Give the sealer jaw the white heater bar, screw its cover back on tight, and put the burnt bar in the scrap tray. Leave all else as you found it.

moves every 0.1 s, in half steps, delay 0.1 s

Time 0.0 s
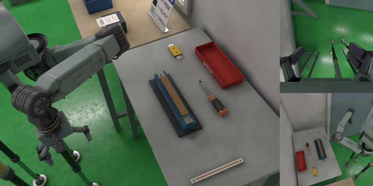C551 R425677345508600497411506454120e460640424

hold
B502499495
B508496481
B516492464
B523488450
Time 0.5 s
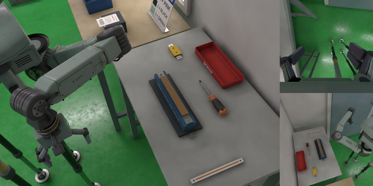C551 R424677342508600497410506458120e462640421

B526486442
B526485440
B525486443
B520489454
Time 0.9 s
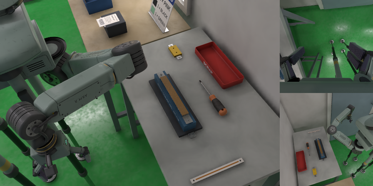C551 R425677328507600496404506474120e475640401

B513493470
B506497486
hold
hold
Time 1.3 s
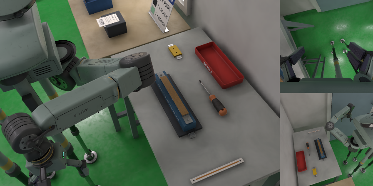C551 R424677322507600496402506482120e481640388

hold
hold
hold
hold
R510500509496494500500
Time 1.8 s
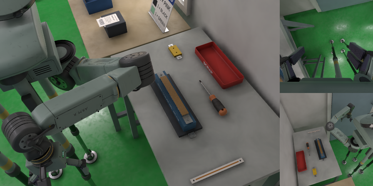C551 R424677323507600495402506482120e481640388

R523498519490484497500
R542496538482470495500
R559494553474456493500
R572494566471448490500e529492618
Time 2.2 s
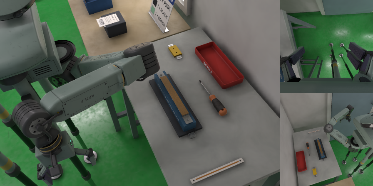C551 R431677329511598487407506464120e484639397

R578494573471444486500e519492619
R580494575473442482500e505486616
R582494575475440479500e494480610
R582494575479440475500e485478593
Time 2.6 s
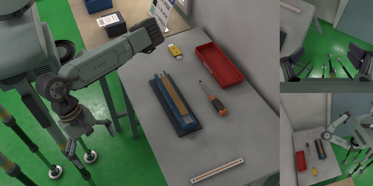C551 R448675345531591473431502428120e489636424

R584494577484440473500
R584494577486438471500
R584494577490438469500e467464558
R582496577494440470500e466464542
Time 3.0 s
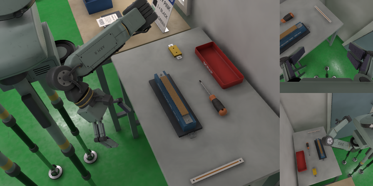C551 R467674361559579483472500404120e484631444

R578496577498442470500e464460530
R574498574502444472500e473468513
R566500566503448474500e490486497
R549504547505462480500e501496490
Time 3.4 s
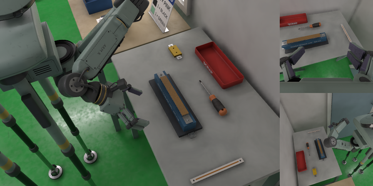C551 R484674378576564511515500401120e478624451

R530506528503480490500e500502494
R515504513502490496500
hold
hold
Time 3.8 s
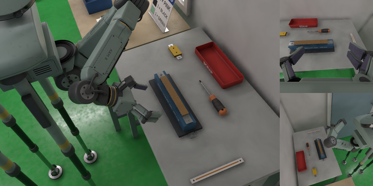C551 R490675383578558523529500404120e478624451

hold
hold
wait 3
R506504502500506502460
R516508505498512506460
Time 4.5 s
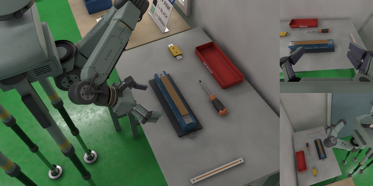C551 R490675383578558523528500404120e478624451

R533516510497522514460
R551524515497534522460
R561528521497542526460
R565530522498546528460
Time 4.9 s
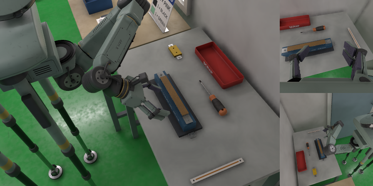C551 R498679386573568507509501400095e478634465

R567530522500546528466
R567532524503546526500
R565532524507548526500
R563530524509546525500e495564522
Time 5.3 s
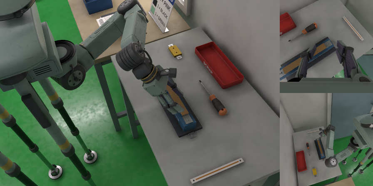C551 R513686391555582485474500403058e473656486

R567532524513548525500e508552502
R567534524515548525500
R567534524517548523500
R569534526519548521500
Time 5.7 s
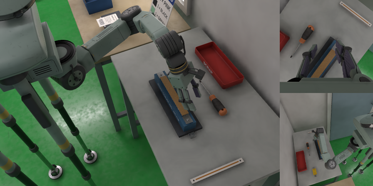C551 R528693396530593478441500419056e475668488

R572538530523552521500
R576540530527554520500
R573538528527552516500
R565536526525546511500e533472440
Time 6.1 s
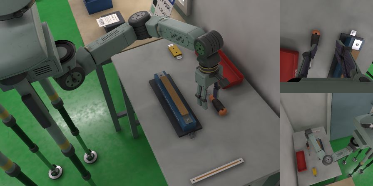C551 R544702402506599487414499449056e483668477

R547528519520532505500e520472457
R529520512514520501500e514484471
R512508505
R502502502502502500500
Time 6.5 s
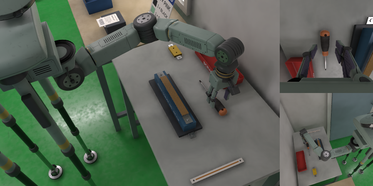C551 R553708406500600499405499468056e488664467

hold
R500500498
hold
hold
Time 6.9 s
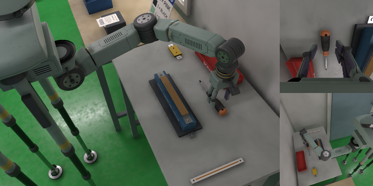C551 R553708406500600499405499469056e488664467

hold
R502508500500498498490
R502520500
R502536500500498500500
R504546500
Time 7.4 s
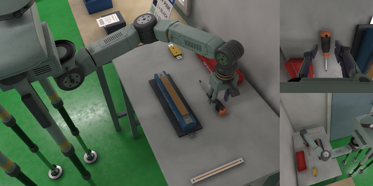C551 R554711406500600499405500468048e488664467

R502540500502498500500
R500524500500498500483
R500512500
hold
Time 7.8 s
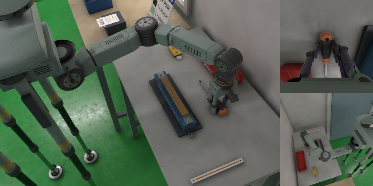C551 R554718406500600499406500466040e489668467

hold
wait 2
R500496500
R500486500
R498472498500502500500
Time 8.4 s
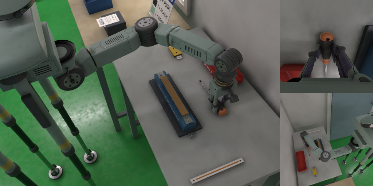C551 R554718406500600499406500466033e488669468

R484460493496510498500
R467452484492520498500
R447440477486534497500
R434432470482544499500
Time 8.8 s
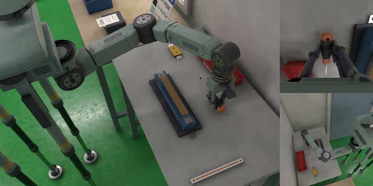C551 R550710404502600496403501474033e487665470

R424430468478548499500
R420430465478550501500
R418434463478552505500e485484517
R418436463477554509500e492484508
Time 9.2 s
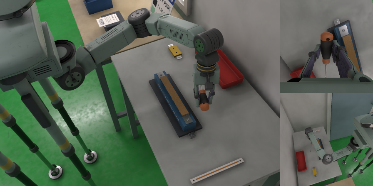C551 R534695397499598481400501509033e482664477

R414436463477556509500e498496502
R410440461477558511500e498484498
R408448461479558515500e502486492
R404452460479560519500e509486482
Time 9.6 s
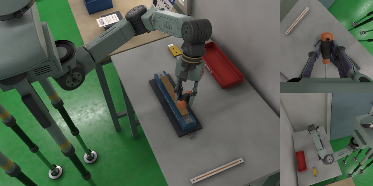C551 R515681389483593468413501549033e481660478

R402464458481562521500e520502471
R402482458483562523500e528518462
R412514463485556523500e522516469
R429542472489544519500e519528475
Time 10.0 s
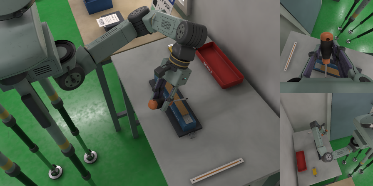C551 R494674381456584470444500583033e485660472

R455560481493528512500e515542487
R482562493498514506500e508542496
R506540502500506502500e504524498
R524516507502502496500
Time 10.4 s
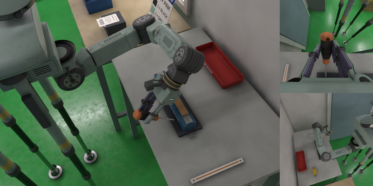C551 R483685377441578477464500593033e488668469

R531490510507500480500e494456500
R529474512512500467500e482410503
R535466514517498455500e476398501
R541464516521498449500e476408493
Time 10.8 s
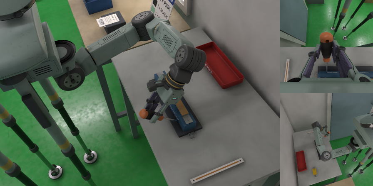C551 R489684379452586482465500594033e486659469

R547466517521500445500e474418493
R547472519521500447500e474432493
R547476519519500451500e482456493
R541482516517500455500e486468495
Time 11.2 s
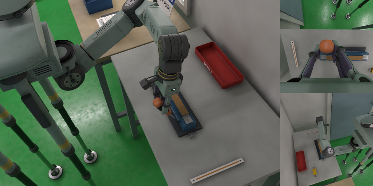C551 R499677382489599496465500594032e481641468

R531490510512500467500e488476499
R520494507507502480490e490482499
R508492502502510492490
R498488498500522500490
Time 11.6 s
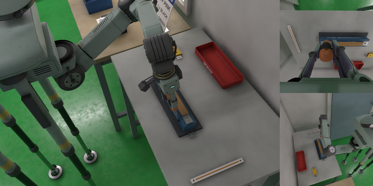C551 R506675385515599505466500594032e478636467

R492492494500546506500
R491500489499570510500
R489508487501588514500e524544497
R485514487503596514500e514524495
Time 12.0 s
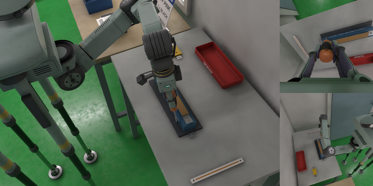C551 R505673384512599500499500600031e480641468

R485518487505594512500e515520489
R489520489505582510500e509506488
R492522494506560508500e502496492
R494518496504534504500
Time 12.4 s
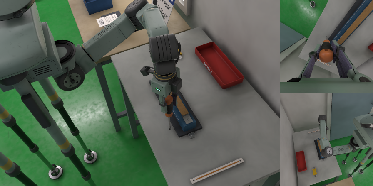C551 R502677381502600499563500577031e483645466

R496518498500516502500
R500518500
R500510500500500500500
hold
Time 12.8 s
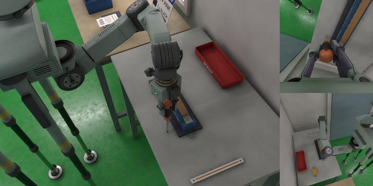C551 R501681381499600500575501566031e484647465

R500500500
hold
hold
hold
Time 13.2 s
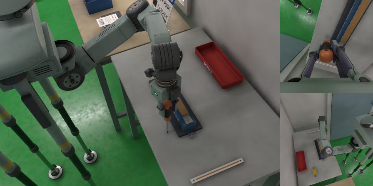C551 R501681381499600500575501566031e484647465

hold
R500502500
R500504500
R500506500
R500500500
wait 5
R500486500
R502470500
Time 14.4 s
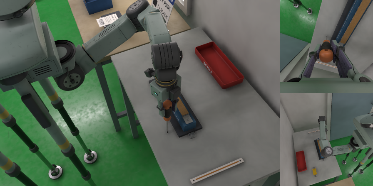C551 R501681381499600500575500566031e484647465

R506456502
R516446505
R540438508
R561434514
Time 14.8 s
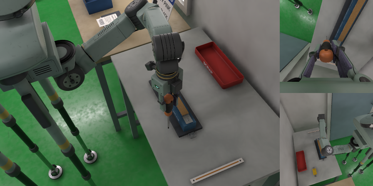C551 R503672381499600500575501566031e484643463

R573450518
R569478516
R549502511
R524514505
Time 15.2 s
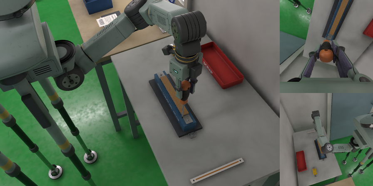C551 R517662384499600500575501566031e484640459

R508512502
R502506502500500498500
R500502500
hold
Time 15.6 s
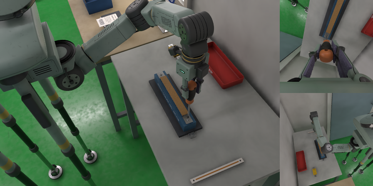C551 R521664385500600500575500566031e485641459

hold
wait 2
R500504500
R500510500
R500516500
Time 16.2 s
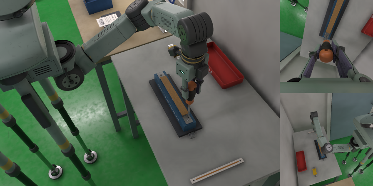C551 R521665385500600500575500566031e485641459

R500518500500492500500
R500510500500450500500
R502506500500406500500
R502506500500388500500e480466507
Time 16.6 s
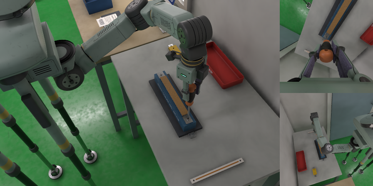C551 R521667385500600500556500583031e484641460

R502506500500382500500
R502506500500380500500
R502506500500382500500e488484503
R502506500498382500500e494492504
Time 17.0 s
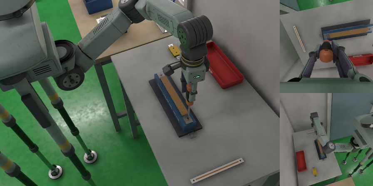C551 R521667385500600500471500596031e480633461

R502504502498382500500e500500502
R502504502500380500500e500504504
R502504500500380500500e500500500
R500504500500380500500e502504502
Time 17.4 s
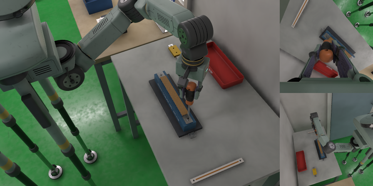C551 R521667385500600500407500536031e479632461

R500504502498384500500e498498504
R500504502498384500500e500502504
R500504500500382500500e500502502
R500504500500384500500e500502502
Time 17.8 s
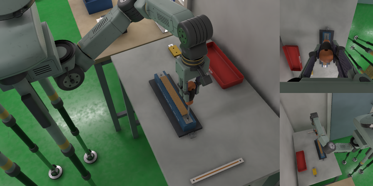C551 R521667386501600500413500451031e479632461

R500506500498380500500e500504504
R500506500498382500500e498498502
R500506500500384500500e502504502
R498506500500382500500e500500502
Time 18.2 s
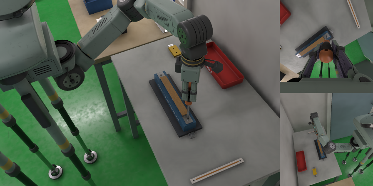C551 R521667386500600500484500401031e479632461

R498506500500380500500e500502502
R500506498498384500500e506512502
R500506498500384500500e502504500
R500506498500380500500e502504500
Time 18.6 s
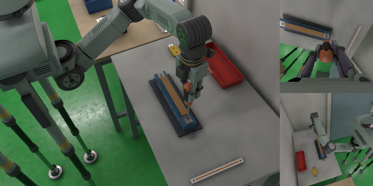C551 R521667386500600500567500426031e479632461

R500506498498390500500
R500506500498432500500e496494502
hold
hold
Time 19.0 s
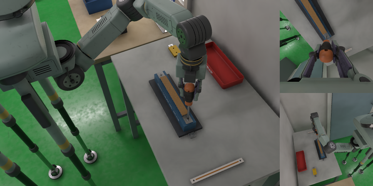C551 R520667385501600500598499481031e478631461

R502506500500500502500
hold
hold
hold
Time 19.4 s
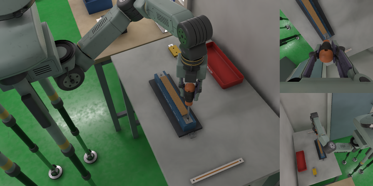C551 R521667385500600500598500481031e479631461

R500500500
R500494500500508500500
R500494500500550500500
R500496500500594500500
R502498500500614500500
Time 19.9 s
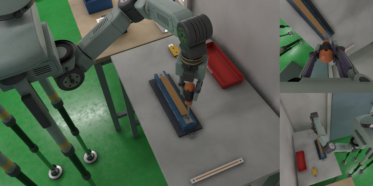C551 R520666385500600500590500456031e479632461

R500500502500618500500
R500500502500616500500
R502500500500616500500e508514496
R502500498500616500500
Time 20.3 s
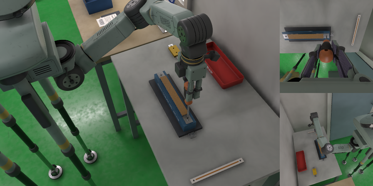C551 R521666386500600500522500403031e484640460

R502500500500616500500e500498500
R502500500500618500500
R500498500500618498500e498496502
R500500498500620500500e498500500
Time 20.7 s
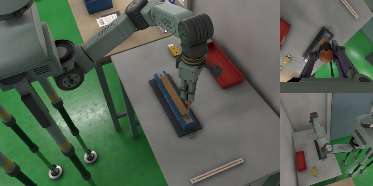C551 R521666385500600500438500421031e484641460

R500500500500618500500e498496500
R500500498500618500500e502504498
R500500500500616500500e500498500
R500500498500620500500e502502498
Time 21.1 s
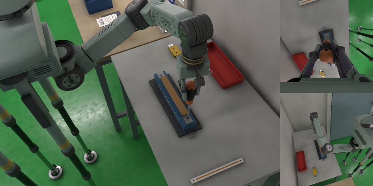C551 R521666385500600500400500499031e484641460

R500498498500618500500e498496498
R500500498500618500500e502502496
R498500500500616500500e500498500
R498500500500618500500e502502500
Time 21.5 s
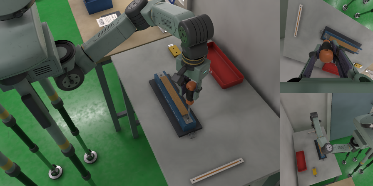C551 R521666385500600500436500577031e484641460

R498498500500620500500e498498500
R498500500500620500500e500502500
R500500500500610500500e498496500
R500506500500566500500
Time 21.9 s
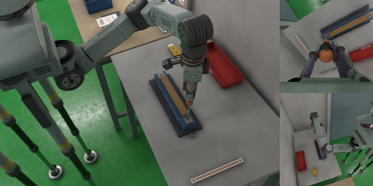C551 R521666385500600500521500598031e484641460

R500512500500514500500
R500510500500454500500
R500506500500406500500
R502506500500386502500
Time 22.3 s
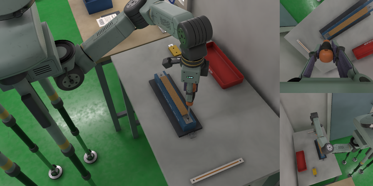C551 R521667385500600500515500599031e484640460

R502506500500380502500
R500506500500380500500
R500506500500380500500e494492504
R502506500498380502500e500502502
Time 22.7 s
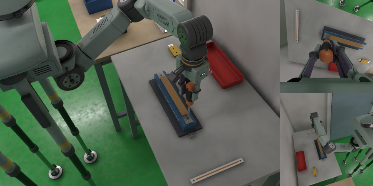C551 R521667385501600500432500574031e479632461

R502506500498380502500e502504502
R500506500500380500500e502506504
R500506500500380500500e500502504
R500506502498382500500e500506506
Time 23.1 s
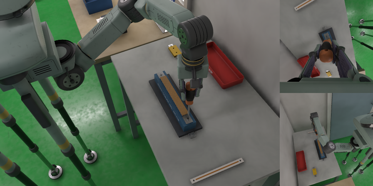C551 R521667385501600501400501493031e479632461

R500506502498382500500e498502504
R500506500498380500500e500504504
R500506500500380500500e500502502
R500506500500380500500e500502502
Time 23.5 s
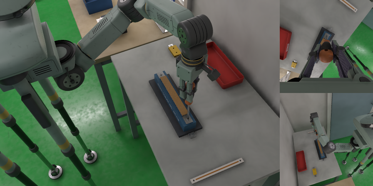C551 R521667386500600500443500418031e479632461

R500506500500380500500e502504504
R498506500500380500500e498498504
R498506500500378500500e500504502
R500506498500380500500e498500502
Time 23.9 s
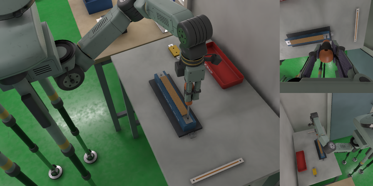C551 R521667386500600500528500404031e479632461

R500506498500380500500e500498500
R500506498500380500500e502502500
R500506498500390500500
R500506500500430500500
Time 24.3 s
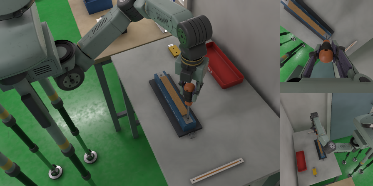C551 R521667385500600500592500461031e479632461

R500506500500472500500
hold
hold
R500500500
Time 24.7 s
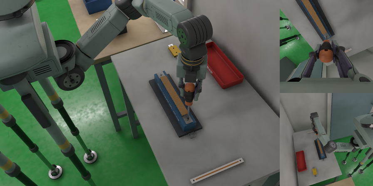C551 R521667385500600500598500481031e477629461

R500494500500508500500
R500494502500548500500e514522501
R500496502500594500500
R502500500500614500500
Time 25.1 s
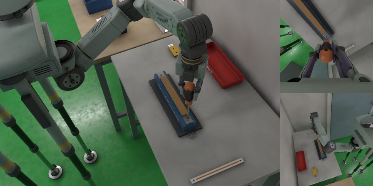C551 R520666386500600500590500456031e478631461

R500500500500614500500
R500500500500616500500
R502500500500620500500e514522495
R502500500500620500500e508512496
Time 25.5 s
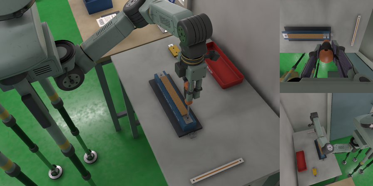C551 R521666386500600500523500403031e483639461

R500498500500616500500e500502500
R500500500500616500500e500502500
R502500500500618500500e500498500
R502500500500618500500e502500498
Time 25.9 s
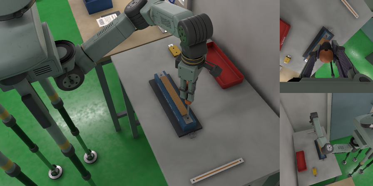C551 R521666386500600500438500421031e484640460

R500500498500618500500e500500500
R500500498500616500500e500502498
R500500498500618500500e498498500
R500500498500616500500e502502498
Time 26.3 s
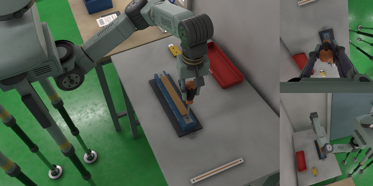C551 R521666385500600500400500500031e484641460

R500498500500616500500e500500500
R498500500500618500500e500502502
R498500500500616500500e500498500
R500500498500616500500e502500496
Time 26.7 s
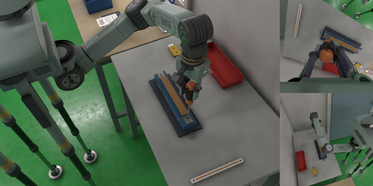C551 R521666385500600500437500577031e484641460

R500500498500618500500e498498500
R498500500500618500500e500502500
R498500502500612500500e502502500
R498506500500568500500e498496504
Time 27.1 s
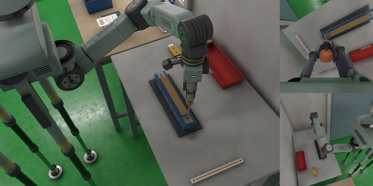C551 R521666385500600500521500598031e484641460

R500512500500514500500e492488506
R500510500500454500500e486480507
R502510500500406502500e488482503
R502508500500386502500e488482503
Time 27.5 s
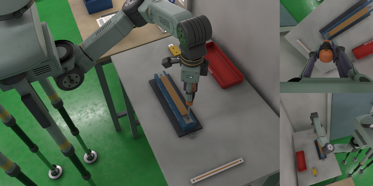C551 R521667385500600500515500599031e482638461

R500506500500380502500
R500506500500380500500e486478503
R502506500500380502500e494490502
R502506500500380502500e502504500
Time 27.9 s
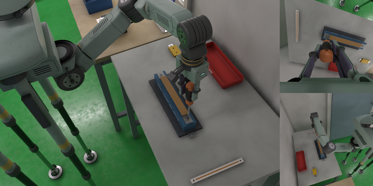C551 R521667385501600500433500574031e479633461

R502506500500378502500e498500502
R500506500500380500500e500504504
R500506502500378500500e500504504
R500506502498378500500e500504506
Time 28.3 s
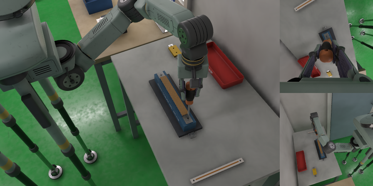C551 R521667385501600500400501494031e479632461

R500506502498378500500e502506504
R500506500500380500500e500500502
R500506500500382502500e502502500
R500506500500380500500e498500502
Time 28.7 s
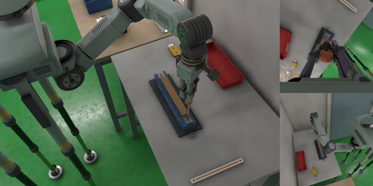C551 R521667386500600500443500418031e479632461

R498506500500382500500e500504502
R498506500500380500500e502504502
R500506500500378500500e500500502
R500506500500380500500e496496502
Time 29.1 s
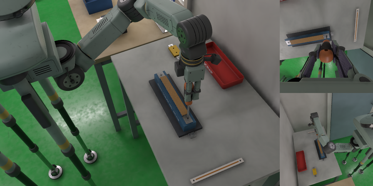C551 R521667386501600500529500404031e479632461

R500506498500382500500e502504500
R500506498500380500500e500500500
R500506498500388500500e504506500
R500506500500430500500
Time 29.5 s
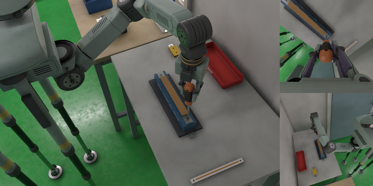C551 R520667386500600500592500461031e479632461

hold
R500506500
hold
hold
R500500500
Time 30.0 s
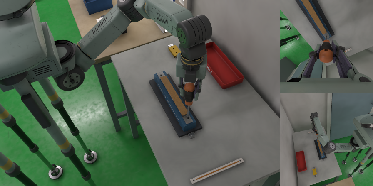C551 R520667385500600500598500481031e479632461

R500494500500506500500
R500494500500548500500
R500496500500594500500e522534497
R502500500500614500500
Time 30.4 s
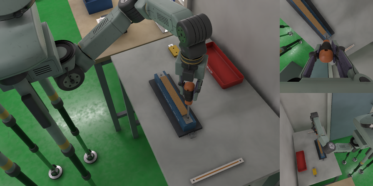C551 R520666386500600500590500456031e479633461

R502500502500614500500
R502500500500616500500e510516497
R502500500502618500500
R502500500502618500500e500500498
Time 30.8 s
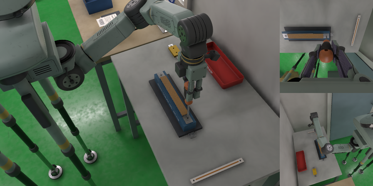C551 R521666386500600500523500403031e484640460

R502500500500616500500e498500502
R500498500498618500500e498496502
R500500498500618500500e502502498
R502500498500620500500e500498498
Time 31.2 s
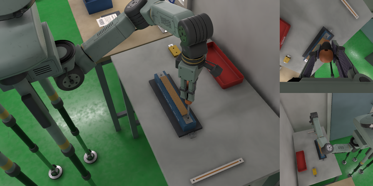C551 R521666386500600500439500421031e484640460

R502500498500618500500e502502498
R500500500500616500500e498498502
R498500500500620500500e502502498
R498498498500620500500e498498500
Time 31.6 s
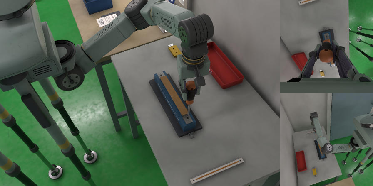C551 R521666385500600500400500499031e484640460

R500500498500616500500e502502498
R500500500500616500500e500498500
R498500500500616500500e502502498
R498500500500618500500e498498500
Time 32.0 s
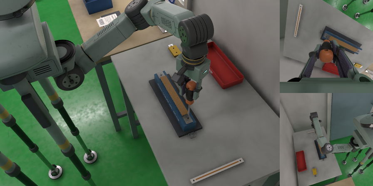C551 R521666385500600500437500578031e484640460

R498500500500616500500e500502500
R498498500500618500500e500498500
R498500500500612500500e500500500
R500506500500568500500
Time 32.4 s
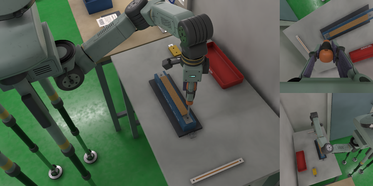C551 R521666385500600500521500598031e484641460

R500512500500514500500
R500510498500454500500
R500510498500406502500
R502508500500384502500
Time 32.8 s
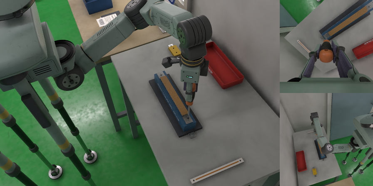C551 R521667385501600500515500599031e484640460

R502508500500380502500e486478505
R502508500500380502500
R502508500500380500500e486478503
R502508500500378500500e492492504
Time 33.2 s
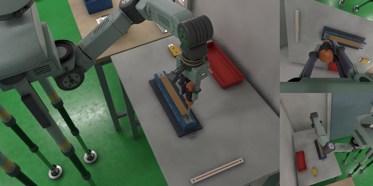C551 R521667385500600500432500574031e480634461

R502508502498382500500e500504504
R502506502498380500500e498500504
R502506502498382500500e502504504
R500506500500378500500e500502502
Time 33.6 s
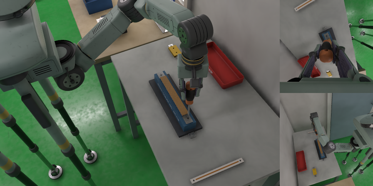C551 R521667385500600500400500494031e479632461

R500506500500380500500e502502500
R500506500500380500500e500504504
R500506502498382500500e498500504
R500506500498380500500e500504504
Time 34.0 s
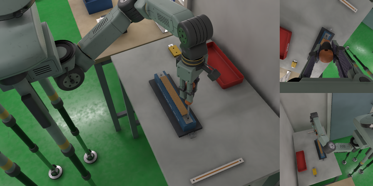C551 R521667386500600500443501418031e479632461

R500506500500380500500e500500502
R498506500500382500500e502502502
R498506500500380500500e500502504
R500506500500382500500e500502502
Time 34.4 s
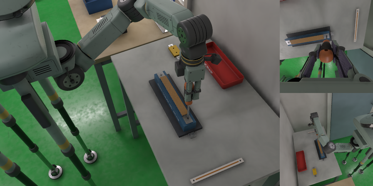C551 R521667386501600500528500404031e479632461

R500506498500380500500e498498500
R500506498500380500500e502504500
R500506498500386500500e500500500
R500506500500430500500
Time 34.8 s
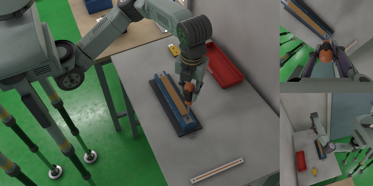C551 R520667386500600500592500461031e479632461

R500506500500472500500
hold
hold
R500500500
R500496500500508500500
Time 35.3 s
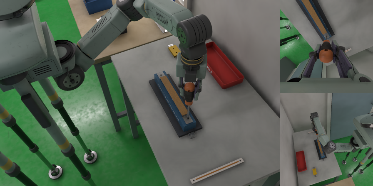C551 R520667386500600500598500481031e478631461

R500494500500550500500
R500496500500594500500
R502500500500612500500
R502500502500618500500e524542495
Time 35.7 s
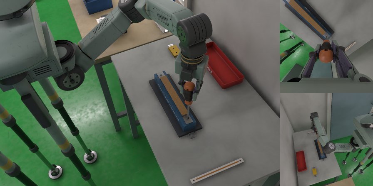C551 R520666386500600500585500447031e480634461

R502500502500618500500
R502500500502616500500e508510494
R502500498502614500500e502500498
R500498498500616500500e498498500
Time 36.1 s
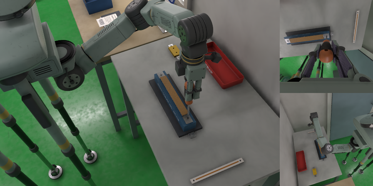C551 R521666386500600500511500401031e484640460

R502500500500620500500e500504500
R502500500500616500500e498498502
R500500498500616500500e502502500
R500500498500620500500e500498500
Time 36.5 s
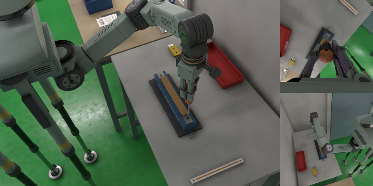C551 R521666386500600500430500428031e484640460

R500500498500616500500e502502498
R500498500500616500500e498498500
R498500500500618500500e502502498
R498500498500618500500e500498500
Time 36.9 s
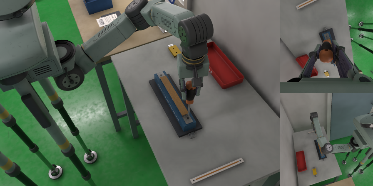C551 R521666385500600500401500510031e484640460

R500500498500620500500e502502498
R500500500500616500500e500498498
R498500500500616500500e502502498
R498498500500618500500e498496500
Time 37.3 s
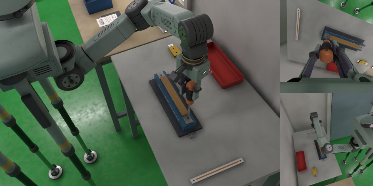C551 R521666385500600500446500584031e484641460

R498500500502618500500e496494500
R498500500502610500500e496494500
R498506500500570500500
R500512500500516500500
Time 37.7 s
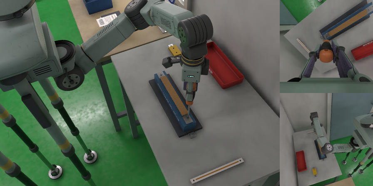C551 R521666385500600500530500595031e484640460

R500510500500454500500
R502510500500404502500
R502508500498384502500
R502508500500380502500e486476503
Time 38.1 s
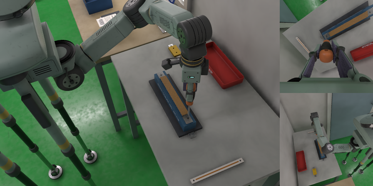C551 R521667385500600500505500600031e483638460

R502508500500382502500
R502508500500382502500e492490504
R502508500500378500500e496496504
R502508500500378500500e502504502
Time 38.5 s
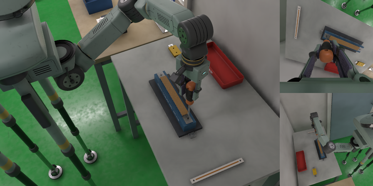C551 R521667385500600500425500567031e479633461

R502508502498380500500e502506504
R502508502498380500500e498502504
R500508502500382500500e502506504
R500508500500382500500e500500502
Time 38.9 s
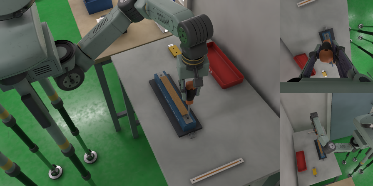C551 R521667386500600500402500482031e479632461

R500508500500382500500e500504504
R500508502498380500500e500504504
R500508500498378500500e500502504
R500508500500378500500e502504502
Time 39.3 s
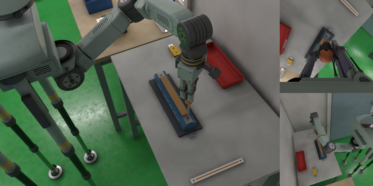C551 R521667386501600500452500412031e479632461

R500508500500382500500e500500502
R500508500500380500500e502504502
R498508500500380500500e498500502
R498506498500378500500e498498502
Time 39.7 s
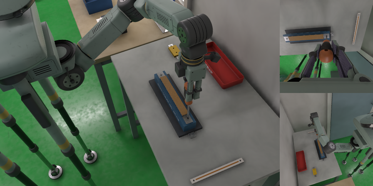C551 R521667386500600500538500408031e479632461

R500506498500378500500e502504500
R500506498500390500500
R500506500500432500500
R500508500500474500500
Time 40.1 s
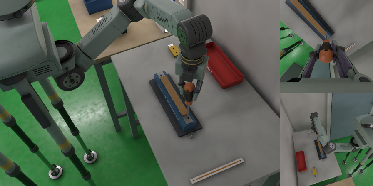C551 R520667386500600500595500470031e478631461

hold
hold
R500500500
R500494500500506500500
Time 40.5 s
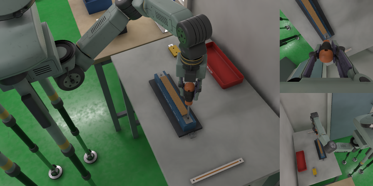C551 R520667386500600500598500480031e477630461

R500494500500548500500
R500496500500592500500e524536499
R502500502500612500500
R502500502500620500500
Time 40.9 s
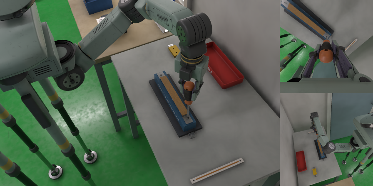C551 R520666386500600500579500439031e480633461

R502500500502618500500
R502500498502616500500e512520495
R502500498500620500500e506512498
R502500500500616500500e500502500
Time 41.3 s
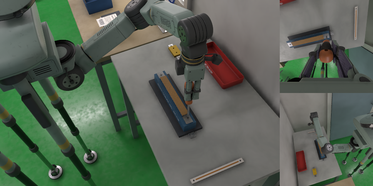C551 R521666386500600500500500400031e484640460

R500500500500616500500e500502500
R500500500500618500500e496494502
R502500500500620500500
R502498498500618500500e500496498
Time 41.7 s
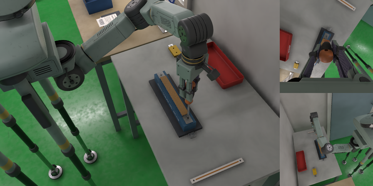C551 R521666386500600500422500437031e484640460

R500500498500616500500
R498500498500616500500e498494500
R498502498500620500500
R498498500500618500500e498496500
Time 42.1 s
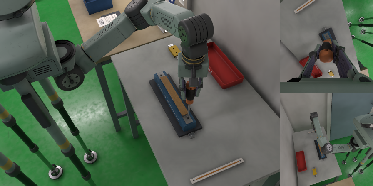C551 R521666385500600500402500522031e484640460

R500500500500616500500e500498498
R498498500500618500500e498494498
R498500498500616500500e502502498
R498500500500616500500e498498500
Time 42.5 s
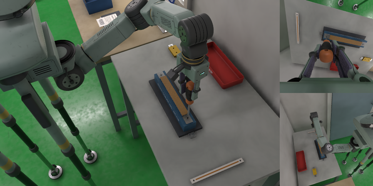C551 R521666385500600500455500589031e484640460

R498500500500618500500e502504498
R500500500500610500500e498496502
R500506500500570500500e494490504
R500512502500516500500
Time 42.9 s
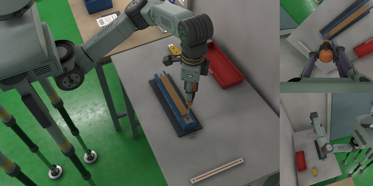C551 R521666385500600500535500594031e484640460

R500510500500454500500
R502510498500406502500
R502508498500384502500e488480503
R500506500500382500500e486478503
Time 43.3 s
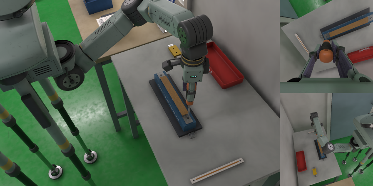C551 R521667385500600500493500600031e482636460

R502506500500382500500
R502506500500380502500e494490502
R502506500500380500500e502504502
R500506500500380500500e500502502
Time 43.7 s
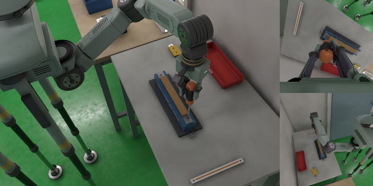C551 R521667385500600500418500558031e479632461

R502506502498378500500e500506506
R502506502498378500500e498500506
R502506502498382502500e502504504
R500506500500380500500e500502502
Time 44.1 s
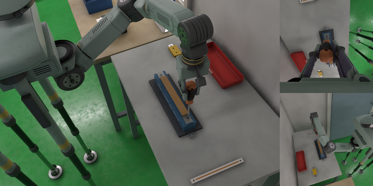C551 R521667386500600500404500472031e479632461

R498506500500380500500e500502502
R498506500500382500500e502506504
R500506502498380500500e498500504
R500506500500382500500e500504502
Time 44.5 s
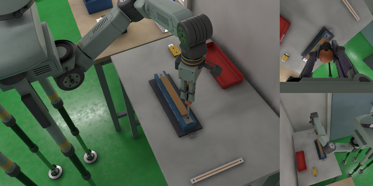C551 R521667386501600500463500407031e479632461

R498506500500382500500e500500502
R498506500500382500500e500502502
R498506500500378500500e500502502
R500506500500380500500e506510500
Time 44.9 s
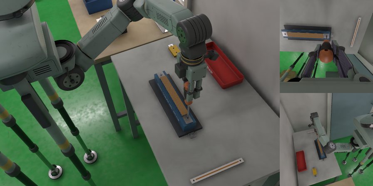C551 R521666386501600500548500412031e479632461

R500506498500378502500e500498500
R500506498500390500500e494490500
R498506498500432500500
R500506500
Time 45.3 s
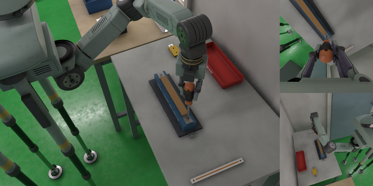C551 R520666386500600500597500476031e478631461

hold
hold
R500500500
R500494500500506500500
R500494500500548500500
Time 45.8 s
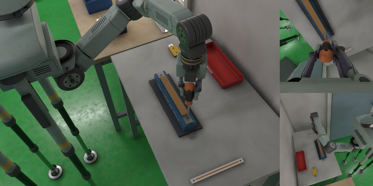C551 R520666386500600500598500481031e478630461

R500496500500594500500e522536499
R502500500500612500500
R502500502500616500500
R502500502502618500500
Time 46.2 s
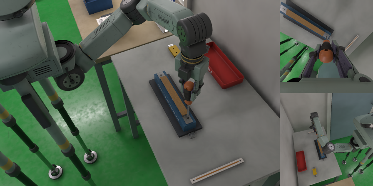C551 R521666386500600500571500430031e481636461

R502500500502616500500e510514495
R502500498500616500500
R500500500500616500500e500500500
R500500498500618500500
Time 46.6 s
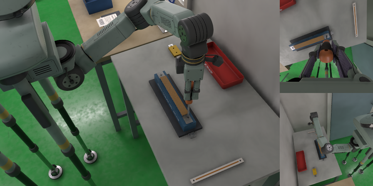C551 R521666386500600500490500400031e484641460

R500498498500616500500e498496500
R502500498500618500500e500500500
R502498500500620500500e498494500
R500500498500616500500e502502498
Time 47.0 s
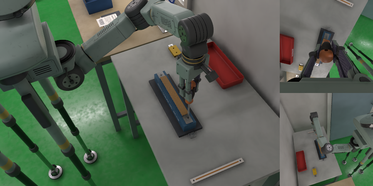C551 R521666385500600500415500447031e484641460

R498500498500616500500e498498500
R498502498500616500500e502502498
R500500500500618500500e498496500
R500500500500616500500e500498498
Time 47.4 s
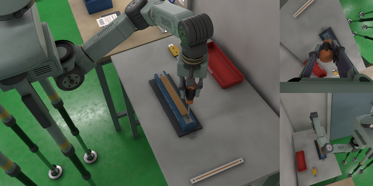C551 R521666385500600500405500533031e484641460

R498498500500620500500e498494500
R498500498500616500500e502500498
R498500500500616500500e498498500
R498500500500618500500e500502498
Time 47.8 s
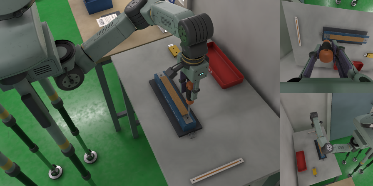C551 R521666385500600500466500594031e484640460

R498500502500612500500e498496500
R500506500500566500500
R500512500500514500500
R500510498500456500500
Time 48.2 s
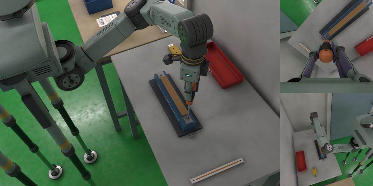C551 R521666385500600500538500593031e484640460

R500510500500408502500
R502508500500388502500
R502508500500386502500
R502508500500384502500
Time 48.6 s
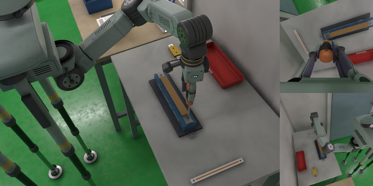C551 R521666385500600500483500599031e481636461

R502508500500382500500e496494504
R502508500500384500500e502504502
R502508500498382502500e504508502
R502508502498384500500e498500504
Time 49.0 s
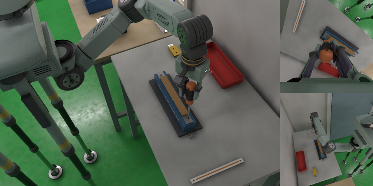C551 R521666385500600500414500551031e479632460

R500508502498384500500e500502504
R500508502500384500500e500504504
R500508500500384502500e500502502
R500508502500382502500e502506504
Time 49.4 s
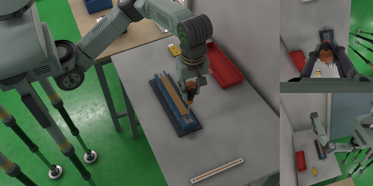C551 R521666385501600500405501468031e479632461

R500508502500386500500e500502504
R500508502500384500500e502506504
R500508500500384500500e502504502
R498508500500384500500e500502502
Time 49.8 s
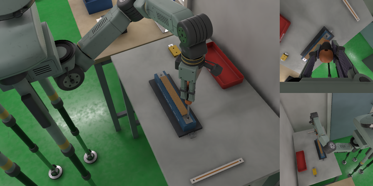C551 R521666386501600500465500406031e479632461

R498508500500386500500e502506502
R500508500500384500500e500502502
R500508500500384502500e498498502
R500508500500384502500e504506500
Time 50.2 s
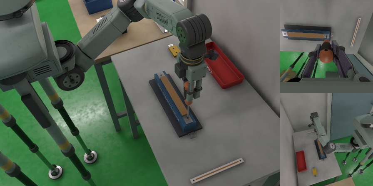C551 R521666386501600500549500413031e479632461

R498508498500382500500e498498502
R498508498500386500500e492490502
R500508498500394500500e496496502
R500508498500430502500
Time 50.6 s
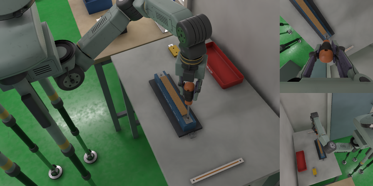C551 R520666386500600500598500480031e478630461

hold
R500508500
hold
R500506500
R500494500
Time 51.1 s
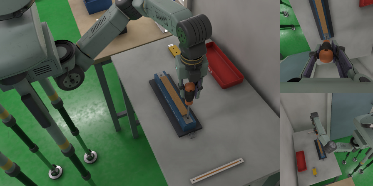C551 R520666385500600500599500510031e478630461

R500480502500502500500
R498474508500518500500
R493476516500542500500
R491482526500568500500
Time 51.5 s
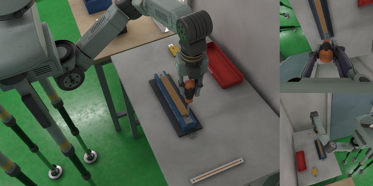C551 R520663386500600500600500505031e477629461

R488488533500586500500e509532525
R486490537500596500500e511540527
R486492539502602500500
R486494537502602500500e492514528
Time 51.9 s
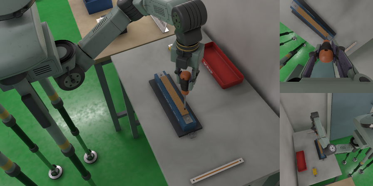C551 R518660393501600500584499445031e478635466

R484496537500604500500e484506531
R484496539500604502500e480502533
R486496539502604502500e474494533
R486496539502604500500e470492532
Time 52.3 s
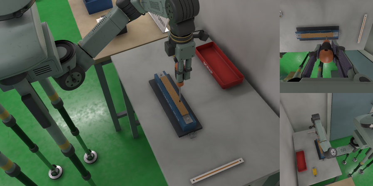C551 R514659402500600500521500402031e475638473

R486498537500602500500e472498532
R486498539500604500500e474502533
R484498539500606500500e472500530
R484500539500606502500e470498530
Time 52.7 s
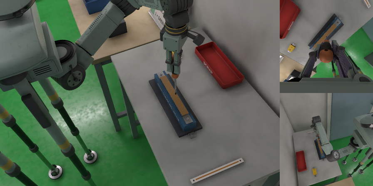C551 R511658410501600500446500416031e469637480

R486500537502602502500e474502527
R486500539502604500500e472502528
R486502539500602500500e468500528
R486502539500602500500e466498528
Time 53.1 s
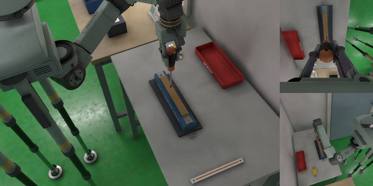C551 R508658419500600500402500481031e463637487

R486502539500604500500e464496526
R486502537500606500500e469500524
R486502537500604500500e467500522
R486504539502604500500e471506522
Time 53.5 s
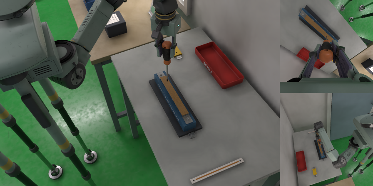C551 R505659428500600499417501555031e456637493

R484506539502604500500e469504522
R484508537502604502500e465500522
R486508539500604502500e465504522
R488510535500596500500e467506520
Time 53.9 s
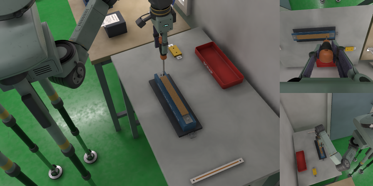C551 R501660436500600500481500598031e448638498

R488512529500582500500e479516519
R491514522502558500500e495526516
R495514514502534500500e503526510
R500508506500516500500e504514504
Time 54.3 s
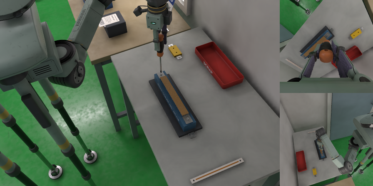C551 R499663443500600500541500591031e444642502

hold
hold
R500500500500500500500
hold
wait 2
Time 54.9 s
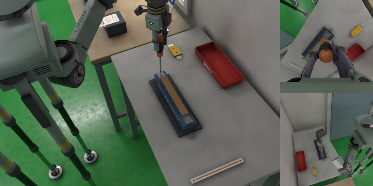C551 R499664444500600500547500588031e444644503

R500506500
R500512502
R500516502e492502504
R500518500500492500500e484490503
R500510500500452500500e472468498
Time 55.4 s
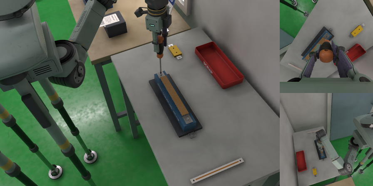C551 R499667444500600500547500588031e443645504

R502506500500408502500e462450492
R502506500500388502500
R502506500500382502500e465452486
R502506500500382502500e486480493
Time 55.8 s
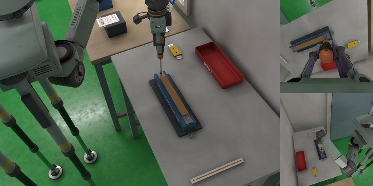C551 R499667444500600500492500600031e436635502

R502506500500382502500e502502500
R502504502500384500500e500500500
R502504502500386500500e496496500
R502504502500380500500e498500502
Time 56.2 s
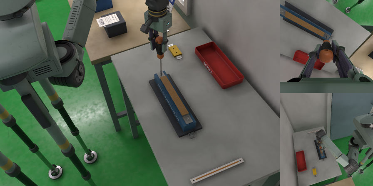C551 R499667444500600500418500557031e434632501

R500504502500380500500e502504502
R500504504500384500500e502506502
R500504504500386500500e500504502
R500506504500382502500e498500500
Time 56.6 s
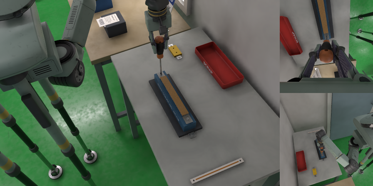C551 R499667444501600500404501472031e434632501

R500506502500382502500e498498500
R500506502500382502500e498498500
R498506502500384502500e498498500
R498506502500382500500e500504502
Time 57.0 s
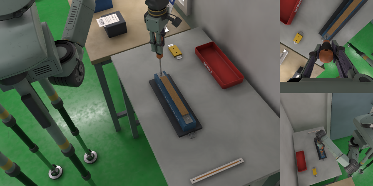C551 R499667445501600500461500408031e433632501

R498506500500382502500e504506502
R500506500500386502500e504504500
R498506500500382502500e496496498
R498506500500384500500e496496498
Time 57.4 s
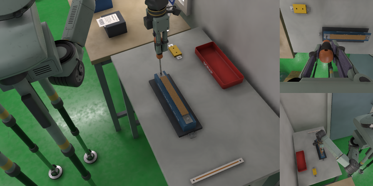C551 R499667445501600500547500412031e433632501

R498506500500382502500e502502500
R500506500500382502500e506504502
R500506500500392502500e496492498
R500506500500432502500
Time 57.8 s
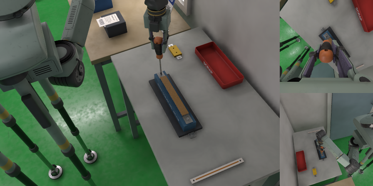C551 R499667444500600500598500480031e433632501

hold
hold
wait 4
R500500500
R500494500502508500500
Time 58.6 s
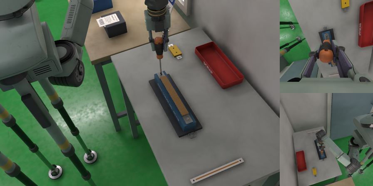C551 R499667444500600500599500510031e432630501

R500492500502548500500
R500496500500594500500e539552516
R500500500500612502500
R502500502500616500500e535546510
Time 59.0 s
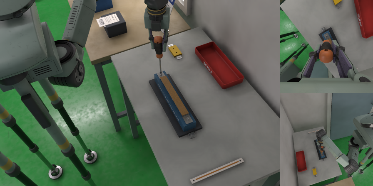C551 R499666444500600500596500474031e436635502

R502498502500618500500e514518505
R500500502500618500500e502502500
R500500500500616500500e498498500
R502500500500618500500e498498500
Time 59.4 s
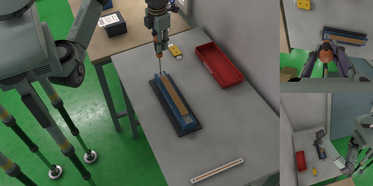C551 R499666445500600500540500409031e440641503

R502500500500620500500e500498500
R502500498500616500500e498498500
R502500498500618500500e498498500
R500500500500620500500e504504500
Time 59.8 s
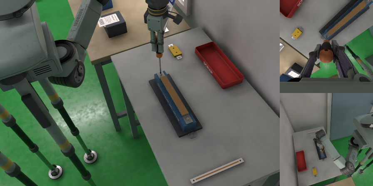C551 R499666445500600500454500411031e440640503

R500500500500620500500e504504500
R500500498500618500500e498496500
R500498498500618500500e496492498
R500498498500618500500e502502500
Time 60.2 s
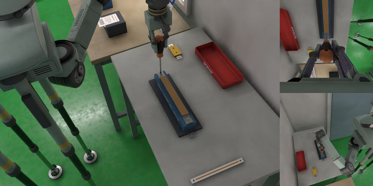C551 R499666444500600500402500481031e441640503

R500500498500618500500e504506500
R500500498500618500500e500500500
R498500498500620500500e496494500
R498500500500616500500e498498500
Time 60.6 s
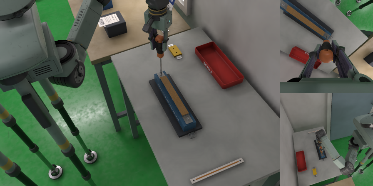C551 R499666444500600500424500565031e441641503

R498500500500618500500e500500500
R498500500500608500500e502504500
R500506500500566500500
R500512500500516500500
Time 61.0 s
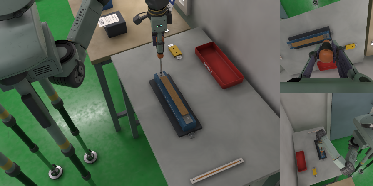C551 R499666444500600500501500600031e441641503

R500510500500454500500e480476497
R502506500500406500500e470460492
R502506500500384502500
R502506500500380502500e469456486
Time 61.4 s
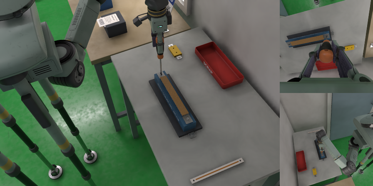C551 R499667444500600500476501597031e438637503

R502506502500382500500e482478493
R502506502500378500500e494494500
R502506502500380502500e500502502
R500506502500382500500e502506502
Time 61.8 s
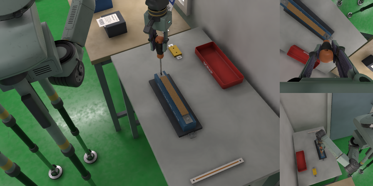C551 R499667444500600500409500541031e434631501

R500506502500380500500e502508504
R500506504500378500500e496498500
R500506502500382502500e494494498
R500506502500380502500e498500500
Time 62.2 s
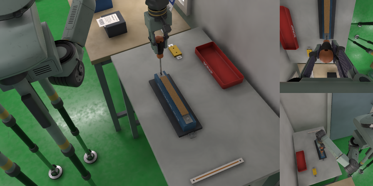C551 R499667444501600500411500455031e433631501

R498506502500380500500e500504502
R498506502500382500500e502506504
R498506502500380502500e498498500
R498506500500380502500e496494498
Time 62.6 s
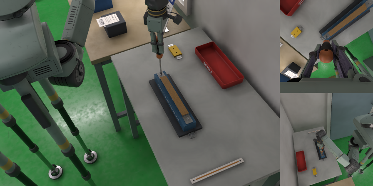C551 R499667445501600500480500402031e433632501

R498506500500382502500e498498500
R498506500500382502500e500500500
R498506500500382502500e502504500
R498506500500380502500e504506502
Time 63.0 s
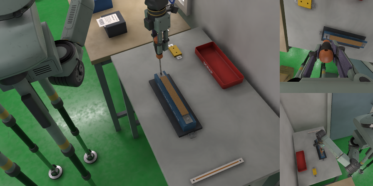C551 R499667445501600500564500423031e432631501

R498506500500380502500e500498500
R500506498500388502500e502500500
R500506498500432502500e506506502
R500506500500474502500
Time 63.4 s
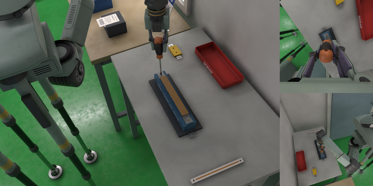C551 R499667444500600500600500500031e433631501

hold
hold
R500500500
R500494500500508500500
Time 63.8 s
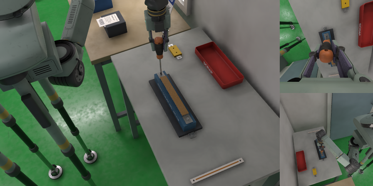C551 R499667444500600500599500510031e433631501

R498494500500550500500
R500496502500592500500e539552514
R502500502500612500500
R502500502500618500500e526532505
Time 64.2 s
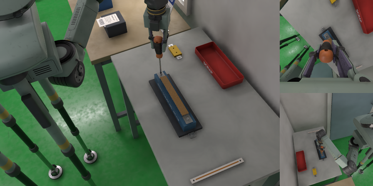C551 R499666444500600500593500464031e437636503

R500500500502618500500e504502500
R500498500502618500500e500498500
R502500500500616500500e500500500
R502500502500618500500e498500500
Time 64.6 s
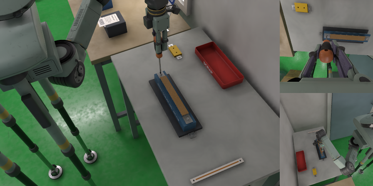C551 R499666445500600500530500405031e440641503

R502500500500618500500e498498500
R502500500500618500500e500498500
R502500498500618500500e500498500
R500500498500620500500e498498500
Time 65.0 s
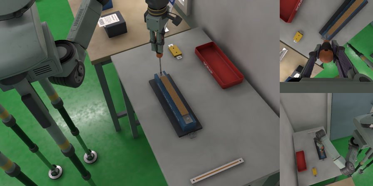C551 R499666445500600500444500417031e440640503

R500500498500618500500e498496498
R500500500500618500500e504504500
R500498500500616500500e504504500
R500500498500618500500e500496498
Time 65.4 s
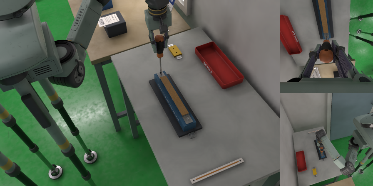C551 R499666444500600500400500492031e440641503

R500500498500618500500e496492498
R498500498500618500500e502502500
R498500500500618500500e504504500
R498500500500618500500e500500500
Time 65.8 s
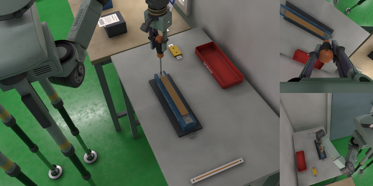C551 R499666444500600499431500573031e441640503

R498498498500618500500e500498498
R498500498500612500500e502502500
R500506500502568500500e500504502
R500512500500514500500
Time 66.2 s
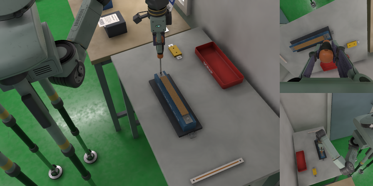C551 R499666444500600500507500600031e441641503

R500508500500454500500
R502510500500406500500e463452490
R502508502500386502500e459444486
R502506502500380502500e476468491
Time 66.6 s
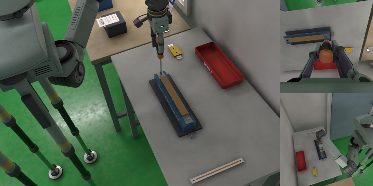C551 R499667444500600500465500594031e437636502

R502506502500380502500e494494498
R502506502500378502500e502504502
R500506502502380500500e504508504
R500506502502380500500e496498500
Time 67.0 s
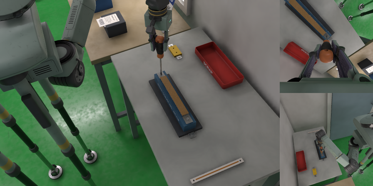C551 R499667444500600499405500530031e434632501

R500506504500382502500e494496500
R500506504500380502500e496498502
R500506502502382502500e500502502
R498506502502382502500e502506502
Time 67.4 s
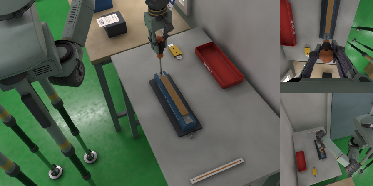C551 R499667444501600499417500445031e433631501

R498506502500382500500e498500500
R498506502500382502500e494496500
R498506500500380502500e498496498
R498506500502382502500e500500500
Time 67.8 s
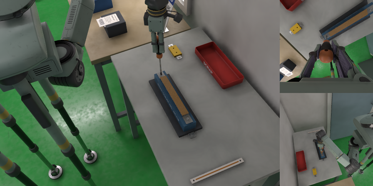C551 R499667445501600500490500400031e433631501

R498506500500378502500e502504502
R498506502500378502500e504506504
R498506500500378502500e498498500
R498506500500380502500e496494498
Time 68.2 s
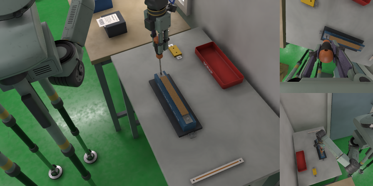C551 R499667445501600500572499430031e433631501

R498506498500378502500e498496498
R500506498500388502500e494490496
R500506500500430502500
R500506500500474502500
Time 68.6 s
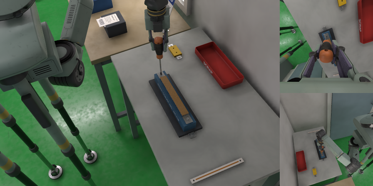C551 R499667444500600500600500505031e432629500

hold
hold
R500500500e508510504
R500494500500506502500e516520509
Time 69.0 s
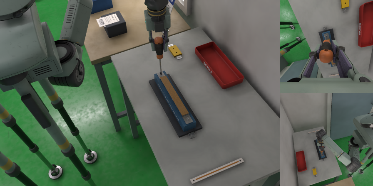C551 R499667444500600500599500510031e431628500

R500494502500548502500e529538514
R500496502500594500500
R500500502500614500500
R500500502500616500500e529540510
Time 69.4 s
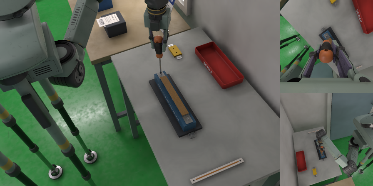C551 R499666444500600500593500464031e437636502

R502500500500618500500e512514503
R502500500500618500500e500498500
R502500500500618500500e496496500
R502500500500616500500e498498500
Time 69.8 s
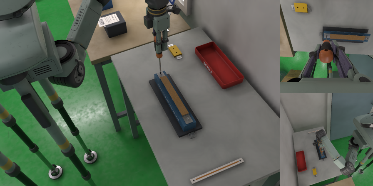C551 R499666445500600500530500405031e440641503

R500500500500618500500e498500500
R500498500500616500500e500500500
R502498500500616500500e502502500
R502500498500620500500e502502500
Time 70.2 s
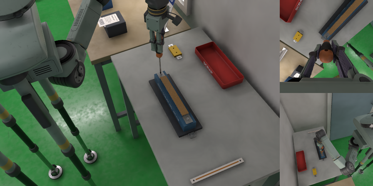C551 R499666445500600500444500417031e440640503

R500500498500618500500e498496500
R500500498500620500500e496494500
R500500498500618500500e504504500
R500500498500616500500e504506500
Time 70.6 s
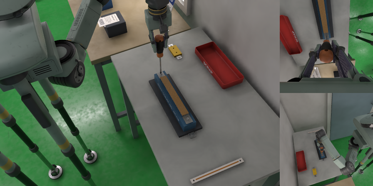C551 R499666444500600500400500493031e440640503

R500500498500616500500e498498500
R500498498500618500500e494492500
R498498500500618500500e500498500
R498500500500616500500e502502500
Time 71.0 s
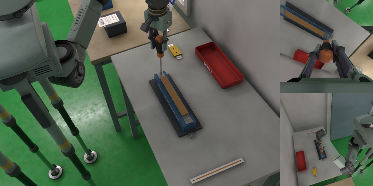C551 R499666444500600500432500573031e441640503

R498502500500616500500e500500500
R498500500500608500500e498496498
R500506500500570500500e498498500
R500512500500516500500
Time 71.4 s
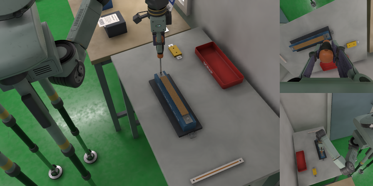C551 R499666444500600500506500600031e440640503

R500510500500454500500
R502510500500404500500e474468493
R502506500500384502500
R502506502500382502500e478470491
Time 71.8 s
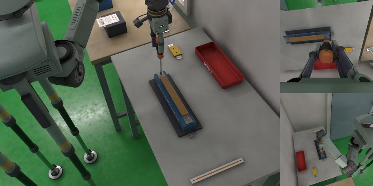C551 R499667444500600500465500594031e437636502

R502506502500380500500e486484495
R502506502500382500500e494494498
R502506502500378500500e498500500
R500506502500380500500e500502502
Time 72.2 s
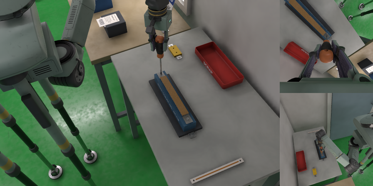C551 R499667444500600500405500531031e434631501

R500506502500380500500e500504504
R500506502500380500500e502508504
R500506502500380502500e498500500
R500506502500382502500e494496500
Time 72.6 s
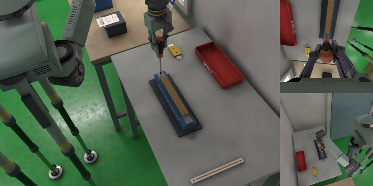C551 R499667444501600500417500445031e434632501

R498506502500382500500e496500502
R498506502500378500500e498502502
R498506502500380502500e502504502
R498506500500382502500e500500500
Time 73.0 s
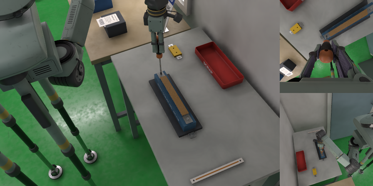C551 R499667445501600500491500400031e433631501

R498506500500380502500e498498498
R498506500500380502500e498498498
R500506500500382502500e500500500
R500506500500380502500e502500500
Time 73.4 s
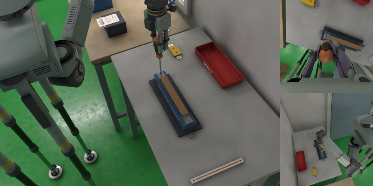C551 R499667444501600500572499430031e432631501

R498506498500380502500e504504502
R498506498500388500500e500500500
R500506500500430502500
R500506500500474502500
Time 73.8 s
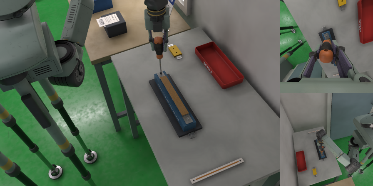C551 R499667444501600500600499506031e432630501

hold
hold
R500500502
R500494500500508502500
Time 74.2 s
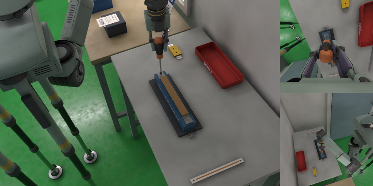C551 R499667444501600500599499510031e432629500

R500494500500550502500
R500496502500594500500e541554518
R502500502500612500500
R500500502500618500500e529540510
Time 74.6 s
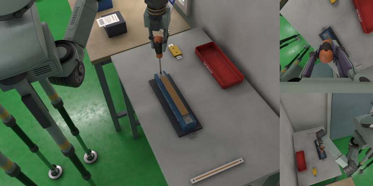C551 R499666444500600500593500462031e436635502

R500500500500614500500e512516503
R500500500500616500500e504506500
R502500500500616500500e500498500
R502498500500620500500e498496500
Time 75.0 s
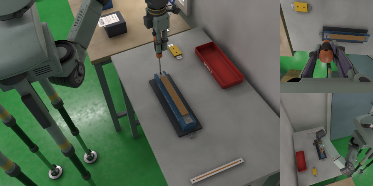C551 R499666445500600500530500405031e440641503

R502498500500618498500e496496500
R502500500500616498500e498500500
R502500500500616500500e500500500
R500500500500618500500e500498498
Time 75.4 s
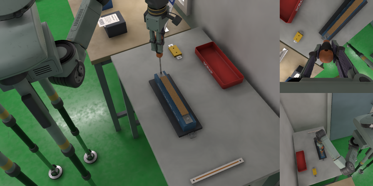C551 R499666445501600500444500417031e440640503

R500500498500616500500e504502500
R500500498500616500500e502500500
R502500498500618500500e500496498
R500500500500618500500e498494498
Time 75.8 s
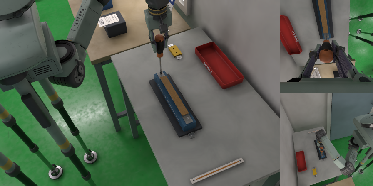C551 R499666444500600500400500492031e441640503

R500500498500618500500e504504500
R500500498500618500500e504504500
R500500498500618500500e500498498
R498498500500618500500e496492498
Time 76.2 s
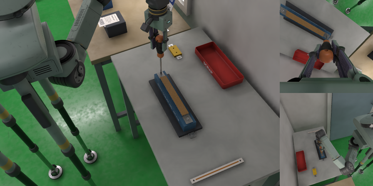C551 R499666444500600499432500573031e441641503

R498498500500616500500e500500500
R498502500500610500500e506508502
R498508498500570500500
R500512498500518500500
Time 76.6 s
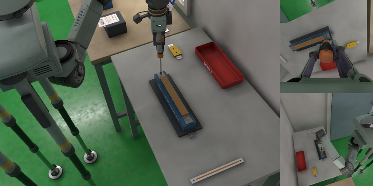C551 R499666444500600500506500600031e441641503

R500510500500454500500
R502510502500406500500
R502506502500386502500
R502506502500378502500e467458488
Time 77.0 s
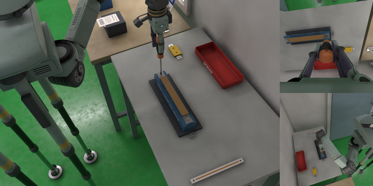C551 R499667444500600500466500594031e438637503

R502506502500378500500e482478493
R500506502500378500500e492494498
R500506502500380500500e496498500
R500506502500380502500e498500502
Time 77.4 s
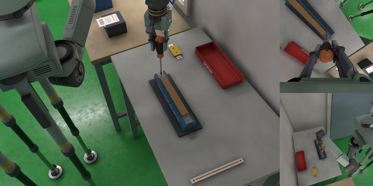C551 R499667444501600500405501531031e434631501

R500506502500378502500e500502502
R500506502500380502500e500502502
R500506502500382502500e498502502
R500506502500382502500e498502502
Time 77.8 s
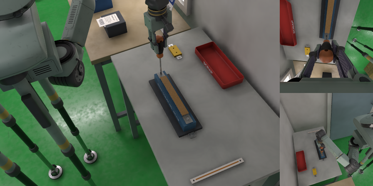C551 R499667444501600500416500446031e433631501

R498506502500378500500e496500502
R498506502500380500500e496500502
R498506502500382502500e500502500
R498506500500378502500e500502500
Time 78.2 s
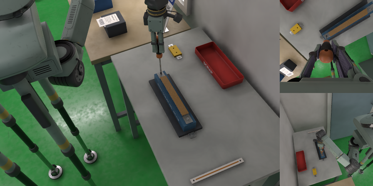C551 R499667445501600500490500400031e433631501

R498506500500378502500e500500500
R498506500500380502500e500500500
R500506500500380502500e502502502
R500506498500380502500e506506502
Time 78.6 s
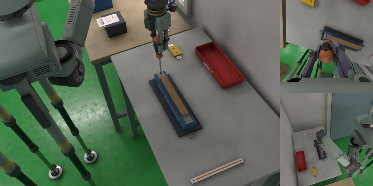C551 R499667444501600500572500431031e433631501

R500506498500382502500e496494498
R500506498500390500500e500500500
R500506500500430500500e506510504
R500506502500474502500
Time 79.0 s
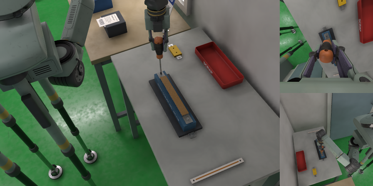C551 R499667444501600500600499505031e433630501

hold
R500506500
hold
R500500500
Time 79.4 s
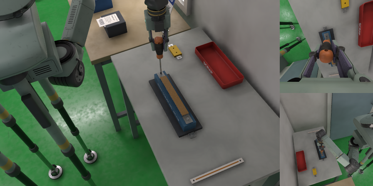C551 R499667444500600500600500510031e433631501

R500494500500506500500
R498494500500548500500
R498496502500592500500
R502500502500612500500
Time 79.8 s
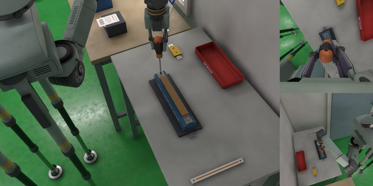C551 R498666444500600500599500483031e435633502

R502500502500616502500e530536508
R500500502502616500500e508508500
R500500500500618500500e494494500
R502500500500616500500e500500500
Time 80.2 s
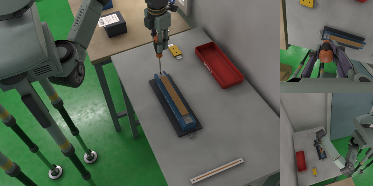C551 R499666445500600500551500414031e440641503

R502500502500620500500e502504500
R502500500500616500500e500500500
R502498500500618500500e498496500
R502500500500618500500e498494498
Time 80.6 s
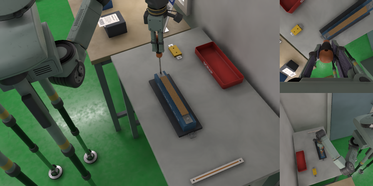C551 R499666445500600500464500407031e440641503

R502500500500616500500e500500500
R500500498500616500500e500500500
R500500498500618500500e500498500
R500500498500618500500e502502500
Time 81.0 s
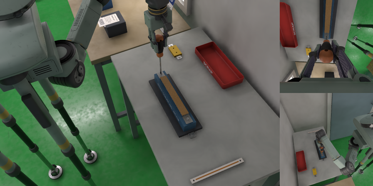C551 R499666444500600500405500470031e440640503

R500500498500620500500e502502500
R500500498500618500500e500496498
R500498498500618500500e498494498
R500498498500618500500e504504500
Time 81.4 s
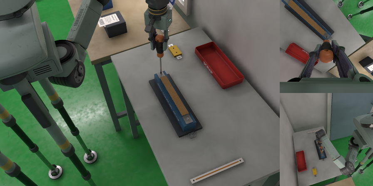C551 R499666444500600500417500556031e441640503

R500500500500618500500e504504500
R498500500500616500500e498498500
R498500498500610500500e492488498
R498506498500568500500e490490499
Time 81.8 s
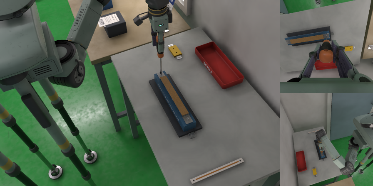C551 R499666444500600500491500600031e441640503

R500512500500514500500
R500510502500454500500
R502510502500406500500e474470493
R502508500500384500500e471462488
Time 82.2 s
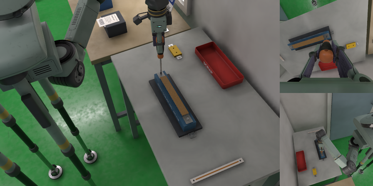C551 R499667444500600500485500599031e438637503

R502508502500382500500e480472491
R502508502500380500500e490488497
R502508504500380502500e498500500
R502508502500382502500e500504502
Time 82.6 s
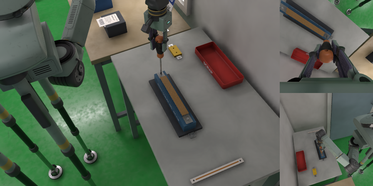C551 R499667444500600500414500551031e434631501

R500506502500380500500e500504502
R498506502500382500500e498502502
R500506502500380500500e498502502
R500506502500380502500e498500500
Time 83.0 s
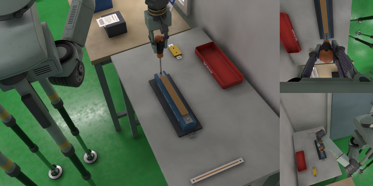C551 R499667444501600500406501465031e433631501

R500506502500380502500e500500500
R498506502500378500500e500502502
R498506500500380500500e500502502
R498506500500380502500e500500500
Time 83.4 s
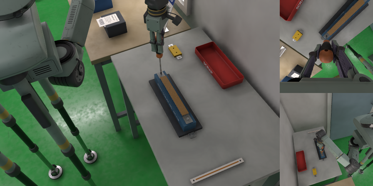C551 R499667445501600500468500405031e433631501

R498506500500378502500e500500500
R498506500500380502500e498500500
R498506500500382502500e500500500
R498506500500380502500e502500500
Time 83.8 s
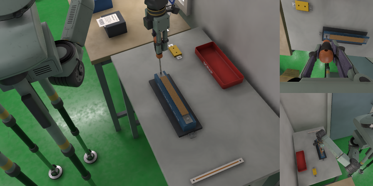C551 R499667444501600500554500416031e432631501

R500506498500378502500e502500500
R500506498500378502500e502500500
R500506498500386502500e494492496
R500506500500432500500
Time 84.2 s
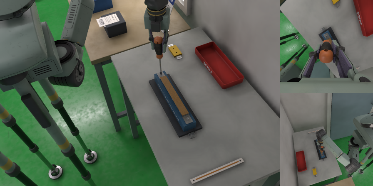C551 R499667444500600500600500490031e433630500

R500506500500476500500
hold
hold
R500500502e508510504
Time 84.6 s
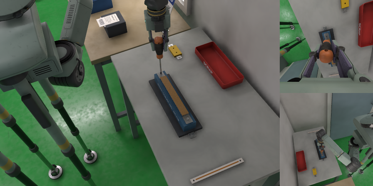C551 R499667444500600501600499510031e431628499

R500494502500506502500e516520509
R500494502500548502500e529536514
R500496500500594500500
R500500500500612500500
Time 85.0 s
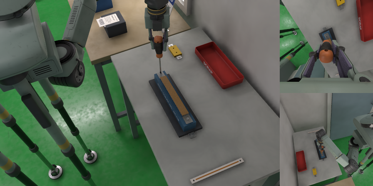C551 R499666444500600500599500484031e435633501

R500500502500616500500e528538508
R502500502500616500500e510514503
R502500500500618500500e500500500
R500500500500618500500e496496500
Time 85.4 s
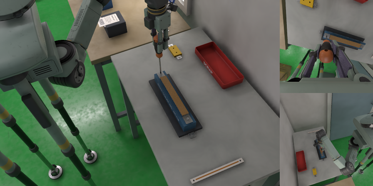C551 R499666445500600500551500414031e440641503

R500500502500618500500e494494500
R502498502500616500500e500500500
R502500500500618500500e504502500
R502500498500616500500e502500500
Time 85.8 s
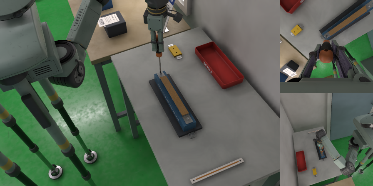C551 R499666445500600500464500407031e440640503

R502500498500620500500e500498500
R502500498500618500500e500500500
R500500498500618500500e500498498
R500500498500618500500e498496498
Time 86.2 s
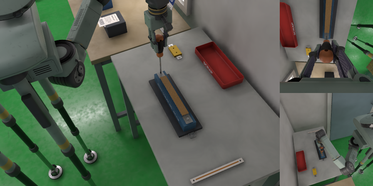C551 R499666444500600500404500470031e441640503

R500498500500618500500e498496500
R500498500500618500500e502502500
R500500498500618500500e502502500
R500500498500616500500e498496498
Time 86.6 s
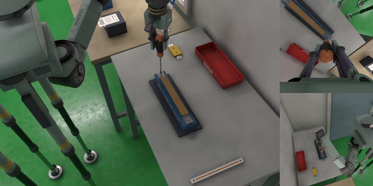C551 R499666444500600500417500557031e441640503

R498500498500616500500e502502500
R498500500500618500500e506506500
R500502500500610500500e500498500
R500506498500568500500
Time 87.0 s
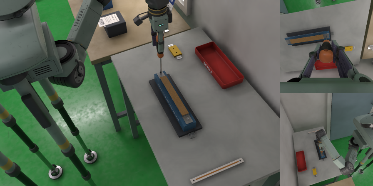C551 R499666444500600500491500600031e441641503

R498510498500516500500
R500510500500456500500e478476497
R502510502500408500500e468464494
R502508502500388500500
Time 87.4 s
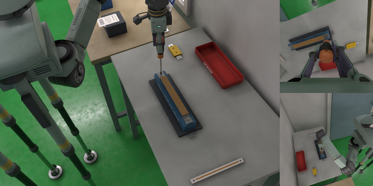C551 R499667444500600500487500599031e439638503

R502508502500384502500e474468491
R502508502500384500500e488488497
R500508502500384500500e498502502
R500508504500382500500e496500502
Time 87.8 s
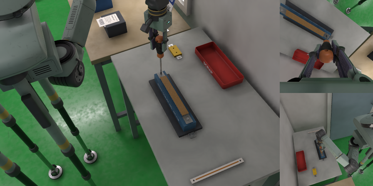C551 R499667444500600500416500554031e434632501

R500508504500384502500e496500502
R500508504500384502500e502506502
R500508502500384502500e504508502
R500508502500382502500e496498500
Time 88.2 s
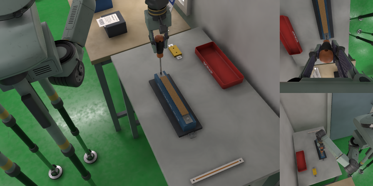C551 R499667444501600500404501471031e434632501

R498508502500382502500e494496500
R498508502500382500500e498502502
R498508502500384502500e504508504
R498508502500386502500e500500500
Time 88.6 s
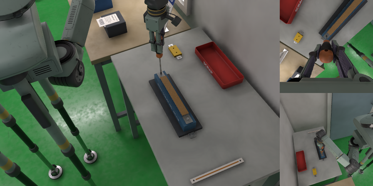C551 R499667445501600500461500408031e433632501

R498508500500384502500e498498500
R498508500500384502500e500500500
R500508500500382502500e504502500
R500508500500384502500e506506502
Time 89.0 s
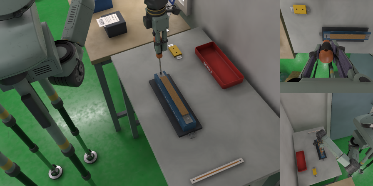C551 R499666445501600500546500411031e433631501

R500508498500384502500e506508502
R500508498500384502500e498498498
R500508498500382500500e498500500
R500508498500384500500e488486495
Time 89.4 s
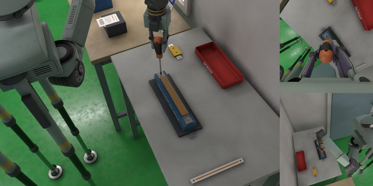C551 R499666444500600500597500477031e433631501

R500508500500390500500e490486495
R500508500500430500500e500502502
Re504506502
hold
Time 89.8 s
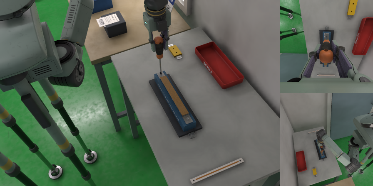C551 R498666444501600500592499539031e432629500

hold
R502494502
R502482502500500502500
R508472498498514500500
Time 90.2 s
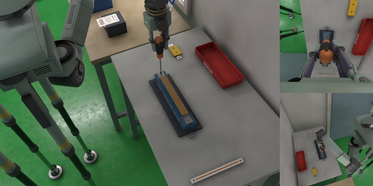C551 R499666444500600500592500539031e432629500

R518470493496534498500
R531480490494560500500
R541494488492582500500
R547504487490594501500e578558496
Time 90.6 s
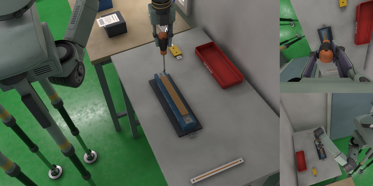C551 R504660442500600497600501505031e438631499

R549510485490598501500e573544486
R551514483490600503500e559520475
R549514485492600506500e552502467
R549518485492602508500e558506459
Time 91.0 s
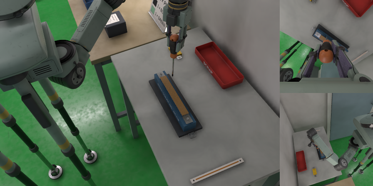C551 R515663439491599491576501435031e454640496

R549520487494600508500e555496453
R549522487496600508500e545474444
R549522487498602508500e538460436
R551526487500602508500e536462432
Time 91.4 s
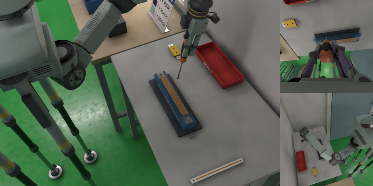C551 R526667436479598498510500400031e466638485

R551526487504602508500e536472432
R551528487506602508500e538484436
R551532487506600506500e535500448
R547534491506592504500e528512466
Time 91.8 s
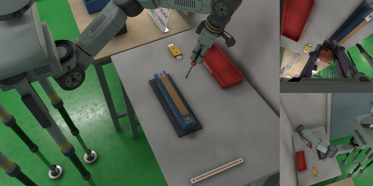C551 R537673433477596518438500422031e474633470

R543534490508582504500
R528530494506556502500
R516526495502532500509
R506520498500514500500
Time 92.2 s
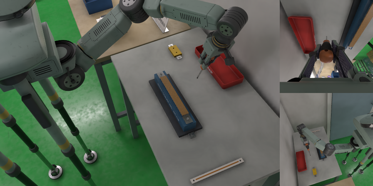C551 R545681431487594532407500463031e480636464

R502518498
R505516486496500498500
R510516471492500498500
R517528451488500495500
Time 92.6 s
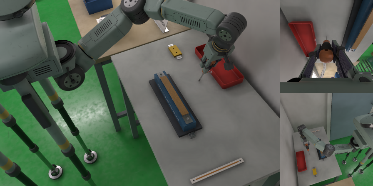C551 R546684429489595530406500467032e480638465

R523544439484500493500
R524556437480500493500
R521566439478500493500
R519574449478500493500
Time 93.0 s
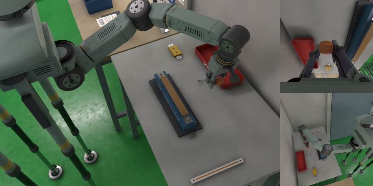C551 R550695416493598519406500467032e485643462

R514578459480500493500
R510576471482500493500
R507570480484500493500
R505552490486500495500
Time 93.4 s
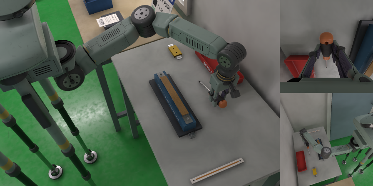C551 R553712408498600505406500467032e487653464

R502532496490500497514
R500512498496500498500
hold
hold
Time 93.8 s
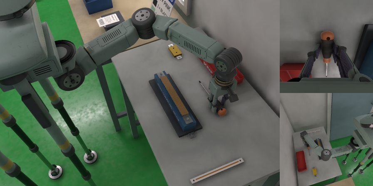C551 R554718406500600500406500467040e487658467

hold
hold
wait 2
R500490500
R500476500
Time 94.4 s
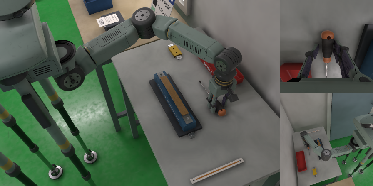C551 R554718407500600500406500467046e487658468

R500462500
R498456498
R483452489
R465452476500500500474
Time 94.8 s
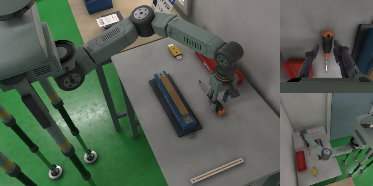C551 R554710406500600500406500467046e486655467

R444454461
R427460448
R417468441
R417476439500498502500
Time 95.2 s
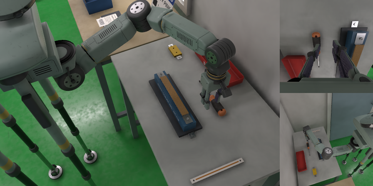C551 R542700398501600500406501467034e484648467

R423486444
R429498450
R450510465
R477514483
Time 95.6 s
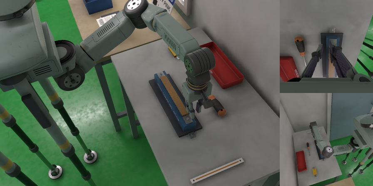C551 R525697386501600500406500466020e483644466

R492512494
hold
R500500500
hold
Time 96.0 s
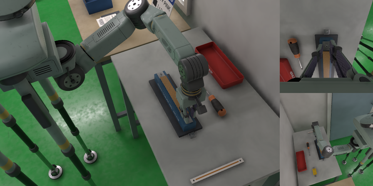C551 R521699384500600500406500466020e483644466

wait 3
R500506500
R500512500
R500518500500498500500
R500524500
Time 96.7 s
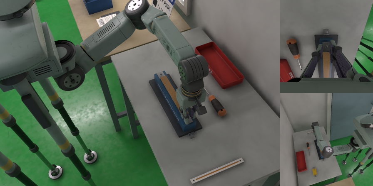C551 R521701384500600500406500466020e483645466

R500522500
R500514498
hold
R500502500
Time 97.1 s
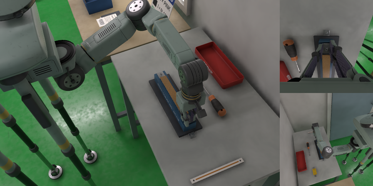C551 R521705384500600500406500465020e484646466

R500500502500500500480
hold
hold
hold
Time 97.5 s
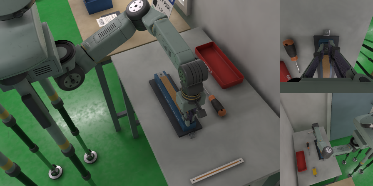C551 R521705384500600500406500465009e484647466

hold
hold
R500498500
R500482500
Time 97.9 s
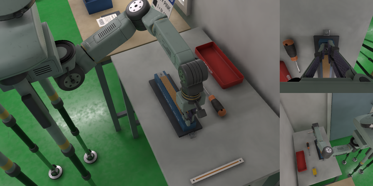C551 R521705384500600500406500465008e484647466

R500466502
R499458514
R500458534
R500466562
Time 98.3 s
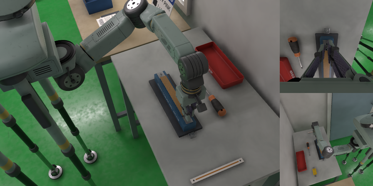C551 R521697386500600500406500465008e482644467

R499478586
R498490598
R498498600
R498504602502500500500
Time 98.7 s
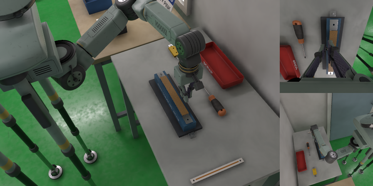C551 R521693405500600499406500465008e474643479

R498508602
R498510602
R498512598
R498514598
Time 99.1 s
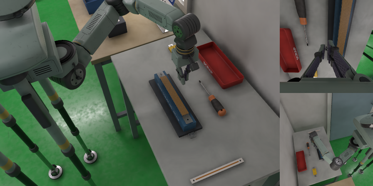C551 R521695428500600500406500465008e462646493

R498518600
R498520600
R498520600
R498522598
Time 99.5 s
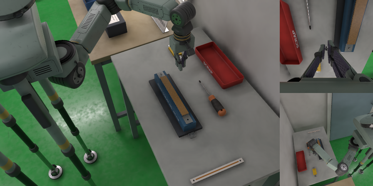C551 R521699450500600500406500465008e450651503

R499524596
R499526596500498500500
R499528596
R499530584
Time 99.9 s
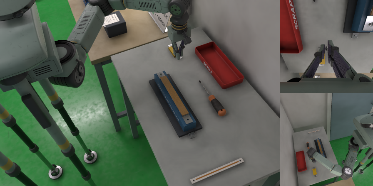C551 R521704472500600499407500464008e440656509

R498530572
R499526548
R501518524
R499510510
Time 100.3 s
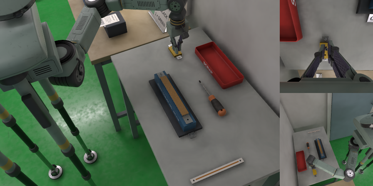C551 R520710486500600499407500464008e435661512

hold
hold
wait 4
R502502502
R502502504
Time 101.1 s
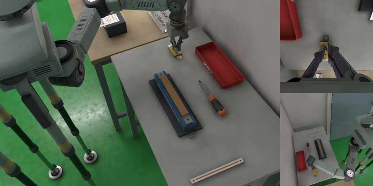C551 R520711486500600500407500464008e434661512

R502504504500502500500
R502508502
R500512500
R500512500
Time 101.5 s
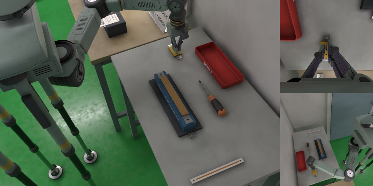C551 R521712487500600500406500465008e434662512

R500512500
R500512500
R500510500
hold
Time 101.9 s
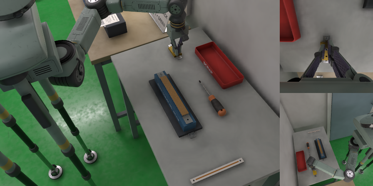C551 R521715487500600500406500465008e434663512

R500502500500500500512
hold
hold
hold
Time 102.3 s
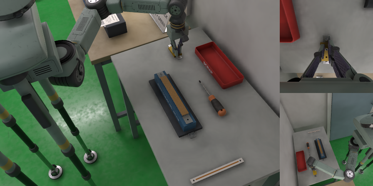C551 R521716487500600500406500465013e434663512

hold
hold
hold
hold
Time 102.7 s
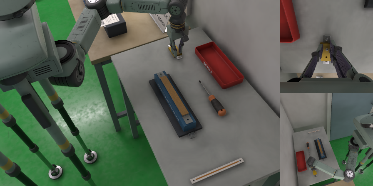C551 R521716487500600500406500465020e434663512

hold
R500486500
R498472498
R491470485
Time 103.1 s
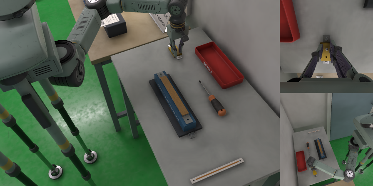C551 R521715487500600500406500465020e434663512

R484470469
R473468448
R464464430
R459464420
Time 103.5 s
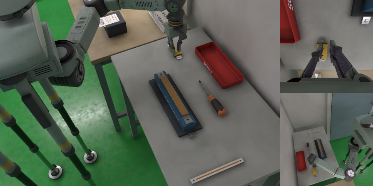C551 R517708480500600500406500465020e433659512

R455466415
R453470413
R455474415
R459482420
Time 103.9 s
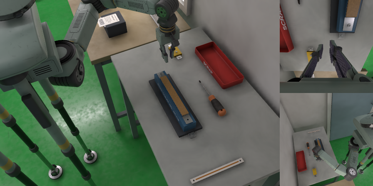C551 R507700462501600500406501465020e432653511

R462492428
R473504450
R486510473
R497508490
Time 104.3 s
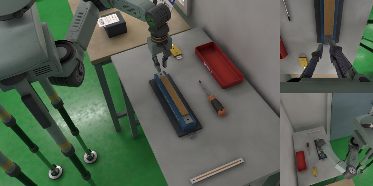C551 R499698447501600500406501465020e434649509

R500504496
hold
hold
hold
hold
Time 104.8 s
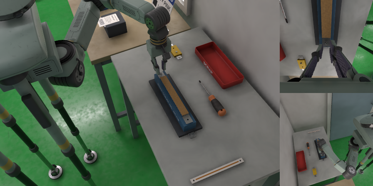C551 R499699445500600500406500465020e435649509

hold
R500504502
R500510502
R500518500
R500524500
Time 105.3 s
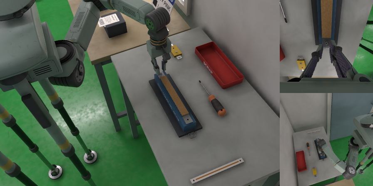C551 R499701446500600500406500465020e435650509

R500522500
R500514500
hold
hold
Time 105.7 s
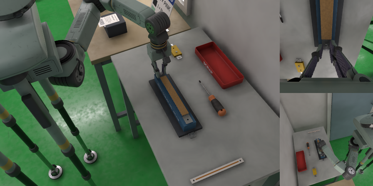C551 R499705446500600500406500465020e435652510

R500500500502500500480
hold
R500500500500500500500
hold
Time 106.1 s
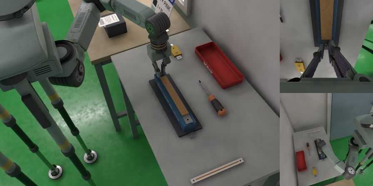C551 R499705446500600501406500465009e435652509

hold
hold
R500496500
R500482500
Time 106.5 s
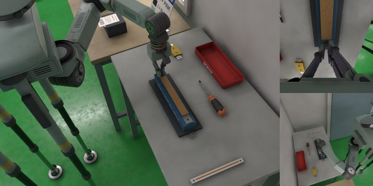C551 R499705446500600500406500465008e435652510

R500468502
R505464514
R510466531
R519482557
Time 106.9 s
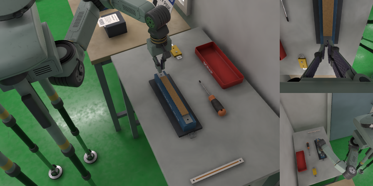C551 R499698448500600500406500465008e434649509

R528496580
R529510590
R531518592
R531526592
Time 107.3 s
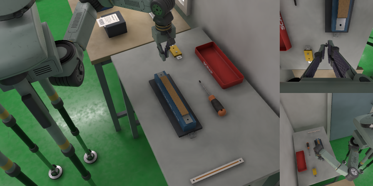C551 R505698465500600500406500465008e430652511

R531528590
R531532588
R529534588
R526534580
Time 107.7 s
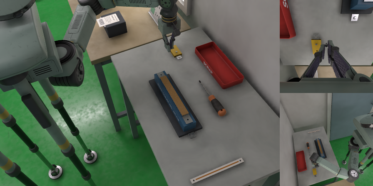C551 R512704485500600499406499465008e428658513

R522534567
R517526545
R511518523
R504510508
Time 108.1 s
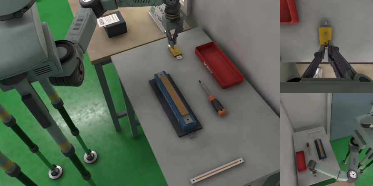C551 R516711498500600500406500465008e428662514

hold
hold
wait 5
R500502500
R500506500
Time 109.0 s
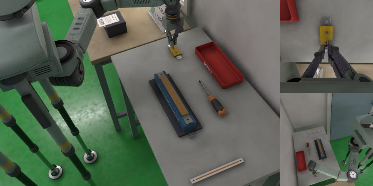C551 R516711498500600500406500465008e428662514

R500510500
R500510500
R500510500
R502510500
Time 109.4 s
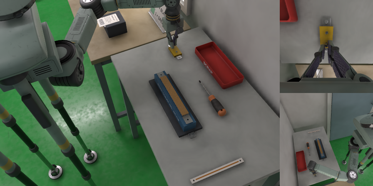C551 R516713498500600500406500465008e428663514

R502512500
R500510500
hold
R500502500500500500512
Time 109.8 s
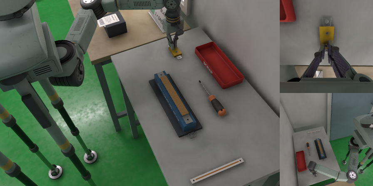C551 R517716498500600500406500465008e428664514

hold
hold
hold
hold
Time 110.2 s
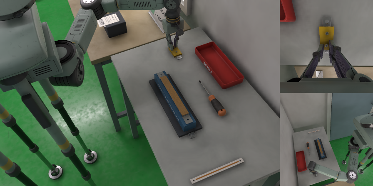C551 R517716498500600500406500465020e428665514

hold
hold
hold
R500486500
R500472496
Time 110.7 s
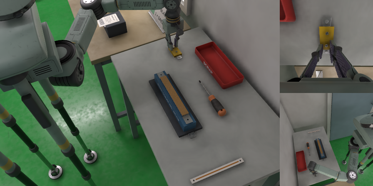C551 R517716498500600500406500465020e428665514

R499466482
R496468462500500500524
R494468436
R495468416
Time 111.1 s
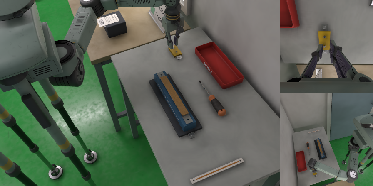C551 R516708492500600500406500465020e429661514

R493470403
R494474399
R494476399e535484486
R494478399e539486484
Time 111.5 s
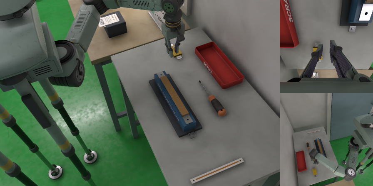C551 R514702471500600501406501465023e434656511

R492480399
R492482399
R494482397
R494484395
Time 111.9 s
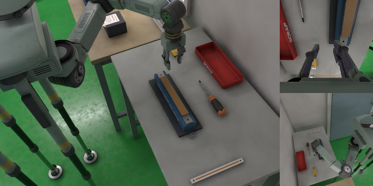C551 R513698448500600501406500465044e443651507

R492488399
R492490399
R493496407
R495502418
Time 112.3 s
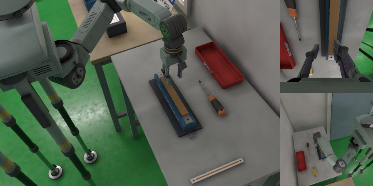C551 R511695426500600501406500465044e455646498

R497508444
R498510470
R499508488
hold
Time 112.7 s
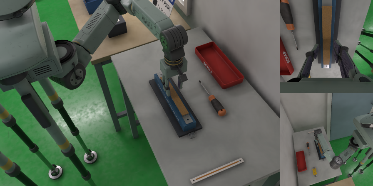C551 R510697415500600501406500465044e463644491

hold
hold
R500500500
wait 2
R500508500
R500516500
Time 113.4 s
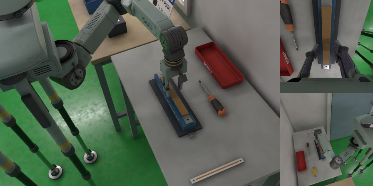C551 R510697415500600500406500465044e463644491

R500528500
R500536500
R500530500
R500520500
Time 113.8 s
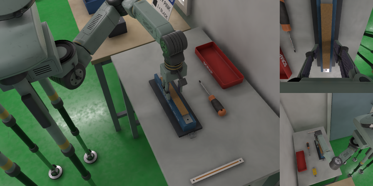C551 R510702415500600500406500465044e463647492

R500510500
hold
hold
R500500500500500500477
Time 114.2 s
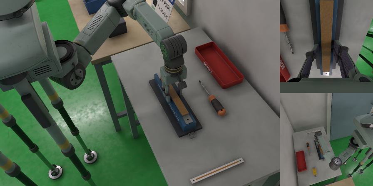C551 R510705415500600500406500465044e464648492

hold
hold
hold
hold
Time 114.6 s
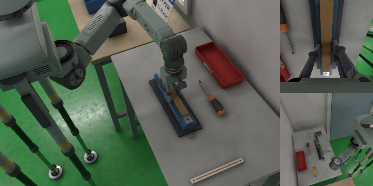C551 R510705415500600500406500465028e464648492

hold
R500496500
R500484500
R500470500
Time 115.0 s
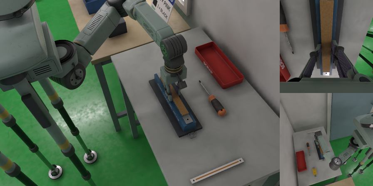C551 R510705415500600500406500465028e464648492

R490464495
R478466491
R457486484
R437510476
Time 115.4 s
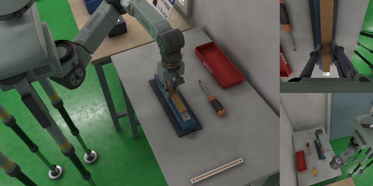C551 R507698413500600500406500465028e462644492

R425534472
R425550474
R435558476
R449556481
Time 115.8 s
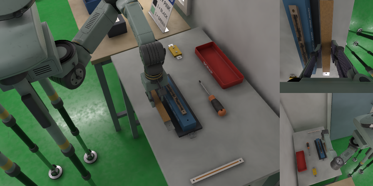C551 R491706408501600501406501465028e461644493

R469544488
R484528493
R494512498
hold
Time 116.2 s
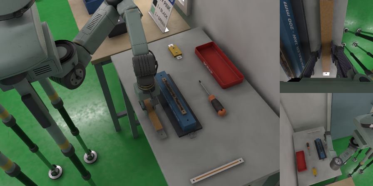C551 R485715405500600500406500465028e462646493

hold
R502500500
hold
R500500500
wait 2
R500502500
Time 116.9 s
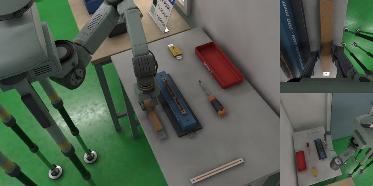C551 R485715405500600500406500465028e462646493

R500506500
R500512500
R500514500
R500512500
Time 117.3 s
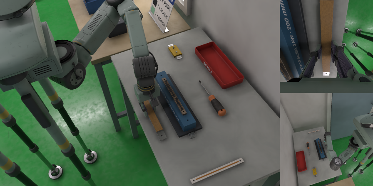C551 R485717405500600500406500465028e463647493

R500508500
hold
R500500500500500500516
R500500500
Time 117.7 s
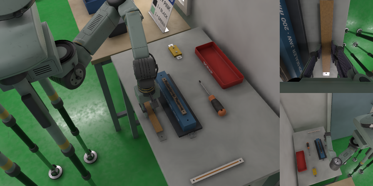C551 R485718405500600500406500465028e463648493

hold
hold
hold
hold
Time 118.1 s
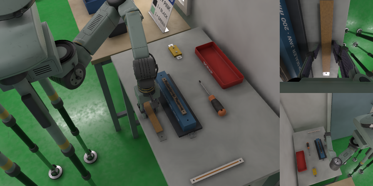C551 R485718405500600500406500465044e463648493

R500498500
R500482500
R502466500
R506454502
R516450507500500500486
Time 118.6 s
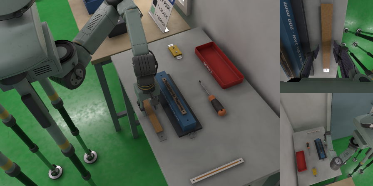C551 R485713405500600500406500465044e462646493

R535446514
R553446519
R567454524
R575460528
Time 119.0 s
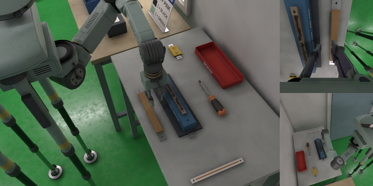C551 R494701409500600500406500465030e460643493

R569474526
R557486521
R541498516
R524504509
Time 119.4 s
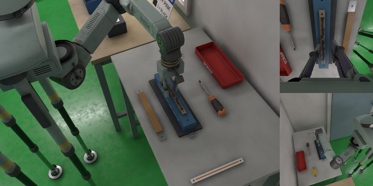C551 R508696414500600500406500465030e462643491

R510504503
R502502500
hold
hold
hold
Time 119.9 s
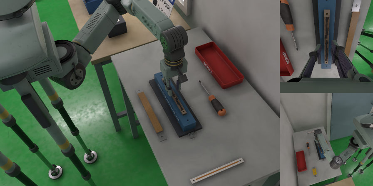C551 R510697415500600500406500465030e463644491

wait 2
R500508500
R500516500
R500528500
R500536500
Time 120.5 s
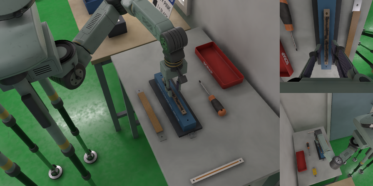C551 R510699415500600500406500465030e463644491

R500530500
R500520500
R500510500
hold
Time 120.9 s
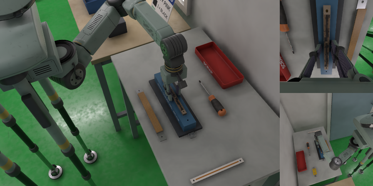C551 R510705415500600500406500465030e463647492

R500500500
R500500500500500500480
hold
hold
hold
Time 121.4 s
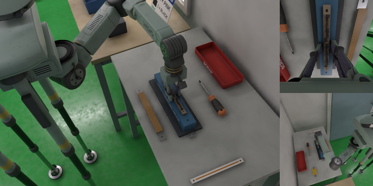C551 R510705415500600500406500465025e463647492

hold
hold
hold
hold
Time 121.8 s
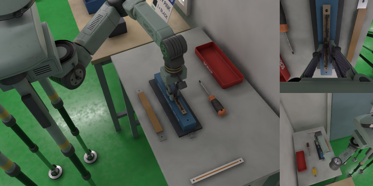C551 R510705415500600500406500465016e463647492

R500492500
R500476500
R508468506
R521470517
R538478534
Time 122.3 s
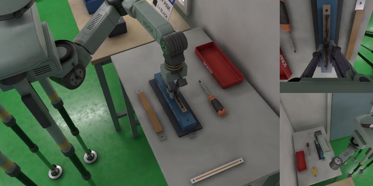C551 R511701415500600500406500465016e463646492

R557486551
R568492564
R574496568
R576500568
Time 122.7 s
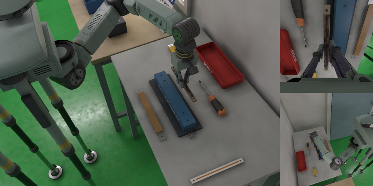C551 R523698426500600500406499465016e463647493

R576502568
R578506569
R576508568500502498500
R574510566
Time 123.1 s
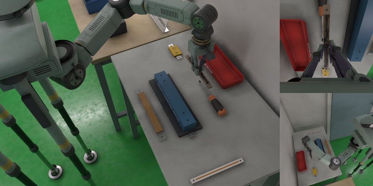C551 R540698441499600500406499465016e466650491

R578514569
R574518564
R567520558502500498500
R550522543
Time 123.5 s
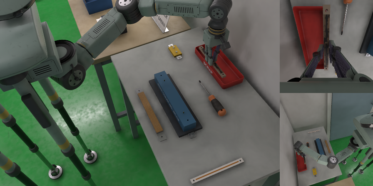C551 R556701456499600499406499466016e472654486

R529522526
R513514511
R506506502
hold
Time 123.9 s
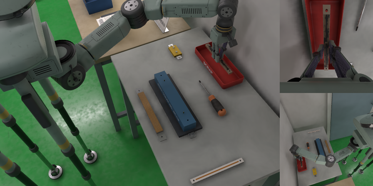C551 R563705463500600500406500466016e476657483

hold
hold
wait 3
R500504500
R502512500
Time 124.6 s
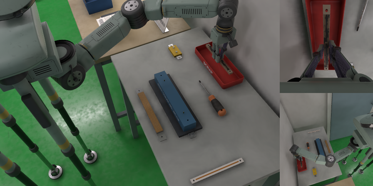C551 R564706462500600500406500466016e476657483

R502526502
R502536502
R502538502
R502536500
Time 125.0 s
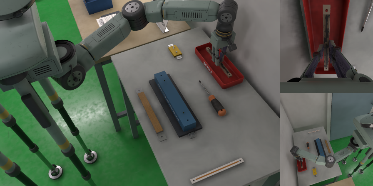C551 R564712463500600500406500466016e477659484

R500528500
R500518500
hold
R500502500500498500516
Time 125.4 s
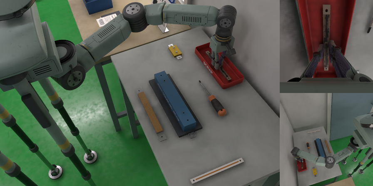C551 R564717463500600500406500466016e477662484

hold
R500500500500500500500
hold
hold
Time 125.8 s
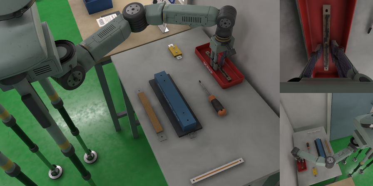C551 R564717463500600500406500465031e477662484

hold
R500498500
R500488500
R500476500
R500464500
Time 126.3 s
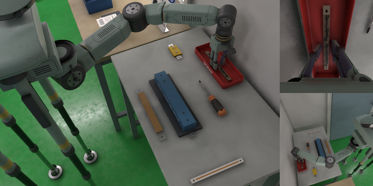C551 R564716463500600500406500465032e477662484

R500456496
R495456480500492500500
R492462457500484500500
R488472429500474500500
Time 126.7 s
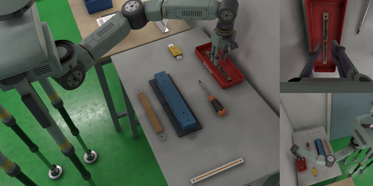C551 R563707460500600500408500461032e477658483

R483480407500466500500
R480486395500462500500
R480490397500462502500
R482494397498462502500
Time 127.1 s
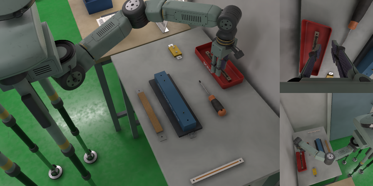C551 R559702439500600500421501439032e478653479

R482496397498462500500
R482498397500460500500
R480500395500460500500
R480502395500462500500
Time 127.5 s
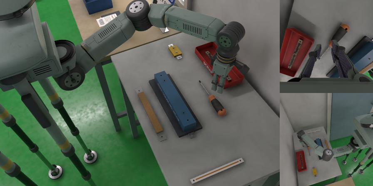C551 R555702416500600500443500418032e483651471

R482500397498462500500
R480502393498460500500
R480504393500460500500
R482504395500460500500
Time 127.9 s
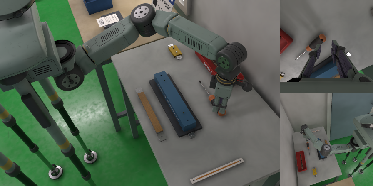C551 R551702392500600500469500405032e488648459

R480504393498460500500
R480504393498460500500
R482506397500462500500
R480508393500460500500
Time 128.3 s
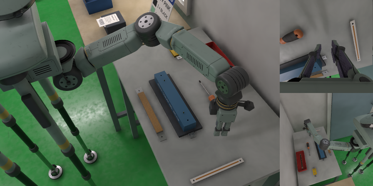C551 R546703369500600500499500400032e492647444

R480510395500460500500
R483510405498464498500
R485510415498470498500
R489510441500478500500
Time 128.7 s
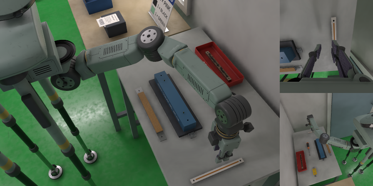C551 R542705347500600500527500404032e494648425

R492510463500486500500
R497506486
R500502496
hold
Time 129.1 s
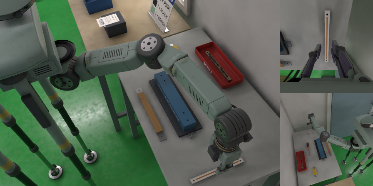C551 R541707340500600500535500406032e494650417

hold
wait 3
R500510500
R502522500
R502538500
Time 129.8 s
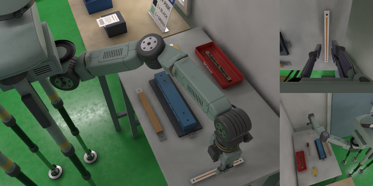C551 R541708340500600500535500406032e494650417

R500548500
R500542500
R500528500
R500512500
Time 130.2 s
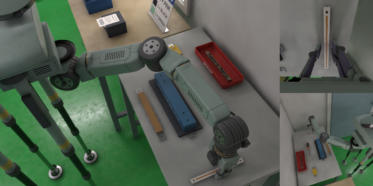C551 R541717340500600500535500406032e495654418

R500502500500500500478
hold
hold
hold
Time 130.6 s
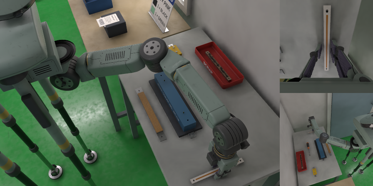C551 R541718340500600500535500406024e495655418

hold
hold
R500498498
R500488498
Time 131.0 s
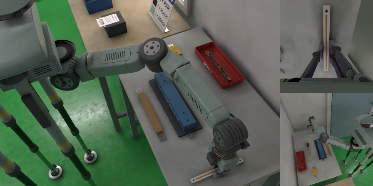C551 R541718340500600500535500406016e495655418

R500476502
R493468518500510500500
R486466535500520500500
R477462557500534500500
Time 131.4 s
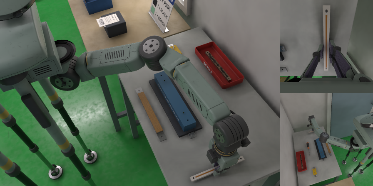C551 R541714341500600500532500405016e495652419

R468458576500546502500e491478590
R463460588500552502500e486482599
R461464594500556502500
R461468594502556502500
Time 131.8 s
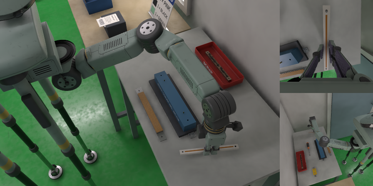C551 R534705357501600499500499400016e493647438

R461472594502556502500
R461474594502558502500
R461476594502558502500
R458480596500558502500
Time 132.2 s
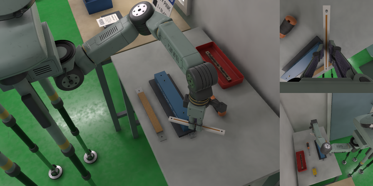C551 R526699378501600500458500409016e486645459

R458486598500558502500
R460492598502558502500
R460500598502560502500
R463514588500554502500
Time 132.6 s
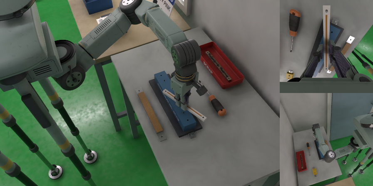C551 R517695399501600500423500436016e476647479

R470526572500544502500
R481530545502528502500
R493528520502512500500e491526518
R498516504
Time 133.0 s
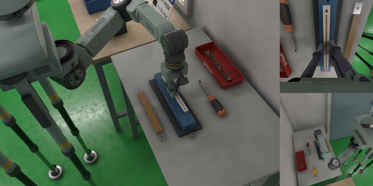C551 R510700414500600500407500464016e467654492

hold
R500500500
hold
hold
hold
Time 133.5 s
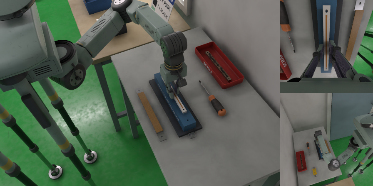C551 R510702415500600500406500465016e467656493

hold
R500500500
R500502500
R500504500
R500508500
R500510500
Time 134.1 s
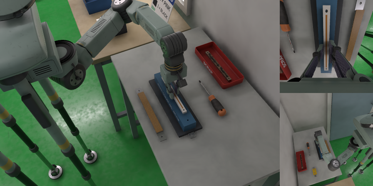C551 R510703415500600500406500465016e467656493

R500512500
R500510500
R500506500
R500502500500500500516
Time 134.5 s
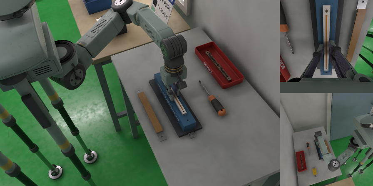C551 R510705415500600500406500465016e467657493

hold
hold
hold
hold
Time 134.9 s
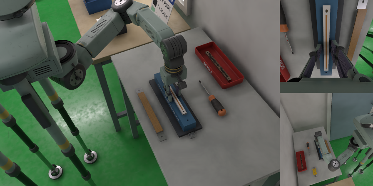C551 R510705415500600500406500465032e467657493

hold
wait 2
R500484500
R498470500
R482464493
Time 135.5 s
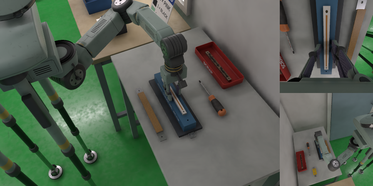C551 R510703415500600500406500465032e467657493

R461472486500500500512
R433488474
R414506467
R414524467
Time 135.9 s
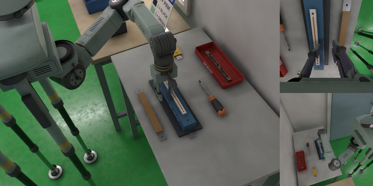C551 R499699411501600500406501465039e465653493

R425536474
R451536483
R476530491
R492518496
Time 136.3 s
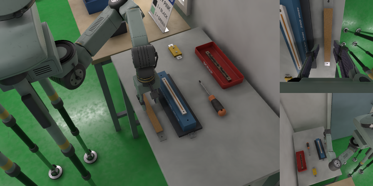C551 R485706406501600500406501465044e465653493

hold
hold
hold
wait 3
R500510500
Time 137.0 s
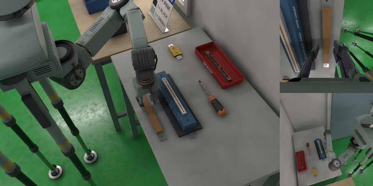C551 R485707405500600500406500465044e465654493

R500522500
R500538500
R500546498
R500540500
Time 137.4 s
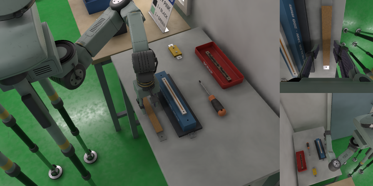C551 R485712405500600500406500465044e466656494

R500526500
R500512500
R498504500
hold
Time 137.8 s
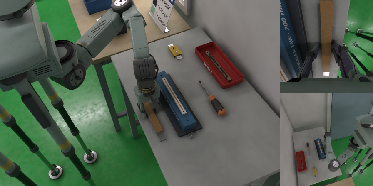C551 R485718405500600500406500465044e466658494

R500500500
R500500500500500500477
R500500500
hold
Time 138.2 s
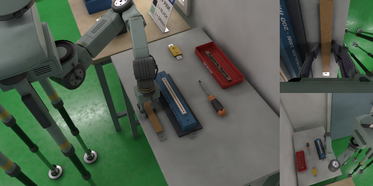C551 R485718405500600500406500465042e466658494

hold
hold
hold
hold
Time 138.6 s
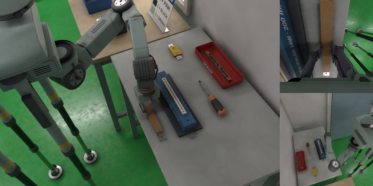C551 R485718405500600500406500465028e466658494

hold
R500498500500500500504
R500488500
R502476500
R510464505e498494500
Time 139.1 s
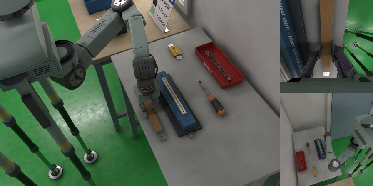C551 R485717405500600500406500465028e466658494

R520456509
R539448514
R559440521
R573444526
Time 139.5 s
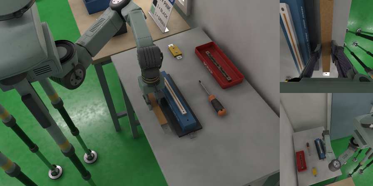C551 R491706408500600500406500465028e465655494

R577456528
R569478526
R557498521
R533514514
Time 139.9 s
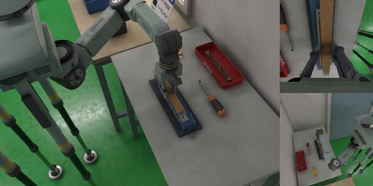C551 R507698414499600500406499465028e466653493

R514522507
R504516500
hold
hold
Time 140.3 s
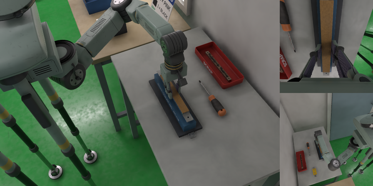C551 R510702415500600500406500465028e466655493

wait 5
R500502500
R500504500
R498508500
R498510500
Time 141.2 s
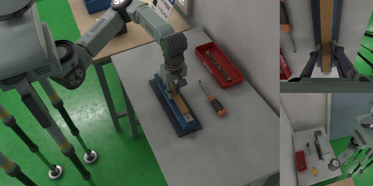C551 R510702415500600500406500465028e467655493

R500510500
R500510500
R500510500
hold
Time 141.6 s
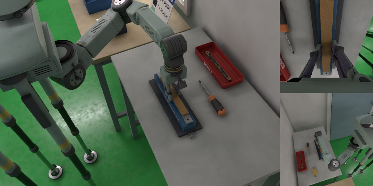C551 R510705415500600500406500465028e467656493

R500502500500500500516
R500500500
hold
hold
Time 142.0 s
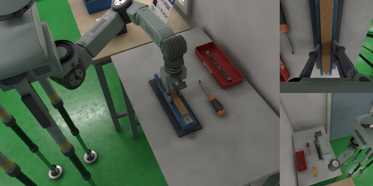C551 R510705415500600500406500465035e467657493

hold
hold
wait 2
R500482500
R500466504
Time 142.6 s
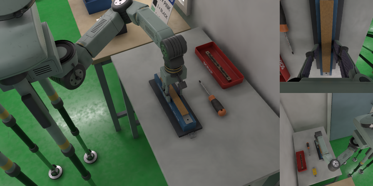C551 R510705415500600500406500465044e467657493

R501466520
R504476540500500500476
R506484568e454488531
R507488591e436480540
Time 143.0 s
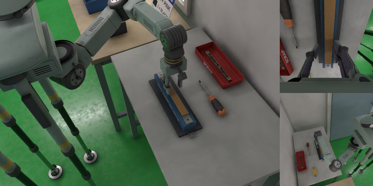C551 R511698421500600500406500465042e464654495

R506494601e436494540
R506500605e440512539
R508504603e444512533
R508504603e439486525
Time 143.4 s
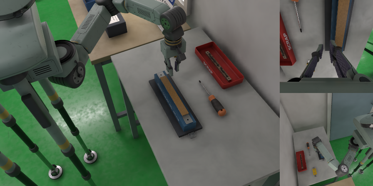C551 R512698444500600500406500465020e450654504

R506508603e441486521
R506510605
R508514603
R508516605
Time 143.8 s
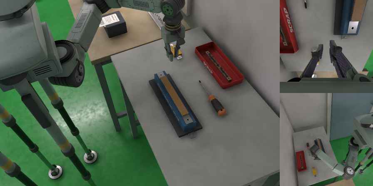C551 R514699466500600499406500465020e437653509

R508520603
R508524599
R507530591
R504534576
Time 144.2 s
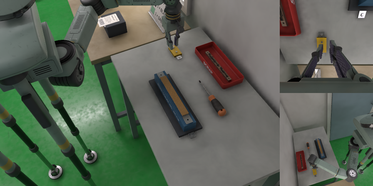C551 R516704489500600499406500465020e430658513

R503532546
R503526522
R502514506
hold
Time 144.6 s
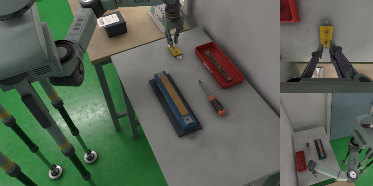C551 R516711498500600500406500465020e428662514

hold
hold
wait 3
R500504500
R502510500
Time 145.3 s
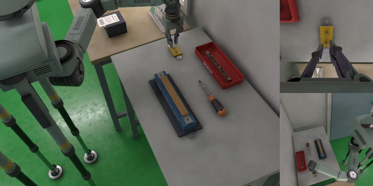C551 R516711498500600500406500465020e428662514

R502518500
R500522500
R500518500
R500512500
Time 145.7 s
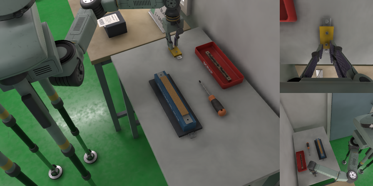C551 R517715498500600500406500465020e428664514

hold
hold
R500500500500500500480
hold
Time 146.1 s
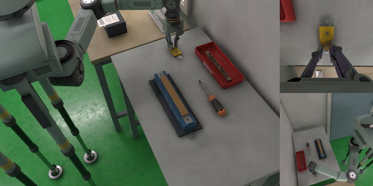C551 R517716498500600500406500465020e428665514

hold
hold
hold
hold
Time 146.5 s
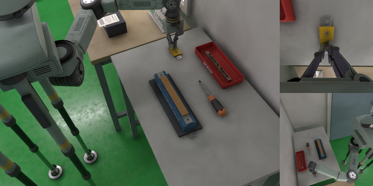C551 R517716498500600500406500465008e428665514

R500496500
R500482500
R500468498
R495462484
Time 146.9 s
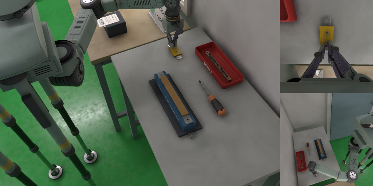C551 R517713498500600500406500465008e428664514

R488462467
R481464445
R476466427
R471472416
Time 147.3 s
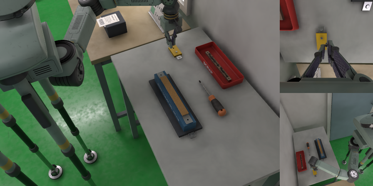C551 R513705489501600501406501465008e428659514

R469476412498500502500
R471478412
R469480408
R469486410
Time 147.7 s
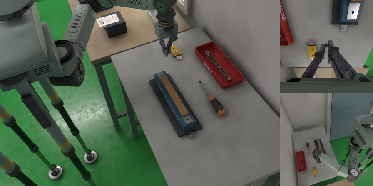C551 R507699469500600501406500465008e428654512

R469490410
R475498418
R478504431
R485510455
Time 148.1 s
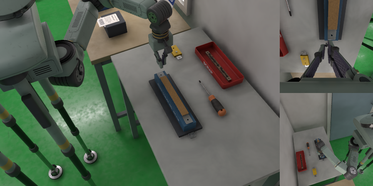C551 R500698451500600501406500465008e433650510

R491514475
R498510492
R500502498
hold
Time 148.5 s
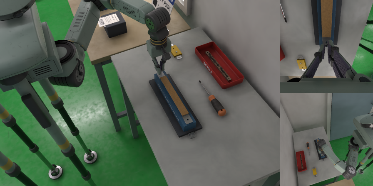C551 R499700446500600500406500465008e435650509

R500500500
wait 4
R500502498
R500506498
R500510498
R500510500
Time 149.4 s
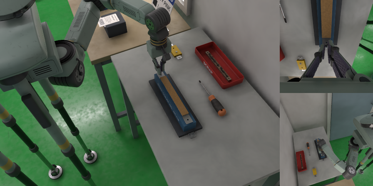C551 R499701446500600500406500465008e435650509

R500508500
R500504500
R500504502
R500506502
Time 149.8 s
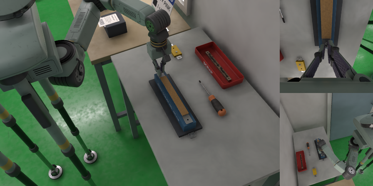C551 R499702446500600500406500465008e435651509

R500510500
R500512500
R500508500
R500504500500500500512
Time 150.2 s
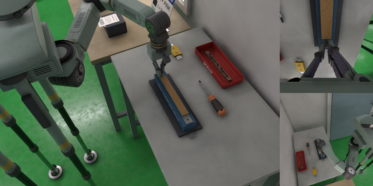C551 R499704446500600500406500465008e435652510

hold
hold
hold
hold
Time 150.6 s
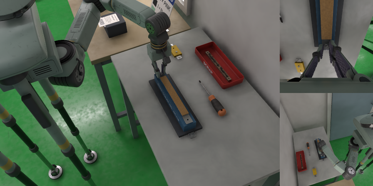C551 R499705446500600500406500465020e435652510

hold
R500486500
R502472502
R507470516
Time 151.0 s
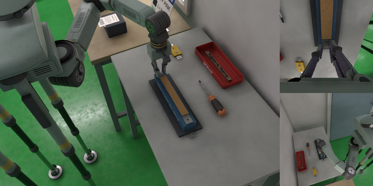C551 R499703446500600500406500465020e435651509

R516478533
R531490558
R542500576
R545510585
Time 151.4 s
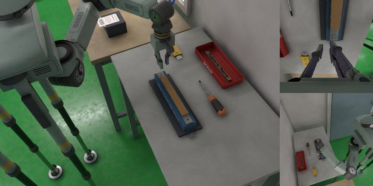C551 R504699455500600499406499465020e433651510

R545516589
R547522591
R545528585
R542534578
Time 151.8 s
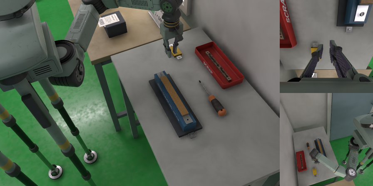C551 R514703475499600499406499465020e433655511

R534536566
R524530541
R513522519
R506514506
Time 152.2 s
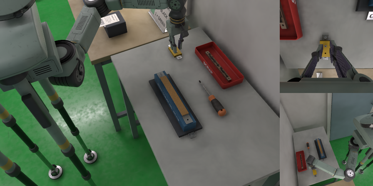C551 R520710487499600499406499465020e434660512

hold
hold
hold
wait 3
R500504500
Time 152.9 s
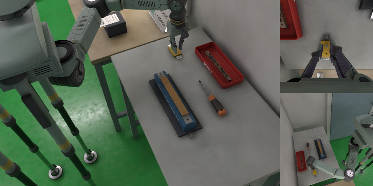C551 R521711487500600500406500465020e435661512

R498508500
R498516500
R500522498
R500520498
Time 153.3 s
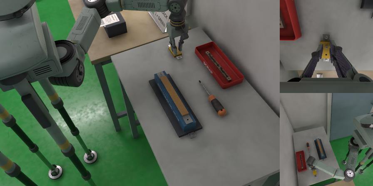C551 R520713487500600500406500465020e434662512

R500512500
R500504500
R500502500
R500502500500500500480
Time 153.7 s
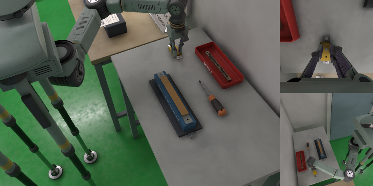C551 R521716487500600500406500465020e434663512

hold
hold
hold
hold
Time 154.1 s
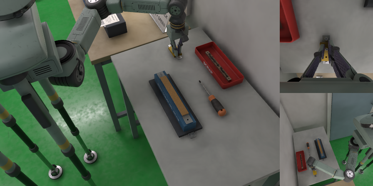C551 R521716487500600500406500465009e434663513

hold
hold
hold
R500496500
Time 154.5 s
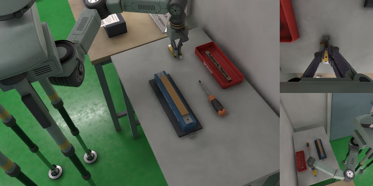C551 R521716487500600500406500465008e434663513

R500482500
R498468496
R499468482
R500474464
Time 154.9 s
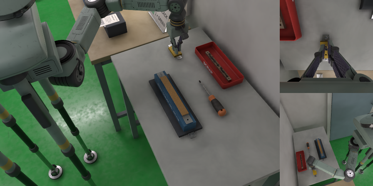C551 R520711486500600500406500465008e434661512

R502476438
R503472416
R501472404
R502474402
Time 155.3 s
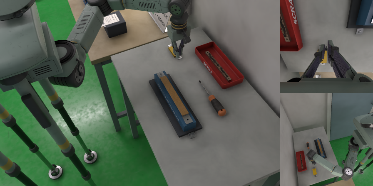C551 R521705471500600500406500465008e439657510

R502476402
R502476402
R502478400
R502480398
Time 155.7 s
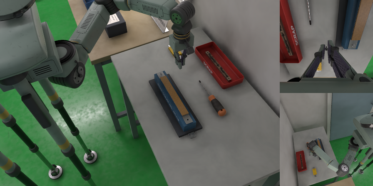C551 R521700449500600500406500465008e448652504

R502480398
R502482400
R502484398
R502486400
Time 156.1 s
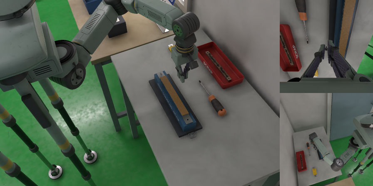C551 R521696426500600500406500465008e460647495

R502488398
R502492396
R502498396
R502504400
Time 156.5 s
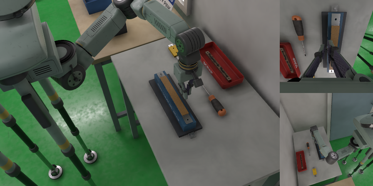C551 R521693404499600500406500465008e472643481

R501514412
R502524426
R503528454
R501524480
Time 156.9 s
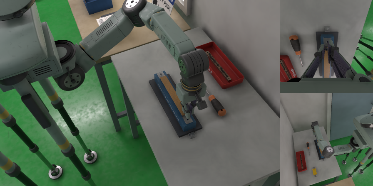C551 R521697385500600500406500465008e481642467

R498516496
hold
hold
hold
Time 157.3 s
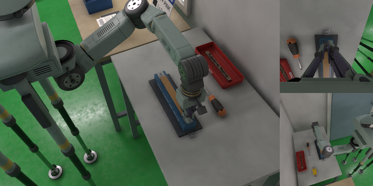C551 R521700384500600500406500465008e483644466

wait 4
R500502498
R500504498
R500508500
R500512500
R500510500
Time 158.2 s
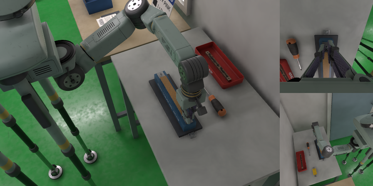C551 R521701384500600500406500465008e483644466

R500504500
R500504502
R500508502
R500510500
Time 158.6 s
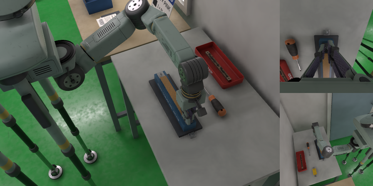C551 R521703384500600500406500465008e483645466

R500510500
R500508500
R500504500500500500512
hold
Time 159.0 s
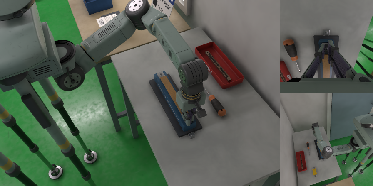C551 R521705384500600500406500465008e483646466

hold
hold
hold
hold
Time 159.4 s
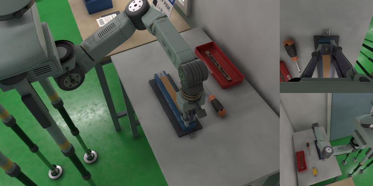C551 R522705384500600500406500465020e483646466

R500486500
R502474502
R515470511
R535474524500500500536
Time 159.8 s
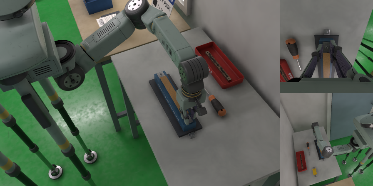C551 R522701385500600500406500465020e483645466

R560484539
R579498553
R587512559500502500500
R585520559
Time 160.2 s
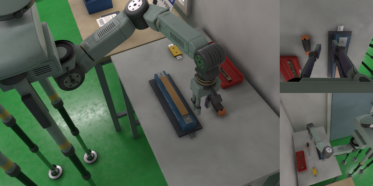C551 R536699394499600499406499465037e483645467

R579530555
R566534546
R546534531
R525528515
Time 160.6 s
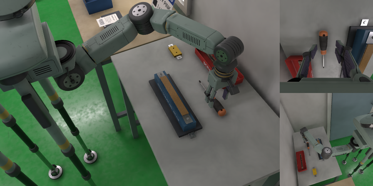C551 R552705405499600499406499466056e486651466

R508514504
hold
R500500500
hold
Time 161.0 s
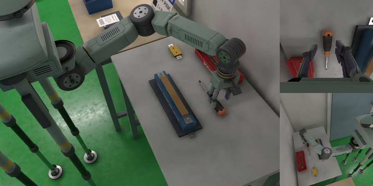C551 R554708406500600500406500466056e486653466

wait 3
R496508500500502500490
R494520500500504500500
R494536502
R496546502500502500500
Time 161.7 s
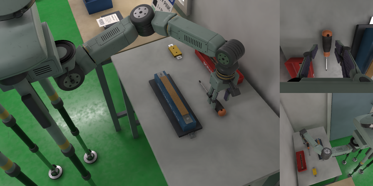C551 R553710406500600500405500467050e486654466

R498540502
R500526500500500500484
hold
hold
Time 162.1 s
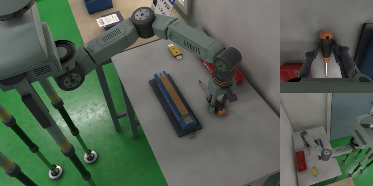C551 R553718406500600500405500468043e487658468

R500500500
R500498500
R500486500
R500472500500498498500
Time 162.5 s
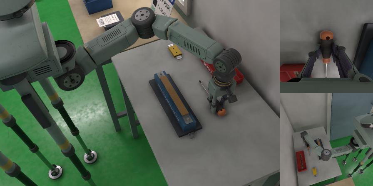C551 R553718406500600500405500468033e487658468

R500454498496488498500
R500436496490474495500
R502418494481444487500
R504410492471418478500
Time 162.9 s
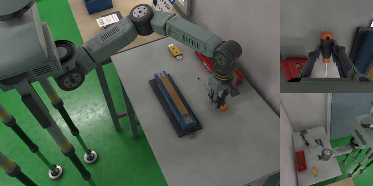C551 R553709406502600496409500459033e485654469

R506412494470404470500e451456549
R506424494476402467500e452452537
R506438494482402463500e475482523
R504450494488404461500e504514504
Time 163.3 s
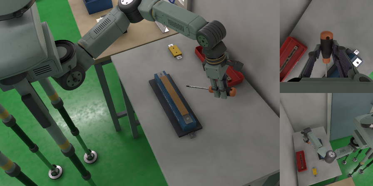C551 R554690405530595487455502411033e475644478

R506472496496414464500e521512479
R506490498502424468500e530504462
R502514498503446478500e526504465
R498532498503468488500
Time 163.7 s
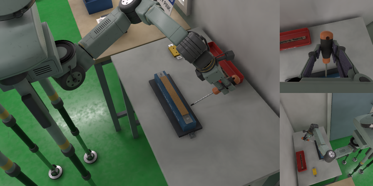C551 R555683404556582512520501402033e478645475

R486526495502484496500
R474504491498496504500
R469486488493500518500
R469474488488500533500
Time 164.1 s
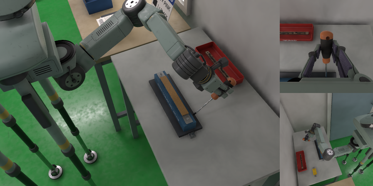C551 R553687403557579521535500406033e480646472

R465468486483500545500
R459466484481500553500e509490476
R455468483481500553500
R453470481479500553500
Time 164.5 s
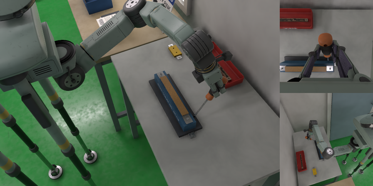C551 R545681400530595511535500406032e482644468

R455478483481500549500
R459486484483500545500e513506479
R469490488488500533500e505496486
R480492493493498520490e500492492
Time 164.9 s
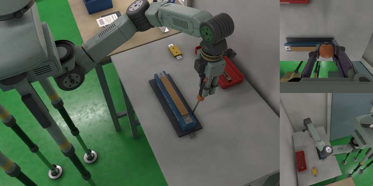C551 R535676396493600497535500406032e485645463

R492492496498490508490e498492496
R502490498500478500490e494486500
R510492501502452496500
R514498501506428492500
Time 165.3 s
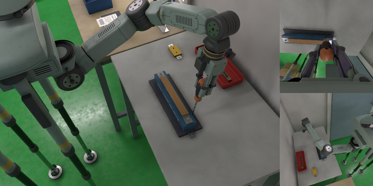C551 R533674395485599493542500409032e484643462

R518506499511412491500
R518512499511404491500
R518518501512402493500e492482498
R516522501510416495500e508506492
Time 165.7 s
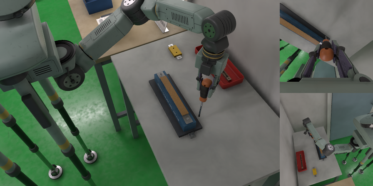C551 R536675395496600494588501453031e480637464

R512522499508438498500e508508492
R506520500504466500500e504502494
R502516500502484500500e502502498
R500516500
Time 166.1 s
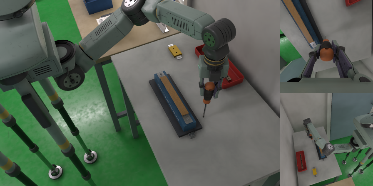C551 R539680395500600499600500498031e481637462

R500510500
hold
hold
hold
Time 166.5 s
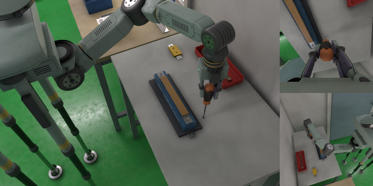C551 R539681395500600499600500501031e482638463

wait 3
R500494500
R500478500
R494456496
R484442491500498498500
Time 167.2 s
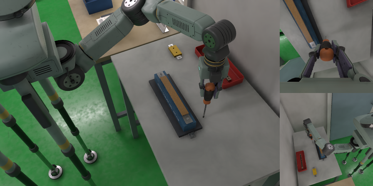C551 R539679395500600499600500501031e481637462

R465432482502496498500
R448430471500494500500
R438446464500492502500
R438468466500492502500
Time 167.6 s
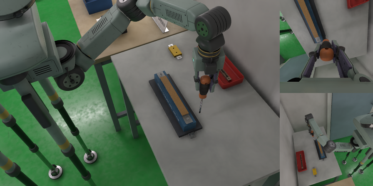C551 R532665391501600500600499503031e478629459

R457494478
R479512489500498500500
R492512496
hold
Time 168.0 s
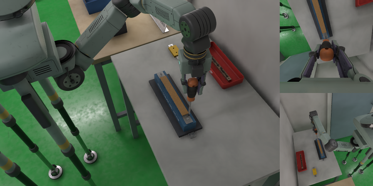C551 R522662386501600500600499507031e475626459

hold
hold
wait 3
R500504498
R500510498
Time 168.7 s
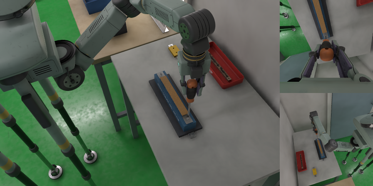C551 R522663386500600500600500508031e475626459

R500516498e508512504
R500518500500508500500
R500512498500548500500
R500506498500592500500
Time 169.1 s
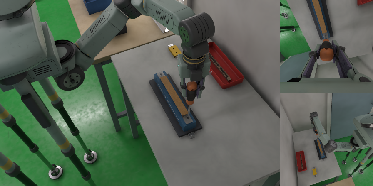C551 R522666385500600500600500505031e477628460

R500506498500614502500
R498506498500620502500
R498506498498620500500e526546499
R498506500500618500500
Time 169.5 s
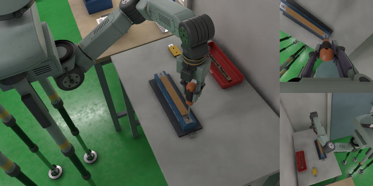C551 R521666385500600500574500433031e481634460

R498506500500618502500e514528499
R498506500500618502500e504512502
R498506502500620500500e502506504
R498506502500616500500e500504504
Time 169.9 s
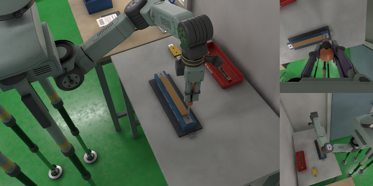C551 R521666384500600500494500400031e484640459

R498506502500616502500e500504504
R500506502500618502500e500504504
R500506504500616502500e500504506
R500506504500620500500e500504506
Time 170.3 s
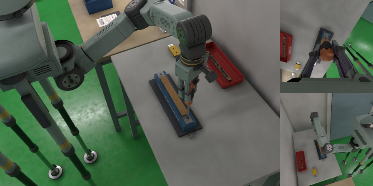C551 R520666385500600500420500440031e484640460

R502506504500618500500e500504506
R502506504500618502500e500504504
R504506504500616500500e496498506
R502506502500618500500e500504504
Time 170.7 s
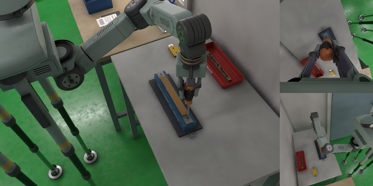C551 R520666386500600500403500526031e484640460

R504506502500618500500e500502502
R504504500500618500500e502504500
R504504500500618500500e500502502
R504504500500618500500e502504500
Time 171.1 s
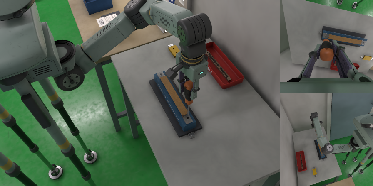C551 R521666386500600500459500591031e484640461

R504504500500620500500e500500502
R504504498500612502500e502502498
R502504498500570500500
R500504500500524500500
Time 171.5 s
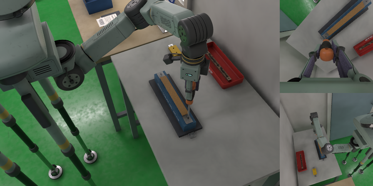C551 R521666386500600500543500590031e484640460

hold
hold
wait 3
R502500500
R502494500498492502500
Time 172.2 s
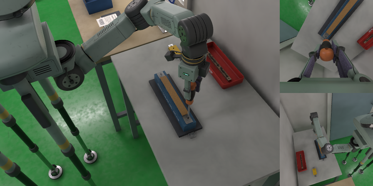C551 R521666386501600500553499585031e484641460

R500494502498450500500
R496496502500408500500
R496498502500392500500
R496498500500386500500
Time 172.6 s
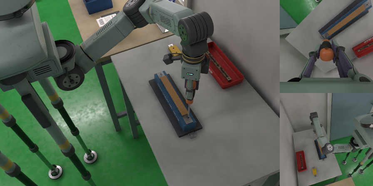C551 R521665386500600500519500598031e482638461

R496500498500386500500
R498500498500386500500e488482499
R498498498500384500500e500502500
R498498498500386500500e500498500
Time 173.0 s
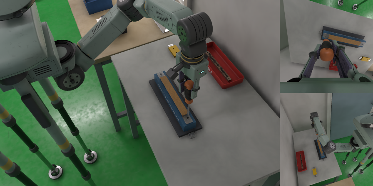C551 R520665386500600500436500577031e478631461

R498500498500386500500e502500498
R498500496500386500500e500500500
R500500496500388500500e500500498
R500500496500384500500e502502498
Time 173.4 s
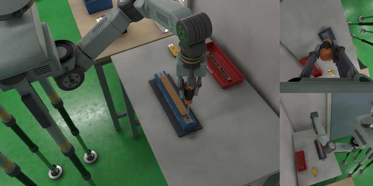C551 R520665385500600500400500501031e479631461

R500500498500386500500e498498498
R502500498500384500500e502502498
R502498498500386500500e500498498
R502500498500388500500e502500498
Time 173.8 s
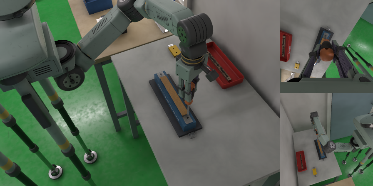C551 R520665385500600500436500423031e479632460

R504500498500386500500e502502498
R504500500500384500500e500500498
R502498500500386500500e502502498
R502498500500384500500e498498500
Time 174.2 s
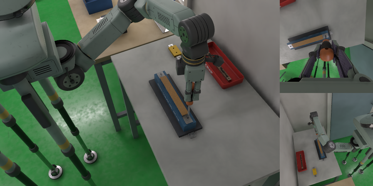C551 R521665385500600500516500401031e479631460

R504500502500386500500e502502500
R502502504500392500500
R500508502500436500500e496494502
R500510500500484500500
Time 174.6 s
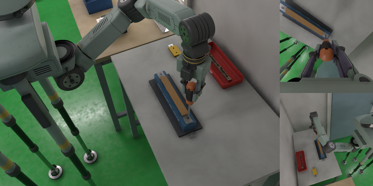C551 R522665385500600499585500447031e479631460

R500508498500544500500
R498508498500592500500
R498508498500612500500
R498508498500618502500e516530499
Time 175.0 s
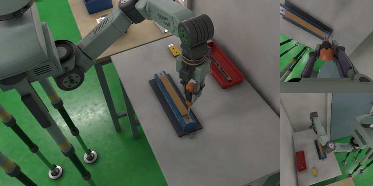C551 R521666385500600500570500428031e480634460

R498508500500618502500
R498508500500616502500
R498508502500618502500e510520503
R498508502500616502500e504512504
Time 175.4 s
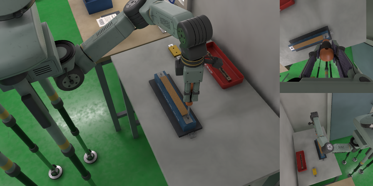C551 R521666384500600501489501401031e484640459

R498508502500618502500e500504506
R500508502500618502500e502508504
R500508504500618502500e498502506
R500508504500616502500e500508506
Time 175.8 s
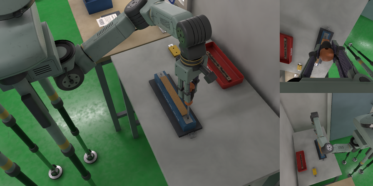C551 R520666385500600501417501444031e484640460

R500508504500618502500e500504506
R502508502500620502500e502506504
R502508502500618502500e498498504
R504508502500618502500e500506504
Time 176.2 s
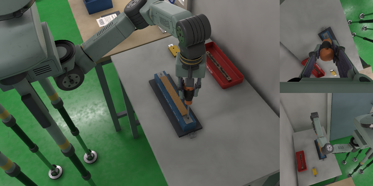C551 R520666386500600500404500528031e484640460

R504508502500616502500e498502506
R504508502500616502500e502508502
R504508500500618500500e500504504
R504508500500616500500e504508500
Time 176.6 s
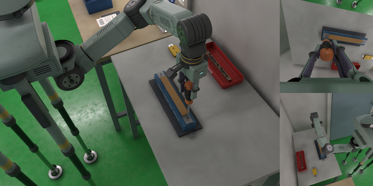C551 R521666386500600500461500592031e484640461

R504508500500616502500e500502502
R504508498500608502500e502504500
R502508498500568500500
R502508500500524500500
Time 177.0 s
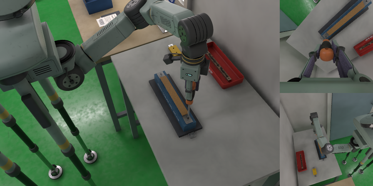C551 R521666386500600500543500590031e484640460

hold
hold
R502502500
R500496500500494500500
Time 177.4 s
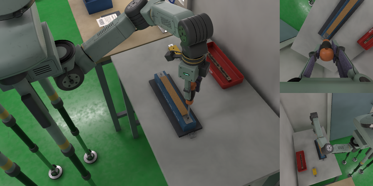C551 R521666386500600500552500585031e484641460

R498494500500452500500
R498496502500408500500
R498498502500388500500
R496500500498386500500
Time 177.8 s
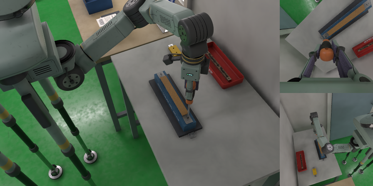C551 R521666386500600500519500598031e482638461

R496498498498386500500
R498498500500384500500e488482499
R498500498500384500500e498496498
R498502498500386500500e500500500
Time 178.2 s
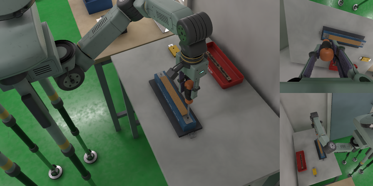C551 R520665386500600500436500577031e478631461

R498500498500386500500e504506500
R498498496500386500500e502502498
R500500496500386500500e502500496
R500500496500384500500e502502496
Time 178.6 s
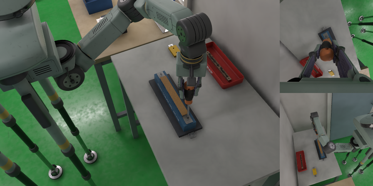C551 R520666386500600500400500501031e479632461

R500500498500386500500e500498498
R502498498500386500500e502502498
R502498498500384500500e500498498
R502500498500388500500e502502498
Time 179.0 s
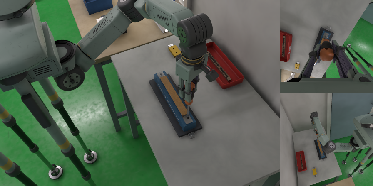C551 R520665385500600500436500423031e479632460

R504500500500384500500e496494500
R504500500500384500500e498498500
R504498500500384500500e500500500
R502500500500386500500e500500500
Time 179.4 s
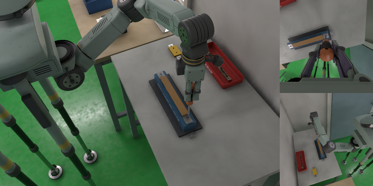C551 R521666385500600500517500401031e479631460

R502500502500386500500e502502500
R502502502500392500500e498500502
R502506500500432500500
R500512500500484500500
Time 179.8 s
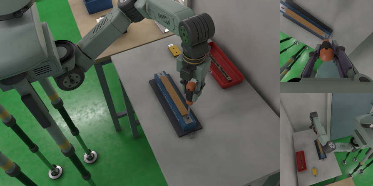C551 R522666385500600500585500448031e479631460

R498510500500546500500
R498510498500592500500
R500510498500612502500
R500510500500616502500
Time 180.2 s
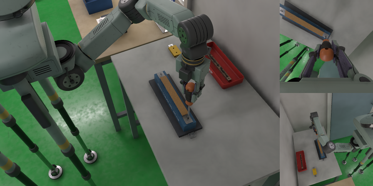C551 R521666385501600500569500428031e480634460

R498510500500620500500
R498510500500618500500
R498510502500618502500e504510504
R500510502500616502500e502506504
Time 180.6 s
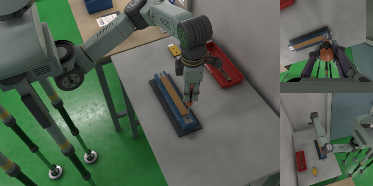C551 R520666385500600500489500401031e484641459

R498510502500616500500e498502506
R500510502500618500500e502508504
R500510504500616500500e500502506
R502510504500618502500e502508504
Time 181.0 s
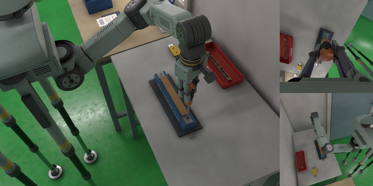C551 R520666385500600500417501444031e484641460

R502510504500620502500e498502506
R502510502500618500500e502508504
R502510502500618500500e500504506
R504510502500616500500e502508504
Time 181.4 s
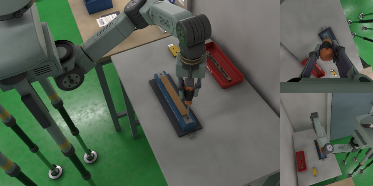C551 R520666386501600500404500528031e484641461

R504510502500618502500e500502504
R504510500500618502500e504508500
R504510500500620500500e500502504
R504510500500618500500e502508502
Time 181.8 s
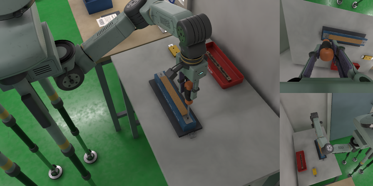C551 R521666386501600500460500592031e484641461

R504510500500618502500e500504502
R504510498500610502500e504506498
R502510498500566500500
R502510500500524500500
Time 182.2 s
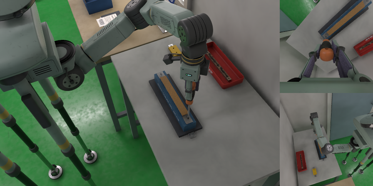C551 R521666386501600500543500590031e484641460

R502510500
hold
hold
R502502500
R502496500500494502500
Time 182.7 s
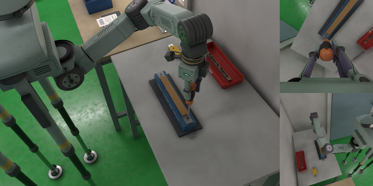C551 R521666386501600500552499585031e484641460

R500494502500454500500
R496496502500410498500
R496498502500388500500
R496500500498386500500
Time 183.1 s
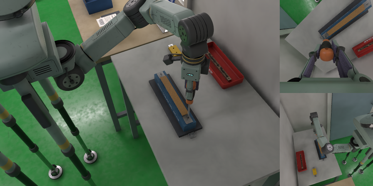C551 R521666386501600501519499598031e483638461

R498500498498384500500
R498498500500386500500e488482499
R498498498500386500500e498496498
R498500496500386500500e500498500
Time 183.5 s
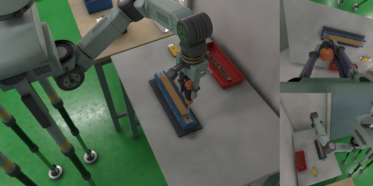C551 R520666386500600500437500577031e479632461

R498500496500386500500e502502498
R498500498500384500500e498498498
R500500498500384500500e502502498
R500500496500386500500e502500498
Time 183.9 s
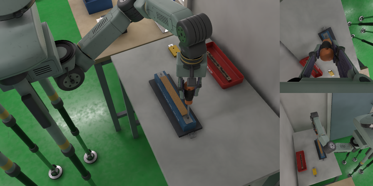C551 R520666386500600500400500501031e479632461

R500500496500384500500e500500498
R500500498500384500500e502502498
R502498498500384500500e500498498
R504500498500384500500e502502498
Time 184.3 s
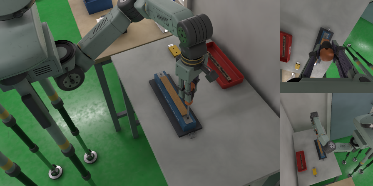C551 R520666385500600500435500424031e479632460

R504500498500386500500e500498498
R504500500500386500500e500500500
R502498500500386500500e502502500
R502500500500384500500e500500500
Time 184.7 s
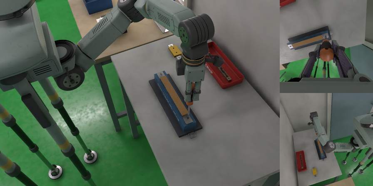C551 R521666385500600500517500401031e479631460

R502500502500386500500e502504500
R502500502500394500500e498500502
R502506502500434500500
R500512500500486500500
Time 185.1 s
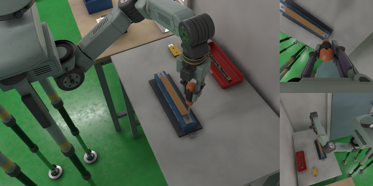C551 R522666385500600500585500448031e479632460

R498510498500544500500
R500510498500592500500
R500510498500612502500
R498510500500614502500
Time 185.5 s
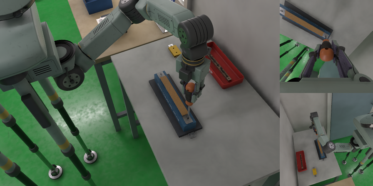C551 R521666385500600500569500427031e481634460

R498510500500616500500
R498510502500616500500
R498510502500616502500e504512504
R500510502500618502500e502506504
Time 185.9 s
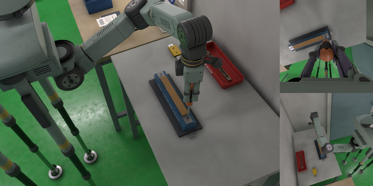C551 R520666385500600500490500400031e485641459

R498510502500618500500e498500506
R500510502500616500500e502508504
R500510504500618500500e498502506
R502510504500618502500e502508504
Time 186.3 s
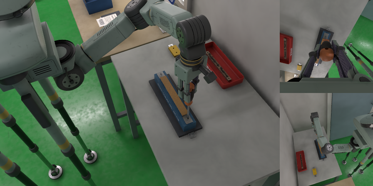C551 R520666385501600500417501444031e484641460

R502510504500620500500e500502504
R502510502500618500500e502508504
R502510502500616500500e500502504
R504510502500616500500e498500506
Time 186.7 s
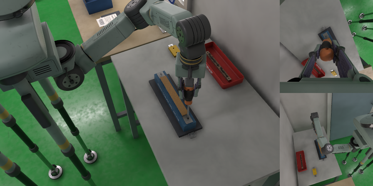C551 R520666386501600500404500529031e484641461

R504510502500618502500e498500504
R506510500500616502500e502506502
R504510500500618500500e502504502
R504510500500618500500e502506502
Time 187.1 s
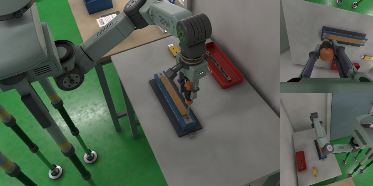C551 R521666386500600500460500592031e484640461

R504510498500620500500e500504502
R504510498500610500500e506512498
R504510498500570500500
R502510500500524502500
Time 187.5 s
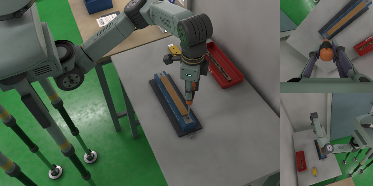C551 R521667386501600500543500590031e484641461

hold
R500510500500502500500
R502508500
R502502500
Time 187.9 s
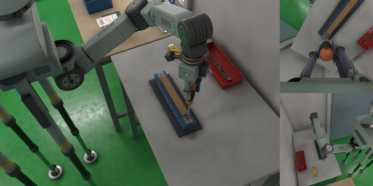C551 R521667386501600500552500585031e484642460

R500496500500494500500
R498494500500452500500
R498496502500408500500
R498500502500390500500
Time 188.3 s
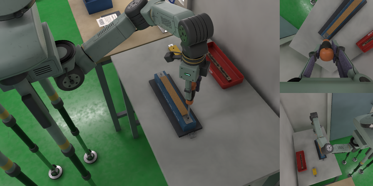C551 R521666386500600500538500592031e484640460

R496500500498386500500
R496498498498388500500
R498498500500384500500e488480501
R498500498500384500500e498496498
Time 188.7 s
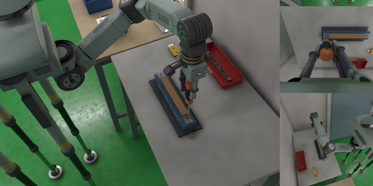C551 R521666386500600500456500590031e479633462

R498500498500384500500e500498498
R498500498500384500500e502502498
R498500496500384500500e500496498
R500500496500386500500e502500496
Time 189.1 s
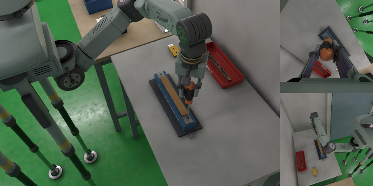C551 R520666386500600500403500523031e479632461

R500498496500384500500e500500496
R500500496500384500500e502502498
R502500498500386500500e504502498
R502500498500386500500e500498498
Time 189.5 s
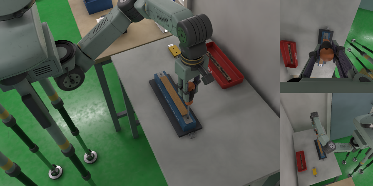C551 R520666385500600500420500440031e479632460

R502500498500386500500e502502496
R502498500500384500500e496494498
R504500500500384500500e498498500
R504500500500386500500e498498500
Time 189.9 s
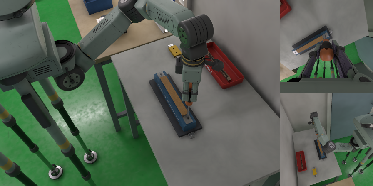C551 R521666385500600500496500400031e479632460

R504500500500386500500e502502500
R502498502500386500500e502502502
R502500502500392500500e500502502
R502508502500432500500
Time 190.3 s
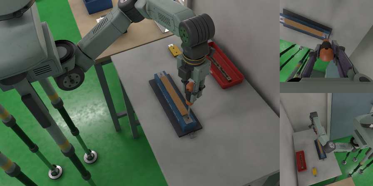C551 R521666385500600500573500432031e479632460

R500512500500484500500
R498510498500546500500
R498508498500594500500
R498510498500614502500
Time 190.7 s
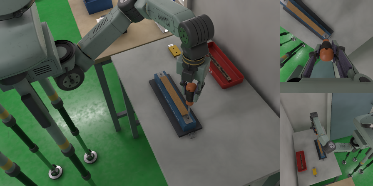C551 R521667385500600500583500444031e480633460

R498510500500616502500
R498510500500616500500
R498510500500614502500e512526501
R498510502500618502500e504510504
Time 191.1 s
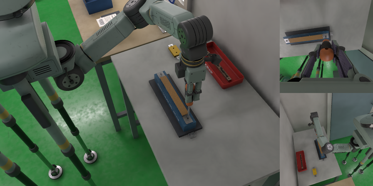C551 R521667385500600500512500401031e484640459

R498510502500620502500e500506506
R500510502500620502500e500504504
R500510502500618502500e502508504
R500510504500618500500e500504506
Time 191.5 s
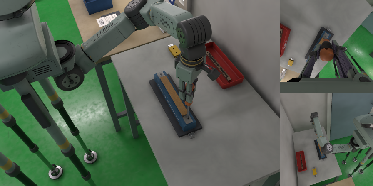C551 R520667385500600500431500428031e484640460

R500510504500618500500e500506506
R502510504500616502500e500504506
R502510502500618502500e502506504
R502510502500618500500e500504504
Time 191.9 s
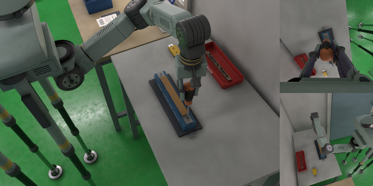C551 R520667386500600500400500507031e484640461

R504510502500618500500e502508502
R504510502500616502500e502504502
R504510500500618502500e502506502
R504510500500616500500e500504502
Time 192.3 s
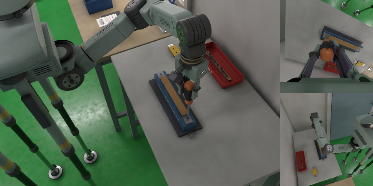C551 R520667386500600500441500581031e484641461

R504510500500616500500e502506500
R504510498500620500500e502502500
R504510498500612500500e506510498
R504510498500570500500
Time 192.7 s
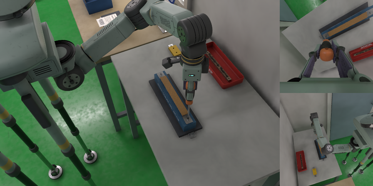C551 R521667386501600500524500597031e484641461

hold
R502510500500506500500
hold
hold
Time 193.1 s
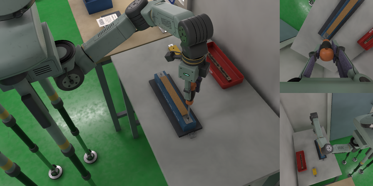C551 R521667386500600500552500585031e485642460

R502502500
R500496500500492500500
R498494500500452500500
R498496502500410500500
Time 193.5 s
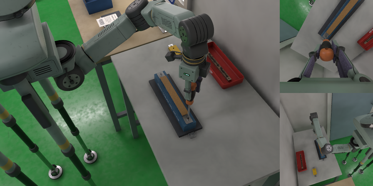C551 R521667386500600500550500586031e484642460

R498498502500390500500
R496500500500384500500
R496500498500384500500
R498498500500384500500e488480503
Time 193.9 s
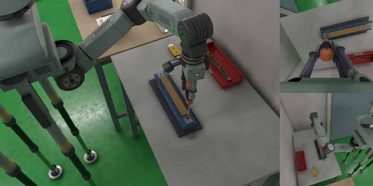C551 R521666386500600500476500597031e481635461

R498498500500384500500e492488502
R498500498500384500500e498498500
R498500496500386500500e500502500
R498500496500384500500e500500498
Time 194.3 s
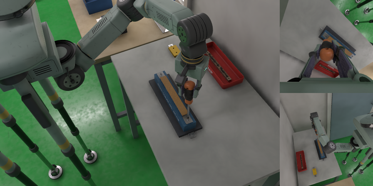C551 R520666386500600500410500544031e479632461

R498500496500384500500e502502498
R500500496500386498500e500498498
R502500496500386500500e502502498
R502500498500386500500e502500498
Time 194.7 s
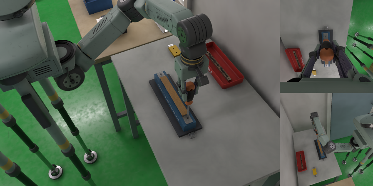C551 R520666385500600500409500458031e479631461

R502500498500386500500e500500498
R502498498500386500500e502502498
R502498498500384500500e500498498
R504500500500384500500e502502500
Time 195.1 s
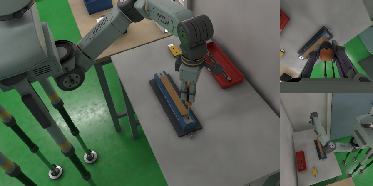C551 R521666385500600500473500404031e479632460

R504500502500384500500e500500500
R504500502500384500500e500502500
R502500502500386500500e500502500
R502500500500392500500e502504500
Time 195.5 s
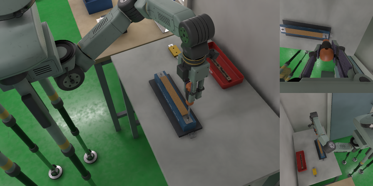C551 R521666385500600500557500418031e479632460

R500506500500436500500
R500512500500488500500
R500510500500546500500
R500508498500592500500
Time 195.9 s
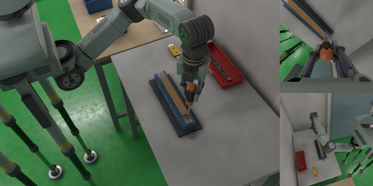C551 R521667385500600500589500454031e479632460

R498508498500610500500
R498508500500614500500
R498508500500616500500
R500510500500616502500e512524501
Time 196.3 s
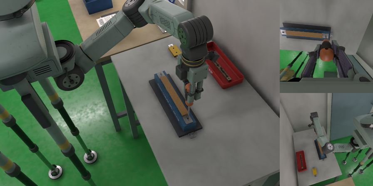C551 R521667385500600500532500405031e483638460

R498510502500616502500e502508504
R498510502500618500500e500506506
R498510502500618500500e500504506
R500510502500618502500e502506504
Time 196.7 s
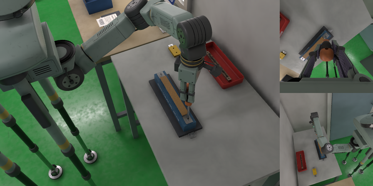C551 R520667385500600500449501414031e484641460

R500510504500620502500e500504506
R502510504500620502500e500506506
R502510504500618502500e500504504
R502510502500618502500e502508504
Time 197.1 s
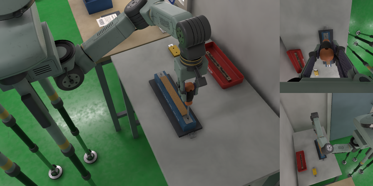C551 R520667385500600500401500484031e484641460

R502510502500616500500e500504506
R502510502500618500500e500506506
R504510502500618502500e500504504
R506510502500620502500e502506502
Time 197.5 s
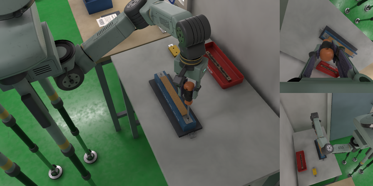C551 R520667386501600500424500566031e484641461

R504510500500618502500e500504502
R504510500500616500500e502506500
R504510498500618500500e502504500
R504510498500610500500e506512500
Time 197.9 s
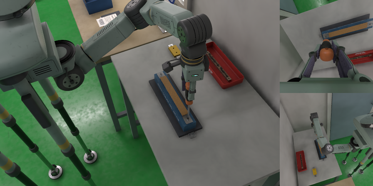C551 R521667386501600500502500600031e484641461

R502510498500568500500
hold
hold
hold
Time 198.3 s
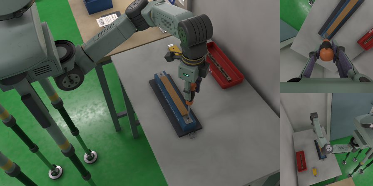C551 R521667386501600500552500585031e485642460

R502502500
R502496500500494502500
R500494500500454500500
R496496502500410498500
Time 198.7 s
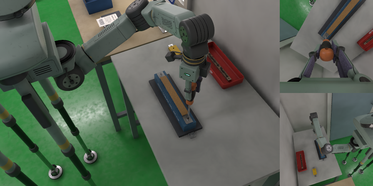C551 R522666386500600500546500589031e485642460

R496498502500390500500
R498500500498384500500
R498500500500386500500
R496500500500384500500e486478501
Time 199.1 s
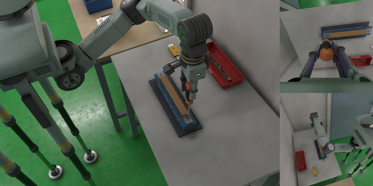C551 R521666386500600500466500594031e481635461

R496498498500384500500e492488500
R498500498500386500500e500498500
R498500496500384500500e502502498
R498500496500386500500e500500498
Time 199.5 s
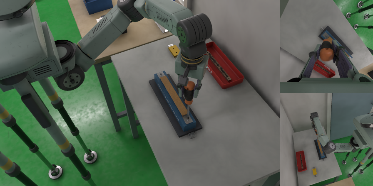C551 R520666386500600500406500533031e479632461

R500498498500386500500e502502498
R500498498500386500500e498496500
R500500496500386500500e502502498
R502500496500388500500e502502498
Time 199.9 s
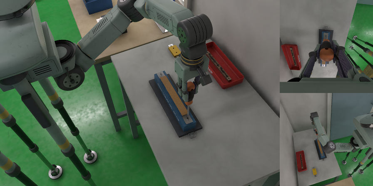C551 R520666385500600500414500449031e479632461

R502500498500384500500e500500498
R502500498500384498500e502502498
R502500498500384498500e500498498
R504500500500386500500e502502498
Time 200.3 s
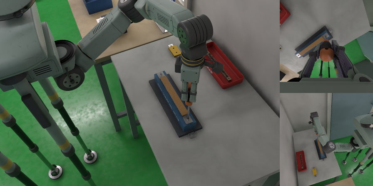C551 R521666384500600500484500401031e479632460

R504498502500386500500e500500500
R504500500500386500500e500502500
R502500502500384500500e500502500
R502500502500392500500e502504502
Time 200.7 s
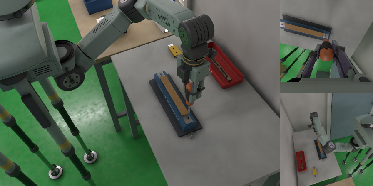C551 R521666385500600500565500424031e479632460

R502506502500432500500
R500512500
R500510500
R500508500500500500500
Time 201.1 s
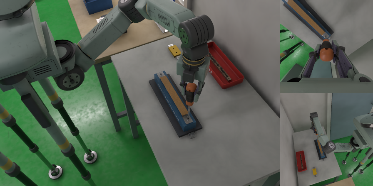C551 R521667385500600500590500457031e480632460

hold
hold
R500508500500550502500
R500508498500600502500
R498508498500620502500
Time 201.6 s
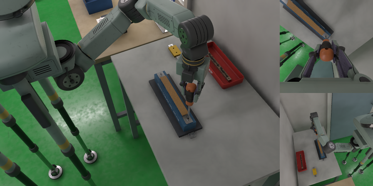C551 R521667385500600500583500445031e480633460

R498508500500620500500e524546499
R498508500500618500500e516532499
R498508500500622502500e506514500
R498508502500622502500e500506504
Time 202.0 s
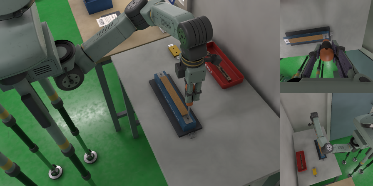C551 R521667385500600500511500401031e484641459

R498508502500618500500e500504506
R498508502500622500500e496498508
R500508502500620502500e500504506
R500508504500620502500e498502506
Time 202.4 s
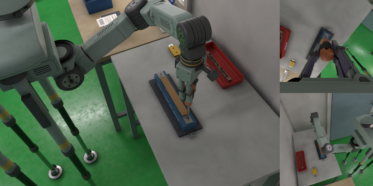C551 R520667385500600500428500430031e484640460

R500508504500618500500e500506506
R500508502500600500500e504512502
R502508500500578502500e498498502
R502508502500570502500e498498504
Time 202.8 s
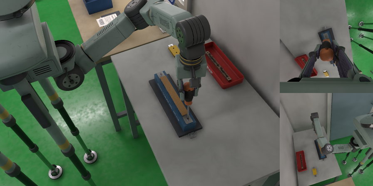C551 R520667386501600500400501506031e484641461

R502508502500570500500
R502508500500570500500e502506502
R502508500500566500500e496494504
R502508500500552500500e498500504
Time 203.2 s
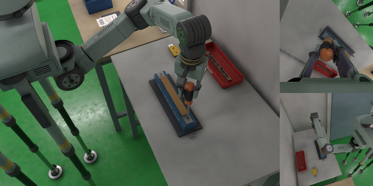C551 R520667386500600500415500553031e484641461

R502508500500538500500
R502508500500530500500
R500508500500528500500
R500500500500494500500
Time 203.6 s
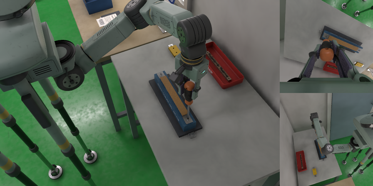C551 R520667386500600500433500574031e484641461

hold
hold
hold
hold
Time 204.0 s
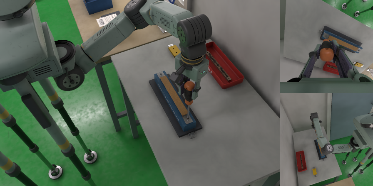C551 R520667386500600500431500572031e484640461

R500484500
R500470502500496500500
R495468510500476500500
R491474522500452500500
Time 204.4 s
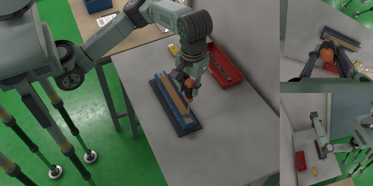C551 R520663387500600500428500570031e483639460

R488480535500426500500
R485486545500406500500
R483490549500394500500
R481492549500390502500
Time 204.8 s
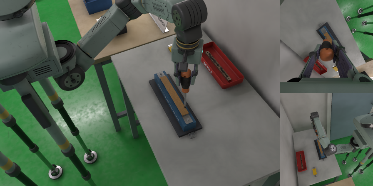C551 R518659395500600500401500516031e477632466

R481494547500394502500e464488538
R483494549500394500500e474506539
R483496551500390500500e470502538
R481498549500392502500e470502536
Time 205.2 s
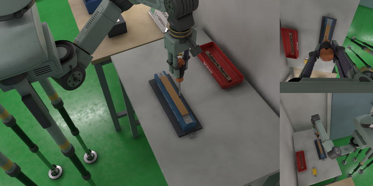C551 R514658406500600500422500438031e468629475

R483498549500394502500e462494534
R483500549500392500500e464498534
R481500549502392500500e464498532
R483500549502392502500e464500530
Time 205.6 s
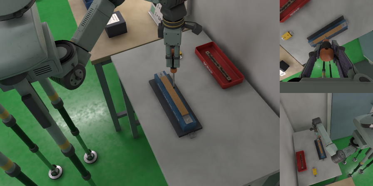C551 R510658417501600499493499400031e460629484

R483500549500392502500e464504530
R483502549500392500500e458500530
R481504549500390500500e460504530
R481504547500392500500e452496525
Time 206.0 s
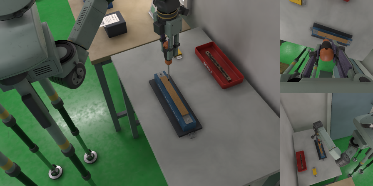C551 R506658428500600500569500427031e451629491

R483508549500392502500e455498523
R483508549500394502500e451494519
R483512547500398500500e449492517
R486514539502412500500e461500518
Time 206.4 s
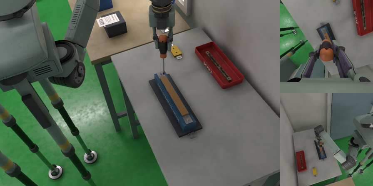C551 R502660439500600499600500500031e440628496

R490514528500436500500e473502513
R495516518500460500500e480500507
hold
R498502502500496500500
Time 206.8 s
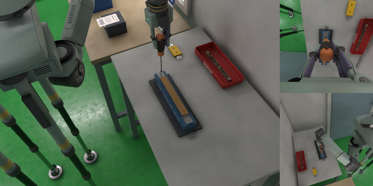C551 R500663444500600500591500542031e433628499

hold
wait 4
R500504502
R500510502
R500516502
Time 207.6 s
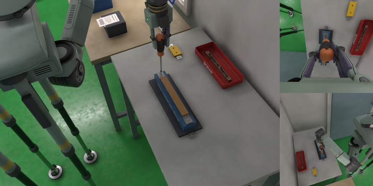C551 R500664444501600500591500542031e433628499

R500516500500508500500
R500510500500548500500
R500506498500594500500
R500506498500614500500e547564517
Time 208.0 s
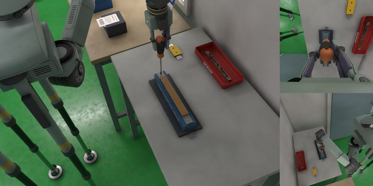C551 R500666444501600500596500527031e434631501

R500506498500616500500e531542510
R498506498500618500500e514520505
R498506498500620500500e504508502
R498506500500618500500e500502500
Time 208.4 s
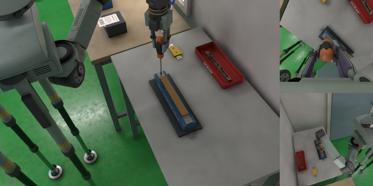C551 R500666444500600500582500443031e441640503

R498506500500618500500e498502502
R496506500500620500500e498502502
R498506500500620500500e496500502
R498506502500618500500e504508502
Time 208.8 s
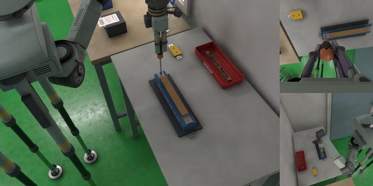C551 R499666443500600500508500400031e440640503

R498506502500620500500e502510504
R498506502500620500500e498502502
R498506504502620500500e492496502
R500506504502618500500e498504502
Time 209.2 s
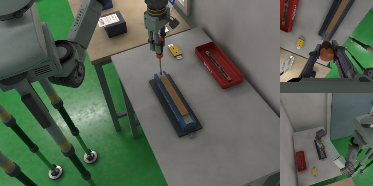C551 R499666444500600500427500432031e440640503

R500506504500618500500e502506502
R502506504500620500500e500504502
R502506504502618500500e498500500
R502506504502618500500e500502500
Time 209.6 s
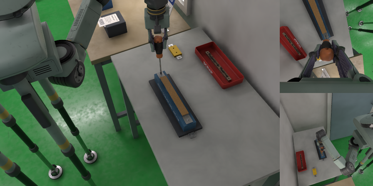C551 R498666444500600500401500514031e440641504

R502506504500618500500e498500502
R502506502500618500500e498496500
R504504500502618500500e504504500
R504504500502620500500e506506500
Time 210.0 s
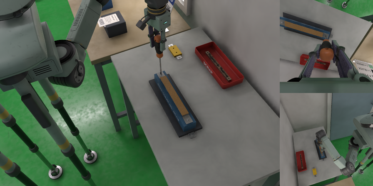C551 R499666445500600500449500586031e440641504

R504504502500610500500e506508500
R502504500500568500500
R500504500e500502500
Re496498502
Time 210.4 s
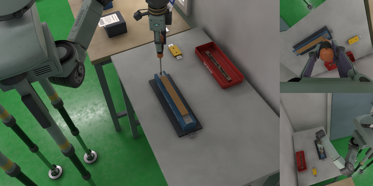C551 R499666445500600500520500598031e442642503

R500504502500502500500
hold
hold
hold
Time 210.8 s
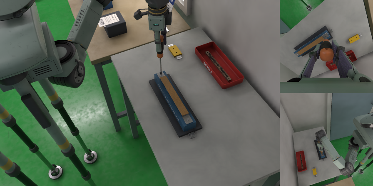C551 R499666445500600500522500597031e441642504

R500498500
R500494498502492500500
R498494500502452500500
R498496500500408500500e459448490
R496498500500386498500
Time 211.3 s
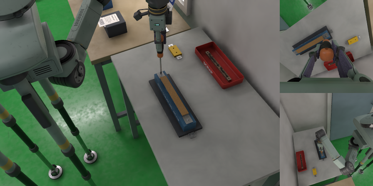C551 R499665445500600501507499600031e440639503

R496498500500386498500e469462488
R498500500500384500500e490490497
R498500498498384500500e502502502
R498500496498386500500e502502502
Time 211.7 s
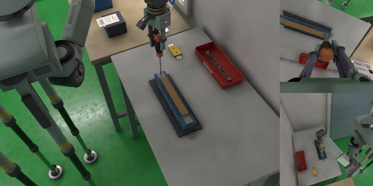C551 R499665445500600501429500570031e433631501

R498498498500386500500e502500500
R500500498500386500500e502500498
R500500498500384500500e502500498
R500500498500384500500e504502500
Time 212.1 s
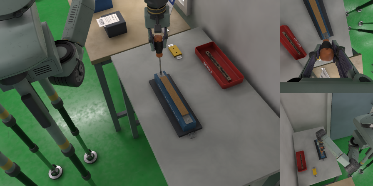C551 R498665444500600500400500491031e433631501

R502498498500384500500e506504500
R502500498500384500500e506506500
R502500498500386500500e498496498
R502500498500386500500e496492496
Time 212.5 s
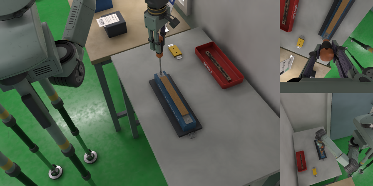C551 R499665444500600500444500417031e434632501

R502498498500386500500e500496498
R502500500500386500500e504502500
R502500502500386500500e504506502
R502500502500386500500e504506502
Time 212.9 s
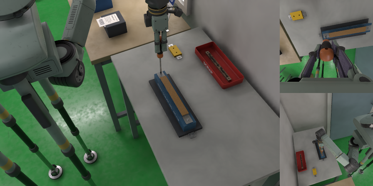C551 R499665443500600500528500404031e434631500

R502498500500386500500e504504500
R502500500500386500500e498494498
R502500502500394500500e496496500
R500506502500432500500
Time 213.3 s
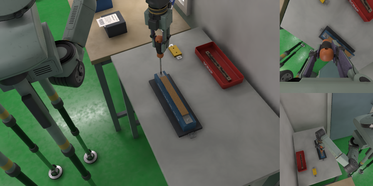C551 R500665444500600500591500459031e434631500

R500512502500486500500e502510504
R500510500500544500500e521532511
R500508498500592500500e529540512
R500508498500612502500
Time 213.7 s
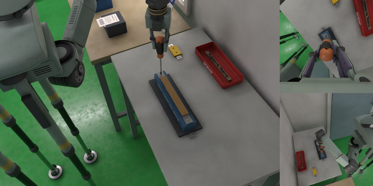C551 R500666444501600500596499473031e436634501

R498508498500616500500e526538509
R498508500500616500500e508518506
R496508500500620500500e500506502
R498508500500620502500e500506502
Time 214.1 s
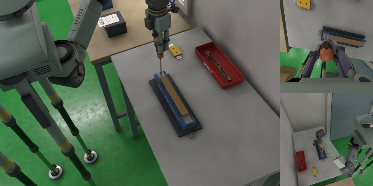C551 R499666443500600500544500410031e441640503

R498508502500620502500e500504502
R498508502500616502500e496500502
R498508502500618500500e500506504
R498508502500618500500e502506502
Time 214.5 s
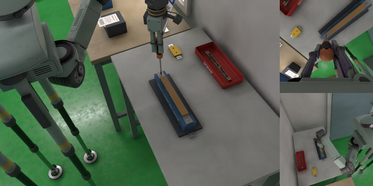C551 R499666444500600500458500409031e440640503

R500508504502618502500e498502502
R500508504502618502500e496498500
R500508504500618500500e496502502
R500508504500618500500e498502502
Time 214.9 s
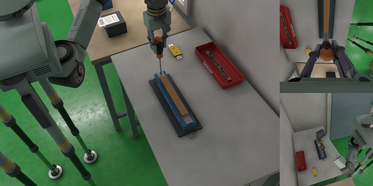C551 R498666444500600500403500474031e440640503

R502508504502616500500e500500500
R502508502502618500500e504504500
R504508502502618500500e502502500
R504508502502618500500e498496500
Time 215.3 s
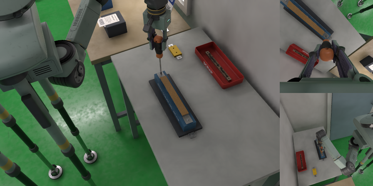C551 R498666445500600500418500557031e440640504

R504508502500616500500e500504502
R504508502500616500500e506512502
R504508500500608500500e502504500
R502508500502570500500e496496500
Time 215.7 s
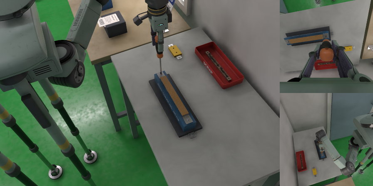C551 R499666445500600500491500600031e440641503

R500508500502528500500e496496500
hold
R502508502500502500500
hold
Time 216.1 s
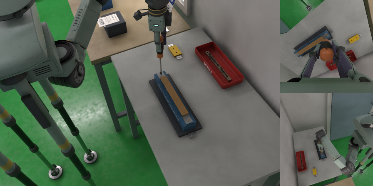C551 R499666445500600500522500598031e440640503

R500500500
R500494498500492500500
R498494500500452500500
R498496500500408500500e461448488
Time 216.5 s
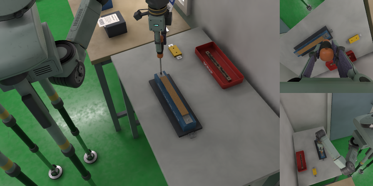C551 R499666445500600500520500598031e439639503

R498498500500388500500e469458488
R498498500500384500500e480476493
R498500500500388500500e490490497
R498500498500388500500e498498500
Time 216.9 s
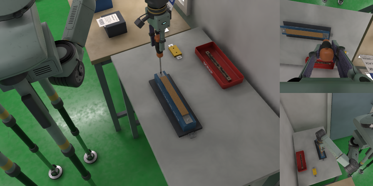C551 R499665445500600500445500583031e433631501

R498500496500384500500e502502500
R500500498500386500500e504504502
R500500498500384500500e506506502
R500500498500386500500e504504500
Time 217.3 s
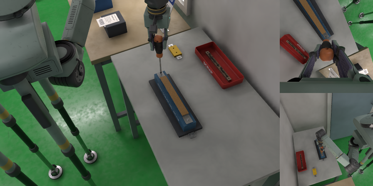C551 R499665444500600500401500511031e433631501

R500500498500386500500e504502500
R500498498500386500500e498494498
R500500498500384500500e496492496
R502500498500386500500e500500498
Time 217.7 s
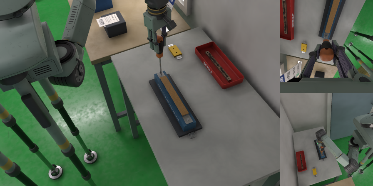C551 R499665444500600500427500431031e434631501

R502500498500388500500e506504500
R502500500500386500500e506504500
R502498500500386500500e504502500
R502498500500386500500e502500500
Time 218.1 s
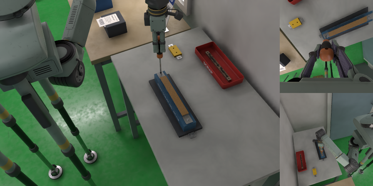C551 R499666444500600500506500400031e434631501

R502500500500386500500e502500500
R502500502500384500500e500500500
R502500502500386500500e498500500
R502500502500392500500e498498498
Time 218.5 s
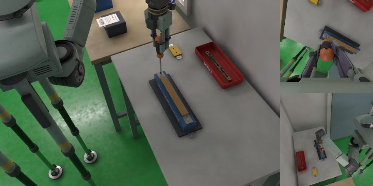C551 R500665444500600500580500441031e435631501

R500506502500434500500e500502502
R500512500500484500500
R500510498500546500500
R500508498500592500500
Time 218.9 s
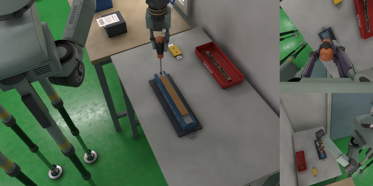C551 R500666444500600500599500486031e435632501

R500508500500612502500e533550512
R498508500500616502500e524536507
R498508500500618500500e508516504
R498508500500618500500e496500502
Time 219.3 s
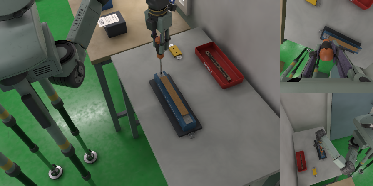C551 R500666444500600500562500422031e441640503

R498508500500618502500e498502502
R498508500500618502500e500504502
R498508502500616502500e498502502
R498508502500620500500e496502502
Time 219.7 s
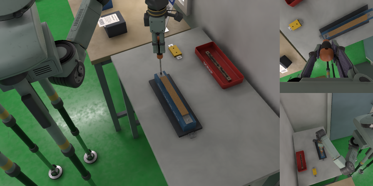C551 R499666443500600500480500402031e440640503

R498508502500618500500e498504502
R500508502500616502500e498500502
R500508504500616502500e496498502
R500508504500618500500e500508504
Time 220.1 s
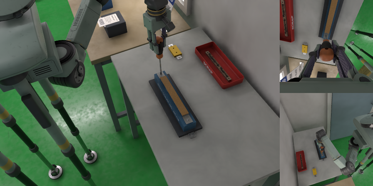C551 R499666444500600500411500454031e440640503

R500508504500616500500e502508502
R502508502502616500500e498500500
R502508502502618500500e500500500
R502508502502618500500e502504502
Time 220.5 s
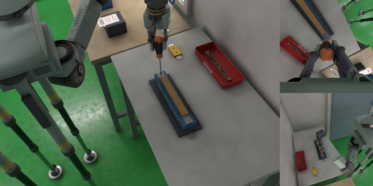C551 R498666444500600500407500538031e439640503

R504508502500616500500e504506502
R504508502500618500500e502504500
R504508500500616500500e498498500
R504508500500608500500e506510502
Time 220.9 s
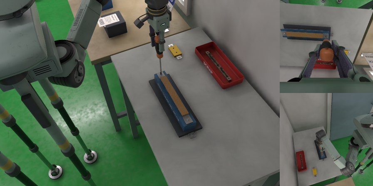C551 R499666445500600500471500596031e440641504

R502508500500568500500e510516503
R502508500500526500500
hold
hold
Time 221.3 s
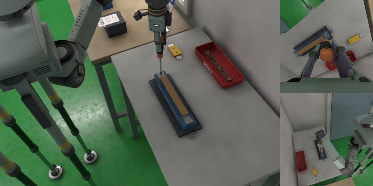C551 R499666445500600500521500598031e441642504

R500502500
R500496500500494500500
R500494500500452500500
R498496500500408500500
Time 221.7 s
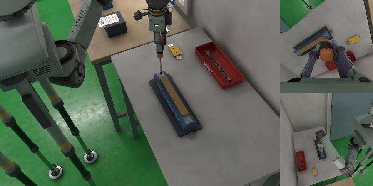C551 R499666445500600500515500599031e441641503

R496498500500390500500e453438483
R498500500500386500500e467456488
R498500498500384500500e490486495
R498500498500384500500e502504502
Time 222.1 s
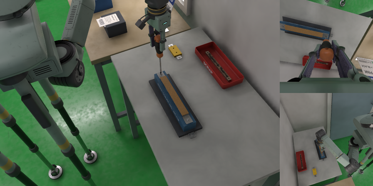C551 R499666445500600500437500578031e433631501

R498498498500386500500e502504502
R498498498500384500500e502500500
R500500498500386500500e502500500
R500500498500386500500e502502500
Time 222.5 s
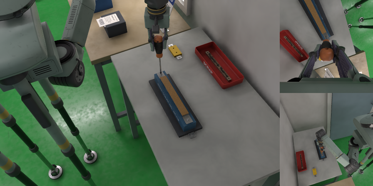C551 R498666444500600500400500500031e434631501

R500500498500388500500e502502500
R502500498500384500500e500498498
R502500498500384500500e500498498
R502500498500384500500e500498498
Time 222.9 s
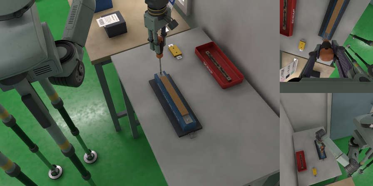C551 R499666444500600500435500424031e434631501

R502498498500384500500e502500500
R502498500500384500500e502502500
R502500500500388500500e504504500
R502500500500384500500e504504502
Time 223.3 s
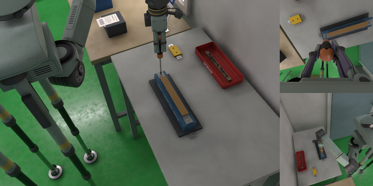C551 R499666444500600500517500401031e434631501

R502500502500384500500e500498500
R502500502500384500500e498496498
R502500502500384500500e498498498
R500500502500392500500e502504500
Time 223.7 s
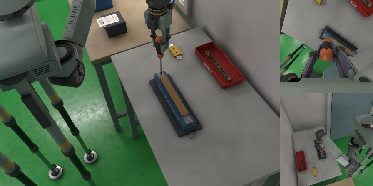C551 R500666444500600500587500451031e434631501

R500506500500436500500
R500512500500484500500
R500510498500544500500e521530511
R500508498500592500500e531544514
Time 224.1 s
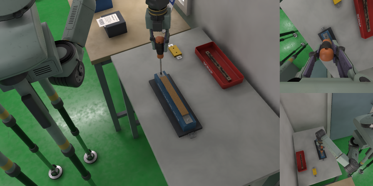C551 R500666444501600500598499482031e434632501

R500508500500614502500e533550514
R498508500500616502500e520534509
R498508500500616500500e508516504
R498508500500616502500e502508504
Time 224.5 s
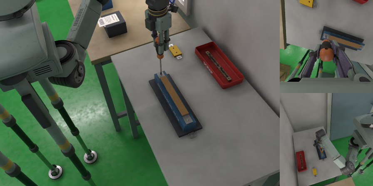C551 R499666444501600500552500415031e440639503

R498510500500616502500e504508502
R498510502500618502500e500506502
R498510502500616502500e496500502
R498510502500620502500e494496502
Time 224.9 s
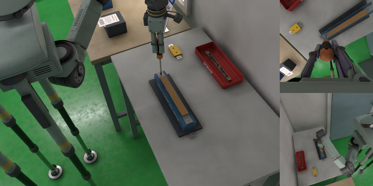C551 R499666444500600500468500405031e440640503

R498510502500616502500e500504502
R500510504500616502500e504510502
R500510504500618502500e500504502
R500510504500618500500e494498502
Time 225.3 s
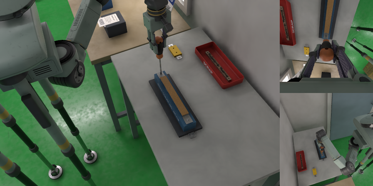C551 R499667444500600500407500463031e440640503

R500510502502618500500e498502502
R502510502502618500500e502504500
R504510502502618502500e504506502
R504510504500616502500e502506502
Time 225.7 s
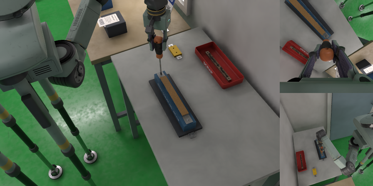C551 R498667444500600500412500548031e439640503

R504510502500616500500e496500502
R502510502500620500500e500506502
R504510500500618500500e504508502
R504510500500610500500e498500500
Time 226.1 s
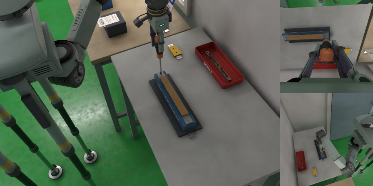C551 R499667445500600500481500598031e440640503

R502510500500570500500e496500502
hold
hold
hold
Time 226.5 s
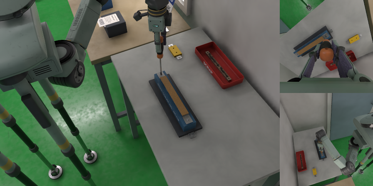C551 R499667445500600500522500598031e440640503

R502502500
R502496500500494500500
R500494500500454500500
R498494500500408498500e461448488
R496498500500390498500e467458490
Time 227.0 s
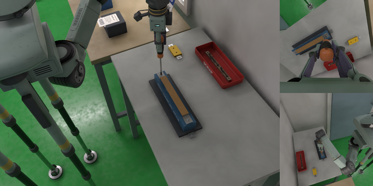C551 R499666445500600500506500600031e438637503

R496500500498386500500e482478493
R500500500498384500500e492490496
R500498498500384500500e498498498
R498500498500386500500e504502500
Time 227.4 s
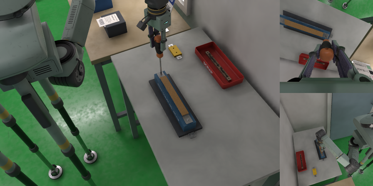C551 R499666445500600500429500570031e433631501

R498500498500386500500e504506502
R500500498500386500500e506506502
R500500498500384500500e506504500
R500500498500386500500e496494498
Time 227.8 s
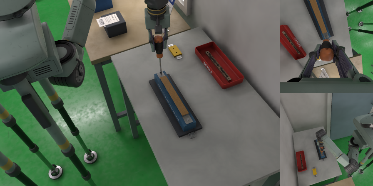C551 R499666444500600500401500489031e434632501

R500500498500386500500e494492496
R500498498500386500500e500498498
R502500498500384500500e504504502
R502500500500386500500e506506502
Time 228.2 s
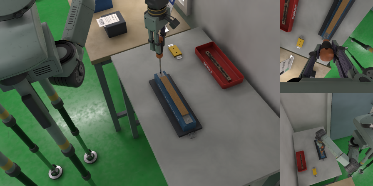C551 R499666444500600500444500417031e434631500

R502500500500384500500e504504502
R502500500500384500500e502502500
R502500500500384500500e496494498
R502500500500384500500e496494498
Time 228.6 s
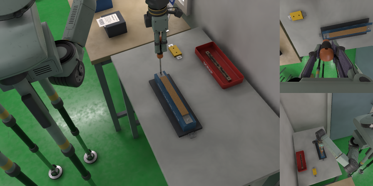C551 R499666444500600500527500404031e435632501

R502498502500386500500e500500500
R502500502500386500500e504506502
R502500502500392500500e502504502
R500506500500432500500e502504502
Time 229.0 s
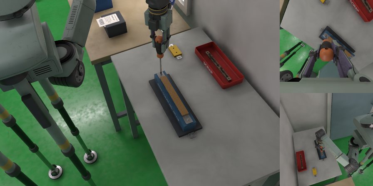C551 R500666444500600500591500459031e434631501

R500512500500486500500
R500510498500546500500
R500508498500592500500
R500508500500612502500e533550512
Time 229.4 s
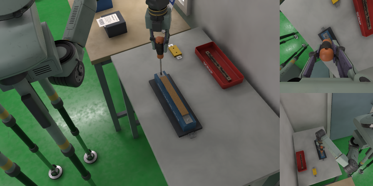C551 R500667444500600500596500473031e436634502

R498508500500614502500e516528507
R498508500500618500500e506514504
R498508500500618500500e500506504
R498508502500616502500e496498502
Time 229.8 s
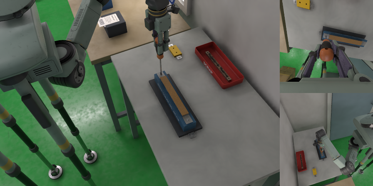C551 R499667443500600500543500410031e441640503

R498508502500616502500e500504502
R498508502500618500500e502508502
R498508502500616500500e500506502
R500508502500618502500e498502502
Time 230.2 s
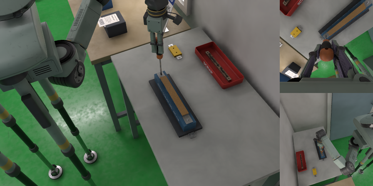C551 R499667444500600500459500409031e440640503

R500508502500616502500e496498502
R500508502500616500500e494498502
R500508502500618500500e500508504
R502508502500618500500e502508502
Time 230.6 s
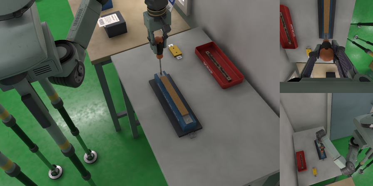C551 R498667444500600500404500474031e440640503

R502508502500620502500e498500502
R502508502500616500500e498504502
R502508502500616500500e500506502
R504508502500614500500e500504502
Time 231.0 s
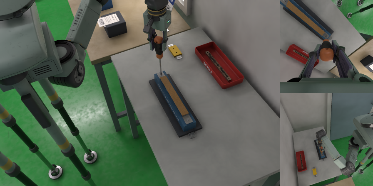C551 R499667444500600500419500558031e440640503

R504508502500616500500e498500502
R502508500500618500500e498502502
R502508500500608500500e508514502
R502508500500568500500e510518505
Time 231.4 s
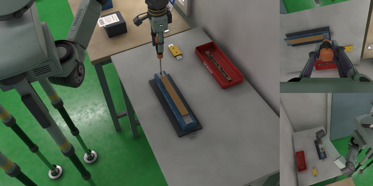C551 R499667445500600500493500600031e440640503

hold
hold
hold
R502502500
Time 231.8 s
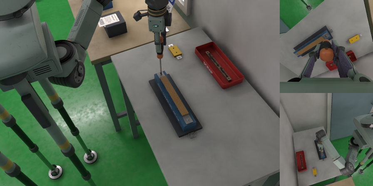C551 R499667445501600500522500598031e441642504

R502496500500494502500
R500494500500454500500
R498496500500410500500
R496498500500390500500e453440485
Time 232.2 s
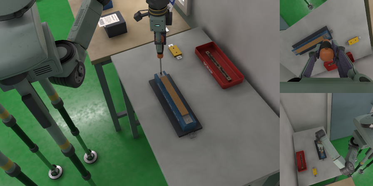C551 R499666445500600500506500600031e440639503

R498500500500386500500e467458488
R498500500500384498500e490488495
R500500498500386500500e502504502
R500498498500388500500e504504500
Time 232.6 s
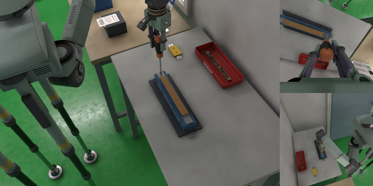C551 R499666445500600500428500570031e433631501

R498498498500386500500e502500500
R498500498500384500500e500500500
R500500498500386500500e500500500
R500500498500386500500e500500500
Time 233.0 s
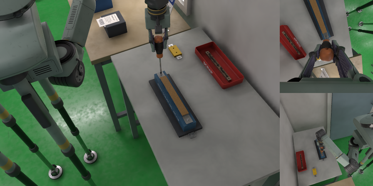C551 R499666444500600500401500490031e434631501

R500500498500384500500e500498500
R502500498500386500500e502500500
R502500498500384500500e502500500
R502500500500388500500e500500500
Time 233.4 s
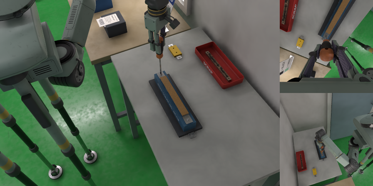C551 R499666444500600500445500417031e434631501

R502500500500386500500e502502500
R502498500500386500500e504504500
R502498500500386500500e500500500
R502500500500386500500e498498500
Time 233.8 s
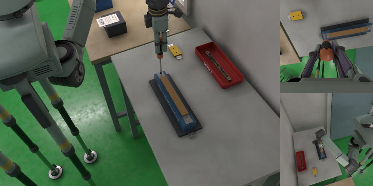C551 R499666444500600500528500404031e435632501

R500500502500388500500e500498498
R500500502500384500500e500500500
R502500502500394500500e504506502
R500506500500434500500
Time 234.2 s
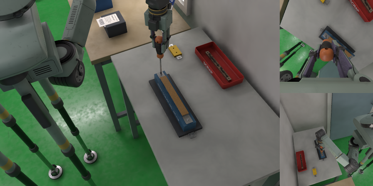C551 R500666444500600500592500460031e434631501

R500512500500484500500e504510504
R500510498500544500500e521532511
R500508498500592500500e527540512
R500508500500612502500
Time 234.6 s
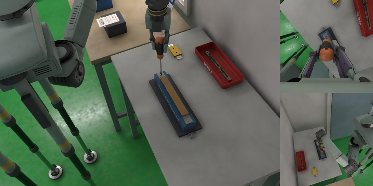C551 R499667444501600500596499474031e436634502

R500508500500618502500e522534509
R498508500500618500500e504510504
R498510500500618500500e500508504
R500510502500616502500e502508502
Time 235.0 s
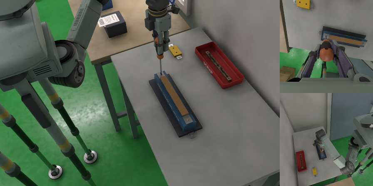C551 R499667443500600500543500410031e440640503

R500510502500616502500e500506502
R498510502500616500500e496504504
R498510502500616500500e496500502
R500510502500618502500e504508502
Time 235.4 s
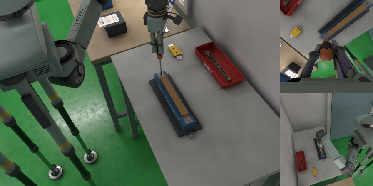C551 R499667444500600500459500409031e440640503

R500510502500620502500e504510502
R500510502500620502500e498502502
R502510502500616500500e492496502
R502510502500620500500e498502502
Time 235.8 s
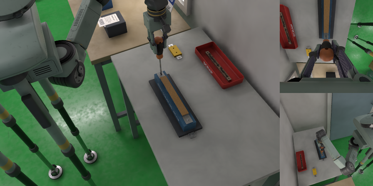C551 R499667444500600500404500473031e440640503

R502510504500618502500e500508504
R502510502500618502500e502510504
R502510502500618500500e500506502
R502510502500616500500e496500502
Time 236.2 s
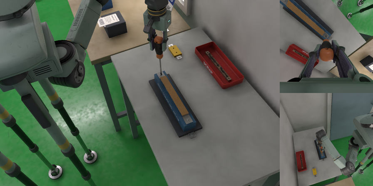C551 R499667444500600500418500558031e440640503

R504510502500616502500e502506502
R504510500500620502500e504508502
R502510500500608500500e498500502
R502510500500568500500e496500502
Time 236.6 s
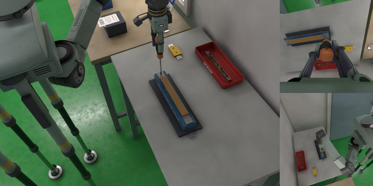C551 R499667445500600500492500600031e440641503

R502510500500524500500
hold
hold
R500502500
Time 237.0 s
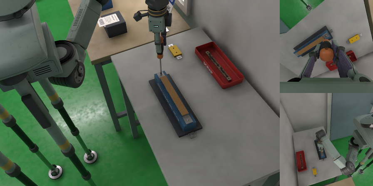C551 R499667444500600500522500598031e440640503

R500496500500494500500
R500494500500452500500
R500494500500408500500e463448488
R498498500500388500500e469458490
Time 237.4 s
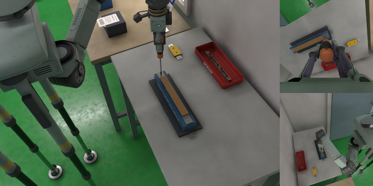C551 R499666444500600500496500600031e438638503

R498500500498388500500e482480495
R500500500498388498500e490490497
R498498500500388500500e498498500
R498500498500386500500e504502500
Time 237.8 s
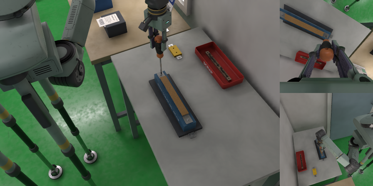C551 R499666445500600500421500562031e433631501

R500500498500386500500e506506500
R500500498500384500500e506506500
R500500498500384500500e498496498
R500500498500386500500e496492498
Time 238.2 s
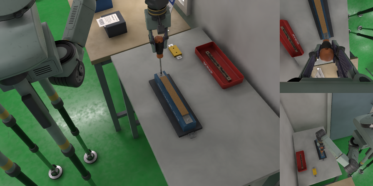C551 R499666444500600500402500480031e434632501

R500500498500384500500e498496500
R500500498500386500500e502502500
R500500500500384500500e504506502
R502498500500388500500e506506502
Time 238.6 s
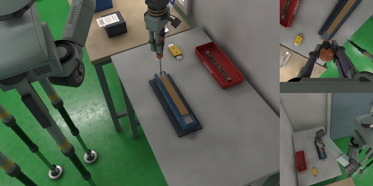C551 R499666444500600500454500411031e434631501

R502498500500386500500e504504500
R502500500500384500500e496494498
R502500500500384500500e494492498
R500500500500386500500e500500500
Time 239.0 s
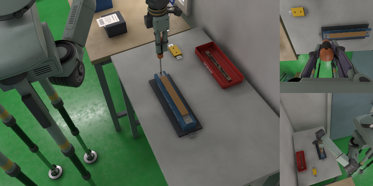C551 R499666444500600500539500408031e434631501

R502500500500386500500e504506502
R502500500500386500500e504506502
R500500502500396500500e502504502
R500506502500436500500e506512504
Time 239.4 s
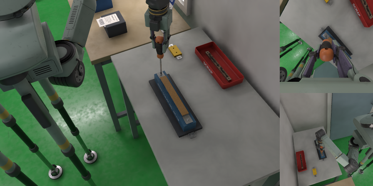C551 R500666444500600500595500469031e434632501

R500512500500476500500e512522509
R500510500
hold
hold
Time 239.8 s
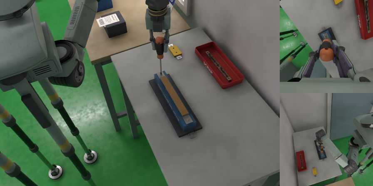C551 R500667444501600500599499489031e436634502

R500508498500550502500
R500508498500600502500
R500508500500616502500e526538509
R498508500500620500500e504514504
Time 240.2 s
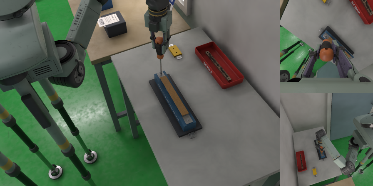C551 R500667444500600500583500444031e440639503

R498508500500620500500e498506504
R500508500500620502500e502506502
R500508502500620502500e500504502
R498508502500620500500e498502502
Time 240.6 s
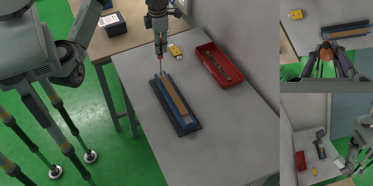C551 R499667444500600500509500400031e441641503

R498508502500622500500e498502502
R500508502500620502500e498500500
R500508502500620502500e504508502
R500508502500616500500e500504502
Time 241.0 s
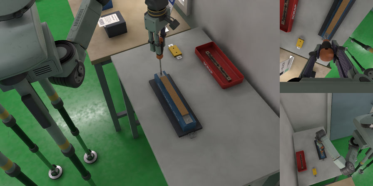C551 R499667444500600500427500431031e440641503

R500508502500598500500e490490499
R500508502500578500500e498500500
R502508502500570500500e502506502
R502508502500568502500e502504500
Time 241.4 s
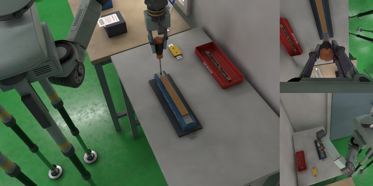C551 R498667444500600500400500493031e440641504

R502508500500568500500e498498500
R500508500500568500500e498500502
R502508500500570500500e506510502
R502508502500568500500e500504502
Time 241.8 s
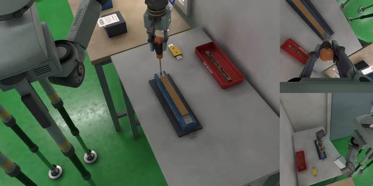C551 R499667444500600500408500540031e440640503

R502508502500554500500e498500500
R500508500500536500500
R502508500500528500500
R502508500500528500500e502504502
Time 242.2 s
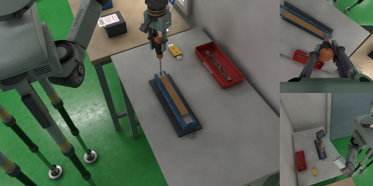C551 R499667444500600500426500567031e440641503

R500500500500496500500e498498500
hold
hold
R500500500500502500500
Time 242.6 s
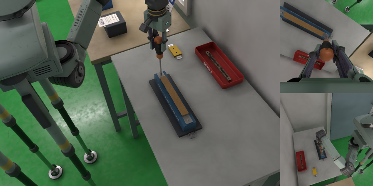C551 R499667444500600500426500567031e440641503

hold
R500498500
R500486500
R504476498500498500500
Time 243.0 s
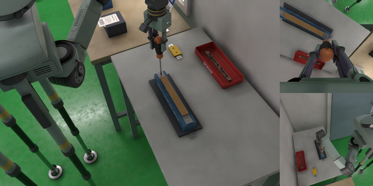C551 R499667445500600500426500568031e440641503

R518476495502488498500
R539486490506474494500
R565506482512458493500
R587522477517444491500
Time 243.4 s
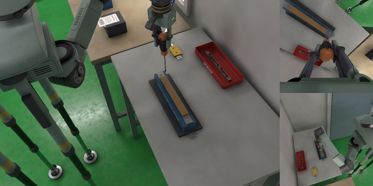C551 R505663443502600504417500556031e442636500

R598532474521436491500e570470438
R600538474523434491500e588490431
R596542473520436493500e588498425
R592544473520436495500
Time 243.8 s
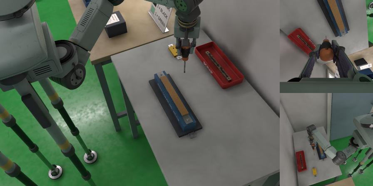C551 R526670437501598520401498512031e458630486

R584544475520444499500
R571542480516454499500
R549534487510468499500
R529526492506480500508
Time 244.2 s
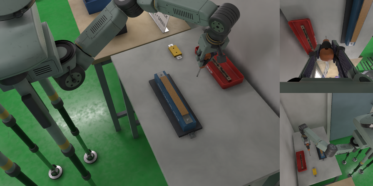C551 R543679432490595531404499472031e475632468

R510520497
R504520498
R505518486496500498500
R512518469492500498500
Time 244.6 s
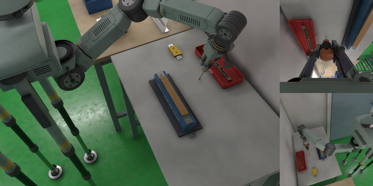C551 R545684431489594532406500467032e479635464

R519530451488500495500
R522544437484500493500
R522558435480500493500
R521566441480500493500
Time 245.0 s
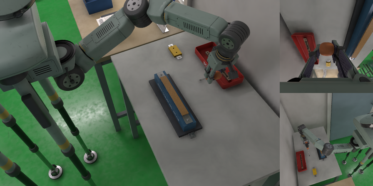C551 R549691419492597523406500467032e483639461

R519576449478500493500
R516580457478500493500
R512578471480500493500
R507572480484500493500
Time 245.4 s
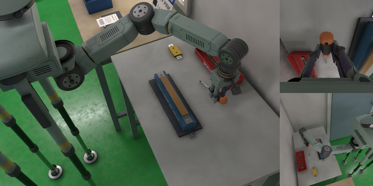C551 R553708409497600508406500466032e487649462

R503552490488500495500
R500532496492500498515
R500514498496500498500
hold
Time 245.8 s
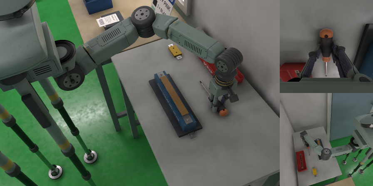C551 R554718407500600500406500467034e487656467

hold
hold
hold
hold
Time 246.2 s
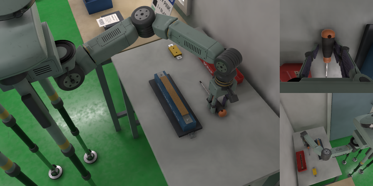C551 R554718407500600500406500467047e487656467

hold
R500488500
R500476500
R500466500
R498462500498498500540
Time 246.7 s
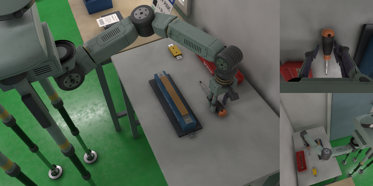C551 R554715407500600500406500467047e486655467

R488458501490488495540
R476454505480474491540
R464442506471462484540
R456432505465454480540
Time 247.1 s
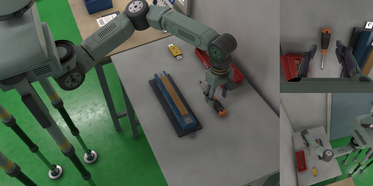C551 R550705407506599490411501454063e482651472

R454424505463452476540
R454422505466450472540
R452424507468450468536e412498573
R452422507472450464500e414500561
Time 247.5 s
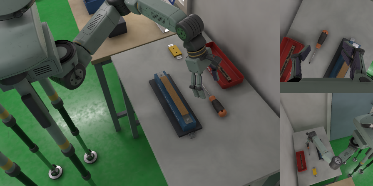C551 R540688409533590473435501424098e464645491

R453422509476450463500e423496548
R453424509480452463500e438492531
R457430508484454463500e455486517
R463438508488460465500e480492505
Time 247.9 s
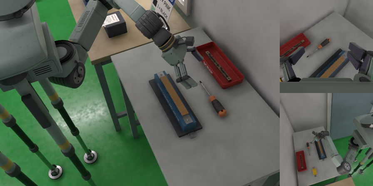C551 R529671411567571477467501405120e447645502

R474454507493470474500e492490500
R486474503497482486500
R494488502498492494500
hold
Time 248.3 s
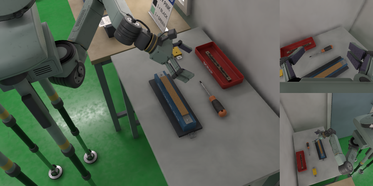C551 R524662412581557489487500401120e443642502

R502500500
hold
hold
hold
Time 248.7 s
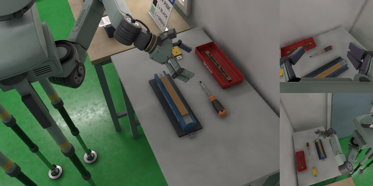C551 R524662412581557489487500401120e443641502

hold
hold
hold
hold
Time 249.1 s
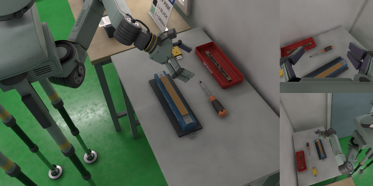C551 R524662412581557489487500401120e443641502

hold
hold
hold
hold
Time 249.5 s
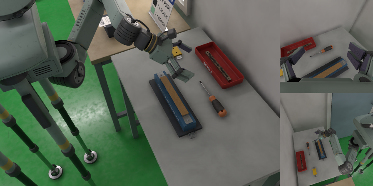C551 R524662412581557489487500401120e443641502

done
